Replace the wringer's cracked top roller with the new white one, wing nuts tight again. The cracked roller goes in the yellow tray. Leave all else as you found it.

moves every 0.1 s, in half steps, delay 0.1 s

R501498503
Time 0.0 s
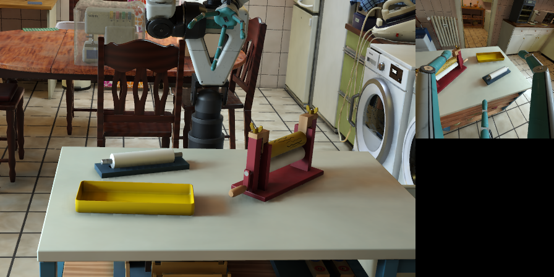C520 R508607767479542412415536538175t500404700i583548700m417548700e469519790

B503499506
B510497521
B518495539
B524494551
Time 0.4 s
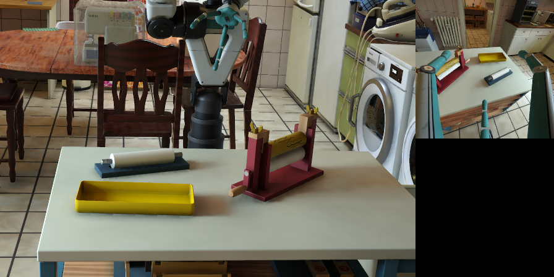C520 R511606765482542411413536534175t500404700i583548700m417548700e471519787

B526493554
B523494548
B516496533
hold
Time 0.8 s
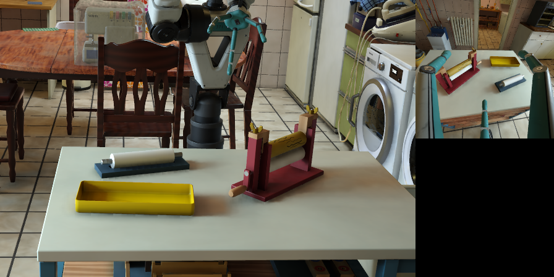C520 R524607755496543410409536521175t500404700i583548700m417548700e483519770

hold
hold
hold
hold
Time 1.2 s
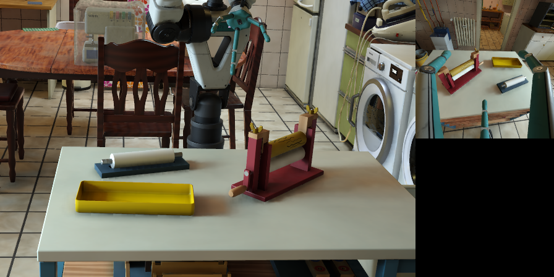C520 R525606756496542409409536521175t500404700i583548700m417548700e483519770

hold
hold
hold
R502486486503504490500t500501500i499500500m501500500
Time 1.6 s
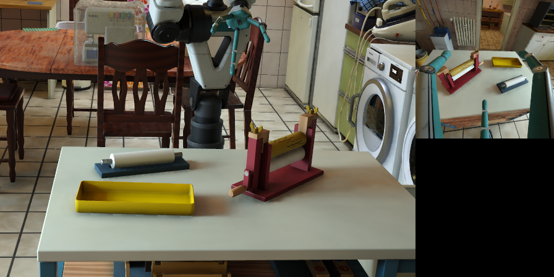C520 R525607755496542409409536521175t500404700i583548700m417548700e483519770

R505474466509512478500t500507500i494497500m506497500
R507474431518522457500t500512500i490494500m510494500
R510484404525534441500t500511500i491494500m510494500
R511498392528544431500t500511500i491494500m509494500
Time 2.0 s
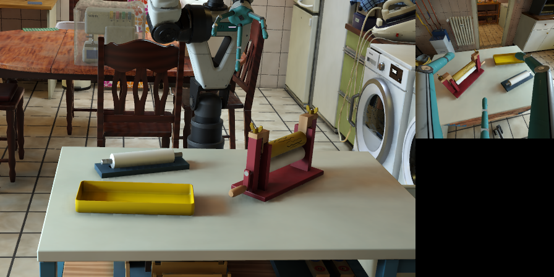C520 R526604748496549413418548531159t500414700i574543700m426543700e473520765

R511504392530550428500t500511500i491495500m509494500e392564425
R513508401531554428500t500511500i491495500m509495500e407564437
R512510405531558430500t500511500i490495500m510495500e419564445
R512512409532564433500t500511500i490495500m510495500e434564450
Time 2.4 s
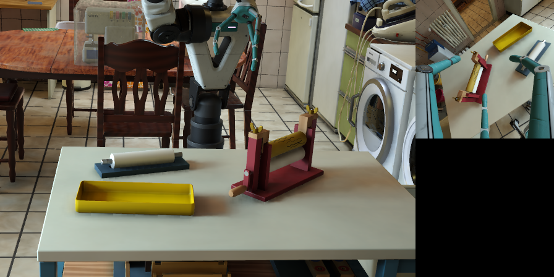C520 R528607728496569428465567566127t500431700i561535700m440535700e451533749

R512514411533568437500t500511500i490495500m510495500
R510516415532570441500t500511500i490494500m510494500
R510516415532572445500t500511500i490494500m510494500
R510518417533576450500t500511500i490494500m510494500
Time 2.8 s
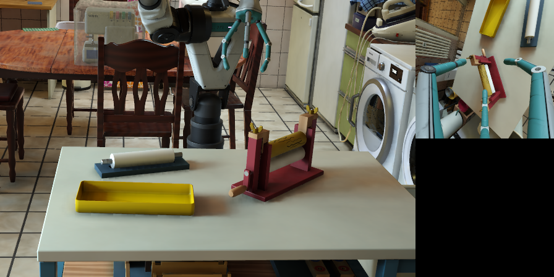C520 R529610715497582443514557581100t500445700i549529700m451528700e445542743

R508518415534580454500t500512500i490494500m510494500
R511520413534582458500t500512500i490494500m510494500e502544469
R509522413533584462500t500512500i490494500m510494500
R510524411533584469500t500512500i490494500m511494500
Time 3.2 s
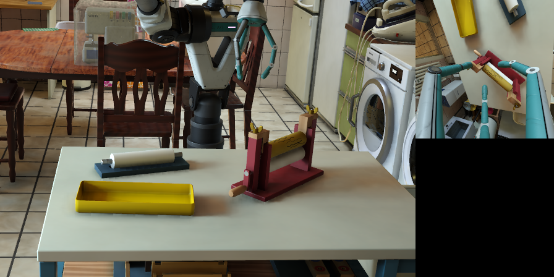C520 R531615701498593463564529571069t500461700i536521700m464521700e444550736

R511528407534586473500t500513500i489494500m511494500
R511532399534588479500t500513500i489494500m511494500
R513536395533586483500t500506500i489493500m510494500
R511538399529578488500t500505500i495497500m505497500
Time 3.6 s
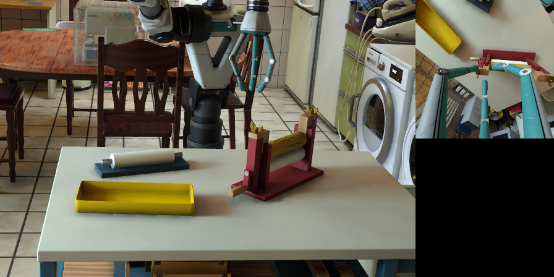C520 R533621683499599488597504525033t500478700i520512700m480512700e454560729

R510538411523566493500t500502499i499499499m501499499
R507534437516544497500t500509498i492496497m508495497
R503530465507524498500t500501500i498499500m502499500
R502524488502510501500
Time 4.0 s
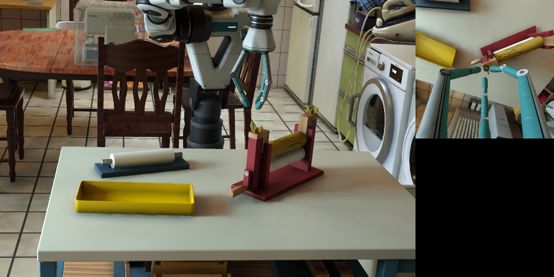C520 R534628671500600500600500495019t500485698i514509698m486508698e463566726

R501518498
R501512503
R503506503498500499500
hold
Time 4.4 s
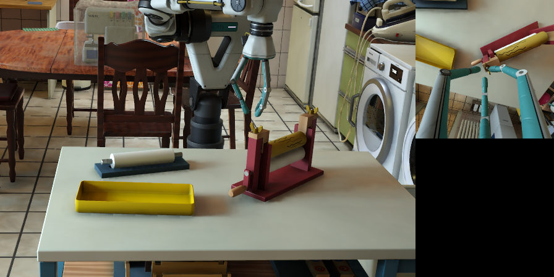C520 R534631670500600501600500492024t500482700i516510699m484509699e465569725

R501496504
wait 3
R501496504
R502494507
hold
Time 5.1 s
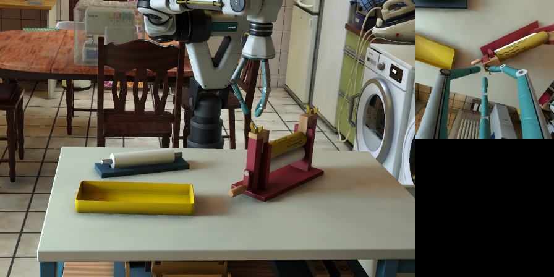C520 R534631670500600500600500492024t500482700i516510699m484509699e464569725

hold
hold
R503512503
R505524504
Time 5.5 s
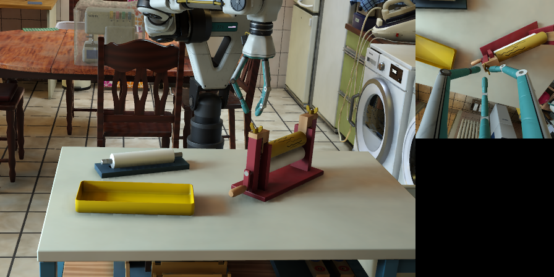C520 R535631671500600500600500492024t500482700i516510699m484509699e464568725

R505536504
R503538503
R501536504
R501534504500496500500
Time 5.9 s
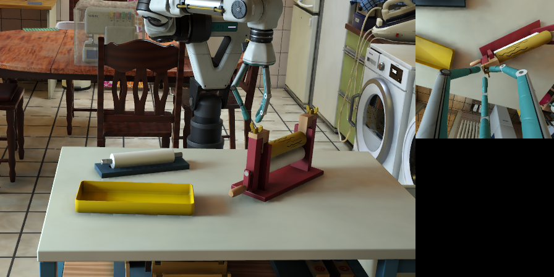C520 R535636671500600500600500492024t500482700i516510699m484509699e464571724

R502522501500480500500
R501510498500460500500
R501500498500438500500
R501496498500422500500
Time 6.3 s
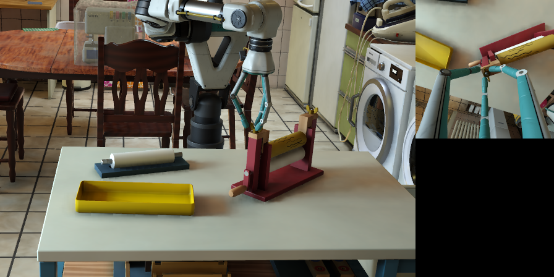C520 R535641670500600500600500502024t500482700i516510699m484509699e463573724

R503496497500412500500
R505498497500410500500
R507498498498410499500
R507496498498410499500e511502497
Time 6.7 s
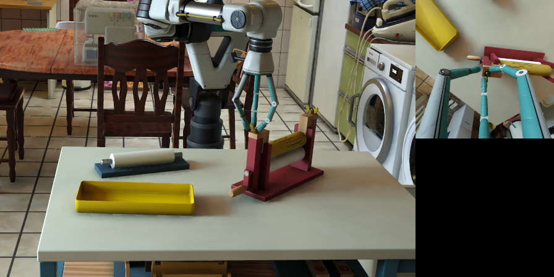C520 R535641669500600501587500549024t500482700i516510699m484508699e464575723

R507496498500410500500m500503500
R508496501499408502500
R510498501499408502500
R508498502498408499500m499503501
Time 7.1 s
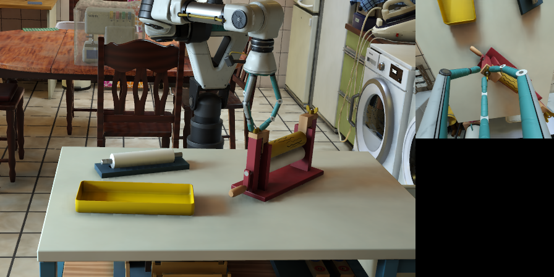C520 R536641668500600500542500591024t500482700i516510699m484508699e466575723

R508498502500410500500m499504501
R507498504500410500500
R509498505500410500500
R509498505500414500500m499503500
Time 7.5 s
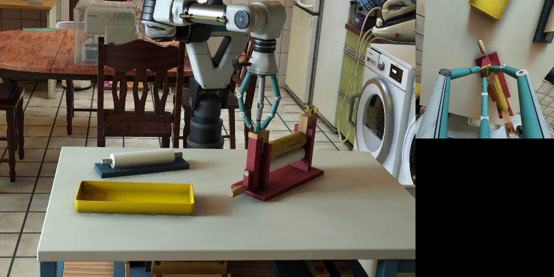C520 R537641668500600500496500600024t500482700i516510699m484509700e467576723

R505496504500440500500
R503496505
hold
R501498504498498499500
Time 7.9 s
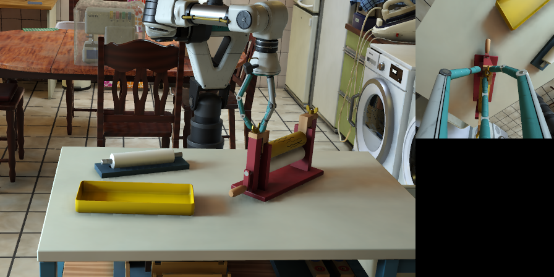C520 R538641668500600500457499591025t500482700i516510700m484510699e468577723

Rm499501501
hold
Rt500497500i502501500m497502500
R498498508t500491500i507504500m491506500
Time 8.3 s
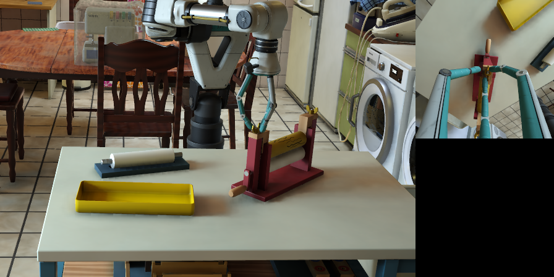C520 R538641668500600500457500590026t500481700i516510700m483511700e467577723

R494498513t500490500i509505500m488507500
R496496526m490506500
R500496538m498501500
R509496551500498500500m503498500
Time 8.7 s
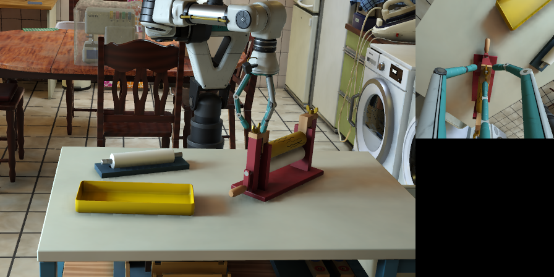C520 R538641670500600500457500590048t500471700i525515700m471517700e465577723

R509496557502496501500
R492496556502494501500m502498500
R472498548502494501500
R452498525500494500500
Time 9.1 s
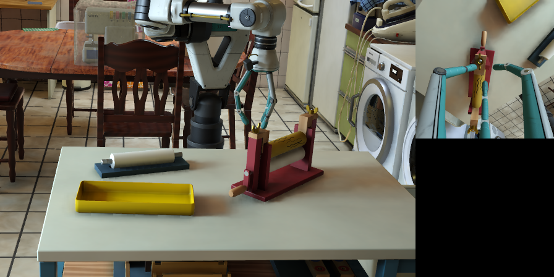C520 R538641679500600500455500589047t500471700i526515700m474515700e461575723

R444498503500494500500
R454496475500492500500
R470496455t500502500
R500498448500494500500t500501500
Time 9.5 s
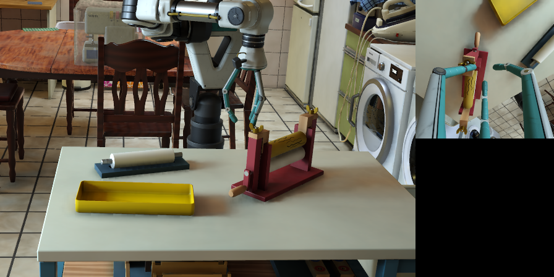C520 R529641679500600500451500587046t500471699i526515700m474515700e452576724

R527498454500494500500
R549498478500492500500t500498500
R556496501500492500500e556498497
R547496530t500497500
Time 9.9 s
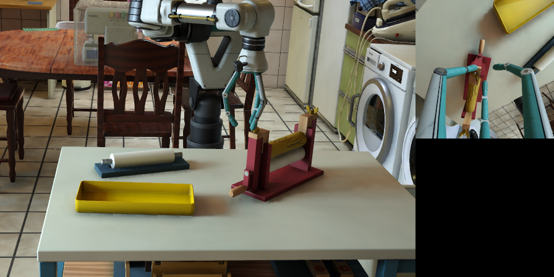C520 R533641672500600501447500585045t500472699i526515700m474515700e461577723

R529496547498494499500
R501496557498494499500
R473496550500492500500
R452496531500494500500t500501500
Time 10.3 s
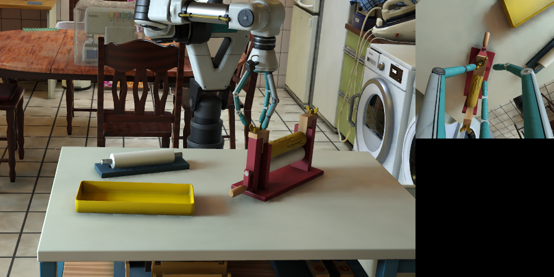C520 R538641678500600500445500583048t500469699i526515700m474515700e460575723

R444498505502494501500t500502500
R452498478500494500500t500503500
R468498456500492500500
R496498448t500502500
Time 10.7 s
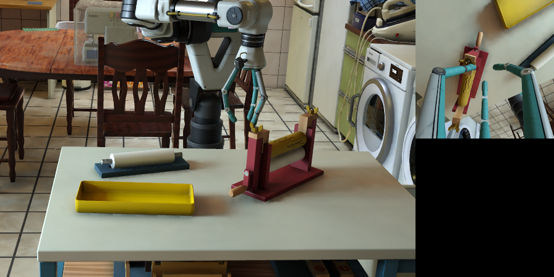C520 R529640680500600500441500581047t500469700i526515700m474515700e452575724

R522498450499494502500
R546498473499494502500
R558496497499492502500t500498500
R550496527500492500500t500497500
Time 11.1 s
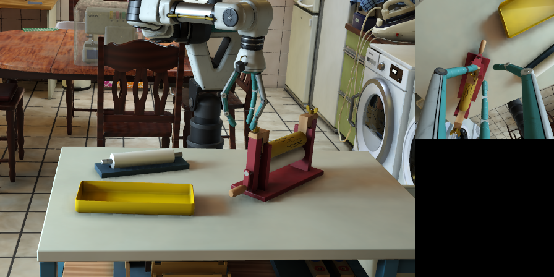C520 R531640671500600500438500579045t500473699i526515700m474515700e458577723

R532496546
R503496556498494499500
R477496553498494499500
R455496534500492500500
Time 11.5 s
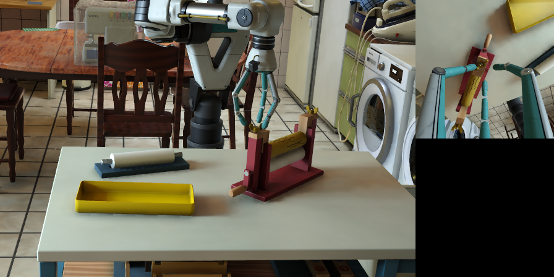C520 R537640677500600500435500576048t500469700i526515700m474515700e461576723

R444496510
R452498478502494501500t500502500
R465498457500494500500t500503500
R494498448500492500500e527502496
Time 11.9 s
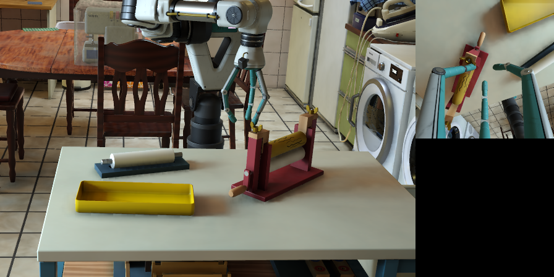C520 R528640679500600500431500573047t500469700i526515700m474515700e451576723

R518498451500494500500
R545496470500494500500
R556498495499494502500
R551498523497492501500
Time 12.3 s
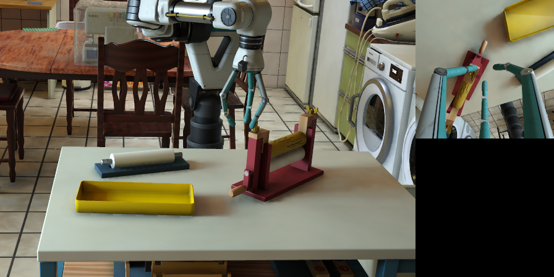C520 R530640671500600501429500570045t500473699i526515700m474515700e458576723

R534496545498492499500t500497501
R508496555
R481496553500494500500t500499500
R457498535500494500500
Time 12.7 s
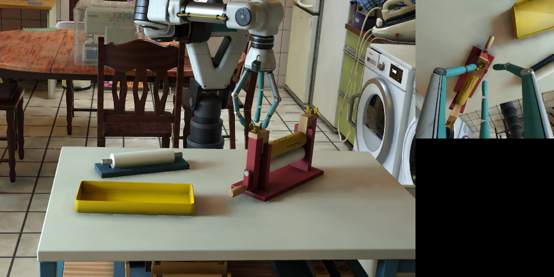C520 R536640676500600500426500567047t500469700i526515700m474515700e460576723

R446496512500492500500
R449496484500494500500t500502499
R464496461502494501500t500503499
R491498449502494501500t500503499
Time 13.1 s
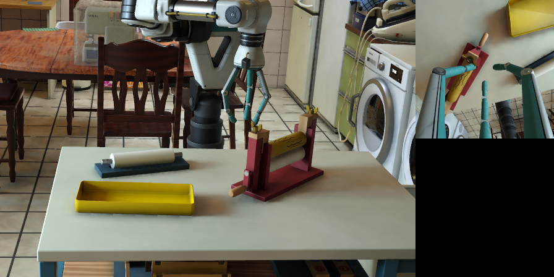C520 R528640679500600499423500564048t500469700i526515700m474515700e451576724

R516498449500494500500
R542498467500494500500
R556496490498494499500
R552496521497492501500t500497501
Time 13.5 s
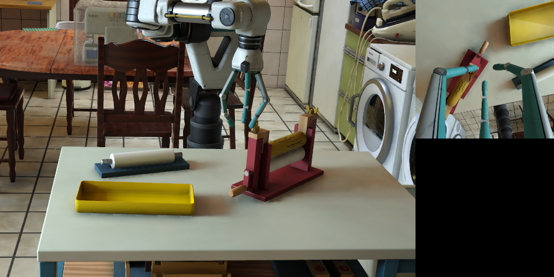C520 R529640670500600501421500561045t500473699i526515700m474515700e457577723

R537496541497492501500
R510496556500492500500
R490496551500494500500
R495500522
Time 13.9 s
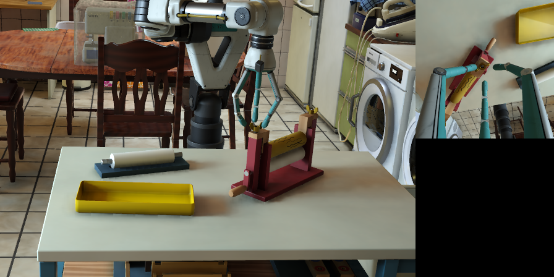C520 R536640676500600500418500557047t500470700i526515700m474515700e458576723

R516502490
R526506466
R519508460
R504504468
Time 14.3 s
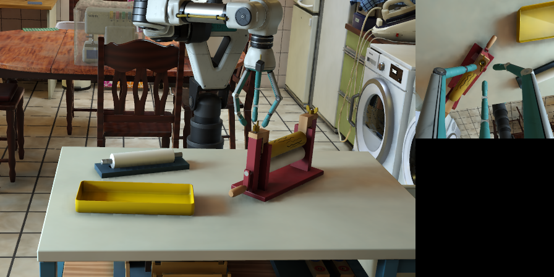C520 R537641674500600500417499556047t500470700i526515700m474515700e463577722

R498502480
R497500491
R499500497
hold
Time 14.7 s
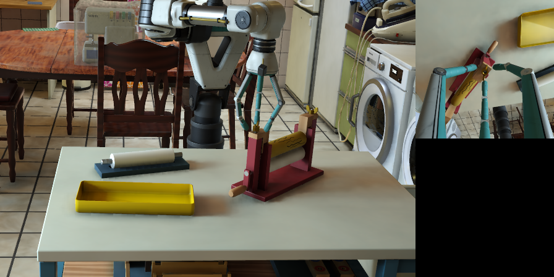C520 R537641671500600500417499556047t500470700i526515700m474515700e465578722

hold
R499498502500490500500t500503500i497498500m503498500
R499498502500478500500t500505500i495497500m505497500
R499500502500470500500t500505500m505497500
R499500502498468499500t500505500i495497500m505497500
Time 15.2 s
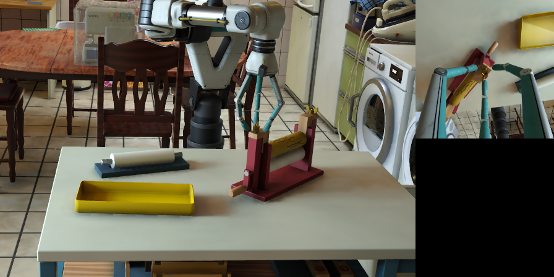C520 R537642670500600500413500550038t500475700i522513700m478513700e465578722

R501500503498470499500t500505500i496497500m505497500
R501498503498472499500t500505500i496497500m505497500
R501498503500480500500t500505500i495497500m505497500
Rt500505500i495498500m505497500
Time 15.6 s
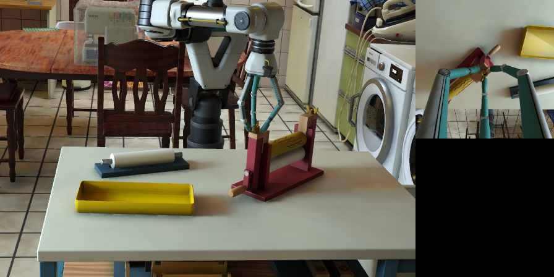C520 R537642670500600500406500535026t500480700i517510700m484509700e464579722

Rt500505500i495498500m505497500
Rt500505500i495497500m505497500
Rt500500499i496497500m501500500
Rt500502499i499499499m503498499
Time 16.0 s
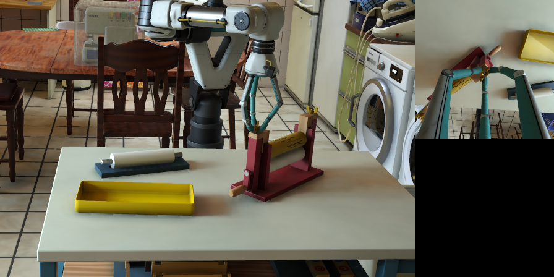C520 R537642670500600500405500531015t500485700i512507700m488507700e464579722

Rt500507498i493496497m508495496
Rt500511497i489494495m514492494
Rm513492495
Ri489494496
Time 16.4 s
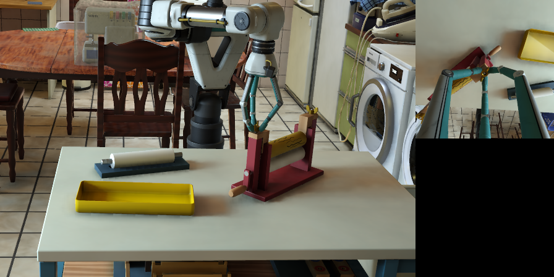C520 R537642670500600500405500531013t500486699i511506699m489507700e464579722

hold
R501496504500498500500
R501494504500484500500
R501492504500472500500
R501488503500466500500
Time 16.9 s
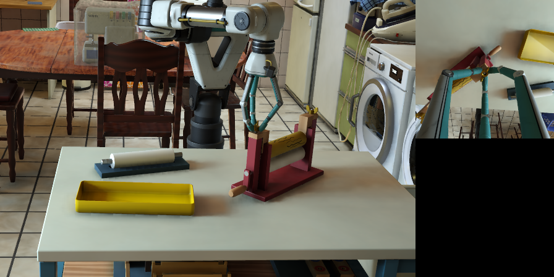C520 R537642670500600500404500529013t500487699i511506699m489507700e464579722

R501480504500468500500
R499468508
R496462518m512491495
R488472543e469480505
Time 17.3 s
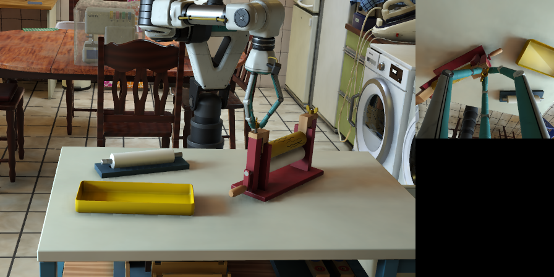C520 R537639670500600500401500511013t500487699i511506699m489507700e464578722

R482492570
R473524596500504500500
R470552612500506500500
R470574614500506500500t500510497i488494496
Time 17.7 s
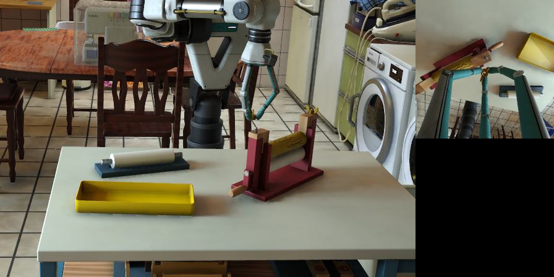C520 R533639682500600499401500511013t500486699i511506699m489506700e452576724

R471588610502506501500t500511496i486493495m514490494
R472600600502506501500t500513496i485492494m516489493
R475610593502508501500i485491494m517489493
R479618579e462548500
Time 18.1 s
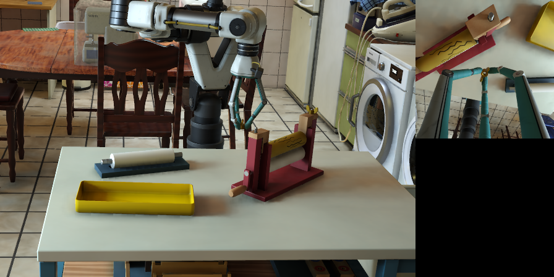C520 R528652699500600499401500514012t500487699i510507699m489506700e443581724

R482624568502506501500e471550499
R489622549502506501500e484550497
R493612534e493548496
R498586518
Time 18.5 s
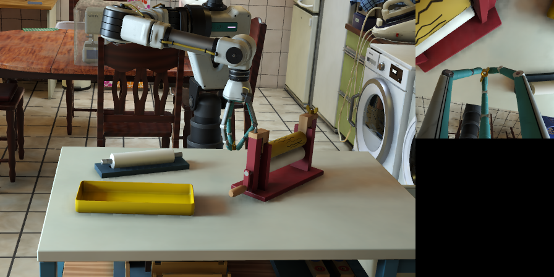C520 R525676711500600500402500519012t500487699i510506699m489506700e438591723

R499562510
R501540504
R501528504
R501516503
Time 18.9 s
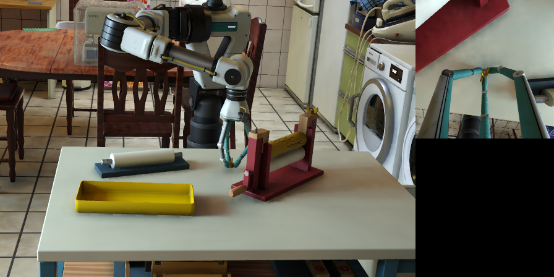C520 R524688713500600500402500519012t500487699i510506699m489506700e439595723

hold
hold
Rt500510497i488493495m512491495
R500498500t500503499i496498499m504497499
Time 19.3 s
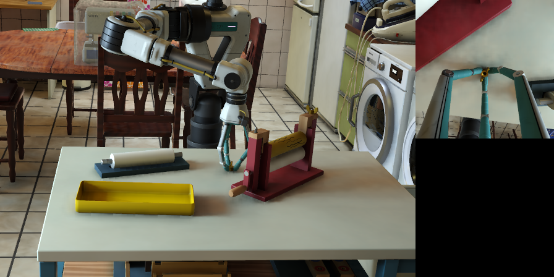C520 R524689713500600500402500519012t500487699i510506699m489506700e439596723

Rt500499500i501500500m499500500
R499500502t500499500i501501500m499501500
Rt500499500i501501500m498501500
R501498503t500498500i502501500m498502500
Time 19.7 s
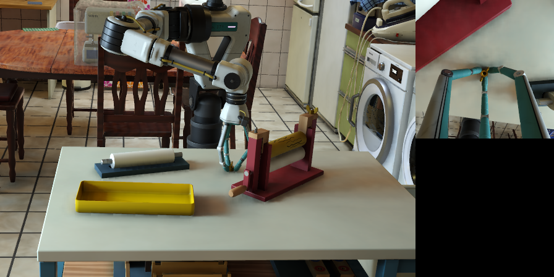C520 R524689713500600500402500519016t500485699i511507699m488507699e439596723

R501496503t500496500i504502500m496502500
R501490503t500496500i504503500m496503500
R501474503t500497500i503502500
R501452503t500501500
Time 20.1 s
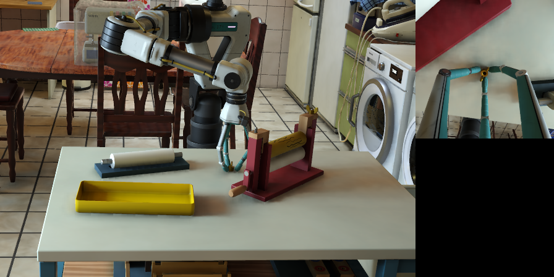C520 R524688713500600500402500519025t500481699i515509699m484510699e439595723

R505426504t500501500
R515404505m500499500
R535384509500496500500
R557374512500494500500e540442498
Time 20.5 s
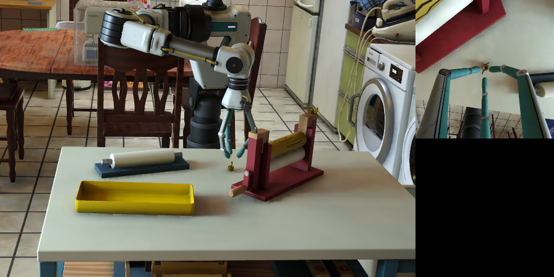C520 R525676713500600500402500519025t500481699i516510699m484510699e438591723

R579372515500494500500
R595378518500494500500
R609388520500494500500
R617398521500492500500
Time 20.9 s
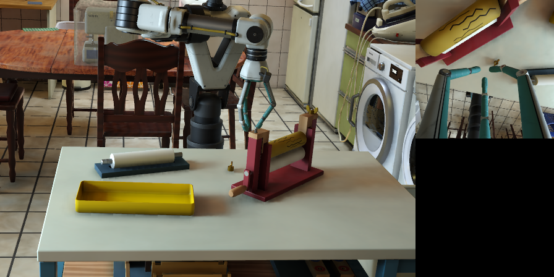C520 R539654715500600500401500515025t500481699i516510699m484509699e448581723

R625408523500492500500
R631416525498492499500
R634426526498494499500e633462524
R635436524498494499500
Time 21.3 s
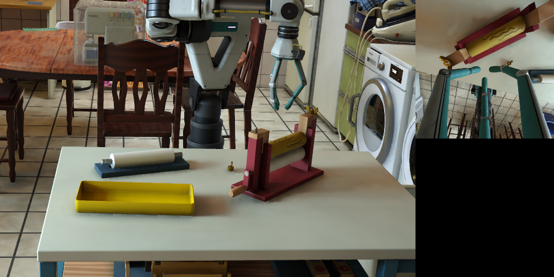C520 R564637719500600500401500510025t500481699i516510699m484509699e476571725

R621450522
R601468518500496500500
R567488513
R537506508
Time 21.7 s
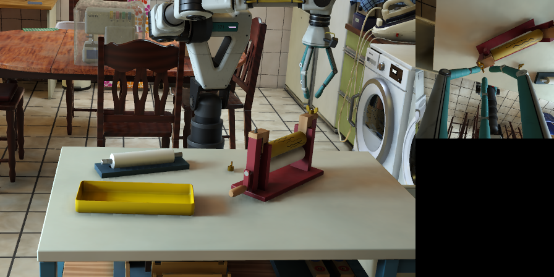C520 R581630722499600500400499508025t500481699i516510699m484509699e492568730

R513516504499500497500
R501518503
R499512502
hold
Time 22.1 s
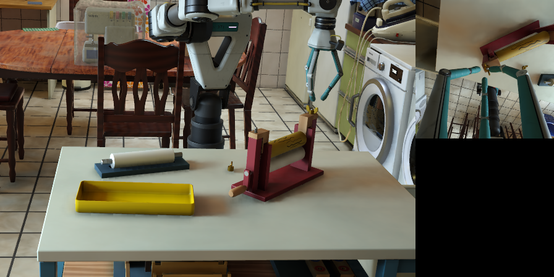C520 R584633723500600500400500508025t500481699i516510699m484509699e496570731

hold
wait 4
R501500503
hold
hold
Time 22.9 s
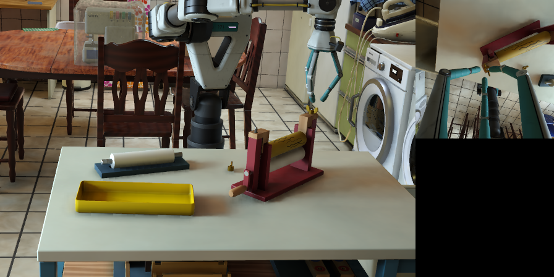C520 R584634723500600500400500508025t500481699i516510699m484509699e495570730

R501514503
R501530503499500502500
R501542503
R501540503499496502500
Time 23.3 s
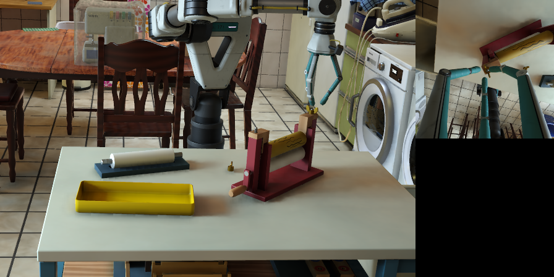C520 R584637723500600500400500508025t500481699i516510699m484509699e496571730

R503526505500480500500
R500512506500460500500
R501500509500438500500
R499498510500422500500
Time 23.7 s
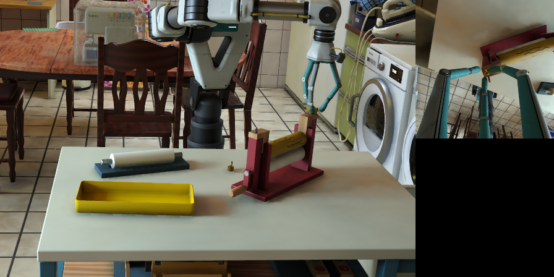C520 R584642723499600500401499488025t500481699i516510699m484509699e496575729

R499498510500414500500
R497498510500410500500
R498498508500410500500
R498498508500410500500i500499500m501502500
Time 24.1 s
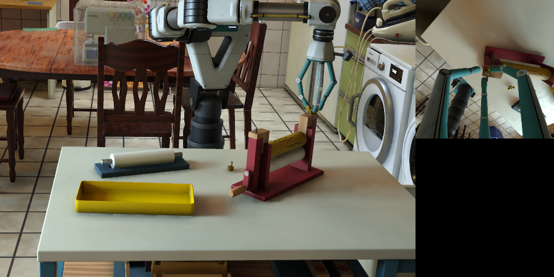C520 R584642724500600500417500445025t500481699i516510699m483508699e495576728

R496498507500410500500
R496498507500410500500e495506496
R494498506500408500500e495504496
R494498504500408500500i500498500
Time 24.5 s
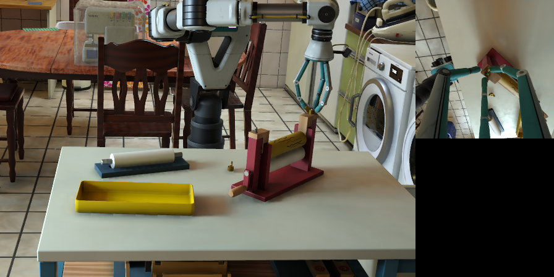C520 R583642725500600500457500410025t500481699i516510699m483509699e494577728

R494498504500410500500m501502500
R493498502500410500500
R493498502500410500500
R494498500500414500500
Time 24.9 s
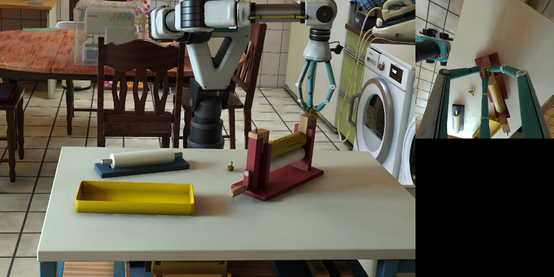C520 R582642725500600500511500401025t500481699i517509699m484510699e493578727

R497498501499440502500
R499498502499468502500m500501501
hold
R501498504500498500500
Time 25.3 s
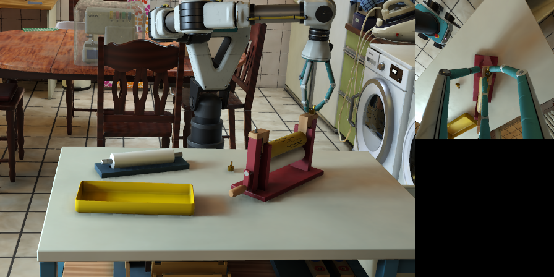C520 R581642725500600500543500410025t500481699i517509699m484510700e493579726

hold
hold
R504498499t500497500i501501500m498501499
R507498492t500492500i507504500m493504499
R505498478t500490500i510506500m490505500
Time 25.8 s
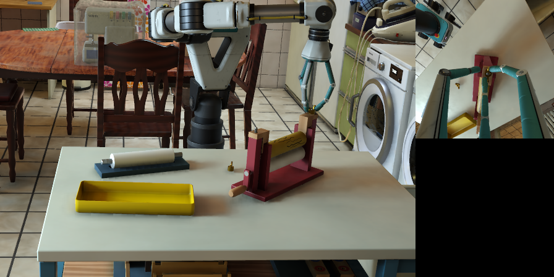C520 R581642725500600500543500410028t500479699i518510700m483510699e493579727

R501496465i507504500m490506500
R494496454m494505500
R493496449500498500500m500501500
R508498450m502499500
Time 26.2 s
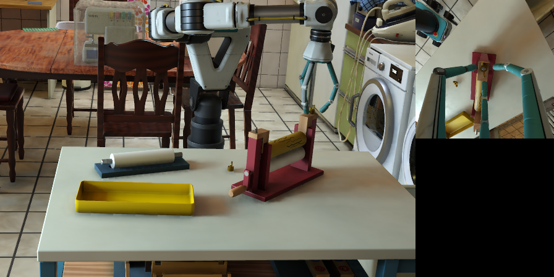C520 R581641718500600500543500410048t500471699i526515700m472516699e493580726

R529498457500498500500
R548498480500498500500
R556498503498496499500
R547498530t500502500
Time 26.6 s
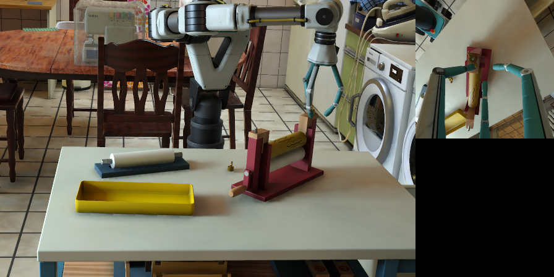C520 R584641711500600501545501410048t500469700i526515700m474515699e498581728

R531498548498496499500
R504496558t500501500
R478496554500498500500
R456496532500498500500t500498500
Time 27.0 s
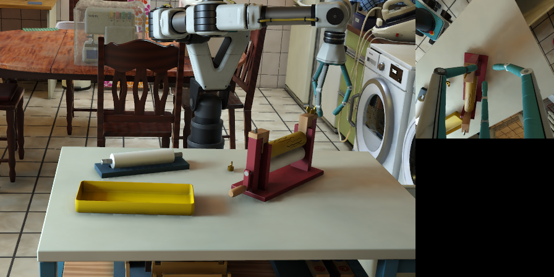C520 R590641717500600500547500412045t500473699i526515700m474515699e503580730

R445498508
R452498478500498500500
R469498459500496500500t500498500
R497498451
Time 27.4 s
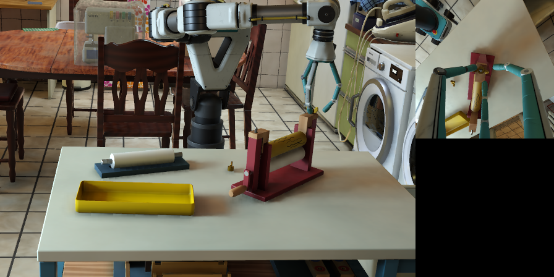C520 R582641719500600500548500412047t500471699i526515700m474515699e493580726

R522498452
R545498472500496500500t500501500
R556498495
R553498523t500503500
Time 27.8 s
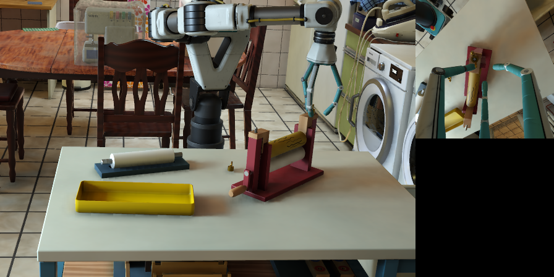C520 R584641712500600500549500413048t500468700i526515700m474515699e497581728

R538498546498498499500
R511496556498496499500e501492503
R484496556e473490491
R459496537500498500500
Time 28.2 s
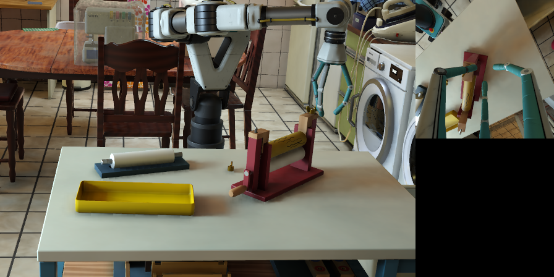C520 R591641717500600500551500414046t500472699i526515700m474515699e503580730

R447498515502498501500
R450498484502498501500t500498500
R464498463
R490498453500496500500t500498500
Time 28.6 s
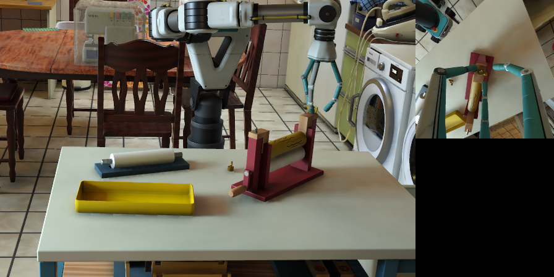C520 R583641720500600500552500415047t500471699i526515700m474515699e494579727

R514498450
R540498467499496502500
R554498488t500502500
R555498520497496501500
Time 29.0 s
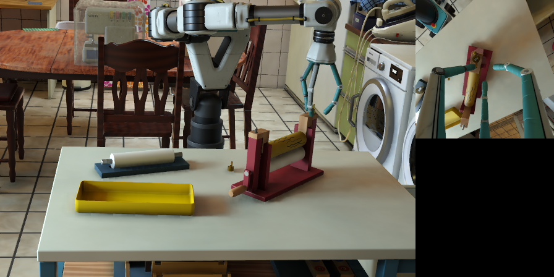C520 R585641712500600501554501416048t500468700i526515700m474515699e500580729

R543498541498496499500t500503500
R518498556
R492496558
R465496543500498500500
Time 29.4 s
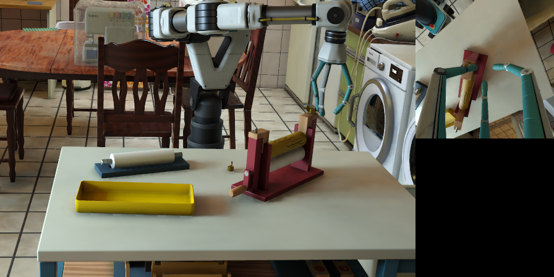C520 R591641716500600500556500417046t500472699i526515700m474515699e504580731

R449496521500496500500
R448498492t500498500
R458498468
R484498453502498501500t500498500
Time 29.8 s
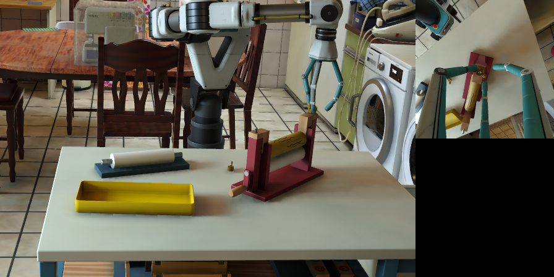C520 R584640721500600500557500418046t500472699i526515700m474515699e496579728

R508498450500496500500
R535498463
R552498483t500501500
R555498511500498500500t500502500
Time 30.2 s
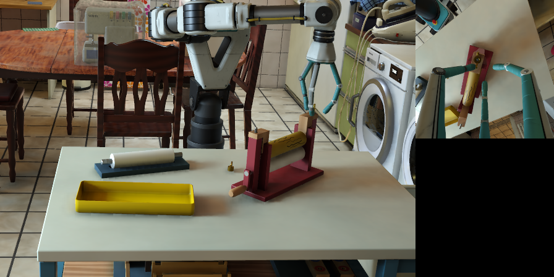C520 R584640713500600500558500419048t500469700i526515700m474515699e496580728

R548498534500496500500
R523498552t500503500
R500498559498496499500
R472496548
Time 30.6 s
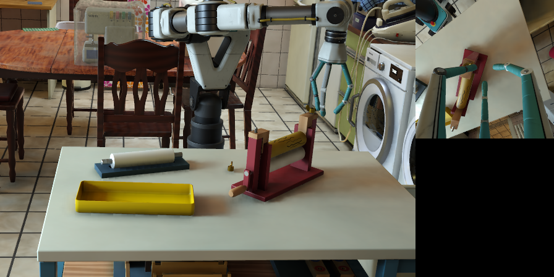C520 R591640716500600501560501420046t500472700i526515700m474515699e504580731

R453496529t500498500
R446496497500498500500
R454498475t500497500
R477498455502496501500
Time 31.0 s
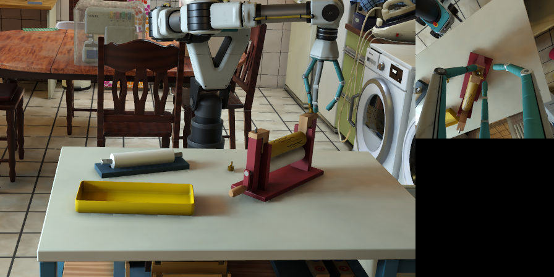C520 R585640722500600500561499421046t500472699i526515700m474515699e497580728

R496500455
R499500483
R491502520
R490504545t500501500
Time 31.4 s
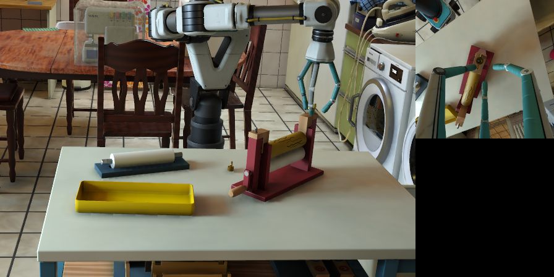C520 R582640714500600501562501422047t500470699i526515700m474515699e495581727

R499506548
R509508538
R511506525
R508502515
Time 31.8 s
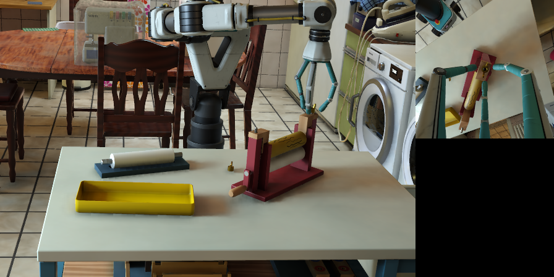C520 R581641721500600500562500422047t500471699i526515700m474515699e493581726

hold
hold
hold
R501498503499490502500t500503500i497499500m502499500
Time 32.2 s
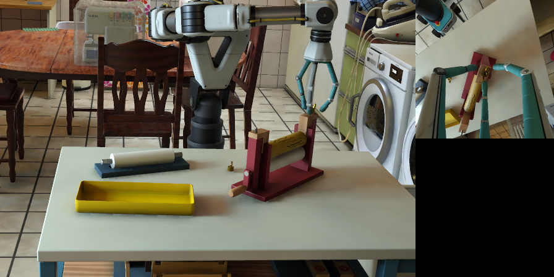C520 R582642723500600500562500422047t500471699i526515700m474515699e494581727

R501498503497480501500t500505500i495498500m504498500
R501498503498472499500t500505500i495497500m504498500
R501498503498472499500t500505500i496497500m504498500
R499498502500472500500t500505500i496497500m504498500
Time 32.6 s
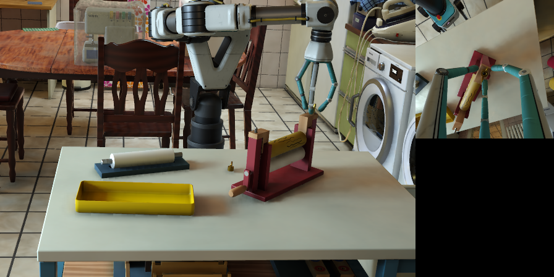C520 R582642723500600500572500431035t500477699i520512700m479513699e494581727

R501498503499474502500t500505500i495497500m504498500
R501498504500480500500t500505500i495498500m504497500
R501498504500490500500t500505500i495498500m504497500
Rt500505500i496497500m504498500
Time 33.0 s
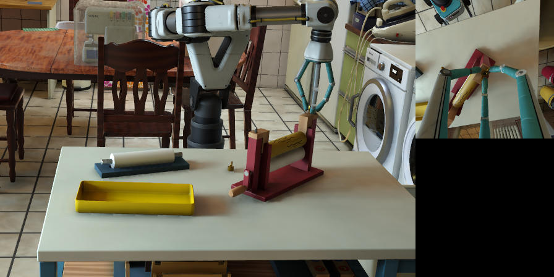C520 R582642723500600500580500440023t500483699i515509700m483510699e494581727

R501498503t500505500i496497500m504498500
Rt500501500i495497500m504498500
Rt500499500i500500499m504497500
Rm504497500
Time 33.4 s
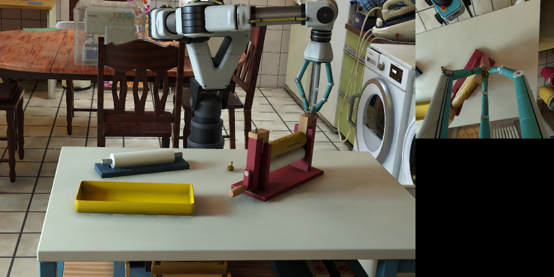C520 R582642723500600500581500441016t500485700i512507700m487508700e494581727

Rm505497500
Rt500504499i496497499m503497499
Rt500509497i490494497m508495496
Rt500512496i486492495m513492494
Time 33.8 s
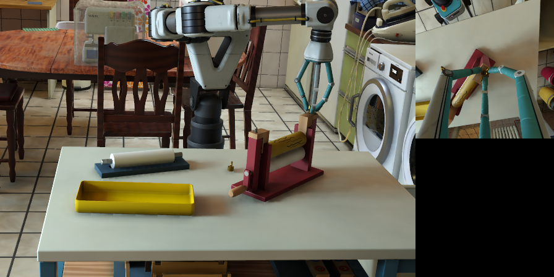C520 R582642723500600500581500441014t500486700i511507699m489507700e494581727

R501498503500498500500t500510497i490494496m511493495
R501496503500486500500t500509497
R501494503500472500500e499492502
R501488503500466500500i490493496
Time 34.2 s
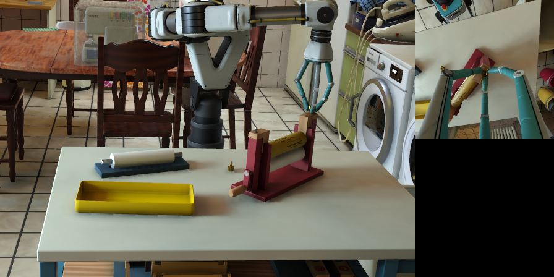C520 R582642723500600500585500447013t500487699i511507699m489507699e494581727

R501480503500470500500
R504468508500486500500
R512456516500502500500
R530460537497526501500
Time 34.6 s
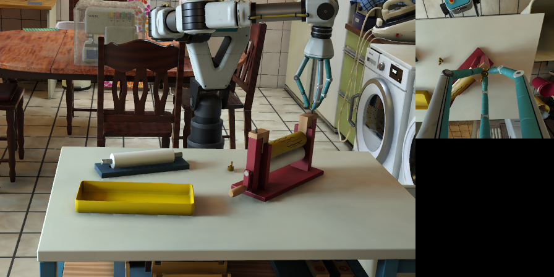C520 R582638723500600500590500457013t500487699i511507699m489507699e494579727

R550476560497544501500
R567508580499564502500
R572536584500580500500
R567558580501588498500
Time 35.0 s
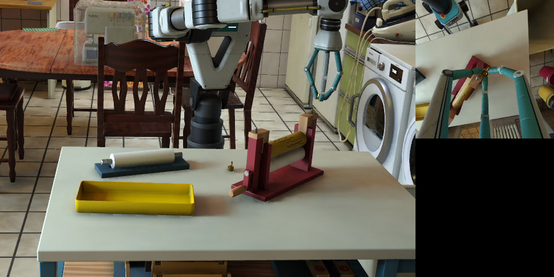C520 R591636733499600500575500434013t500487699i511507699m489507699e502576731

R560570570499592497500t500510497i488493495m511491495
R548578560499592497500t500511496i486492494m513490494
R542586553500592500500t500512496i485491494m514490494
R536592545500592500500m515490493
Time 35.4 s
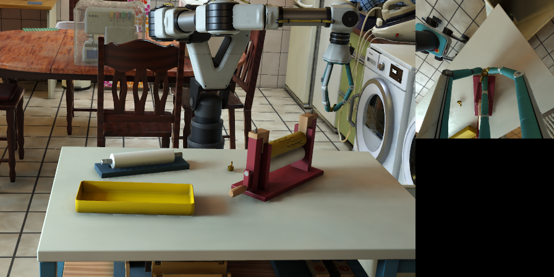C520 R601648745499600499529499404013t500487699i510507699m489506699e512580735

R531600539500592500500i486490494
R526608531499592497500
R521614526499590497500
R515614519499580497500
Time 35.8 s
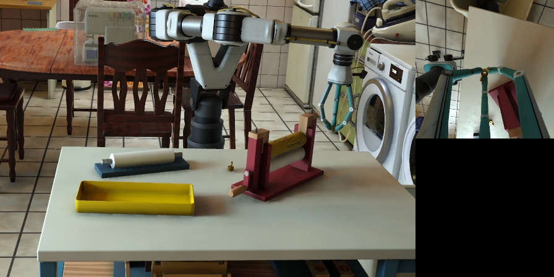C520 R606666751499600500474499403012t500487699i511506699m489506699e518588737

R510606514500566500500
R503586509500544500500t500510497i488491495m512492495
R503562505500528500500t500508497i490493496m510494496
R501540503
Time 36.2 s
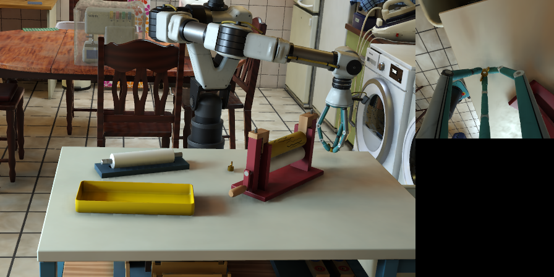C520 R608684753499600500441499419013t500487699i511506699m489506699e521598738

R499528502
Ri490493496
R499506502
hold
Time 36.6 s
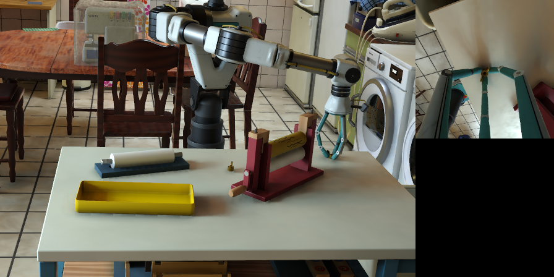C520 R608689753499600500438499422013t500486699i511506699m489506699e522601739

hold
Rt500504499i495497498m505497498
R499500502t500499500i500500501m501500500
Ri501500500m499500500
Rt500499500i501501500m499501500
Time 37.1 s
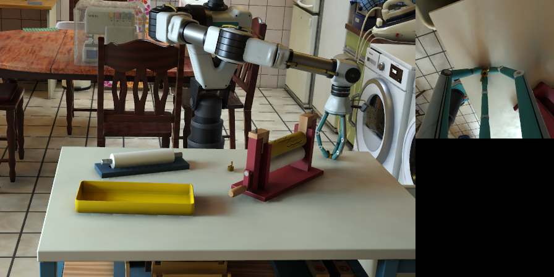C520 R608689753499600500438499421015t500485699i512507699m489507699e522601739

Rt500498500i502501500m498501500
R499498502t500497500i503501500m497502500
R499496502t500490500i509505500m490506500
R501490503t500483500i516509500m483509500
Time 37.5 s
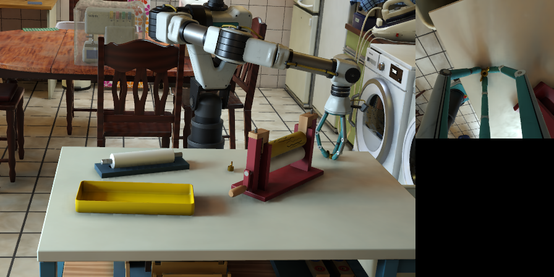C520 R608689753499600500438499421020t500482699i514508699m486508699e521601739

R501474503t500481500i516510500m484509500
R501454503500502500500t500484500i514509500m486508500
R499430502500514500500t500487500i512507500m488507500
R498408499500528500500t500493500
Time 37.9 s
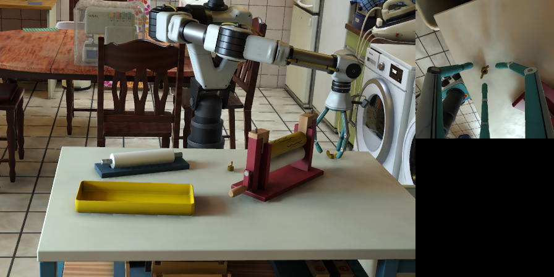C520 R608683753499600500436499423071t500457699i536521699m464521699e521598738

R495382496500548500500
R490364491498566499500
R483354486500582500500
R476356478500590500500
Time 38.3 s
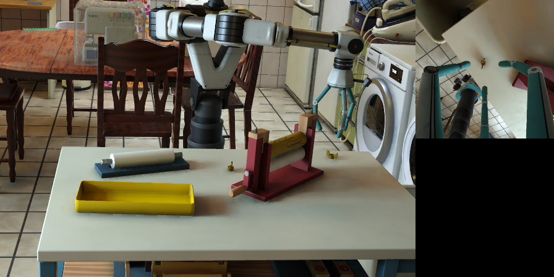C520 R607664752500600499417500444079t500454699i539523699m460523699e519589738

R467364466500594500500e463418499
R458376455500594500500e456426494
R441392441500594500500
R429410427500594500500
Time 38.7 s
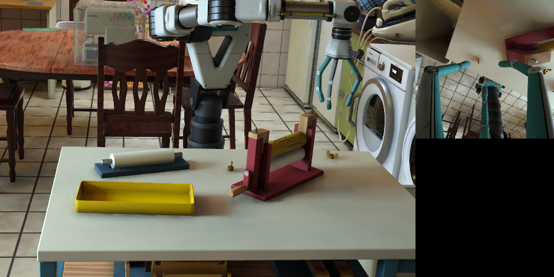C520 R599639744500600500400500504079t500454699i539523699m460523699e510572737

R415440410499590502500
R407470403499584502500
R415502412499568502500
R431522427500550500500
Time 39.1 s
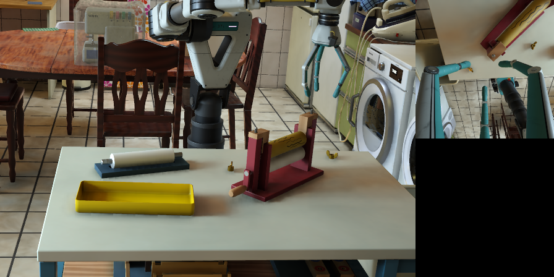C520 R586631730500600500413500549079t500454699i539523699m460523699e499568733

R455532456500530500500
R480530479500516500500
R495524496499506502500
R501520503
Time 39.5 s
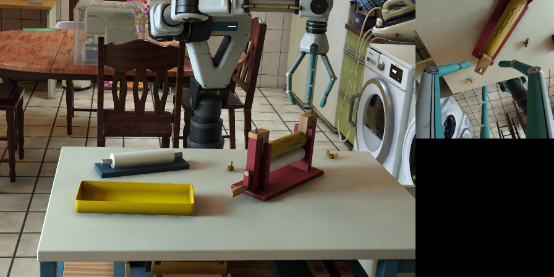C520 R578637721500600500424500565079t500454699i539523699m460523699e490570728

R501514503
R501506503
hold
hold
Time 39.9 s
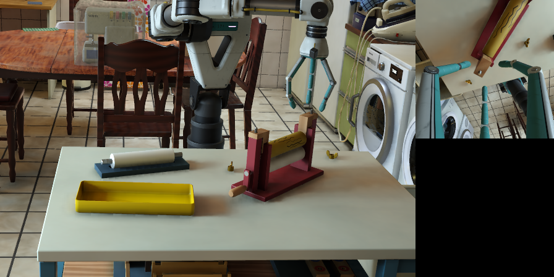C520 R578639721500600500424500565079t500454699i539523699m460523699e490571728

R501514503t500503500i498499500m502499500
R499528502500502500500t500508500i493496500m507496500
R499540502t500512500i490494500m510494500
R499536502t500512500i490494500m510494500
R501526504t500511500i490494500m510494500
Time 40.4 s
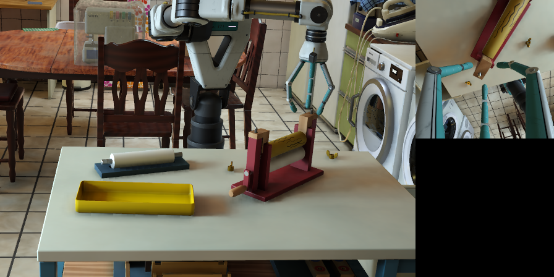C520 R578643721499600500424500565063t500462699i533519699m467519699e490573727

R501516503t500510500i491495500m510494500
R501508503t500503499i496498499m504498499
R501506503t500507498i492495498m508495498
Rt500511497i488492496m512492496
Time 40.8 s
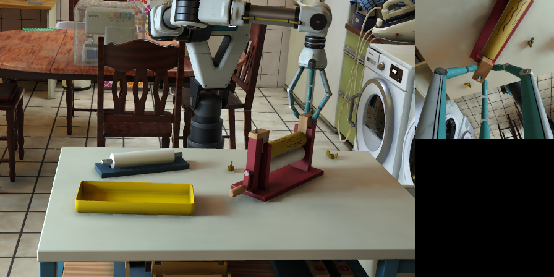C520 R578647721500600500424500565040t500473699i522514699m477514699e489575727

Ri488492496m512492496
Rt500513497i490492497m510491497
Rt500514497i494492498m506491498
Rt500513497i495491498m505491498
hold
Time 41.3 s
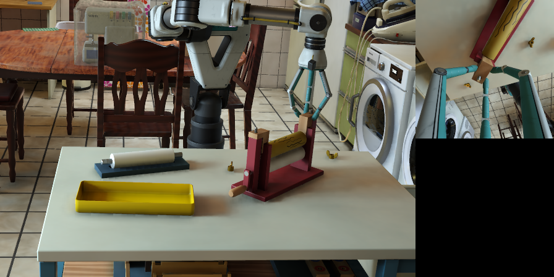C520 R578647721500600500424500565031t500474698i516512697m484512698e489575727

Ri496490498m504490498
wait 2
R499480502i497489498m504489498
R499460502
R501440504
R498434508i498490498m502489498
R482442524
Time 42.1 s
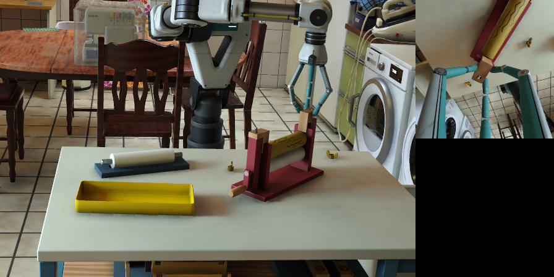C520 R578642721500600500424500565031t500473699i516511698m484511698e489573727

R460458540e460472500
R434492563e430484490
R416528580502500501500i499489498m501490498e419500485
R412566585
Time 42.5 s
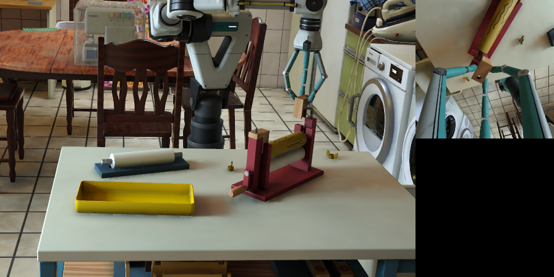C520 R570635728500600499424500565031t500473699i516511698m484511698e479568727

R416592580
R427612569
R441624559504500501500
R459628543
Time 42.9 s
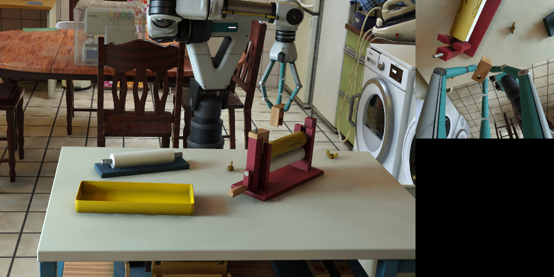C520 R557649740500600500424500565031t500473699i516510698m484511698e470572724

R473624531
R486598519e497544491
R494572511e500530494
R499544504e501522496
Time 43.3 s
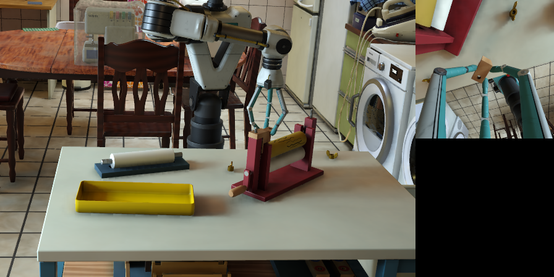C520 R551672746499600502424498565031t500473699i516510698m484511698e468583721

R501532503
R502518501
hold
hold
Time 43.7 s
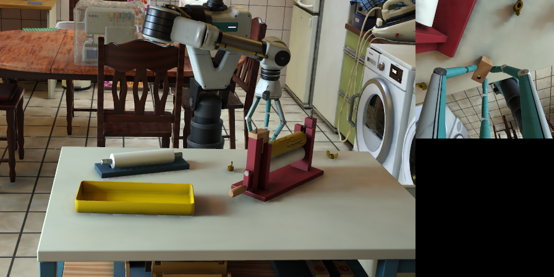C520 R551678746499600502424498565031t500473699i516510697m483511698e468586721

hold
R500500500t500511497i499494499m501493499
Rt500504499i500498500m500497500
Rt500499500i501500500m499500500
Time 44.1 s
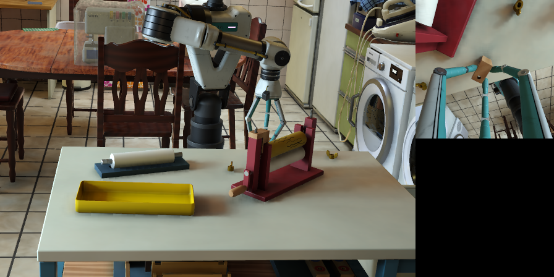C520 R551678746500600502424499565032t500472699i516511697m483512698e468586721

Rt500499500i502500500m499500500
Rt500498500i502500500m498500500
R501500503t500498500i503501500m497501500
Rt500495500i508503500m492504500
R501498503t500489500i514507501m487507501
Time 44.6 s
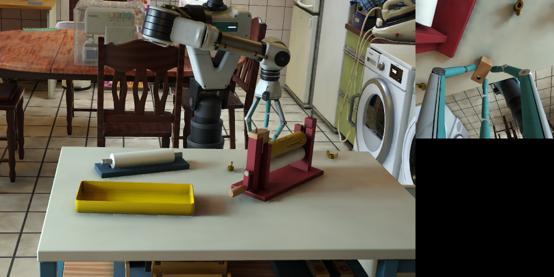C520 R551678746499600502424499565037t500470699i518512698m481512698e468586721

R501496503t500485500i517509501m484508501
R501494503t500488501i514508502m486507501
R501492503t500495501i508504501
R501490503
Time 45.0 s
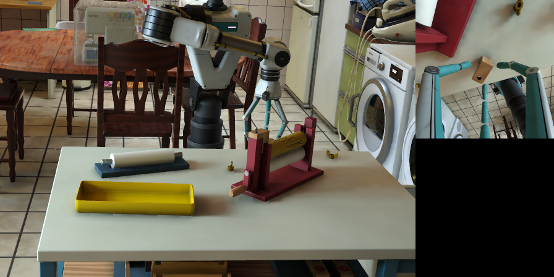C520 R551678746499600502424499565074t500454699i537522699m464521699e468586721

R501474503t500501500
R500456500
R498430487i501500500
R496412467
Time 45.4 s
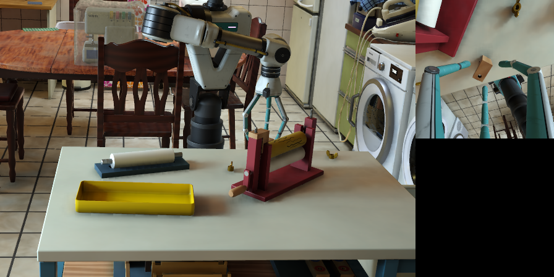C520 R551674746499600502424499565079t500453700i539523699m460523699e468584721

R489402436
R485402409
R480408386498500499500
R478418378e464476507
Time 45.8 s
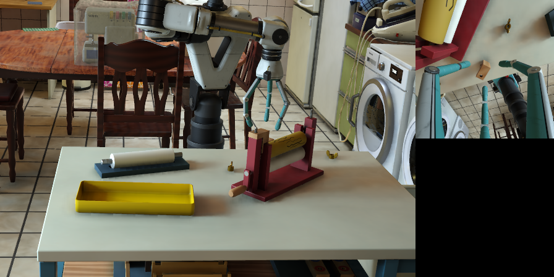C520 R549656734500600502424499565080t500453700i540523699m460523699e460577723

R477428369e474478509
R478436367
R477444362
R477448360497498501500
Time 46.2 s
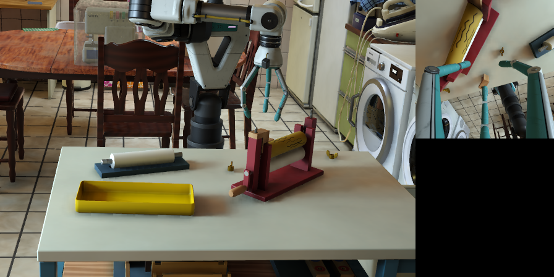C520 R545644711500600502424499565080t500453700i540523699m460523699e457574724

R476452360
R476458364
R478470378496500499500
R482484400
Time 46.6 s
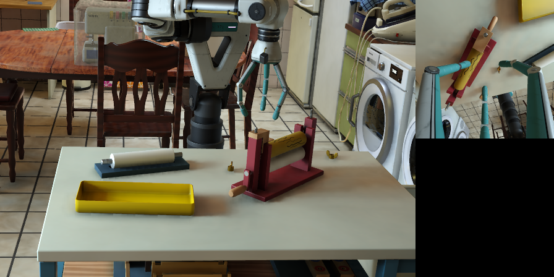C520 R540636686500600502423499564080t500453700i540523699m460523699e461574723

R490498434
R494508467
R499516489
R500516500
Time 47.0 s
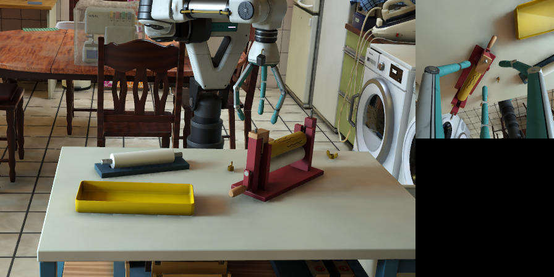C520 R538636674500600501424500564080t500453700i540523699m460523699e464575723

R501512503
hold
hold
hold
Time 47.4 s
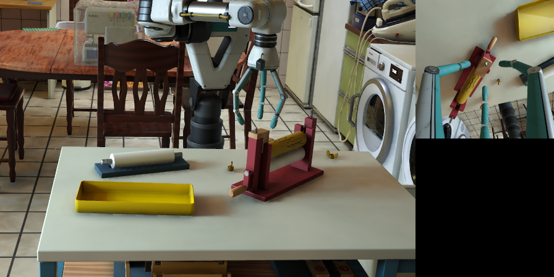C520 R538639674500600500424500564080t500453700i540523699m460523699e464576723

R499514504t500503500i497499500m502498500
R499528504499500502500t500508500i493496500m507496500
R498538506t500512500i490494500m510494500
R501536504t500512500i490494500m510494500
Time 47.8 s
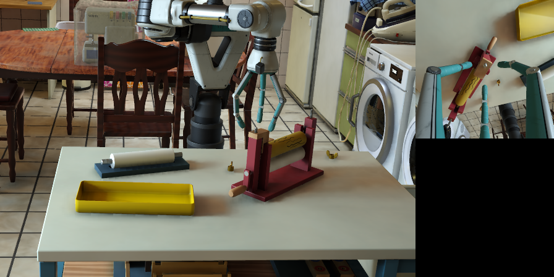C520 R538642674500600500424500564068t500460700i535520700m465520699e463577722

R501528504t500512500i489494500m510494500
R501518504t500502500i499499500m501499500
R501508503t500506498i493496498m507496498
R501502504t500511497i487493497m513493497
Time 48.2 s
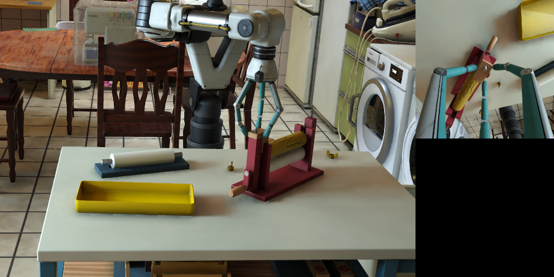C520 R538647674499600500424500564047t500471700i526515699m474515699e463580722

R501500503t500514497i483491496m517490496
Rt500513497i489491497m511492497
Rt500515496i494491497m507491497
Rt500514497i496490498m504491498
Rt500513497m504490498
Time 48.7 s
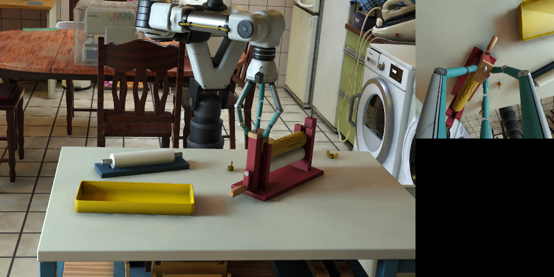C520 R538647674500600500424500564031t500474699i516512698m485512698e463580722

Ri496489498
hold
Ri497489498m503489498
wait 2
R501478504i498489498m502489498
R501458504
R501438504i499489498m501489498
R496434507
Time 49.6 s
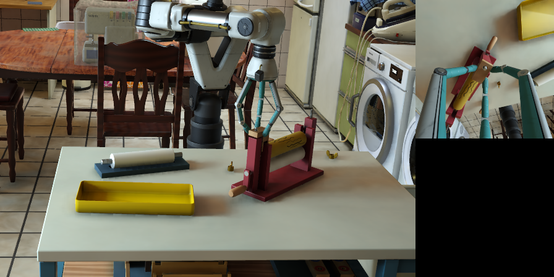C520 R538645674500600500424500564031t500473699i516511698m484511698e463579722

R476442515
R449458528
R416492545e402494511
R394528554502500501500e376508515
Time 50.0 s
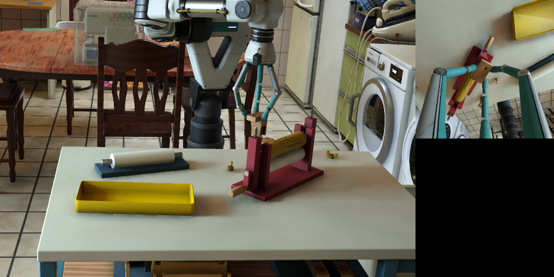C520 R533635677499600500424500565031t500473699i516511698m484510698e454574724

R387566558
R394590554
R411610549504500501500
R426622541
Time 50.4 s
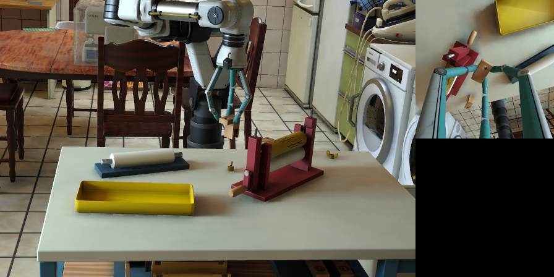C520 R515644685500600500424500564031t500473699i516511698m484510698e437577726

R448628530
R464624522
R481600513
R493572508
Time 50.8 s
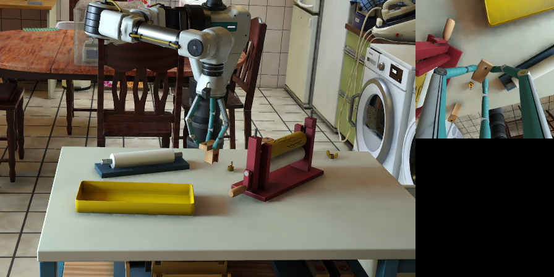C520 R504666690499600501423498564031t500473699i516511698m484510698e425588728

R499546504e503514497
R501530504e503510497
R501516503500500500500
hold
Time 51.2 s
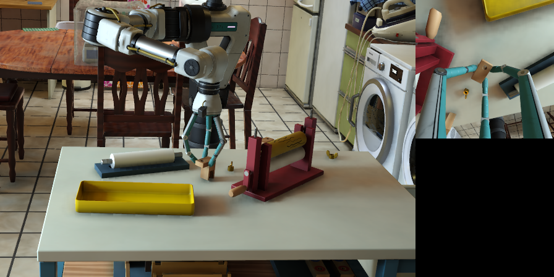C520 R503677691499600501423498564031t500473699i516511698m484510698e425591728

Rt500515496i499489498m500490498
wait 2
R501498503t500508498i500495499m500495499
Rt500500501i500500501m500500501
Rt500499500i501500500m499500500
R501500503t500499500i502500500m498500500
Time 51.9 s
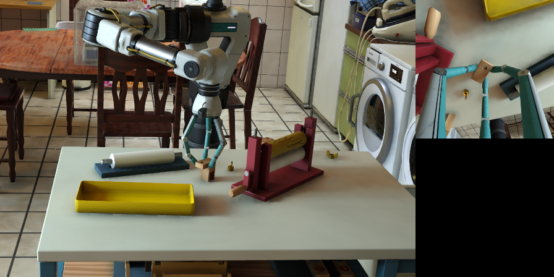C520 R503678691499600502423498564033t500471700i516512698m484512698e425592728

Rt500498500i503500500m497501500
Rt500498500i503501500m497501500
Rt500492500i512506501m489505501
R501496503t500487500i516508501m484508501
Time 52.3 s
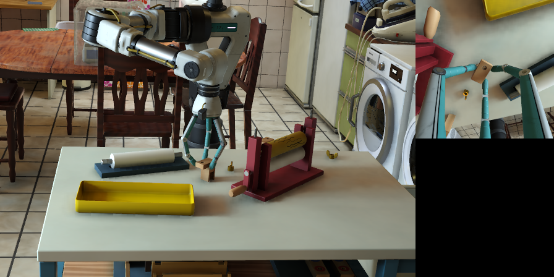C520 R503678691499600502423498564040t500469700i520513698m480513698e425592728

Rt500487500i516508501m484508501
R501494503t500494500m490505501
R501492503
R501488503
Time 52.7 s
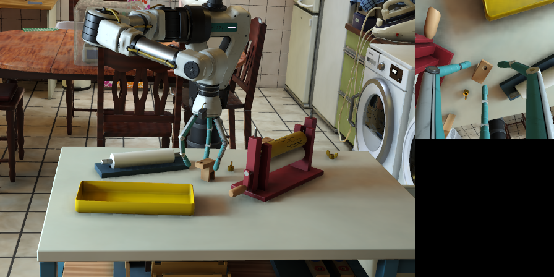C520 R503678691499600502423498564075t500455700i537522699m463522699e425592728

R501474503
R503458503
R516438509494500494500
R534426519486500485500
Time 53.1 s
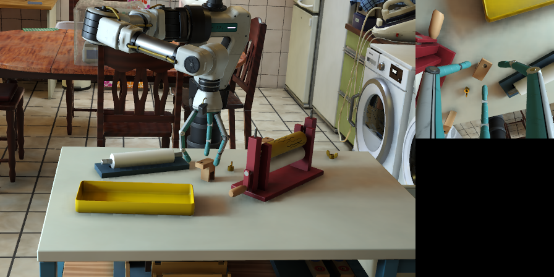C520 R504673691499600502423498564075t500455700i538522699m462522700e424591728

R555426530478500476500
R571432540474500471500
R581444543471500466500e471484518
R581454541469500465500e472494516
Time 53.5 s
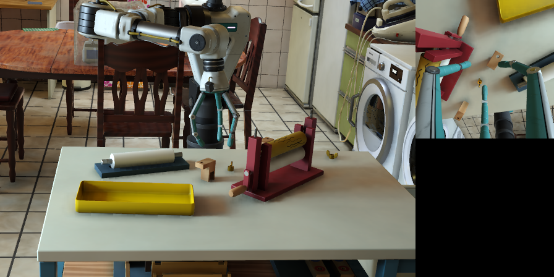C520 R516660696516598486425521563076t500455700i538522699m462522700e420586731

R581460541470500463500e477498514
R585466542470500463500e485502508
R590472541470500463500
R596474541469500465500
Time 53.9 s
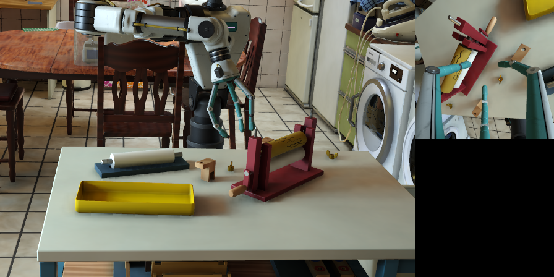C520 R532654701536588469433548557076t500455700i538522699m462522700e418585733

R593482536474500471500
R583490529482498477500
R560500515490498486500
R534508505494500492500
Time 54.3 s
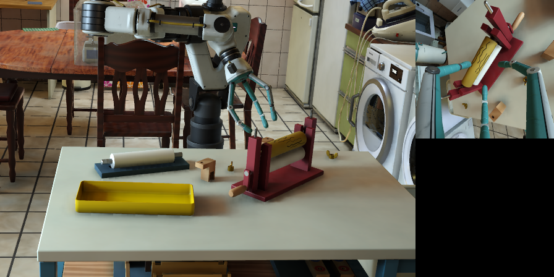C520 R546651705548577459441563550076t500455700i538522699m462522700e423585730

R518512497
R512514495
hold
hold
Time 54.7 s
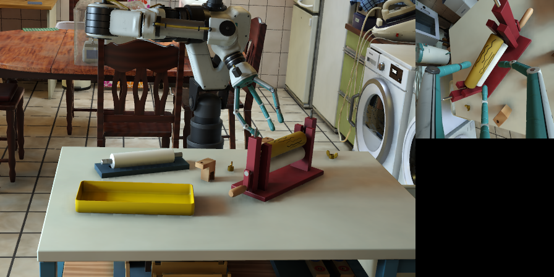C520 R550653705550576457442566549076t500455700i538522699m462522700e426587728

hold
hold
R506510496e500500500
R512520487
R520530483
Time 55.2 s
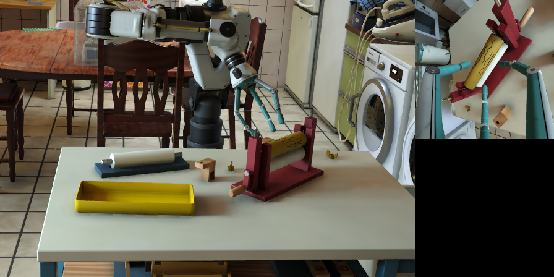C520 R550654704550576457442566549076t500455700i538522699m462522700e427587728

R523532482
R524534483
R524532483
R524530485
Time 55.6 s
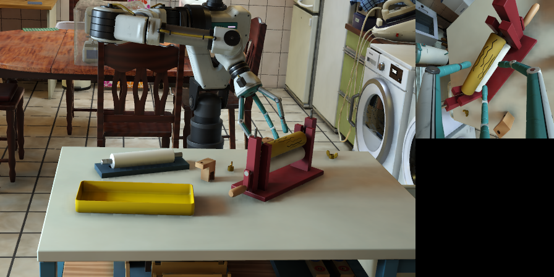C520 R554659700550576458442565549076t500455700i538522699m462522700e430589726

R519526487
R511516491
R507508498
R504500501
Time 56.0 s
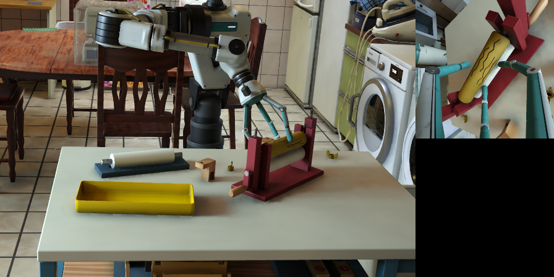C520 R557665698550576458442565549076t500455700i538522699m462522700e434592725

hold
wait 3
R501496503t500506500i495497500m505497500
Rt500511500i490494500m510494500
R501496503t500512500i490494500m510494500
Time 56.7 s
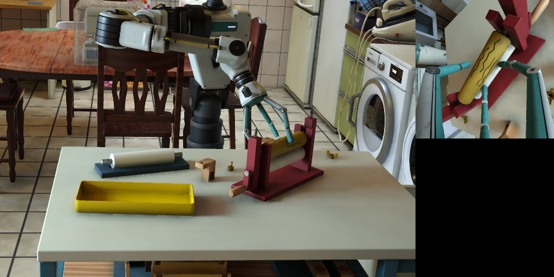C520 R557665697550576457442566549073t500457700i537521699m463521700e434592724

Rt500512500i490494500m510494500
Rt500509497i490494497m510494497
Rt500522493i474484491m526484491
Rt500535488i461476482m539476482
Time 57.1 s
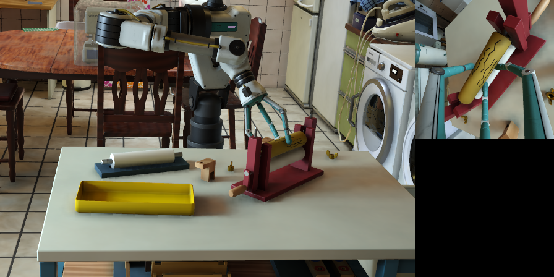C520 R557665697550576457442566549051t500465699i525517699m475517699e434592724

R501494504t500536488i465476483m535476483
R498482506t500541487i471475485m529475485
R498468506t500540487i481475489m520475488
R498454506i477476487m524475487
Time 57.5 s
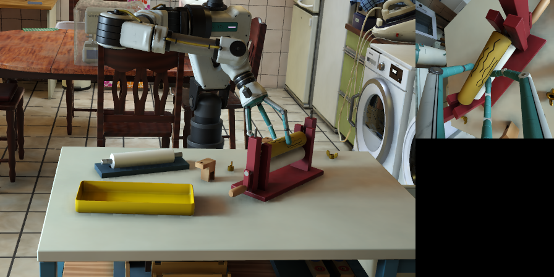C520 R557665697550576458442565549033t500466699i507515694m492515694e434592724

R498442506e489472507
R500436506
R500432506t500539488i479476488m522475487
R500436506t500538489i481476489m520476488
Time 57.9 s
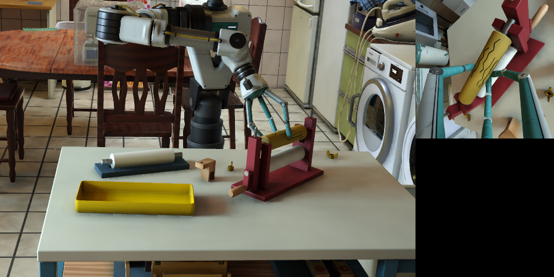C520 R557657697549576458442565549033t500466699i506516694m494516695e434587725

R501446504t500536489i482476489m519476488
R501464503i483477490m517476489
Rt500534490i484477491m516477490
Ri485478491
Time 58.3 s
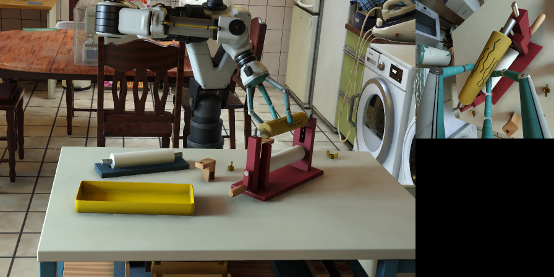C520 R557649697550576458442565549033t500466699i506516694m494516695e433584726

Rm516477490
hold
R501492504
R499472504500502500500t500533491i485478491m515477491
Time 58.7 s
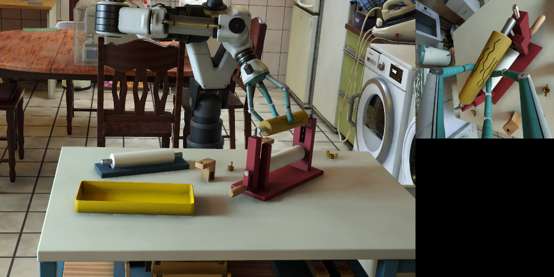C520 R557648697550576458442565549033t500466699i507516695m494516695e433584726

R494446500502506501500
R478416491506510502500e481466513
R459402478508512502500e468464521
R427410460510516503500i486478492m514477491e449474528
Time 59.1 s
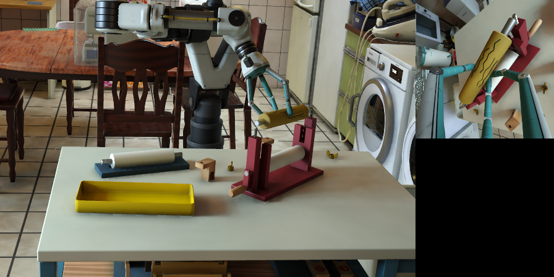C520 R555639696548577457444564552033t500466699i507516695m493516695e431579728

R399432447511520504500t500532491e431492532
R382466435513524504500i487478492e424510533
R375488431515526505500e427522531
R377510433515528505500e436522530
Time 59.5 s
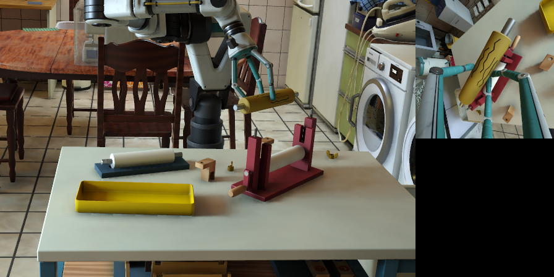C520 R540630688542580457448559562033t500466699i507516695m493516695e422578732

R377524433515528505500
R379534432513530506500t500533491i486477491m514476490
R380540434513532506500
R382546435512532508500
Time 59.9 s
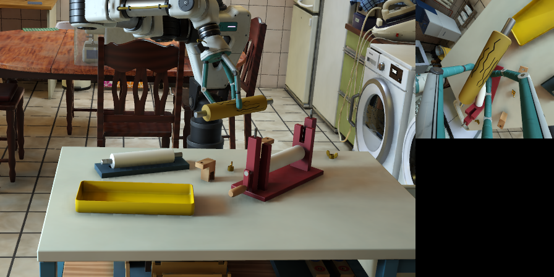C520 R515635674531586459460551576033t500466699i507516695m493516695e410583738

R384550436510532507500
R385554438510532507500e472520516
R385558438508532507500e479518512
R387558439506530506500e482520511
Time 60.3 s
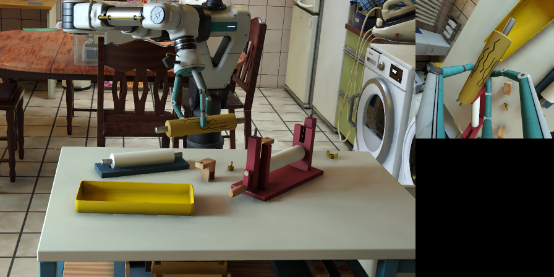C520 R493645662519590461474543586033t500466699i507516695m493516695e405587740

R389562439506528506500e485524508
R391566442504526506500e491526503
R396568444503524505500e493524502
R409564450501520504500
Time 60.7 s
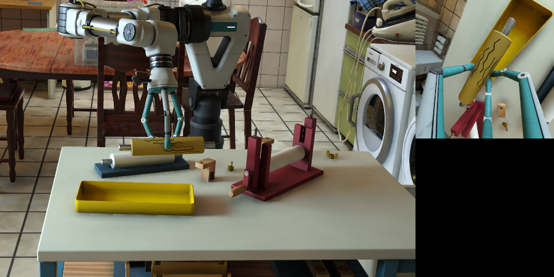C520 R476656652511592463486539591033t500466699i507516695m493516695e403590741

R426554462501514504500
R453538477
R478528491499504502500
R494518500
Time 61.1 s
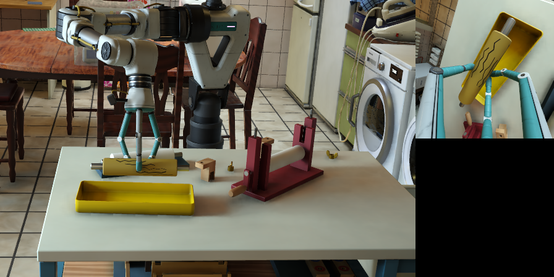C520 R461667644505593463494537593033t500466699i507516695m493516695e403594742

R501514504
R503506503
R503500503
hold
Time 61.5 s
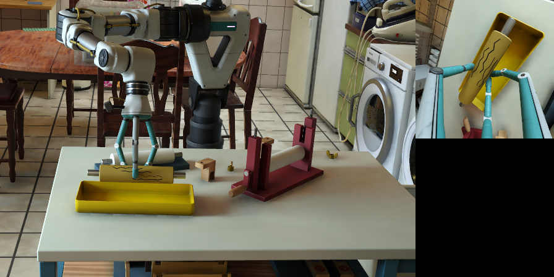C520 R460671643505593463494537593033t500466699i507516695m493516695e403595741

R501494504
Ri486477491m514475490
hold
hold
R503492505
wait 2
R501492503
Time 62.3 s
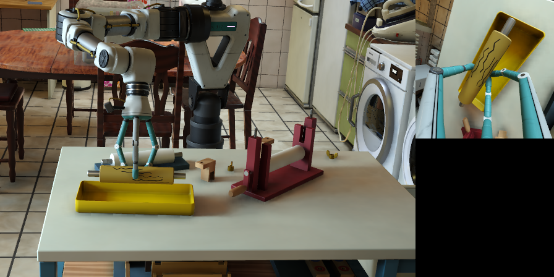C520 R460671643505593463494537593033t500466699i507515695m493516695e403595742

R501492503
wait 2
R503508505
R504524508
R504540508i486476491m514474490
R502544507
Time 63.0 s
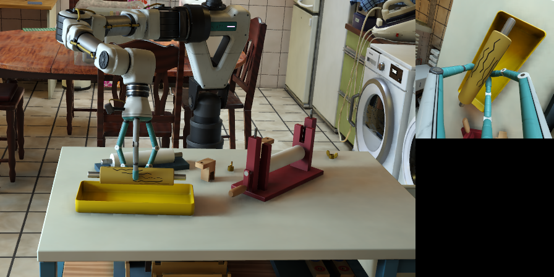C520 R460673643505593463495537593033t500466699i507515695m493515695e403596741

R501542504498502499500
R501538504
R501532504
R503524505
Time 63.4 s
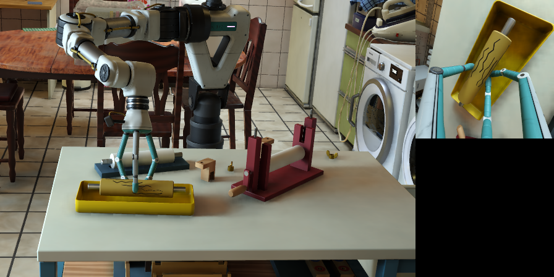C520 R460681644504593463495538593032t500465699i506515695m493515695e403598741

R501516504
R501506503
Ri488477491
hold
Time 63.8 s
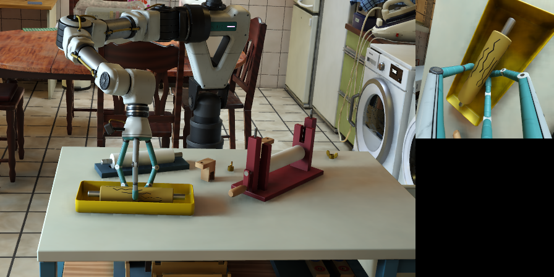C520 R460686644505593462495538592032t500465699i506515695m493515695e403600741

hold
R501496504t500526494i490482494m511481493
Rt500509498i497494498m504493498
R501494504t500499500i501500500m499500500
Rt500499500i501500500m499500500
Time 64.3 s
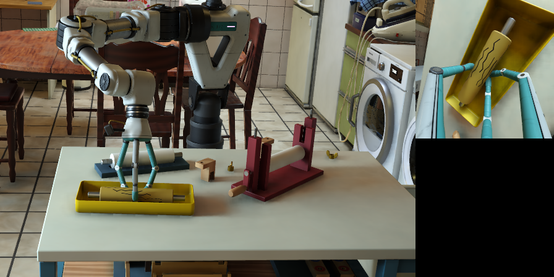C520 R460686644505593462495538592034t500464699i507516695m492515695e403600741

R501492504t500499500i501500500m498500500
R503490505t500499500i502500500m498500500
R501476511t500496500i509502501m492502501
R500460515t500489500i522506503m478506503
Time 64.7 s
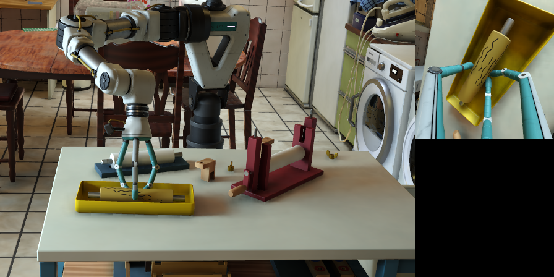C520 R460685644505592462496538592038t500461699i508516695m490516696e403600741

R498446518t500488500i524506503m476506503
R499440523500498500500t500494500i518504502m483504502
R499438544502496501500t500501500i509501501m492501501
R496436566503492503500t500504500e464478535
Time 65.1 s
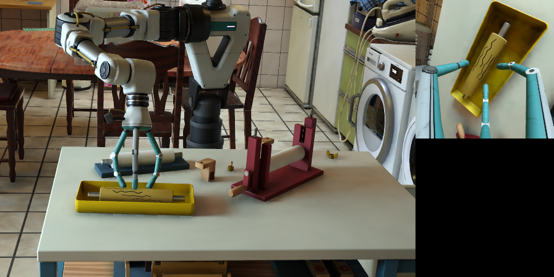C520 R460677647505592462495538592077t500450699i535522699m465522699e400597744

R494442599507486504500t500504500i502500501m498500500
R492450623509480505500t500504500
R491462638511476506500
R490468644511474506500
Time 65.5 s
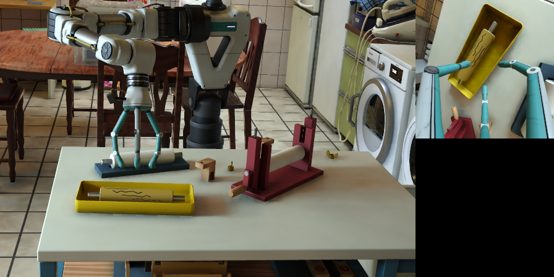C520 R459668661505594465488535593077t500454699i538522700m462522699e393595751

R491476646511474504500
R491482646511474504500
R491490646511476504500
R493494640510478503500
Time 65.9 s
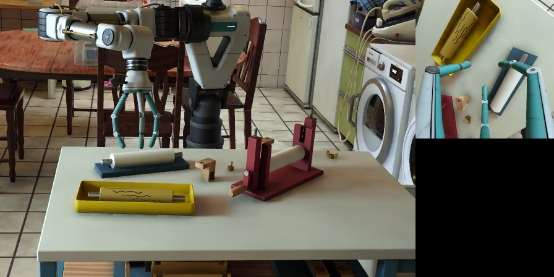C520 R457664686508595471473530591076t500456699i538522700m462522699e382597764

R494502622508482502500
R496508597506486502500
R499514561
R501518530504496499500
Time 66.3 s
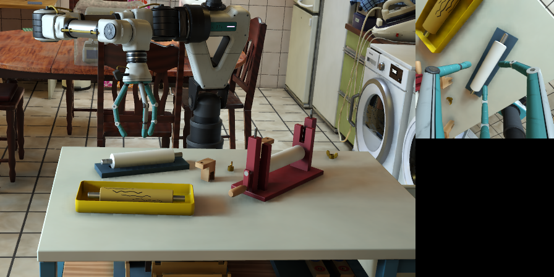C520 R455664708509597476462526589076t500456699i538522700m462522699e376601776

R504518508
R503518499
hold
hold
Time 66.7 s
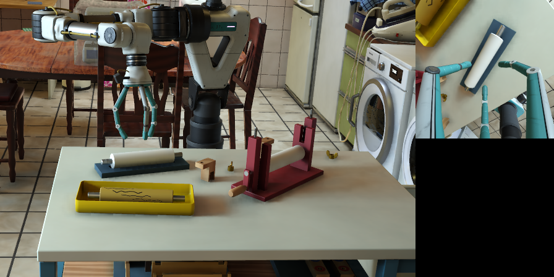C520 R456668712510597478460524588076t500456699i538522700m462522699e375602778

hold
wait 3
R502498501
hold
hold
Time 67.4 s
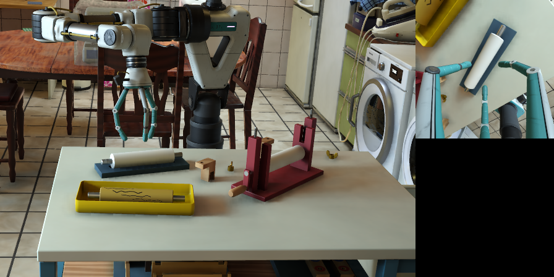C520 R456669711510597478460524588076t500456699i538522700m462522699e375602777

hold
R504512499499500502500
R508526496
R508538494
R507540492
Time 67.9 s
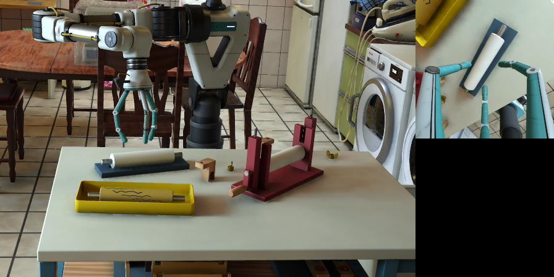C520 R456671711509597478460524588076t500456699i538522700m462522699e376601776

R504542493
R504542493
R504540493
R506534494
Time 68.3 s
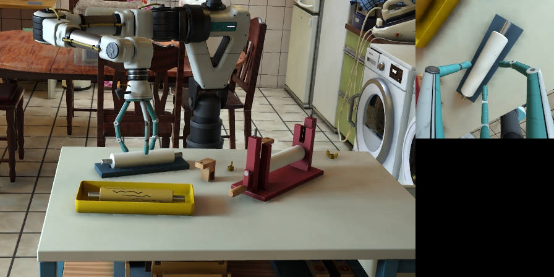C520 R457679709509597478460524588076t500456699i538522700m462522699e377602774

R505522497
hold
hold
hold
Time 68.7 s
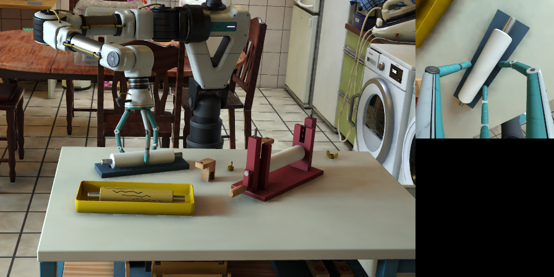C520 R457684708509597478460524588076t500456699i538522700m462522699e377602773

R502496501t500506500i495497500m505497500
Rt500511500i490494500m509494500
Rt500512500i490494500m510494500
R501496503t500511500i490494500m510494500
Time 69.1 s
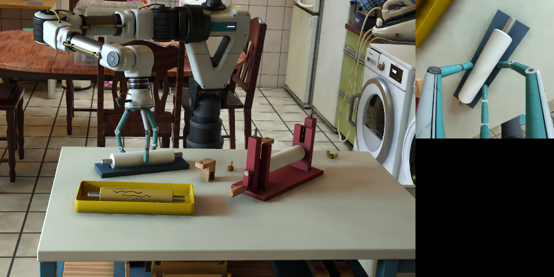C520 R457684708509597478460524588064t500462699i533519700m467519699e377602773

Rt500507499i492495498m508496499
Rt500520494i475485491m524486492
Rt500533489i460476483m539477484
R501494503t500536488i460475482m538475482
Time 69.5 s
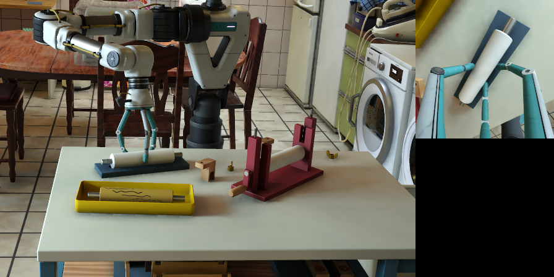C520 R457684708509597478460524588051t500466700i525517699m475517699e377602773

R501482503t500539487i463473482m536473482
R501470503m533474483
R501458503
R501454504i468472483
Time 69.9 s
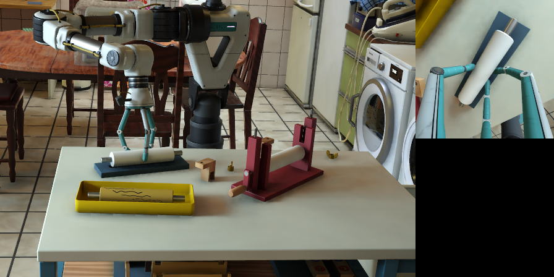C520 R457682708509597478460524588040t500468699i516518697m483517697e377602773

R503452503
R503458505
R503470503
hold
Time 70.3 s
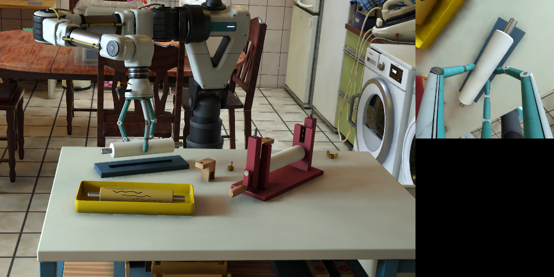C520 R457674708509597478460524588040t500468699i515517697m485517697e377601773

Rm531473484
hold
hold
R512476502498498499500
R527456500497496497500
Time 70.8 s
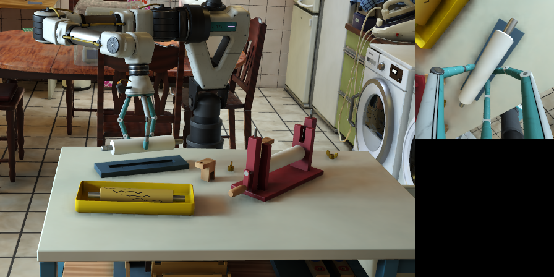C520 R458674708509597478460524588040t500468699i515517697m485517697e377601773

R562436497496494494500
R592428496494490494500
R618428494490486491500
R629430491488484490500i469471483m530472484
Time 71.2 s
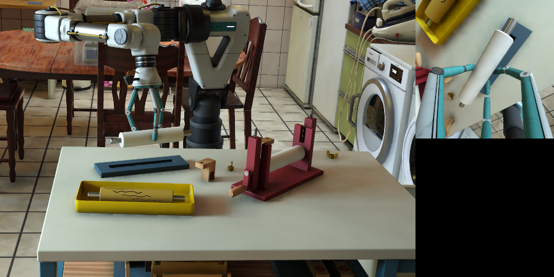C520 R466665707513596476458527587040t500468699i515517697m485517697e380599768

R633436492487482488500
R637440491485480487500e559470428
R638444490483480486500
R640448490481480486500
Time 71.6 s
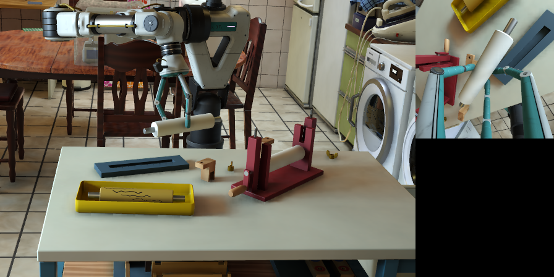C520 R489654704522593471451536579040t500468699i515517697m485517697e391595753

R639450492481480486500
R640454490480480485500
R640458490481480488500e577476443
R642460491481480488500
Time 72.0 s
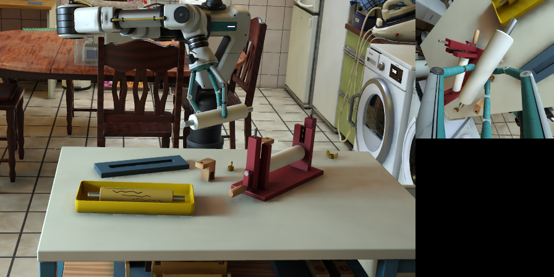C520 R515646702533588465445548569040t500468699i515517697m485517697e404590741

R643464491480482489500
R643468491482484490500i470470483m530471484
R635480491484488491500
R623490491488490492500e589494464
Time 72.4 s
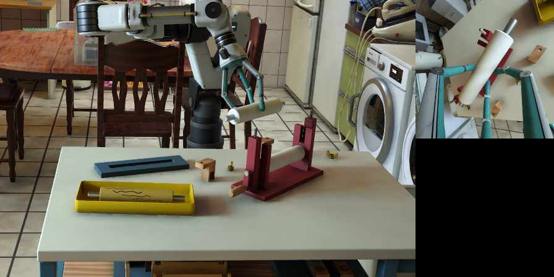C520 R543640699543581459441559555039t500468699i515517697m485517697e426586728

R588506495492494493500
R555516499493496496500
R523518501
R508514502
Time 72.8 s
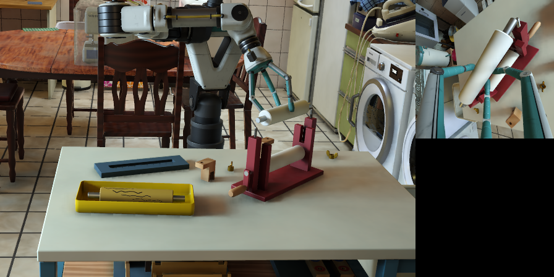C520 R558641697547578457441563550039t500468699i515517697m485517697e436585725

R501512504
R501510504
R499512504
R501510504
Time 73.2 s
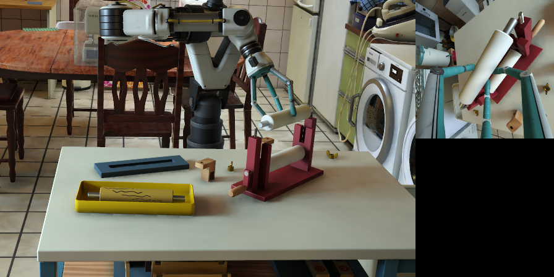C520 R559644697547577457441564550039t500468699i515517697m485517697e436587725

R501508504
Ri470469483m529470484
hold
hold
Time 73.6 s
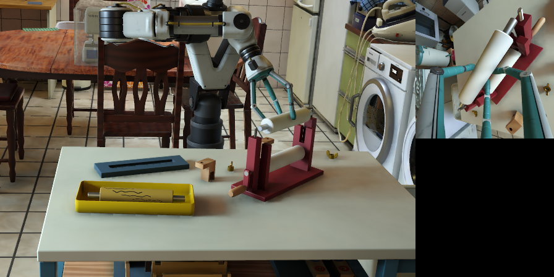C520 R559646697547577457441564550039t500468699i515517697m485517697e436588724

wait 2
R499496504
R496500505500498500500
R496506505
R497510503
R499516502
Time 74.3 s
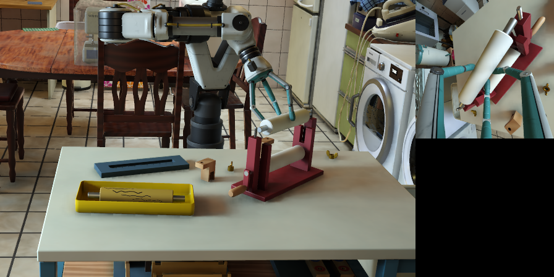C520 R558648697548577457441564549039t500467699i515517697m485517697e435589724

R501520503
R501524504
R501528504
R501530504
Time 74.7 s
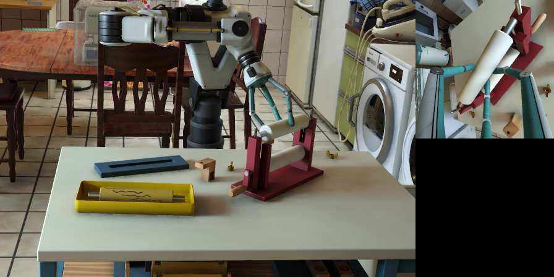C520 R558652697548577457441564549039t500467699i515517697m485517697e435591724

R501532504i471469483m528470484e494514500
R501534503e500512500
R501536504
R501536503
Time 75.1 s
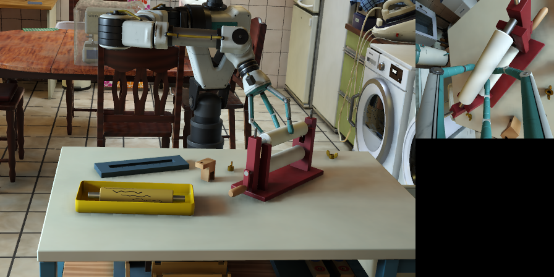C520 R558659698548577457441564549039t500467699i515517697m484516697e436594724

R502528501
R501518503
R501518503
hold
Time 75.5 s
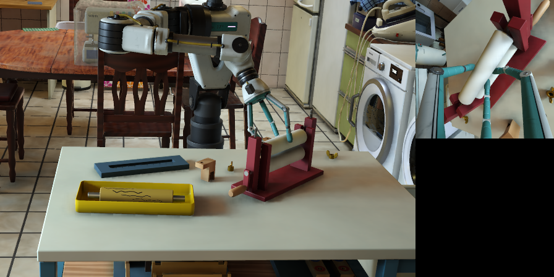C520 R558663697548577457441564549039t500467699i515517697m484517697e436596724

R501506503
hold
hold
hold
Rt500520495i484485494m515485494
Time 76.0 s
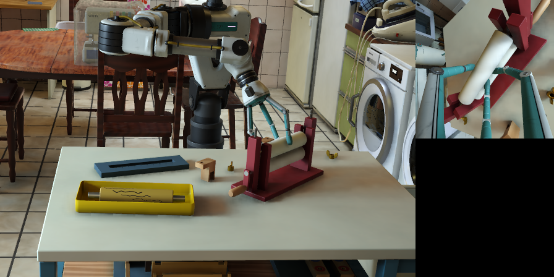C520 R558665697548577457441564549039t500467699i515517697m484517697e436597724

R501496504t500499500i500500501m500500501
Ri501500500m499500500
Rt500499500i501500499m499500499
R501496504t500499500i501500499m499500499
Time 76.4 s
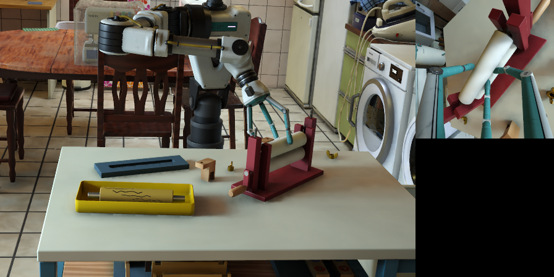C520 R558665698548577457441564549045t500465699i518519698m482519698e436597724

R498492506t500498500i501500500m499500500
R489480513t500491500i514503501m486503501
R481466521t500486501i523506502m476506502
R472454527t500490501i521505502m479505502
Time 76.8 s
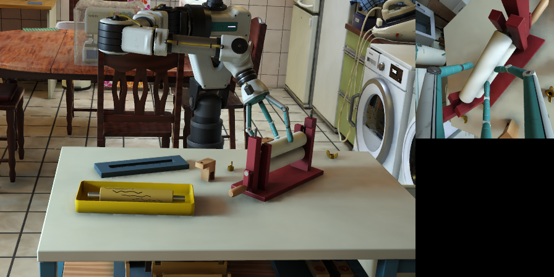C520 R557663698548577457441564549061t500458699i527521698m473521698e435596724

R464448528503500503500t500498500i509502501m492502501
R441452519509500511500t500502500i501499500
R416460507517500520500t500502500e443472526
R396480492526500529500i499499500m501499500e441476527
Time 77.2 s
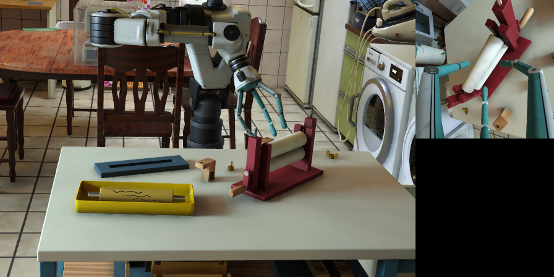C520 R547654702544581460438559552082t500453700i541524700m459524699e427591727

R389494479531500533500
R394508470535500536500
R398516465536500539500
R398524463535500541500
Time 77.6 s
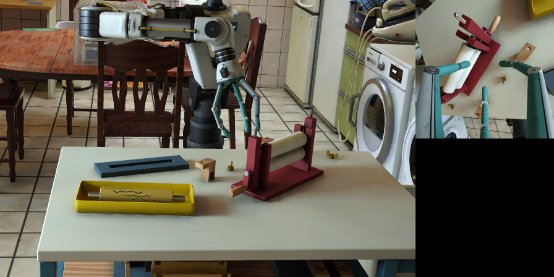C520 R526656698525594478428534561080t500453700i540523700m460523699e421589730

R399530461533500540500
R403538463529500534500
R414540466524500529500
R440540477515500519500
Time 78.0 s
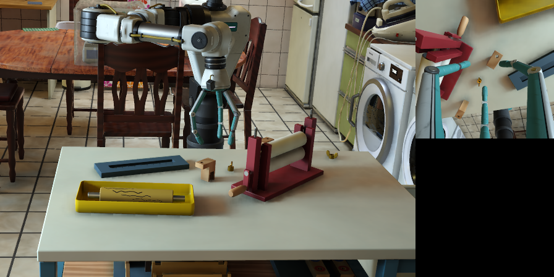C520 R508663693505600496424506564080t500453700i540523700m460523699e422591729

R468532488507500511500
R488526498e503502499
R497520501e500504500
R501512503
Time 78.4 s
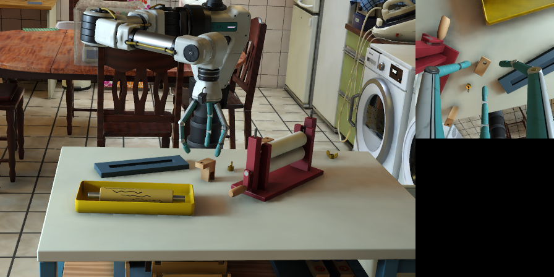C520 R503668691500600500424500565080t500453700i540523700m460523699e423592729

hold
hold
hold
hold
R501512503t500506500i495497500m505497500
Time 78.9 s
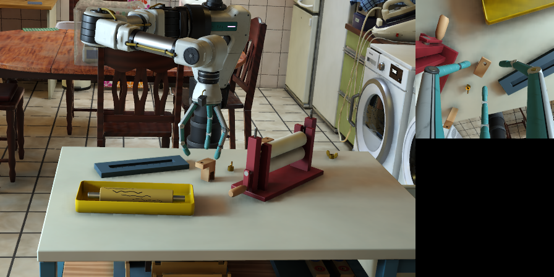C520 R503669691500600500424500565080t500453700i540523700m460523699e423593729

R503528503t500511500i490494500m510494500
R503538505t500512500i490494500m510494500
R503534503t500512500i490494500m510494500
R501526504t500512500i489494500m510494500
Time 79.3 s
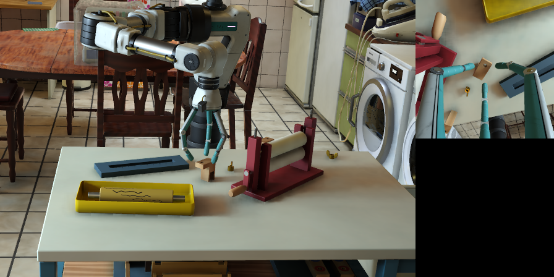C520 R503674691500600500424500565056t500466700i530517700m470517700e423594729

R501516503t500503499i496497499m504498499
R501508503t500507498i491494497m509495497
Rt500512497i487492496m514492496
R501500503t500513497i486492496m514491496
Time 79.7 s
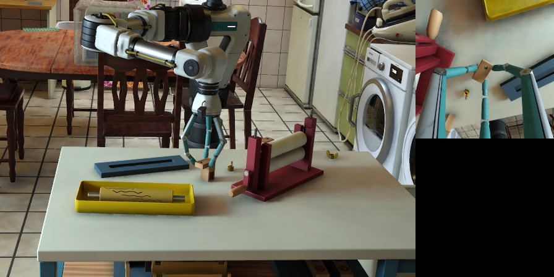C520 R503677691500600500424500565037t500474699i521513698m480513698e423596729

Rt500513497i490491497m509491498
Rt500514497i494490498m505491498
Rt500513497i496490498m504490498
hold
hold
Ri497489498m503489498
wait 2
R504476499
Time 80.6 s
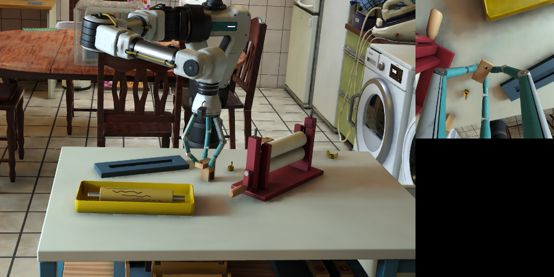C520 R503677691500600500424500565031t500474699i516511698m484512698e423596729

R511448497i498489498m502489498
R524406491
R538376485502500501500
R548358480i499489498m501489498e553442485
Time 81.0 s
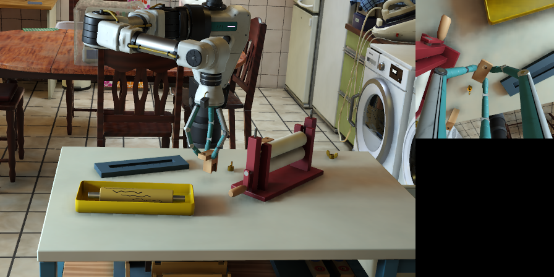C520 R506668690500600500424500565031t500473699i516511698m484511698e424593728

R555352478e563434487
R559352475
R561350473
R565356473
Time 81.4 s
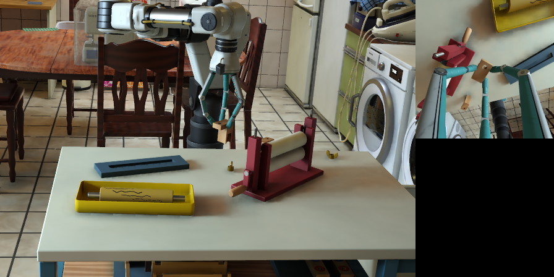C520 R515642685500600501424499565031t500473699i516510698m484510698e435582726

R570360470
R574372467498502499500
R576394467
R570444470
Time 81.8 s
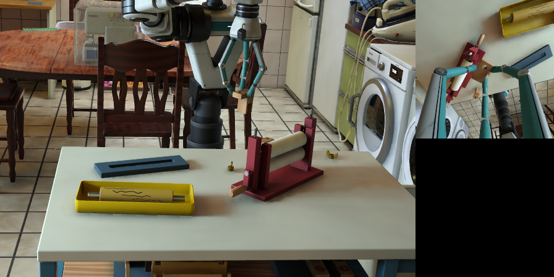C520 R529617679500600501424499565031t500473699i516510698m484510698e457569725

R561496473
R545556479
R528592486
R514598494
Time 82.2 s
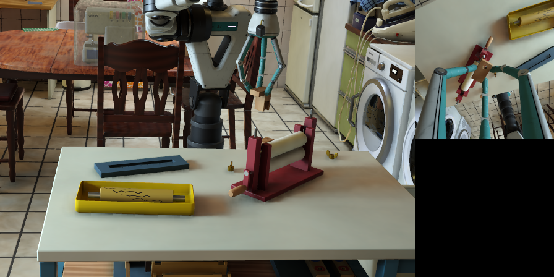C520 R538622674500600501424499565031t500473699i516510698m484510698e467571724

R504580499
R501550503t500516496i500490499m500490499
R501530504500500500500
R503518505
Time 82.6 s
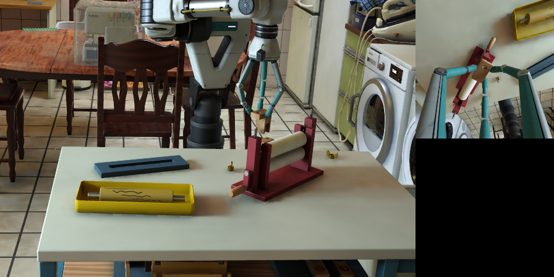C520 R538633674500600500424500565031t500473699i516510698m484511698e465576723

R503514505
R501514503
R501512503
R501508503
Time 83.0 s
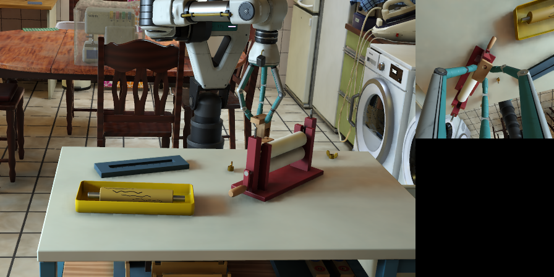C520 R538637674500600501424499565031t500473699i516510698m484511698e465578722

hold
hold
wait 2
R499498504
R498500506499502497500
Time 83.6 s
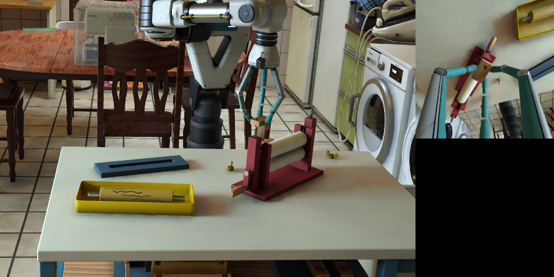C520 R538638674500600501424499565031t500473699i516510698m484511698e465579722

R496504507
R498508508
R498510506499500497500
R501512504
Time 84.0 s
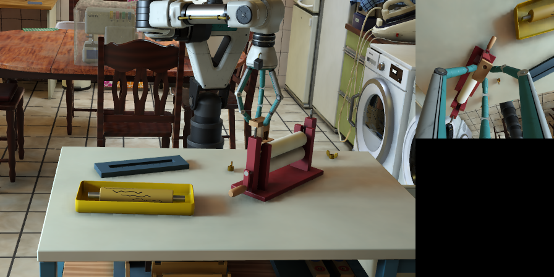C520 R538639674501600500425501566031t500473699i516510698m484511698e462579722

R501512503
R501512503
R501510503
R501510504
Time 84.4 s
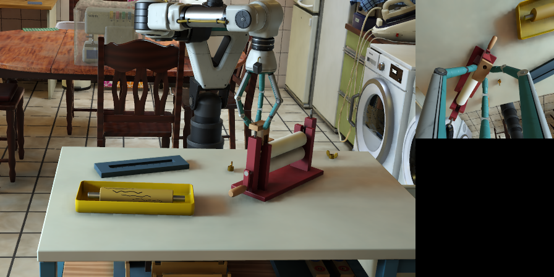C520 R538641674502600500425501566031t500473699i516510698m484511698e461581722

R501510504
R501512503
R501512503
R501512503
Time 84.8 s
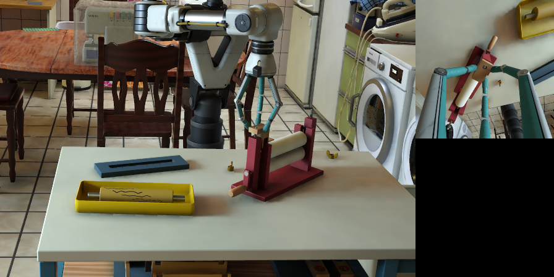C520 R538644674502600500425502566031t500473699i516510698m484511698e461582721

R501512504
R501512504
R501510504
R501506503
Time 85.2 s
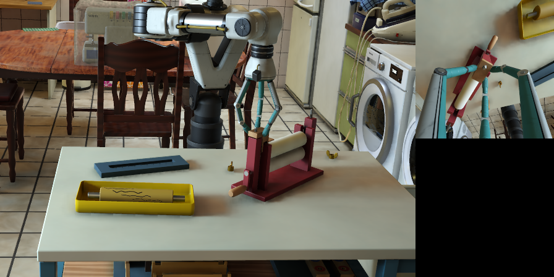C520 R538646674502600500425501566031t500473699i516510698m484511698e461583721

hold
hold
Rt500508498i500495499m500495499
R501498503t500499500i500499500m500499500
Ri501500500m499500500
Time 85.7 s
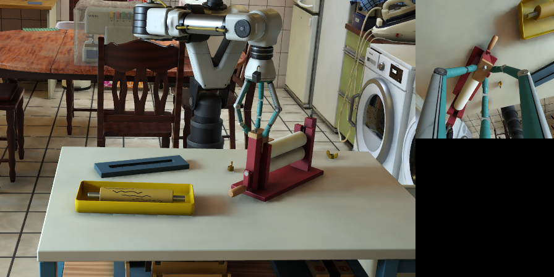C520 R538647674502600500425502566032t500472699i516511698m484511698e460584721

Rt500499500i502501500m498501500
R501496503t500499500i503501500m497501500
R501490503t500498500i504501500m497501500e504490501
R501474504t500492500i511505501m489505501e506482502
R502454507t500487500i515508501m485508501e505480504
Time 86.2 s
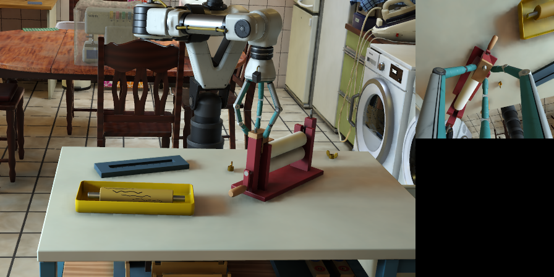C520 R538647674502600500425501566038t500470699i519512698m481513698e460583721

R505440518t500484500i517509501m482509501e507474504
R508436534t500491500i512506500e500472506
R515454572t500498500i506503500e488478505
R520480609499498502500t500501500
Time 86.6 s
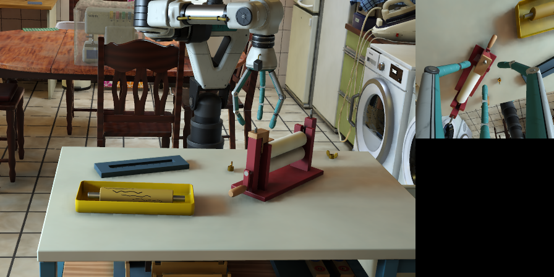C520 R538638677502600500425502566077t500453699i538522699m462522700e461578722

R524512634
R527532645i501500500
R528548648
R529558646
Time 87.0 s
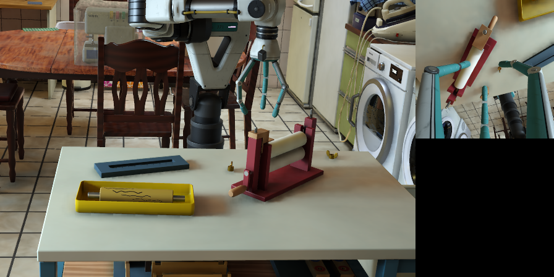C520 R542638697501600499424502565079t500454699i539523699m460523699e456577723

R526566643503498503500
R526570641e519522493
R526574636e525522493
R525576632e532524493
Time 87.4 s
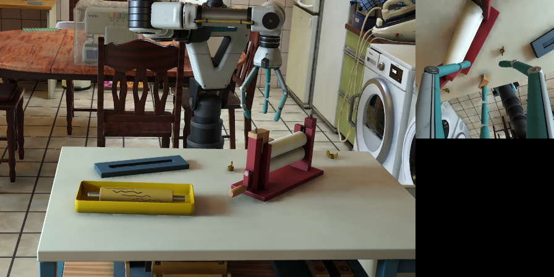C520 R546649722500600499424501565079t500454699i540523699m460523699e458580722

R522574616
R517568598
R513552565
R507538536
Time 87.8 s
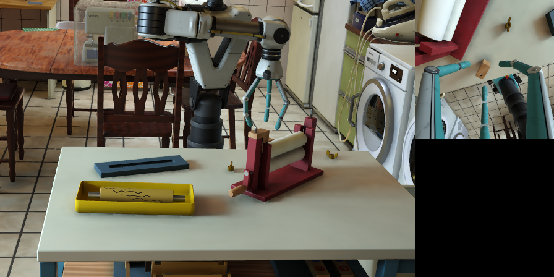C520 R550663742500600500424500565079t500454699i540523699m460523699e464584721

R504526514500500500500
R501522504
R501514503
hold
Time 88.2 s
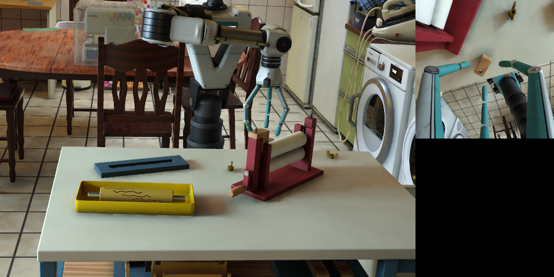C520 R551669747500600500424500565079t500454699i540523699m460523699e467587721

hold
hold
R499512502500498500500t500503500i498499500m502499500
R497528501t500508500i493496500m507496500
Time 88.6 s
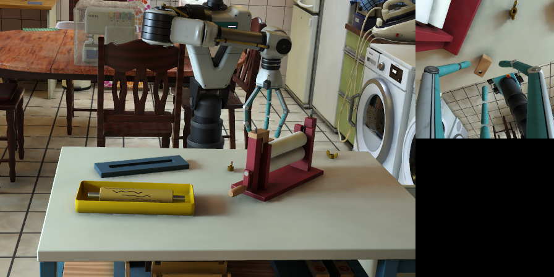C520 R551670747500600500424500564078t500454699i540523699m461523700e467588720

R497536501t500512500i490494500m510494500
R500534500t500512500i490494500m510494500
R501524503t500512500i490494500m510494500
R501518503t500510500i490495500m510495500
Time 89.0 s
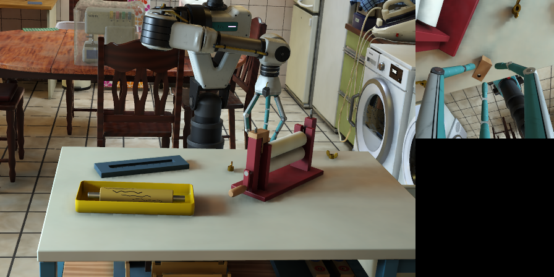C520 R550676746500600500423500564049t500470700i527515699m473515700e467591720

R501510503t500504499i495498499m505497499
Rt500507498i492495498m509494497
Rt500512496i488492496m513491495
R501500503t500512497
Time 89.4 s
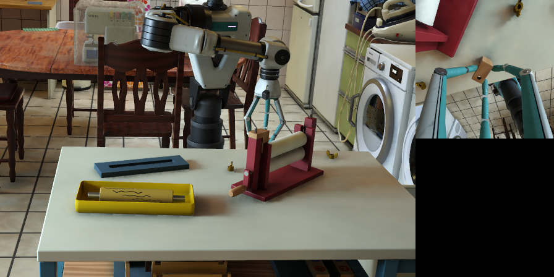C520 R550678746500600500423500564034t500474699i518513698m482513698e467592720

Rt500514496i492491497m508491497
Rt500514497i495491498m506490498
Rt500513497i496490498m505489498
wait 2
R504476499i496490498m504489498
R508448494
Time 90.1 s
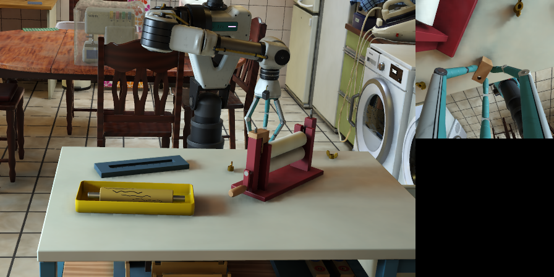C520 R550678746500600500423500564031t500474699i516512698m484512698e467592720

R519408485i497490498m503488498
R528380478500500500500e510442509
R539360469e515430513
R545354464i499490499m503489498
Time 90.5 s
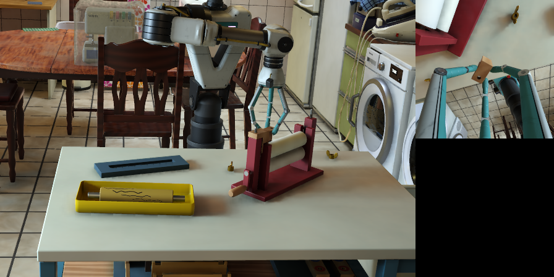C520 R553665744500600500423500564032t500474699i516511698m483511698e468586721

R548352461500502500500
R551352460m502489498
R552356456500502500500
R555360453500502500500
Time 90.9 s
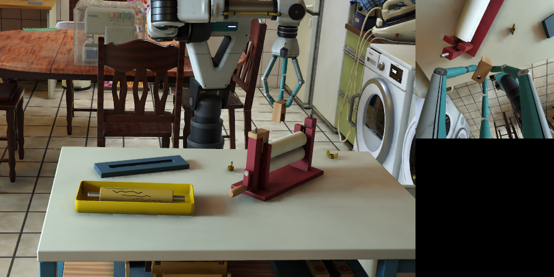C520 R561640737500600500424500565032t500473699i517511698m483511698e473574724

R560374450
R561396448
R557446453
R549496459
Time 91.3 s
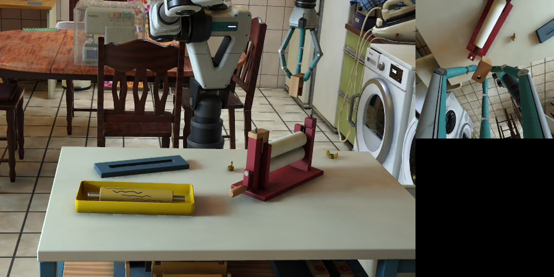C520 R572616727500600501424499565032t500473699i517511698m483511698e487563730

R534556471500502500500
R523592480
R511598491
R505580497
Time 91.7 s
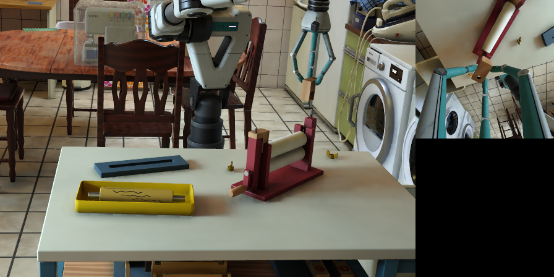C520 R578625721500600502425499566032t500473699i517511698m483511698e491570729

R503550503
R501530503
R501518504
R501514503
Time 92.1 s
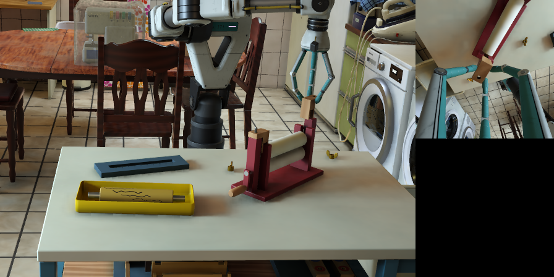C520 R579634721500600501425499566032t500473699i517511698m483511698e491573728

R501514503
R501514503
R501510503
hold
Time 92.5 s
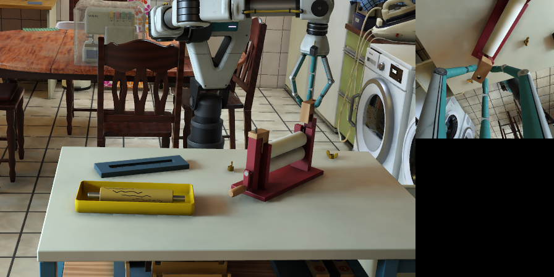C520 R579637721500600501425499566032t500473699i517511698m483511698e490575727

hold
R501498504
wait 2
R499500504498500499500
R498504506497500497500
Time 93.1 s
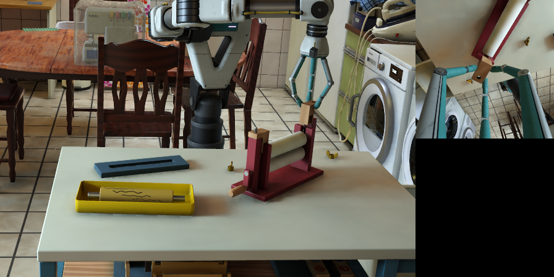C520 R579638721500600501425499566032t500473699i517511698m483511698e490575727

R498508506
R498510506
R501512504
R501512503
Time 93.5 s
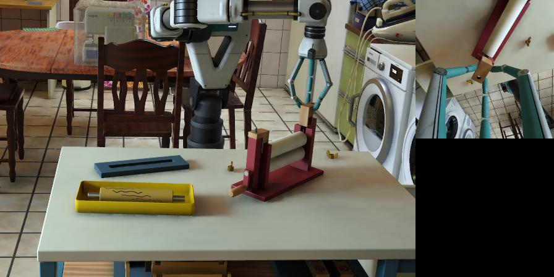C520 R578640721501600500425501566032t500473699i517511698m483511698e489576726

R501512503
R501510503
R501512503
R501512503
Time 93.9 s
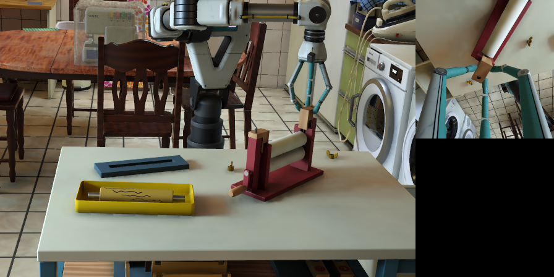C520 R578642721501600500425501566032t500473699i517511698m483511698e488577726

R501512503
R501512503
R501512503
R501512503
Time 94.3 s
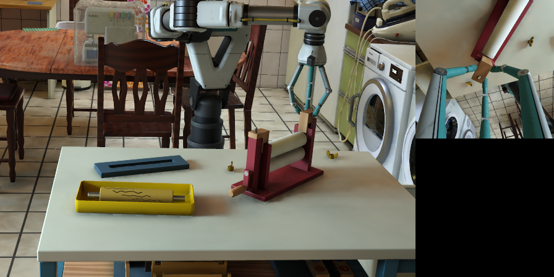C520 R578644721501600500425501566032t500473699i517511698m483511698e488578726

R501512503
R501512503
hold
hold
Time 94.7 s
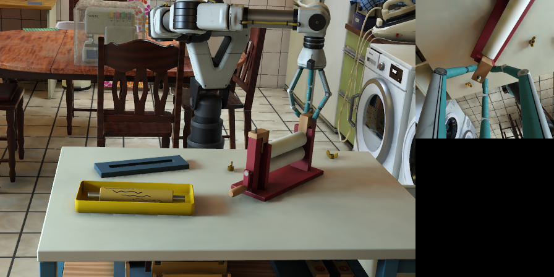C520 R578647721501600500425501566032t500473699i517511698m483511698e488579725

R501500504
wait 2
Rt500512497i499493499m502493499
R501498503t500504499i500497499m500497499
Rt500499500i501500500m499500500
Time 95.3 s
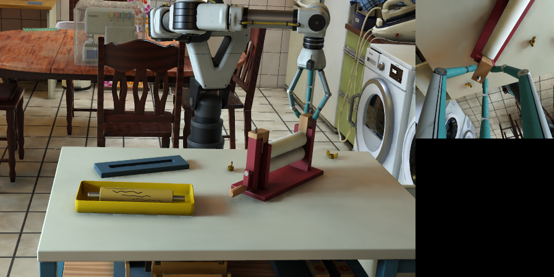C520 R578647721502600500425501566032t500473699i517511698m483511698e488580725

Rt500499500i501501500m499500500
R501496503t500499500i502501500m498501500e499492502
R501492503t500498500i503501500m497501500e499492502
R501476503t500494500i508503500m492503500
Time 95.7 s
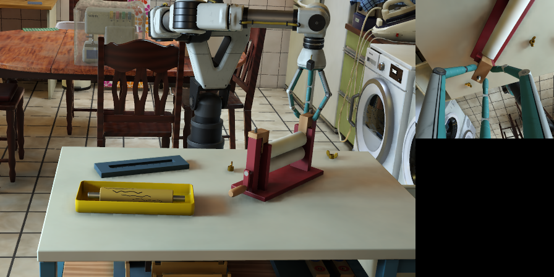C520 R578647721501600500425501566036t500471699i518512698m482513698e488579725

R503458505500498500500t500490500i512506501m487506501
R512440516500488500500t500494500i510505501
R528432532499474502500t500499500i506503501
R554444559499452502500m498501500
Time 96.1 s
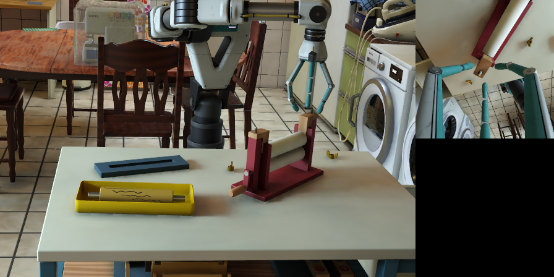C520 R579640722502600500422501563060t500462699i530518699m470518699e489576726

R576466583497432501500
R587496595498416499500i501500500
R586524593498410499500
R578550584500406500500m499500500
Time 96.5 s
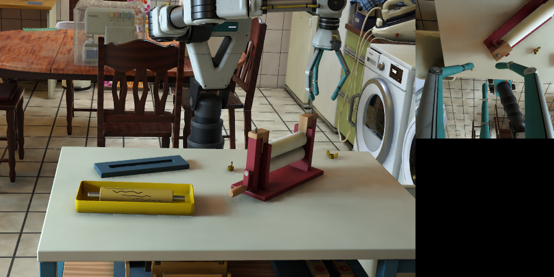C520 R591635736501600500404501527061t500463699i532518699m468519699e501573732

R569570574500406500500
R556588562500406500500
R546600553498406499500
R535616541498408499500
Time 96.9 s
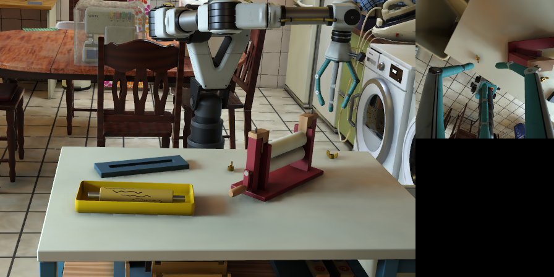C520 R604650749500600500407500464062t500463699i532518699m468519699e515582737

R529624533498414499500
R519616521500428500500
R510598514500446500500
R504570506500468500500
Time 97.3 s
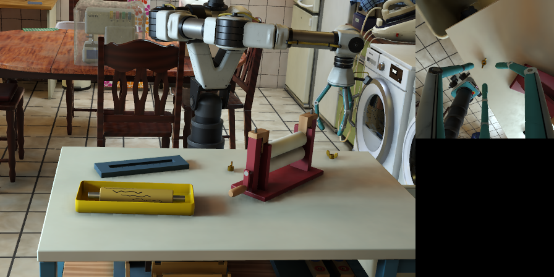C520 R608668753500600500430500428062t500463699i532518699m468519699e520592738

R501548504500484500500
R501530503
R499522502500498500500
R499514502
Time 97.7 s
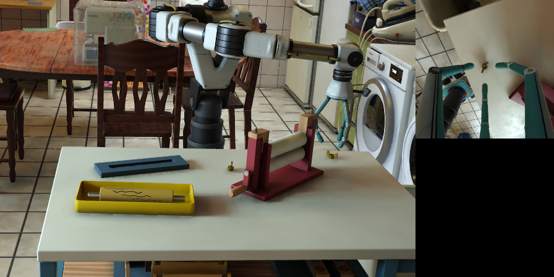C520 R608677753500600500438500421062t500463699i532518699m468519699e520597738

hold
hold
hold
R502512501500498500500t500502500i498499500m502499500
R502528501t500504500i496498500m504498500
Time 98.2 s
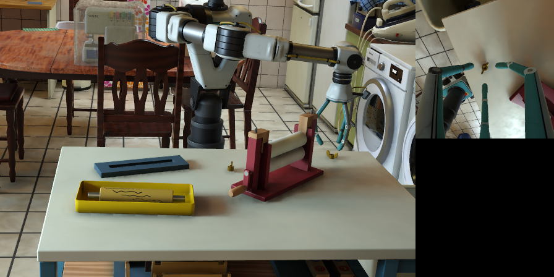C520 R608679753500600500438500421062t500463699i532518699m468519699e520599738

R502540501t500504500i496498500
R499540502501498498500t500504500i496498500m504498500
R499532502t500504500i496498500m504498500
R499524502t500504500i496498500m503498500
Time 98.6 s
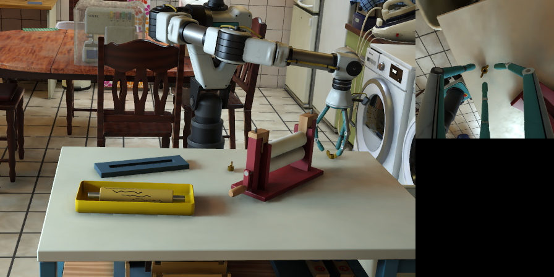C520 R608685753500600500439500421052t500468699i528516699m472517699e521602738

R499516502t500504500i496498500m503497500
Rt500504500i496498500m503498500
Rt500504500i496497500m503498500
R501500503t500504500i496497500m504498500
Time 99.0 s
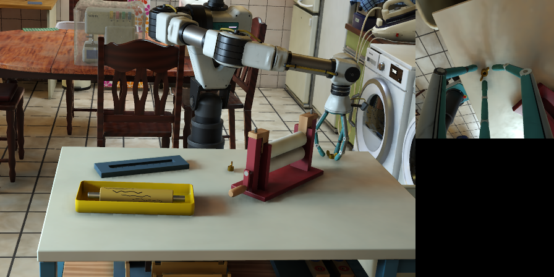C520 R608688753500600500440501420041t500473699i523513699m476514699e520604738

Rt500504500i496498500
Rt500504500i496498500m503498500
R499498502t500504500i496498500m503498500
Rt500504500i496498500m503498500
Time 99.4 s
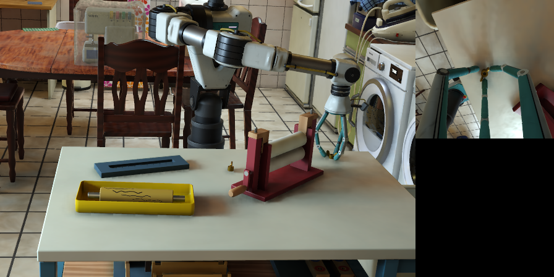C520 R608689753501600500440501420029t500480699i517510699m481511699e521604738

Rt500504500i496498500m503498500
Rt500504500i496498500m503498500
Rt500504500i496498500m503498500
Rt500504500i496497500m503498500
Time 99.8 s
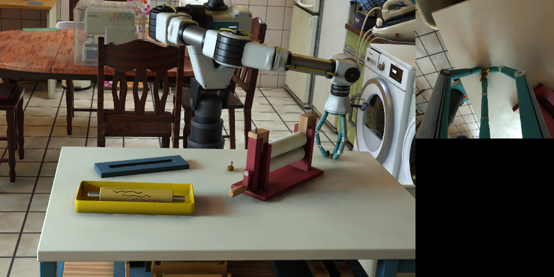C520 R608689753501600500440501420020t500484699i513508699m484509699e520604738

Rt500504500i496497500m503498500
Rt500499500i500499500m504498500
Ri501500500
Rt500504499i495497498
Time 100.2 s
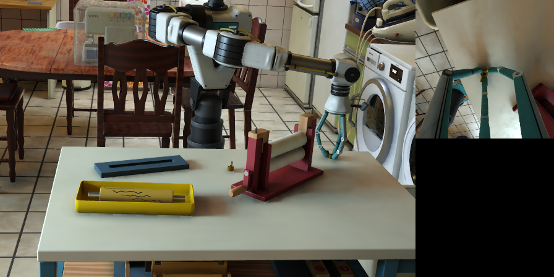C520 R608688753501600500440501420016t500485700i511506700m487508700e520604738

Rt500511497i489494496m507496497
Rt500514495i484491493m513492494
Rt500513495i485490493m515490493
Rt500512496
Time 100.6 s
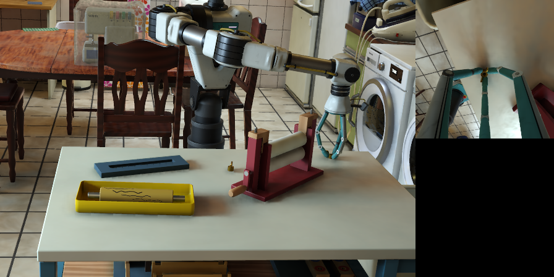C520 R608689753501600500440501420012t500488699i509506699m487508699e520604738

R499500502i486490494
hold
hold
R499498502
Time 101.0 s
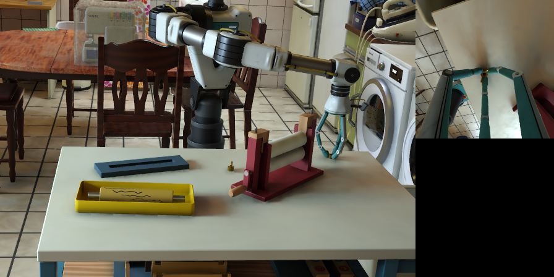C520 R608689753501600500440501420012t500488699i509505699m488508699e520604738

hold
hold
R499476502
R498448499i486490494m513489494
R492408493
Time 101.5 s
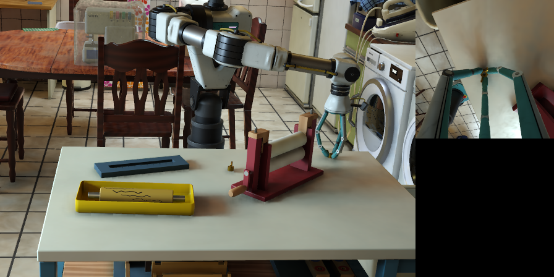C520 R608685753501600500440501420012t500488699i509505699m488508699e520602738

R483382486
R474366471
R463362459499500502500
R453366445
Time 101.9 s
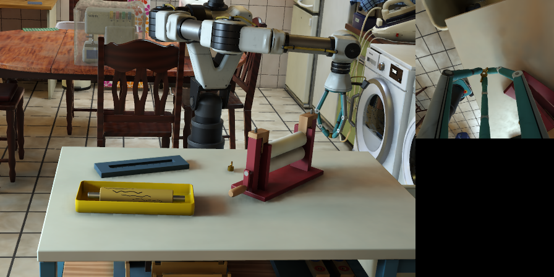C520 R605667749501600500440501420012t500488699i508505699m487507699e517594736

R445372436
R435382427
R431392421
R428408418
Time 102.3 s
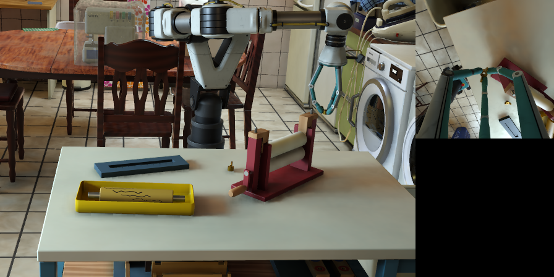C520 R595645738500600500440500420012t500488699i508505699m487507699e508583732

R432426424
R446456439
R465482459i487489494m514489494
R483502480
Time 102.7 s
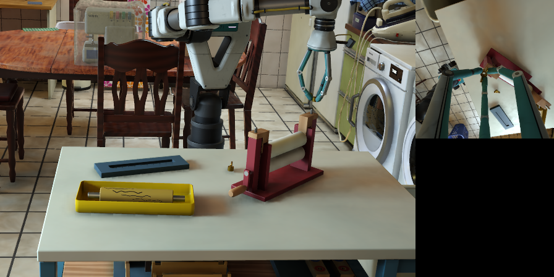C520 R583634724500600500440501420012t500488699i509505699m487507699e495577728

R496510492
R500514500
R501514503
R501514504
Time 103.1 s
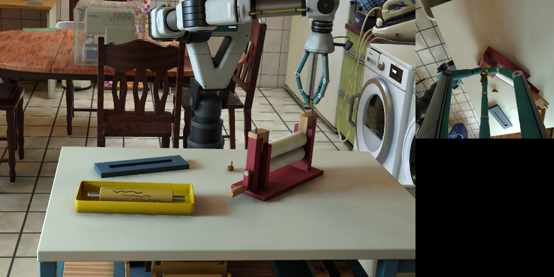C520 R582636722500600500440500420012t500488699i509505699m487507699e495577728

R501514503
R501510503
hold
hold
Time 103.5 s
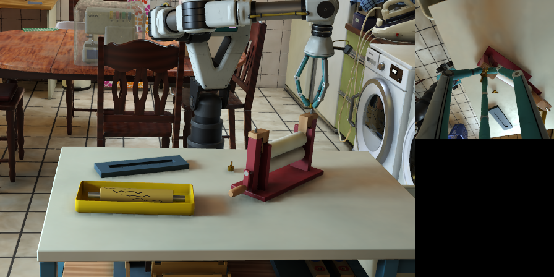C520 R582638722500600500440500420012t500488699i509505699m487507699e494579727

hold
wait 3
R503496505i488490495m513488494
hold
hold
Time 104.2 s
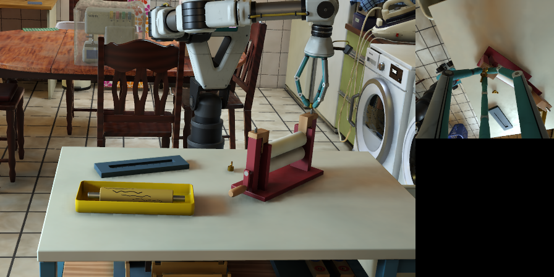C520 R582638723500600500440500420012t500487699i509505699m487507699e494579727

R501498503
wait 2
R501500503
R500502500
R500506500
R500508500
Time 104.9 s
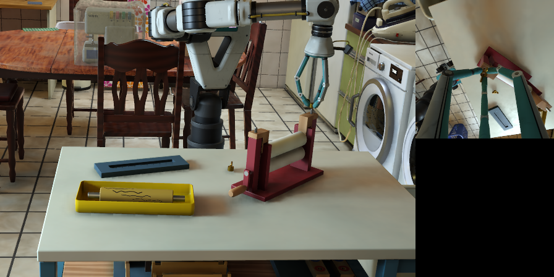C520 R583638723500600500440500420012t500487699i508505699m487506699e494579727

R501510503
R501510504
R501512504i489489495
R501512503
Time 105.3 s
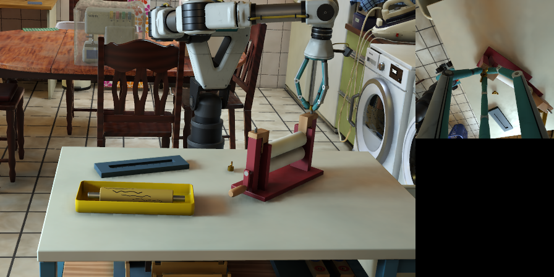C520 R582640722500600500440500420012t500487699i509505699m487506699e494580727

R501510503
hold
hold
R497498501t500510497i492492496m510491495
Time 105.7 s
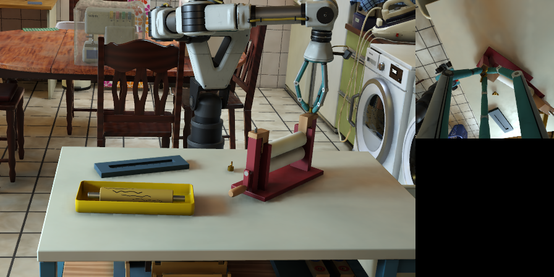C520 R582642722500600500440500420012t500487699i509504699m487506699e494581727

R496494501t500503499i497497499m503497499e494492500
R499490491t500499500i500501500m499500500
R502488482i501501500m499501500
R503488463498496499500t500500499i501502500m498502500
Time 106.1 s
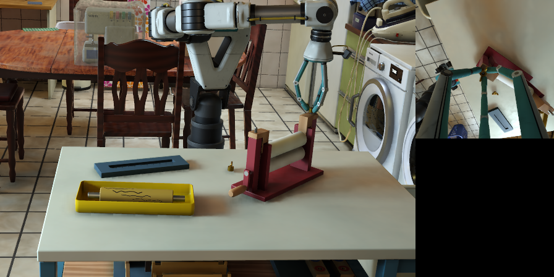C520 R582641722500600500440500420015t500483700i509504699m486506699e494580727

R501492450498492499500t500501499i503502500m498502500
R485496447498488499500t500499499i506504500m495503500
R469498459500486500500t500491499i512507500m491506500
R455498483500486500500t500487499i513508500m490507500
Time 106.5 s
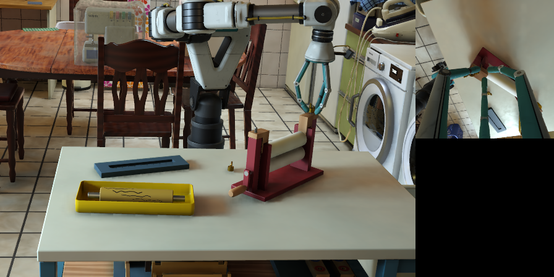C520 R581640713500600500444500417025t500479700i514508699m482509699e494580727

R451498509500486500500t500489499m494504500
R464498535500486500500t500493500
R484498551499486502500
R512498554499486502500t500499501
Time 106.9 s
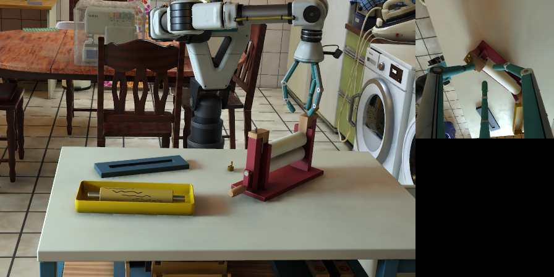C520 R574641714501600500451500413049t500466699i526515700m474515699e486580724

R535498547499486502500t500499501
R555498526500486500500t500500501
R559498500500486500500t500501500
R549500472500486500500t500502500
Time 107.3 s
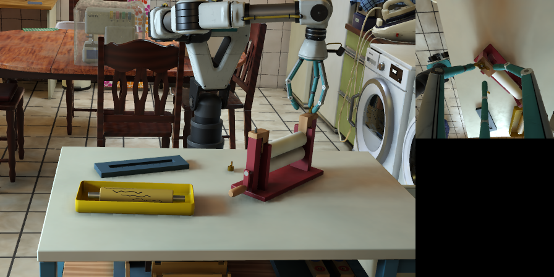C520 R579640721500600500458500409049t500467700i526515700m474515699e490580726

R532500453500486500500t500502500
R502498448500486500500t500502500
R479498453498486499500t500502500
R458498474498486499500t500503500
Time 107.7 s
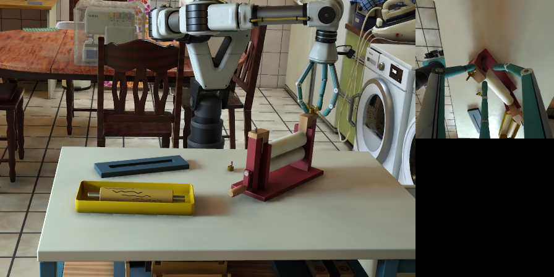C520 R584641713499600500467500406048t500468700i526515700m474515699e497580728

R449498496498486499500
R456498526500486500500t500503500
R471498545500486500500t500503500
R501498557500486500500
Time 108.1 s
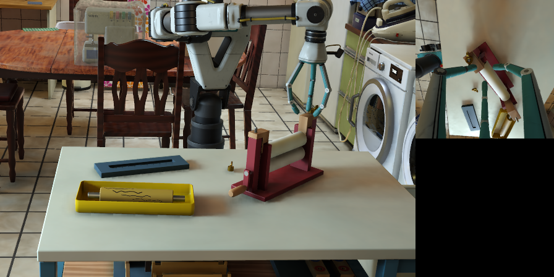C520 R575641714500600500476500403045t500473700i526515700m474515699e488581725

R527500553500486500500t500499500
R550500535500486500500t500497500
R559500513500488500500
R554500484500488500500t500497500
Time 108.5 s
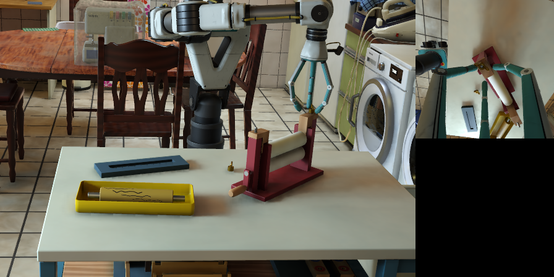C520 R582641720500600500484500401046t500472699i526515700m474515699e493581726

R539500462500486500500
R514498450500486500500t500499500
R489498450500486500500
R465498466498486499500
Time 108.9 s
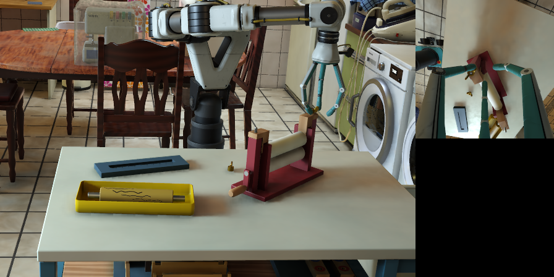C520 R586641714500600500491500400048t500468700i526515700m474515699e499581728

R452498487498486499500
R453498516498486499500t500503499
R464498539500486500500
R489498555500486500500t500501500
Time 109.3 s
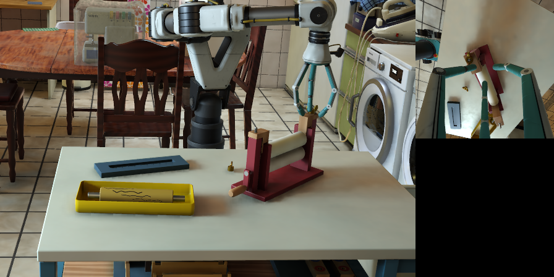C520 R579641712501600499500499400046t500471699i526515700m474515699e492581726

R515498557499486502500
R540500544499486502500t500498501
R557498525501486503500
R558500496502486501500t500497501
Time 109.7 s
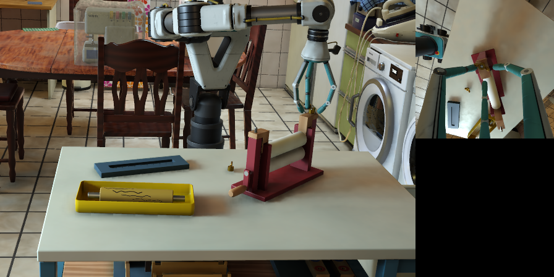C520 R581641720500600499508499400045t500472699i526515700m474515699e492581726

R549500472500488500500
R525500455498488499500t500499500
R499498449498488499500
R473498460498486499500t500502499
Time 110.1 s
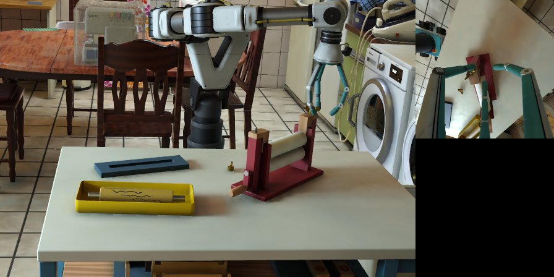C520 R588641715500600500516500401048t500467700i526515700m474515699e501582729

R455498475500486500500t500503499
R450498505500486500500t500503499
R455498530500486500500t500503500
R477498551500486500500
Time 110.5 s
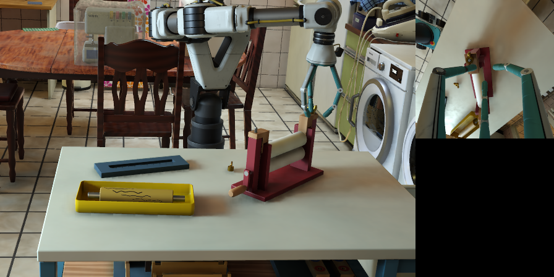C520 R580641712500600500525500403045t500472699i526515700m474515699e493582726

R503498558500486500500
R532498550500486500500t500498500
R552498535500486500500t500497500
R558498508500486500500
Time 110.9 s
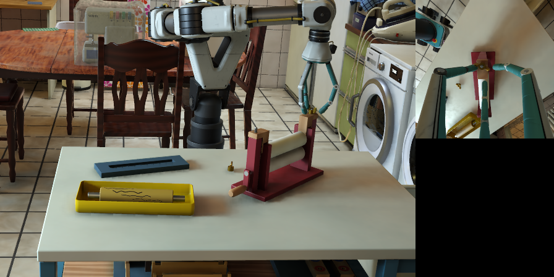C520 R582641719500600500532500405045t500472699i526515700m474515699e493582726

R554498484500486500500t500497501
R534500460500486500500
R515500459500488500500
R508500496498492499500t500502500
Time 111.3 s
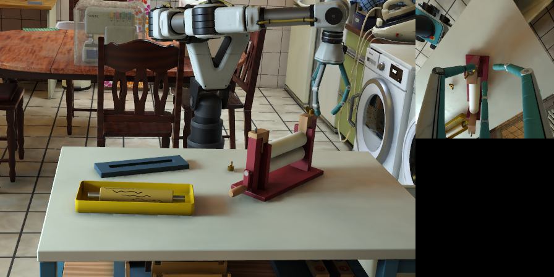C520 R590641716500600500541500409049t500467700i526515700m474515699e503583730

R502498545498496499500t500503499
R480498569t500503499e472492489
R455498563
R447498535
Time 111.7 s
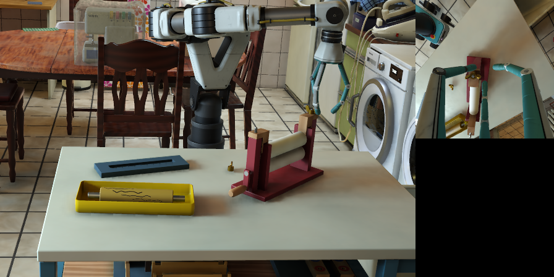C520 R589642722500600499543499410046t500470699i526515700m474515699e502582729

R457500516
R475498505
R489498503
hold
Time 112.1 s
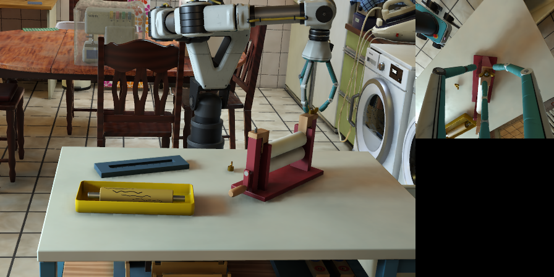C520 R581642725501600499543499410046t500470699i526515700m474515699e493581726

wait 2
R499500502t500505500i495497500m504498500
R499500504501500503500t500511500i491495500m509495500
Rt500505499i493496498m506496499
R501498504500504500500t500517494i477487491m522487492
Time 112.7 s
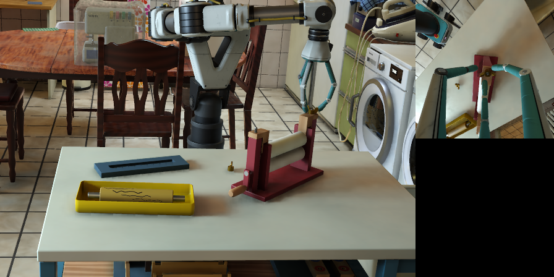C520 R581642725500600500543500410031t500479699i519511699m481511699e493581726

R503498503500524500500t500502501i498499501m502499501
R503498503500548500500t500503500i496498500m504498500
R505498504499564502500t500500501i495499499m503499499
R508500502500570500500t500497501i505504502m496502501
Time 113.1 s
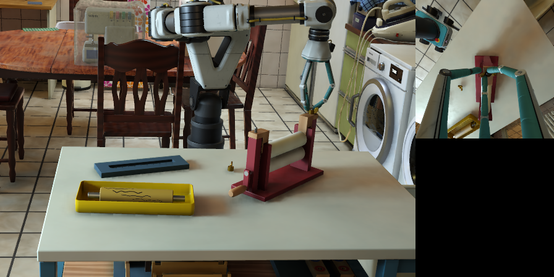C520 R581642725500600501527501404015t500485698i512505697m488507698e493581726

R508500502500570500500i506506503m494503502
R506498502500572500500i507508504m495503503
R506498502499572502500i502503501m498501501
R506498500497572501500m501500500
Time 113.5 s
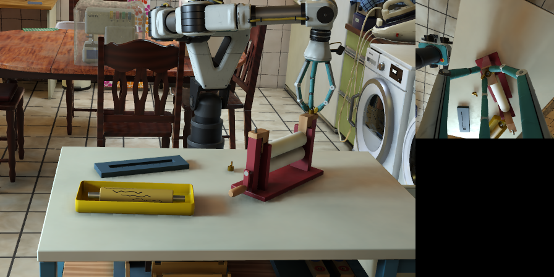C520 R582642725500600501484501401026t500481699i518509700m482510700e494580727

R506498500498572499500
R504498499498572499500i499502500
R504498499500572500500
R504498499500572500500i498503499m501498499
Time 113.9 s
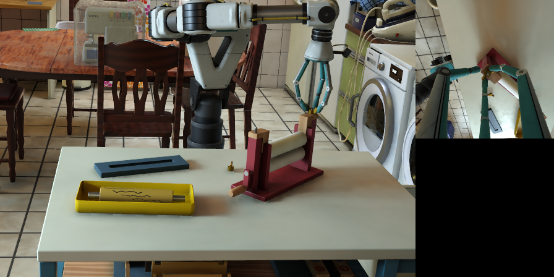C520 R583642725500600500448500414027t500481699i518508700m483511700e495580727

R505498497500572500500
R503498497500568500500i497505499
R503498499500548500500i496506500m502497499
Ri496508500m503496499
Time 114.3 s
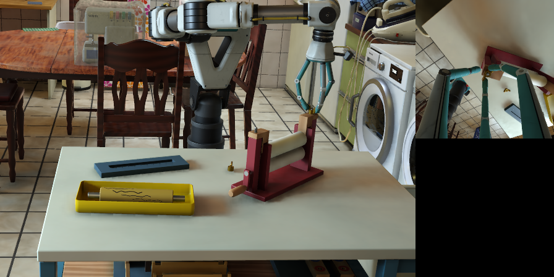C520 R584642724500600501415500447027t500481699i518505699m482512700e495579728

Ri496510501
Rm504494499
Ri495511501
R499498504498494499500t500496500i499514501m501495499
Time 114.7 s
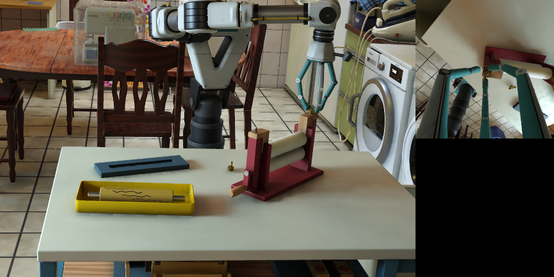C520 R584642724500600501412500453027t500481699i518505699m482512700e495579728

R496498505500472500500t500491500i504518500m495498499
R496494507500450500500t500488500i510522500m490501499
R494478504499454502500i511522500m489501499
R494458500t500496500i511520500m494503500
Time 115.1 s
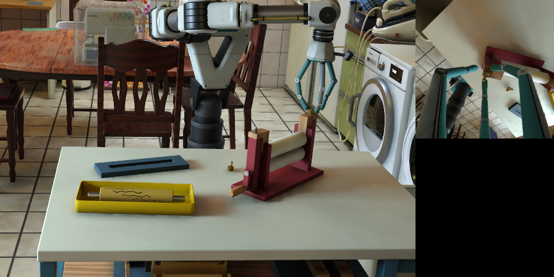C520 R584642725500600501422500438044t500470699i523514699m474512699e495579727

R484446499500494500500i505507500m499503500
R469446498500508500500i500491500
R432466491500520500500i498488500e435480486
R394488483500532500500i497491500e394490477
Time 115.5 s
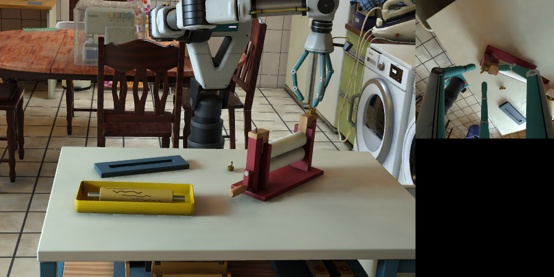C520 R580633724500600500424500435055t500468699i530523699m472515699e490575727

R366516478500544500500
R358534478500552500500
R360556478499558502500i500499500
R364570478501562503500
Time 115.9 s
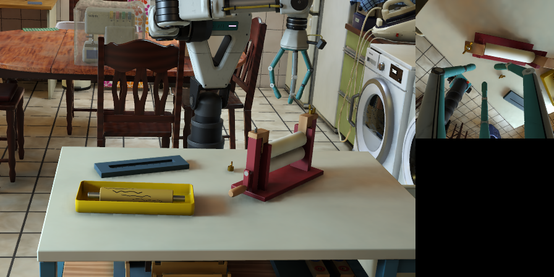C520 R558636719500600500410500457052t500468699i528517699m472516699e466577723

R375584479501562503500
R382594481502562501500
R398610484499558502500e394550508
R414620487499554502500e413550510
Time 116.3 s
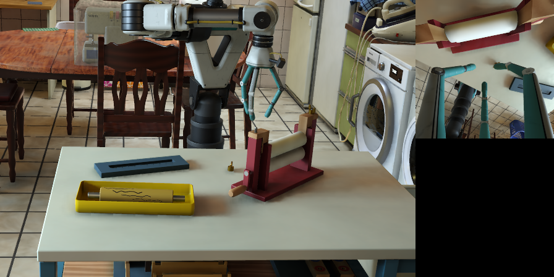C520 R538649716500600500401500489052t500468699i528516699m472516699e449583722

R440618491499544502500
R461604496500532500500
R483576501500520500500
R493552502
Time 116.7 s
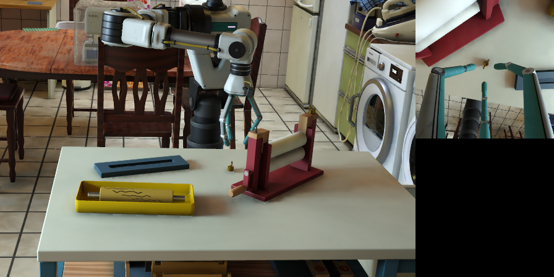C520 R525672713500600500402500519052t500468699i528516699m472516699e437593724

R501532503
R501522503
R501512503
hold
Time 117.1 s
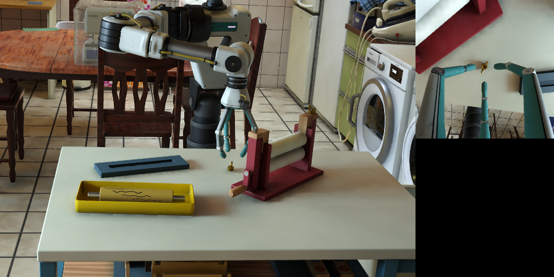C520 R524678713500600500402500522052t500468699i528516699m472516699e437595723

hold
hold
R502514501500498500500t500502500i498499500m502500500
R502530501500496500500t500505500i496498500m504499500
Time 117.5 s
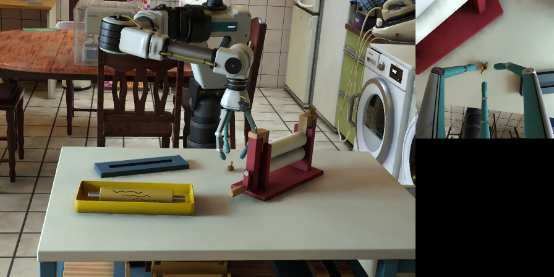C520 R524679713500600500402500522052t500468699i528516699m472516699e437596723

R504540501500494500500i496498500m504498500
R504538501t500504500i496498500m503498500
R501532503t500504500i496498500m503498500
R501524503t500504500i496498500m503498500
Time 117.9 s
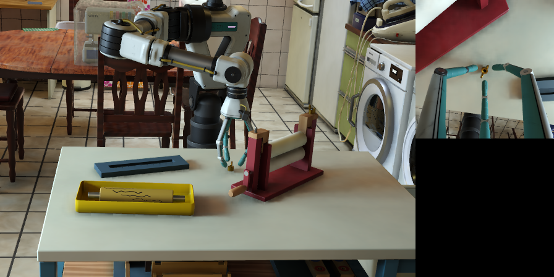C520 R524685713500600500402500519041t500474699i523513699m476514699e437599723

R501516503t500504500i496498500m503498500
R501508503t500504500i496498500m503498500
Rt500504500i496498500m503498500
Rt500504500i496498500m503498500
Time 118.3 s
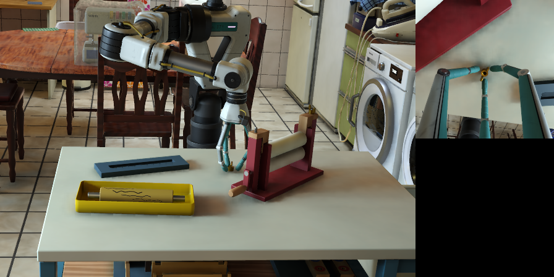C520 R524689713500600500402500519030t500480699i518511699m480511699e438601723

Rt500504500i497498500m503498500
R501498503t500504500i497498500m503498500
Rt500504500i497498500m503498500
Rt500504500i497498500m503498500
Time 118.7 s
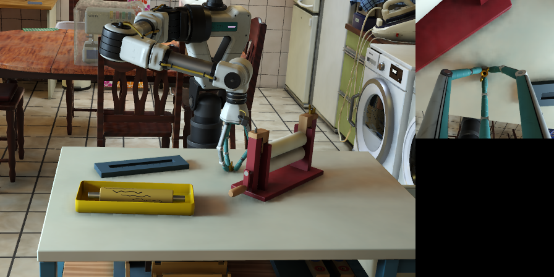C520 R524689713500600500402500519020t500485699i514508699m484509699e438601723

Rt500504500i496498500m503498500
Rt500499500i501500500m504498500
Ri501500500
Rm504497500
Rm504497500
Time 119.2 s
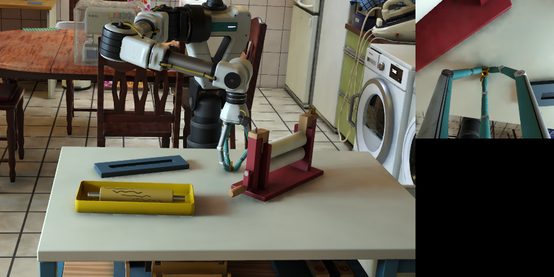C520 R524689713500600500402500519017t500485700i513508700m488507699e438601723

Rt500503499i498498499m502499499
Rt500507498i492495497m506497497
Rt500508497i490494496m508495496
Rt500508497i489494496m509494496
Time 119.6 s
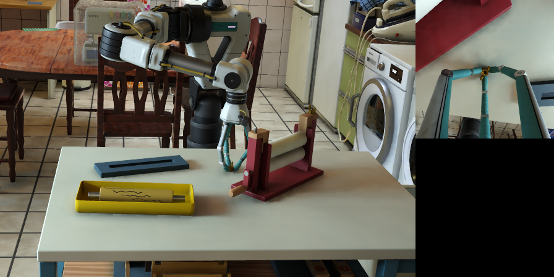C520 R524689713500600500402500519014t500486699i512507699m490506699e438601723

Ri489493496
Rm509495497
Rt500508498m510495497
Ri489492496m510495496
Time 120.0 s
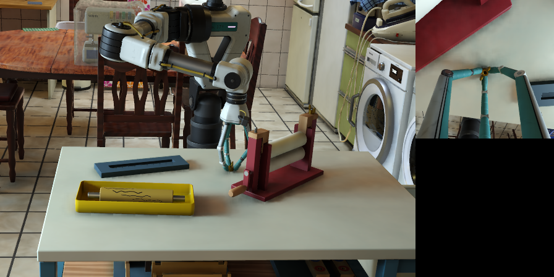C520 R524689713500600500402500519013t500487699i512508699m490505699e438601723

R501494503i488492496m511494496
R502474501t500509497i488492495
R503446499i487492495
R506408489e495460503
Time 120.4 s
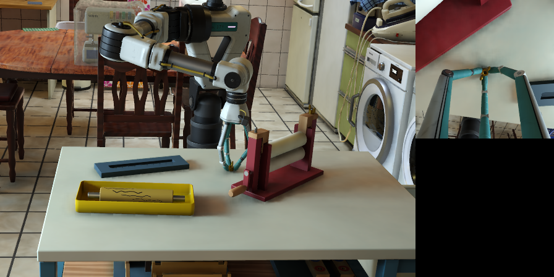C520 R524687713500600500402500519012t500487699i512507699m491505699e437599723

R509380478m512494496e501446503
R513364458i487491494m512494495e512440502
R519360441t500510497i486491494m513494495e525442500
R524366424e539446498
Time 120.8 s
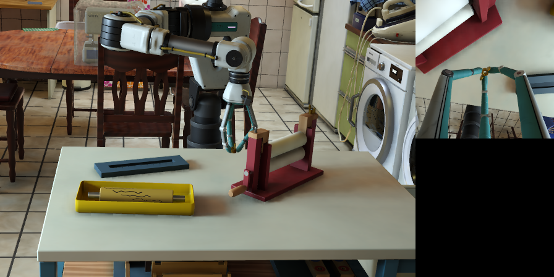C520 R526670709500600500402500519012t500487699i512507699m491505699e438592723

R528376412
R532384401i485490494
R532394393
R533408389
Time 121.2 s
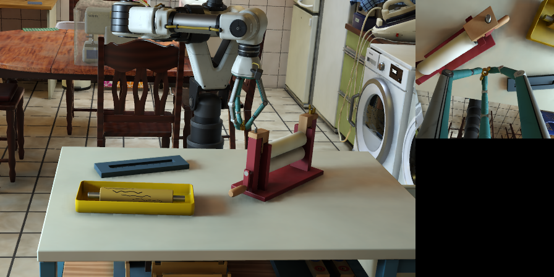C520 R531645691500600501402500519012t500487699i511507699m491505699e450581723

R532428393
R527454414
R520478439
R510498468
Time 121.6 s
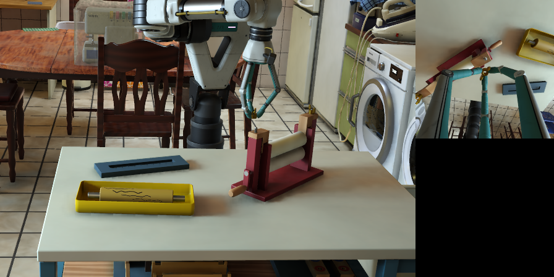C520 R536634675500600501402500519012t500487699i511507699m491505699e462578722

R504508487
R500514500
R501514504
R501514504
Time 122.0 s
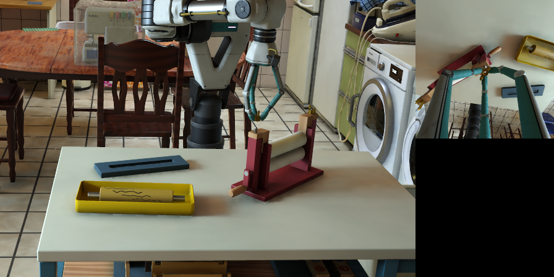C520 R537636671500600501402500519012t500487699i511507699m491505699e465578722

R501514503
hold
hold
hold
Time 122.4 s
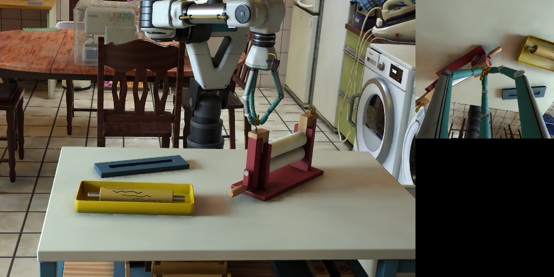C520 R537638670500600500402500519012t500487699i511507699m491505699e465579722

hold
R501500503498498499500
R501502503
R501504504
R501506504
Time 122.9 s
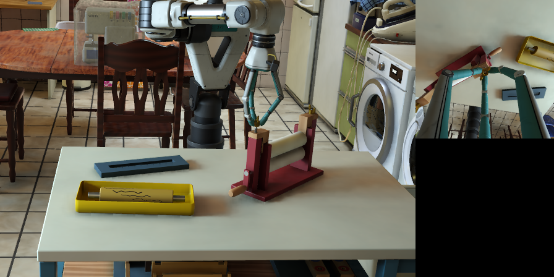C520 R537639670500600500402500518012t500487699i511507699m491505699e464580722

R501510503
R501510503
R501512503m514495495
R501510504
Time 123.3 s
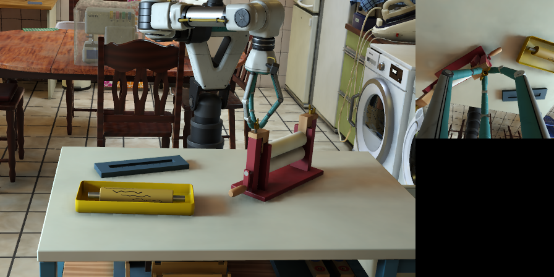C520 R537641670500600500402500518012t500487699i512507699m491505699e464581722

R501508503
hold
R499500502
hold
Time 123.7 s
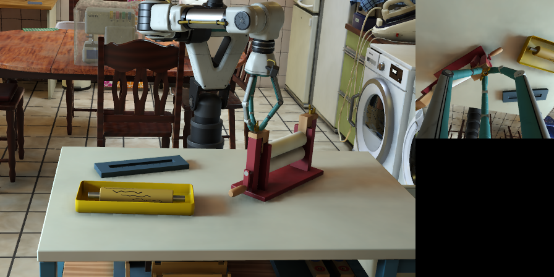C520 R537642671500600500402500518012t500487699i511507699m491506699e464581721

hold
R497496501t500508497i488493495m510496496
R494492498t500503499i496498499m503499499
R488488492t500499500i501500500m500501500
R478486484i501501500m499501500
R463486478500496500500t500500499i503502500
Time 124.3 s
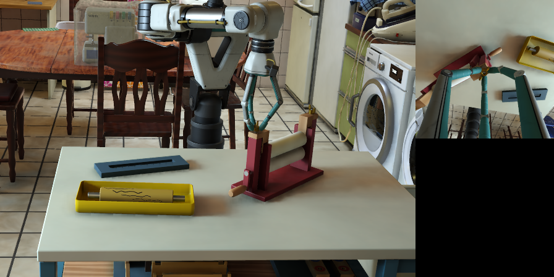C520 R536641670500600500402500518016t500483700i511507699m488506699e464581722

R453492477500492500500t500501499i503502500m499501499
R446494493500490500500t500499499i505503500m494504500
R447496515500488500500t500491500i509505501m489507501
R464496539500488500500t500487500i510505501m488507501
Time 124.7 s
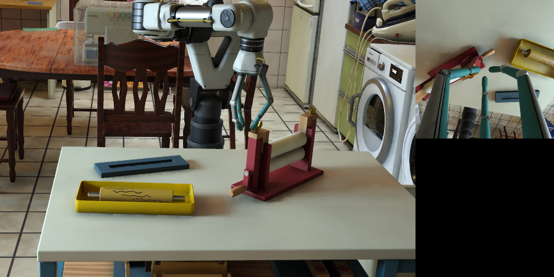C520 R528640666500600500401500514026t500479699i517510699m485509699e459581722

R485498552499488502500t500488499
R517498552499488502500t500493500
R539498542500488500500t500496500
R555498518500488500500
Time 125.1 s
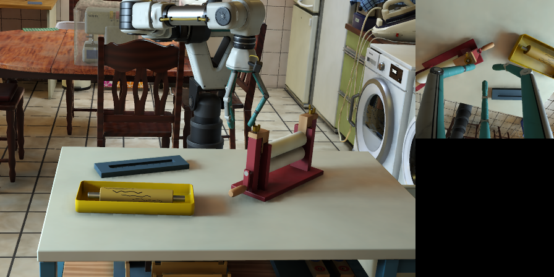C520 R525640674500600499400500507048t500467699i525514700m475515700e451581722

R557498493500488500500t500499501
R543498465500488500500
R520498450500490500500t500501501
R490498446500490500500t500501500
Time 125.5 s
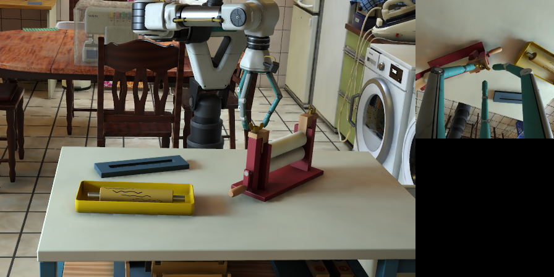C520 R534640672500600500400500499048t500467700i525514700m475515700e460581722

R466498455500490500500t500502500
R450498478498488499500
R446498504498488499500t500502500e449496502
R457498530498488499500t500503500
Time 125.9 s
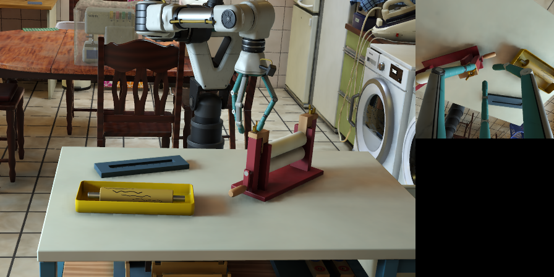C520 R529641665500600500400500492048t500467700i525514700m475515700e462582721

R476498549499490502500t500504500
R506498554500490500500
R531498548502488501500t500503499
R551498525500488500500
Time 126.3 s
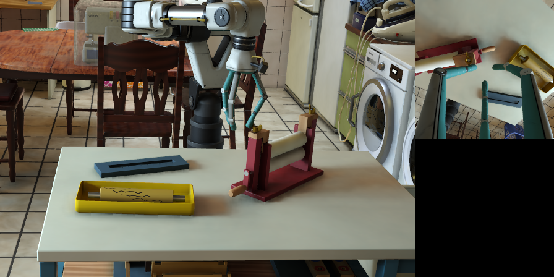C520 R525641671500600499401500486045t500472700i525514700m475515700e452580722

R558498502500488500500t500499500
R550498474500488500500t500497501
R531498455500488500500t500496501
R502498448500488500500
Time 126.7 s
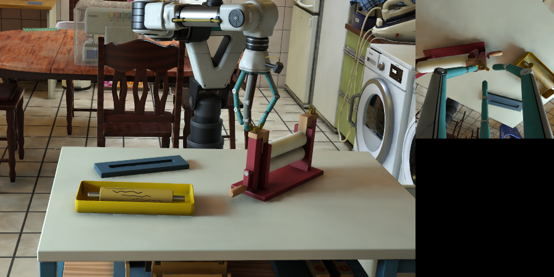C520 R534641670500600500403500478045t500472700i525514700m475515700e462581722

R476498450500490500500t500497500
R455498471498490499500
R446498493498490499500
R453498523497488501500t500502500
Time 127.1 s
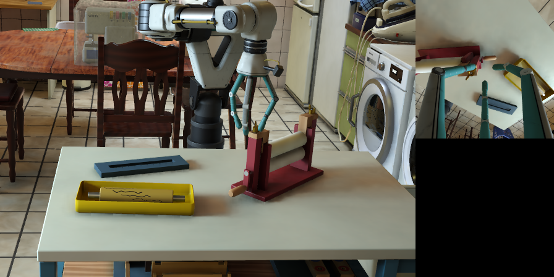C520 R529641663500600500404500471048t500467700i525514700m475515700e461581722

R470496543499488502500
R497496554499488502500t500504499
R521498551500488500500
R546498534500488500500
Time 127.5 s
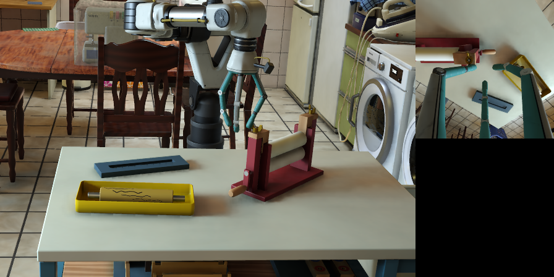C520 R525641669500600499406499465045t500471699i525514700m475515700e454581722

R557498512502488501500
R554498482502490501500
R540498460500490500500t500498501
R512498449498490499500t500497501
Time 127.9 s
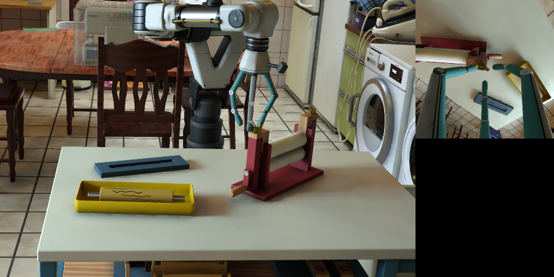C520 R534641670500600500409500459044t500472699i525514700m475515700e460581722

R485498449498488499500
R461500464498488499500t500499500
R448500485500488500500
R451498516500490500500
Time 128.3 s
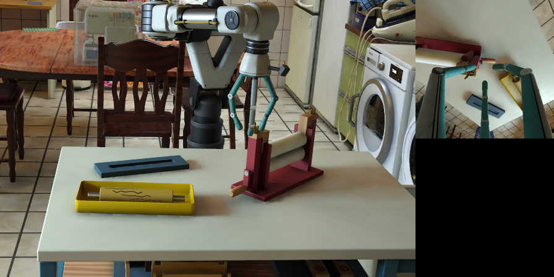C520 R531641662500600500412500453047t500468700i525514700m475515700e466582722

R461498538500490500500t500502500
R487496553500488500500t500503500
R514498555500488500500
R542498541500488500500t500501500
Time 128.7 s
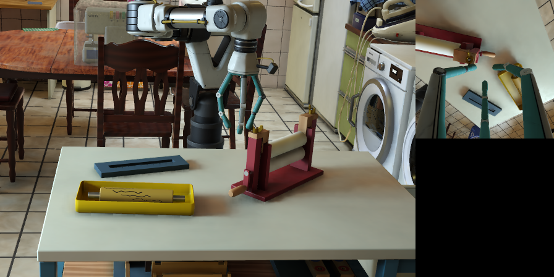C520 R525641667500600500415500447045t500471700i525514700m475515700e456582722

R557498520500488500500
R557498491500488500500t500498500
R546498467500488500500
R520498450499490502500t500497500
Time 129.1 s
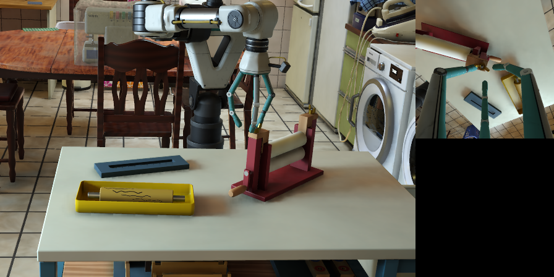C520 R534641669500600500419500441045t500472699i525514700m475515700e460582721

R496498448500490500500
R469498461500490500500
R459498476498490499500
R494498494498492499500t500502500
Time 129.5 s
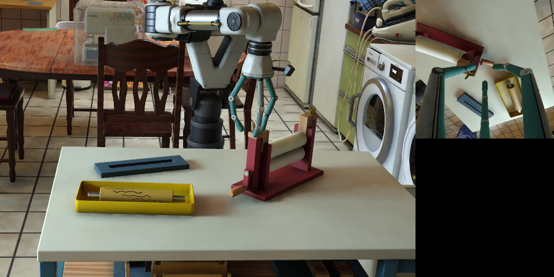C520 R532642661500600500424500435048t500467700i525514700m475515700e467582721

R541498511t500503500
R561498540
R548498566
R518496567
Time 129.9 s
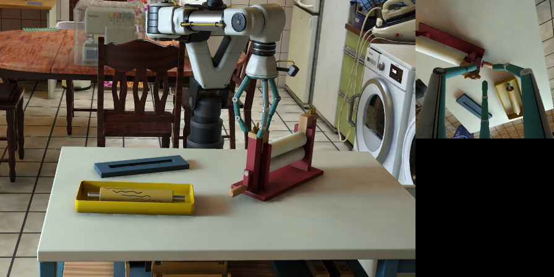C520 R538642663500600500425500434046t500470700i525514700m475515700e471583722

R499496550
R495498528
hold
R499498508
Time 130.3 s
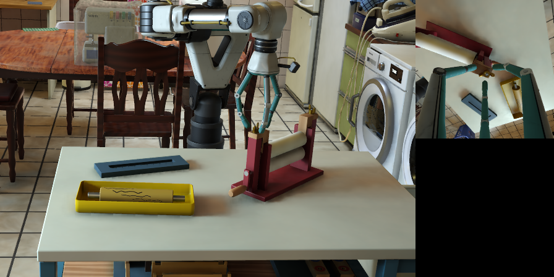C520 R538642671500600499425500434046t500470700i525514700m475515700e465582721

hold
hold
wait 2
R501496503499500502500t500506500i495497500m505497500
Rt500511500m509494500
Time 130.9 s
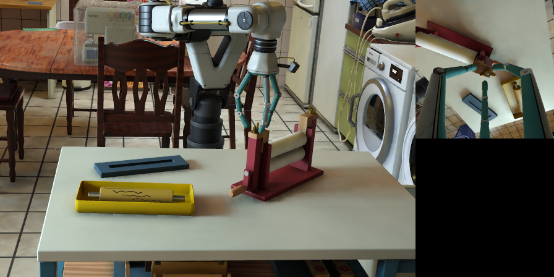C520 R538642672500600500425500434046t500470700i525514700m475515700e465582721

Rt500505500i495497500m504497500
R501498503500504500500t500501500i498499500
R502498501500524500500t500508498i489493497m510494497
R504498499500546500500t500503500i497499500m503499500e508498501
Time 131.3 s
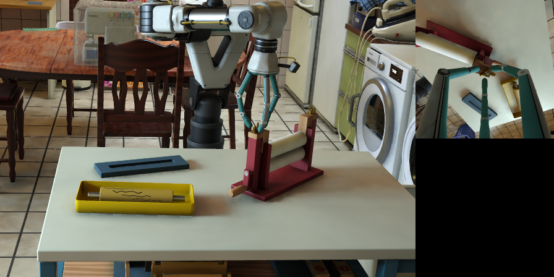C520 R538642671500600500424500435031t500478700i519511700m481511700e465582721

R505498497500564500500t500507498i491495497m508495497
R505498497500570500500t500497501i503502501m497502501
R503498497500572500500t500497501m496502501
R503498499500572500500i505504502m496502502
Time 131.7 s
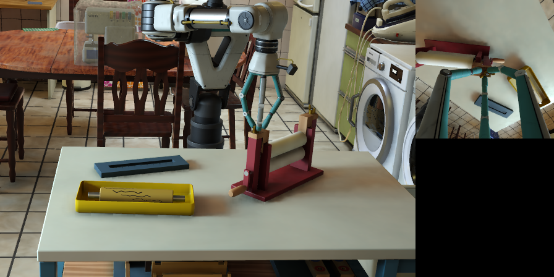C520 R539642671500600500408500462018t500485698i513506698m486508698e466581722

R503498499500572500500i502501501
R501496498500572500500i500501500m501500500
R501496498498570499500
R499496497497570501500
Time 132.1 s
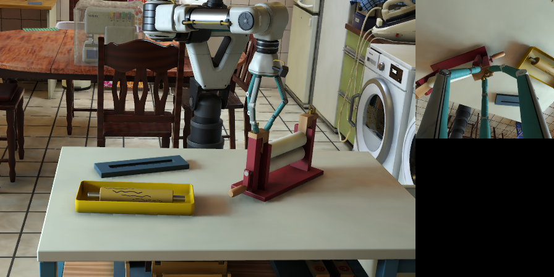C520 R539642670500600500400500504027t500481700i517509700m482511700e467581722

R499496497499572502500m501498499
R499496497500572500500m502497499
R499498497500572500500i498503500
R496498499498568499500i498504500m503496499
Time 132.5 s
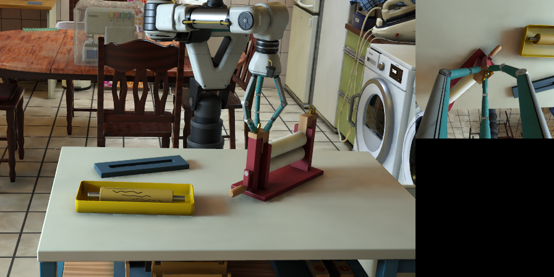C520 R539642669499600500411499546027t500481700i518507699m482512700e468581722

R497496501500548500500i497506500m503495499
Ri497507500m503493499
Ri497508500m504492498
Ri497509500m504491498
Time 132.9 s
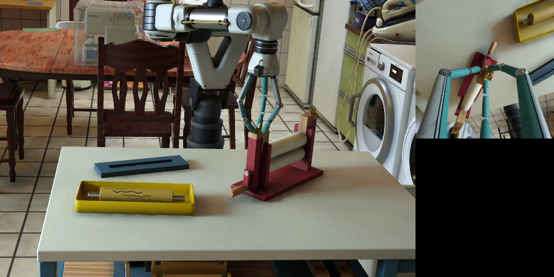C520 R538642668500600500429500571027t500481700i518505699m482514700e468581722

Ri496510500
Ri496511500m505490498
hold
Ri496511500m505490497
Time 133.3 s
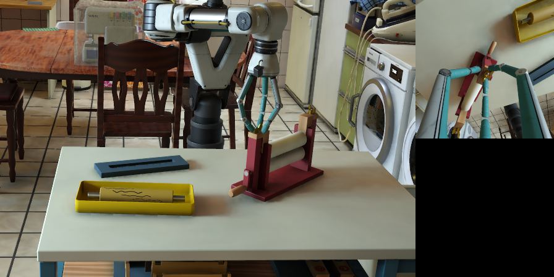C520 R538642668500600501429499571027t500481700i518506699m482512700e468581722

Rt500499500i497512500m504490497
R503498505497482501500t500493500i502516500m499493497
R504496508497456501500t500488500i508520500m493496498
R504484508500452500500t500485500i515523500m486500499
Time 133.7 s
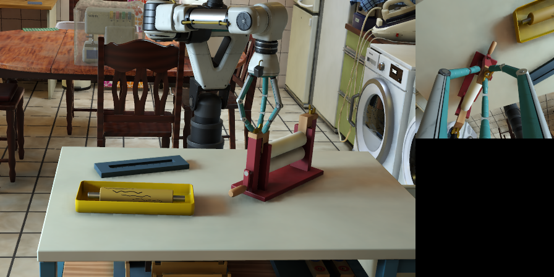C520 R538642668500600500428500569029t500478700i518508699m482512699e468581722

R500464506500468500500t500484500i523525500m480505500
R495450509495490496500t500484500i522516499m481512500e486476506
R491442514487502489500t500484500i515500500m485514501e452472506
R481446526478508483500t500484500i511496501m487513501e407476510
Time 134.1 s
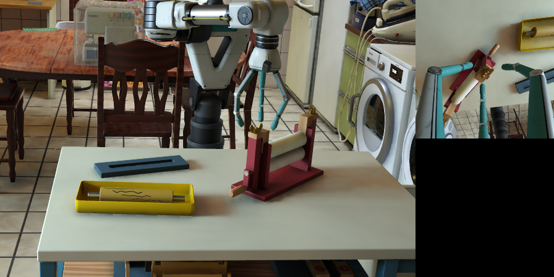C520 R539637669500600499415501552080t500457700i541535699m461516699e467579722

R474454534471510474500t500487500i508497501m491509501e376488513
R471464539467512471500e359498520
R470474543466512468500i502500500e359508526
R470482541467512466500
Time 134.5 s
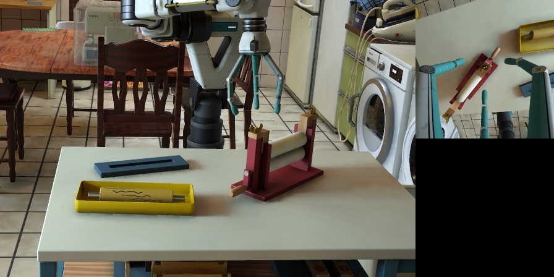C520 R535629672513598483419520555109t500439700i553531700m448530700e448575724

R470484541467512466500
R470486543467512464500
R470490543469512465500
R469492545469510465500
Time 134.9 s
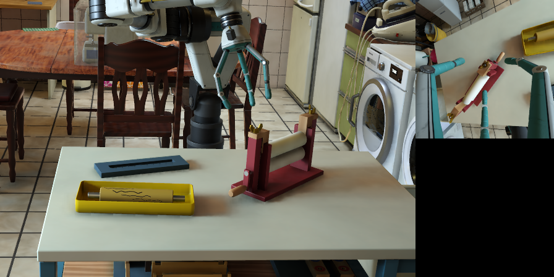C520 R531626677530587462430547554110t500439700i553531700m447530700e426578730

R468496548469510465500
R467498550474508469500
R470498549481506475500
R478498535488502486500
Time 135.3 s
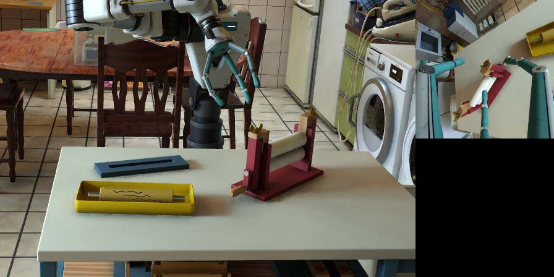C520 R526624684544571444446570547110t500439700i553531700m447530700e408584739

hold
hold
hold
hold
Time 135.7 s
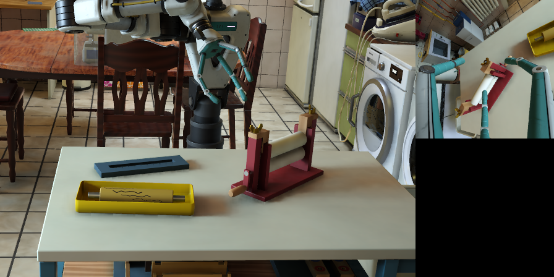C520 R523624687548564440452576543110t500439700i553531700m447530700e402586744

hold
hold
hold
hold
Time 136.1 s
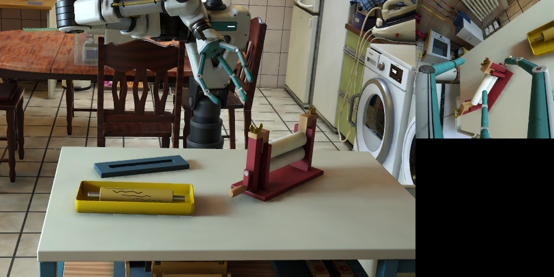C520 R523624687548565440451576543110t500439700i553531700m447530700e402586743

hold
hold
hold
hold
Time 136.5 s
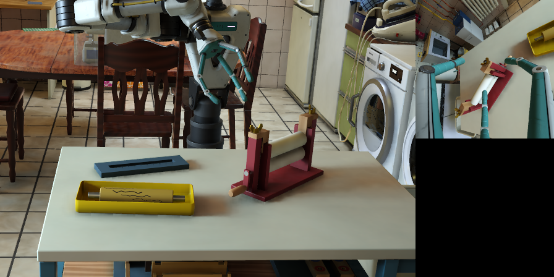C520 R523624687548565440451576543110t500439700i553531700m447530700e402586743

done
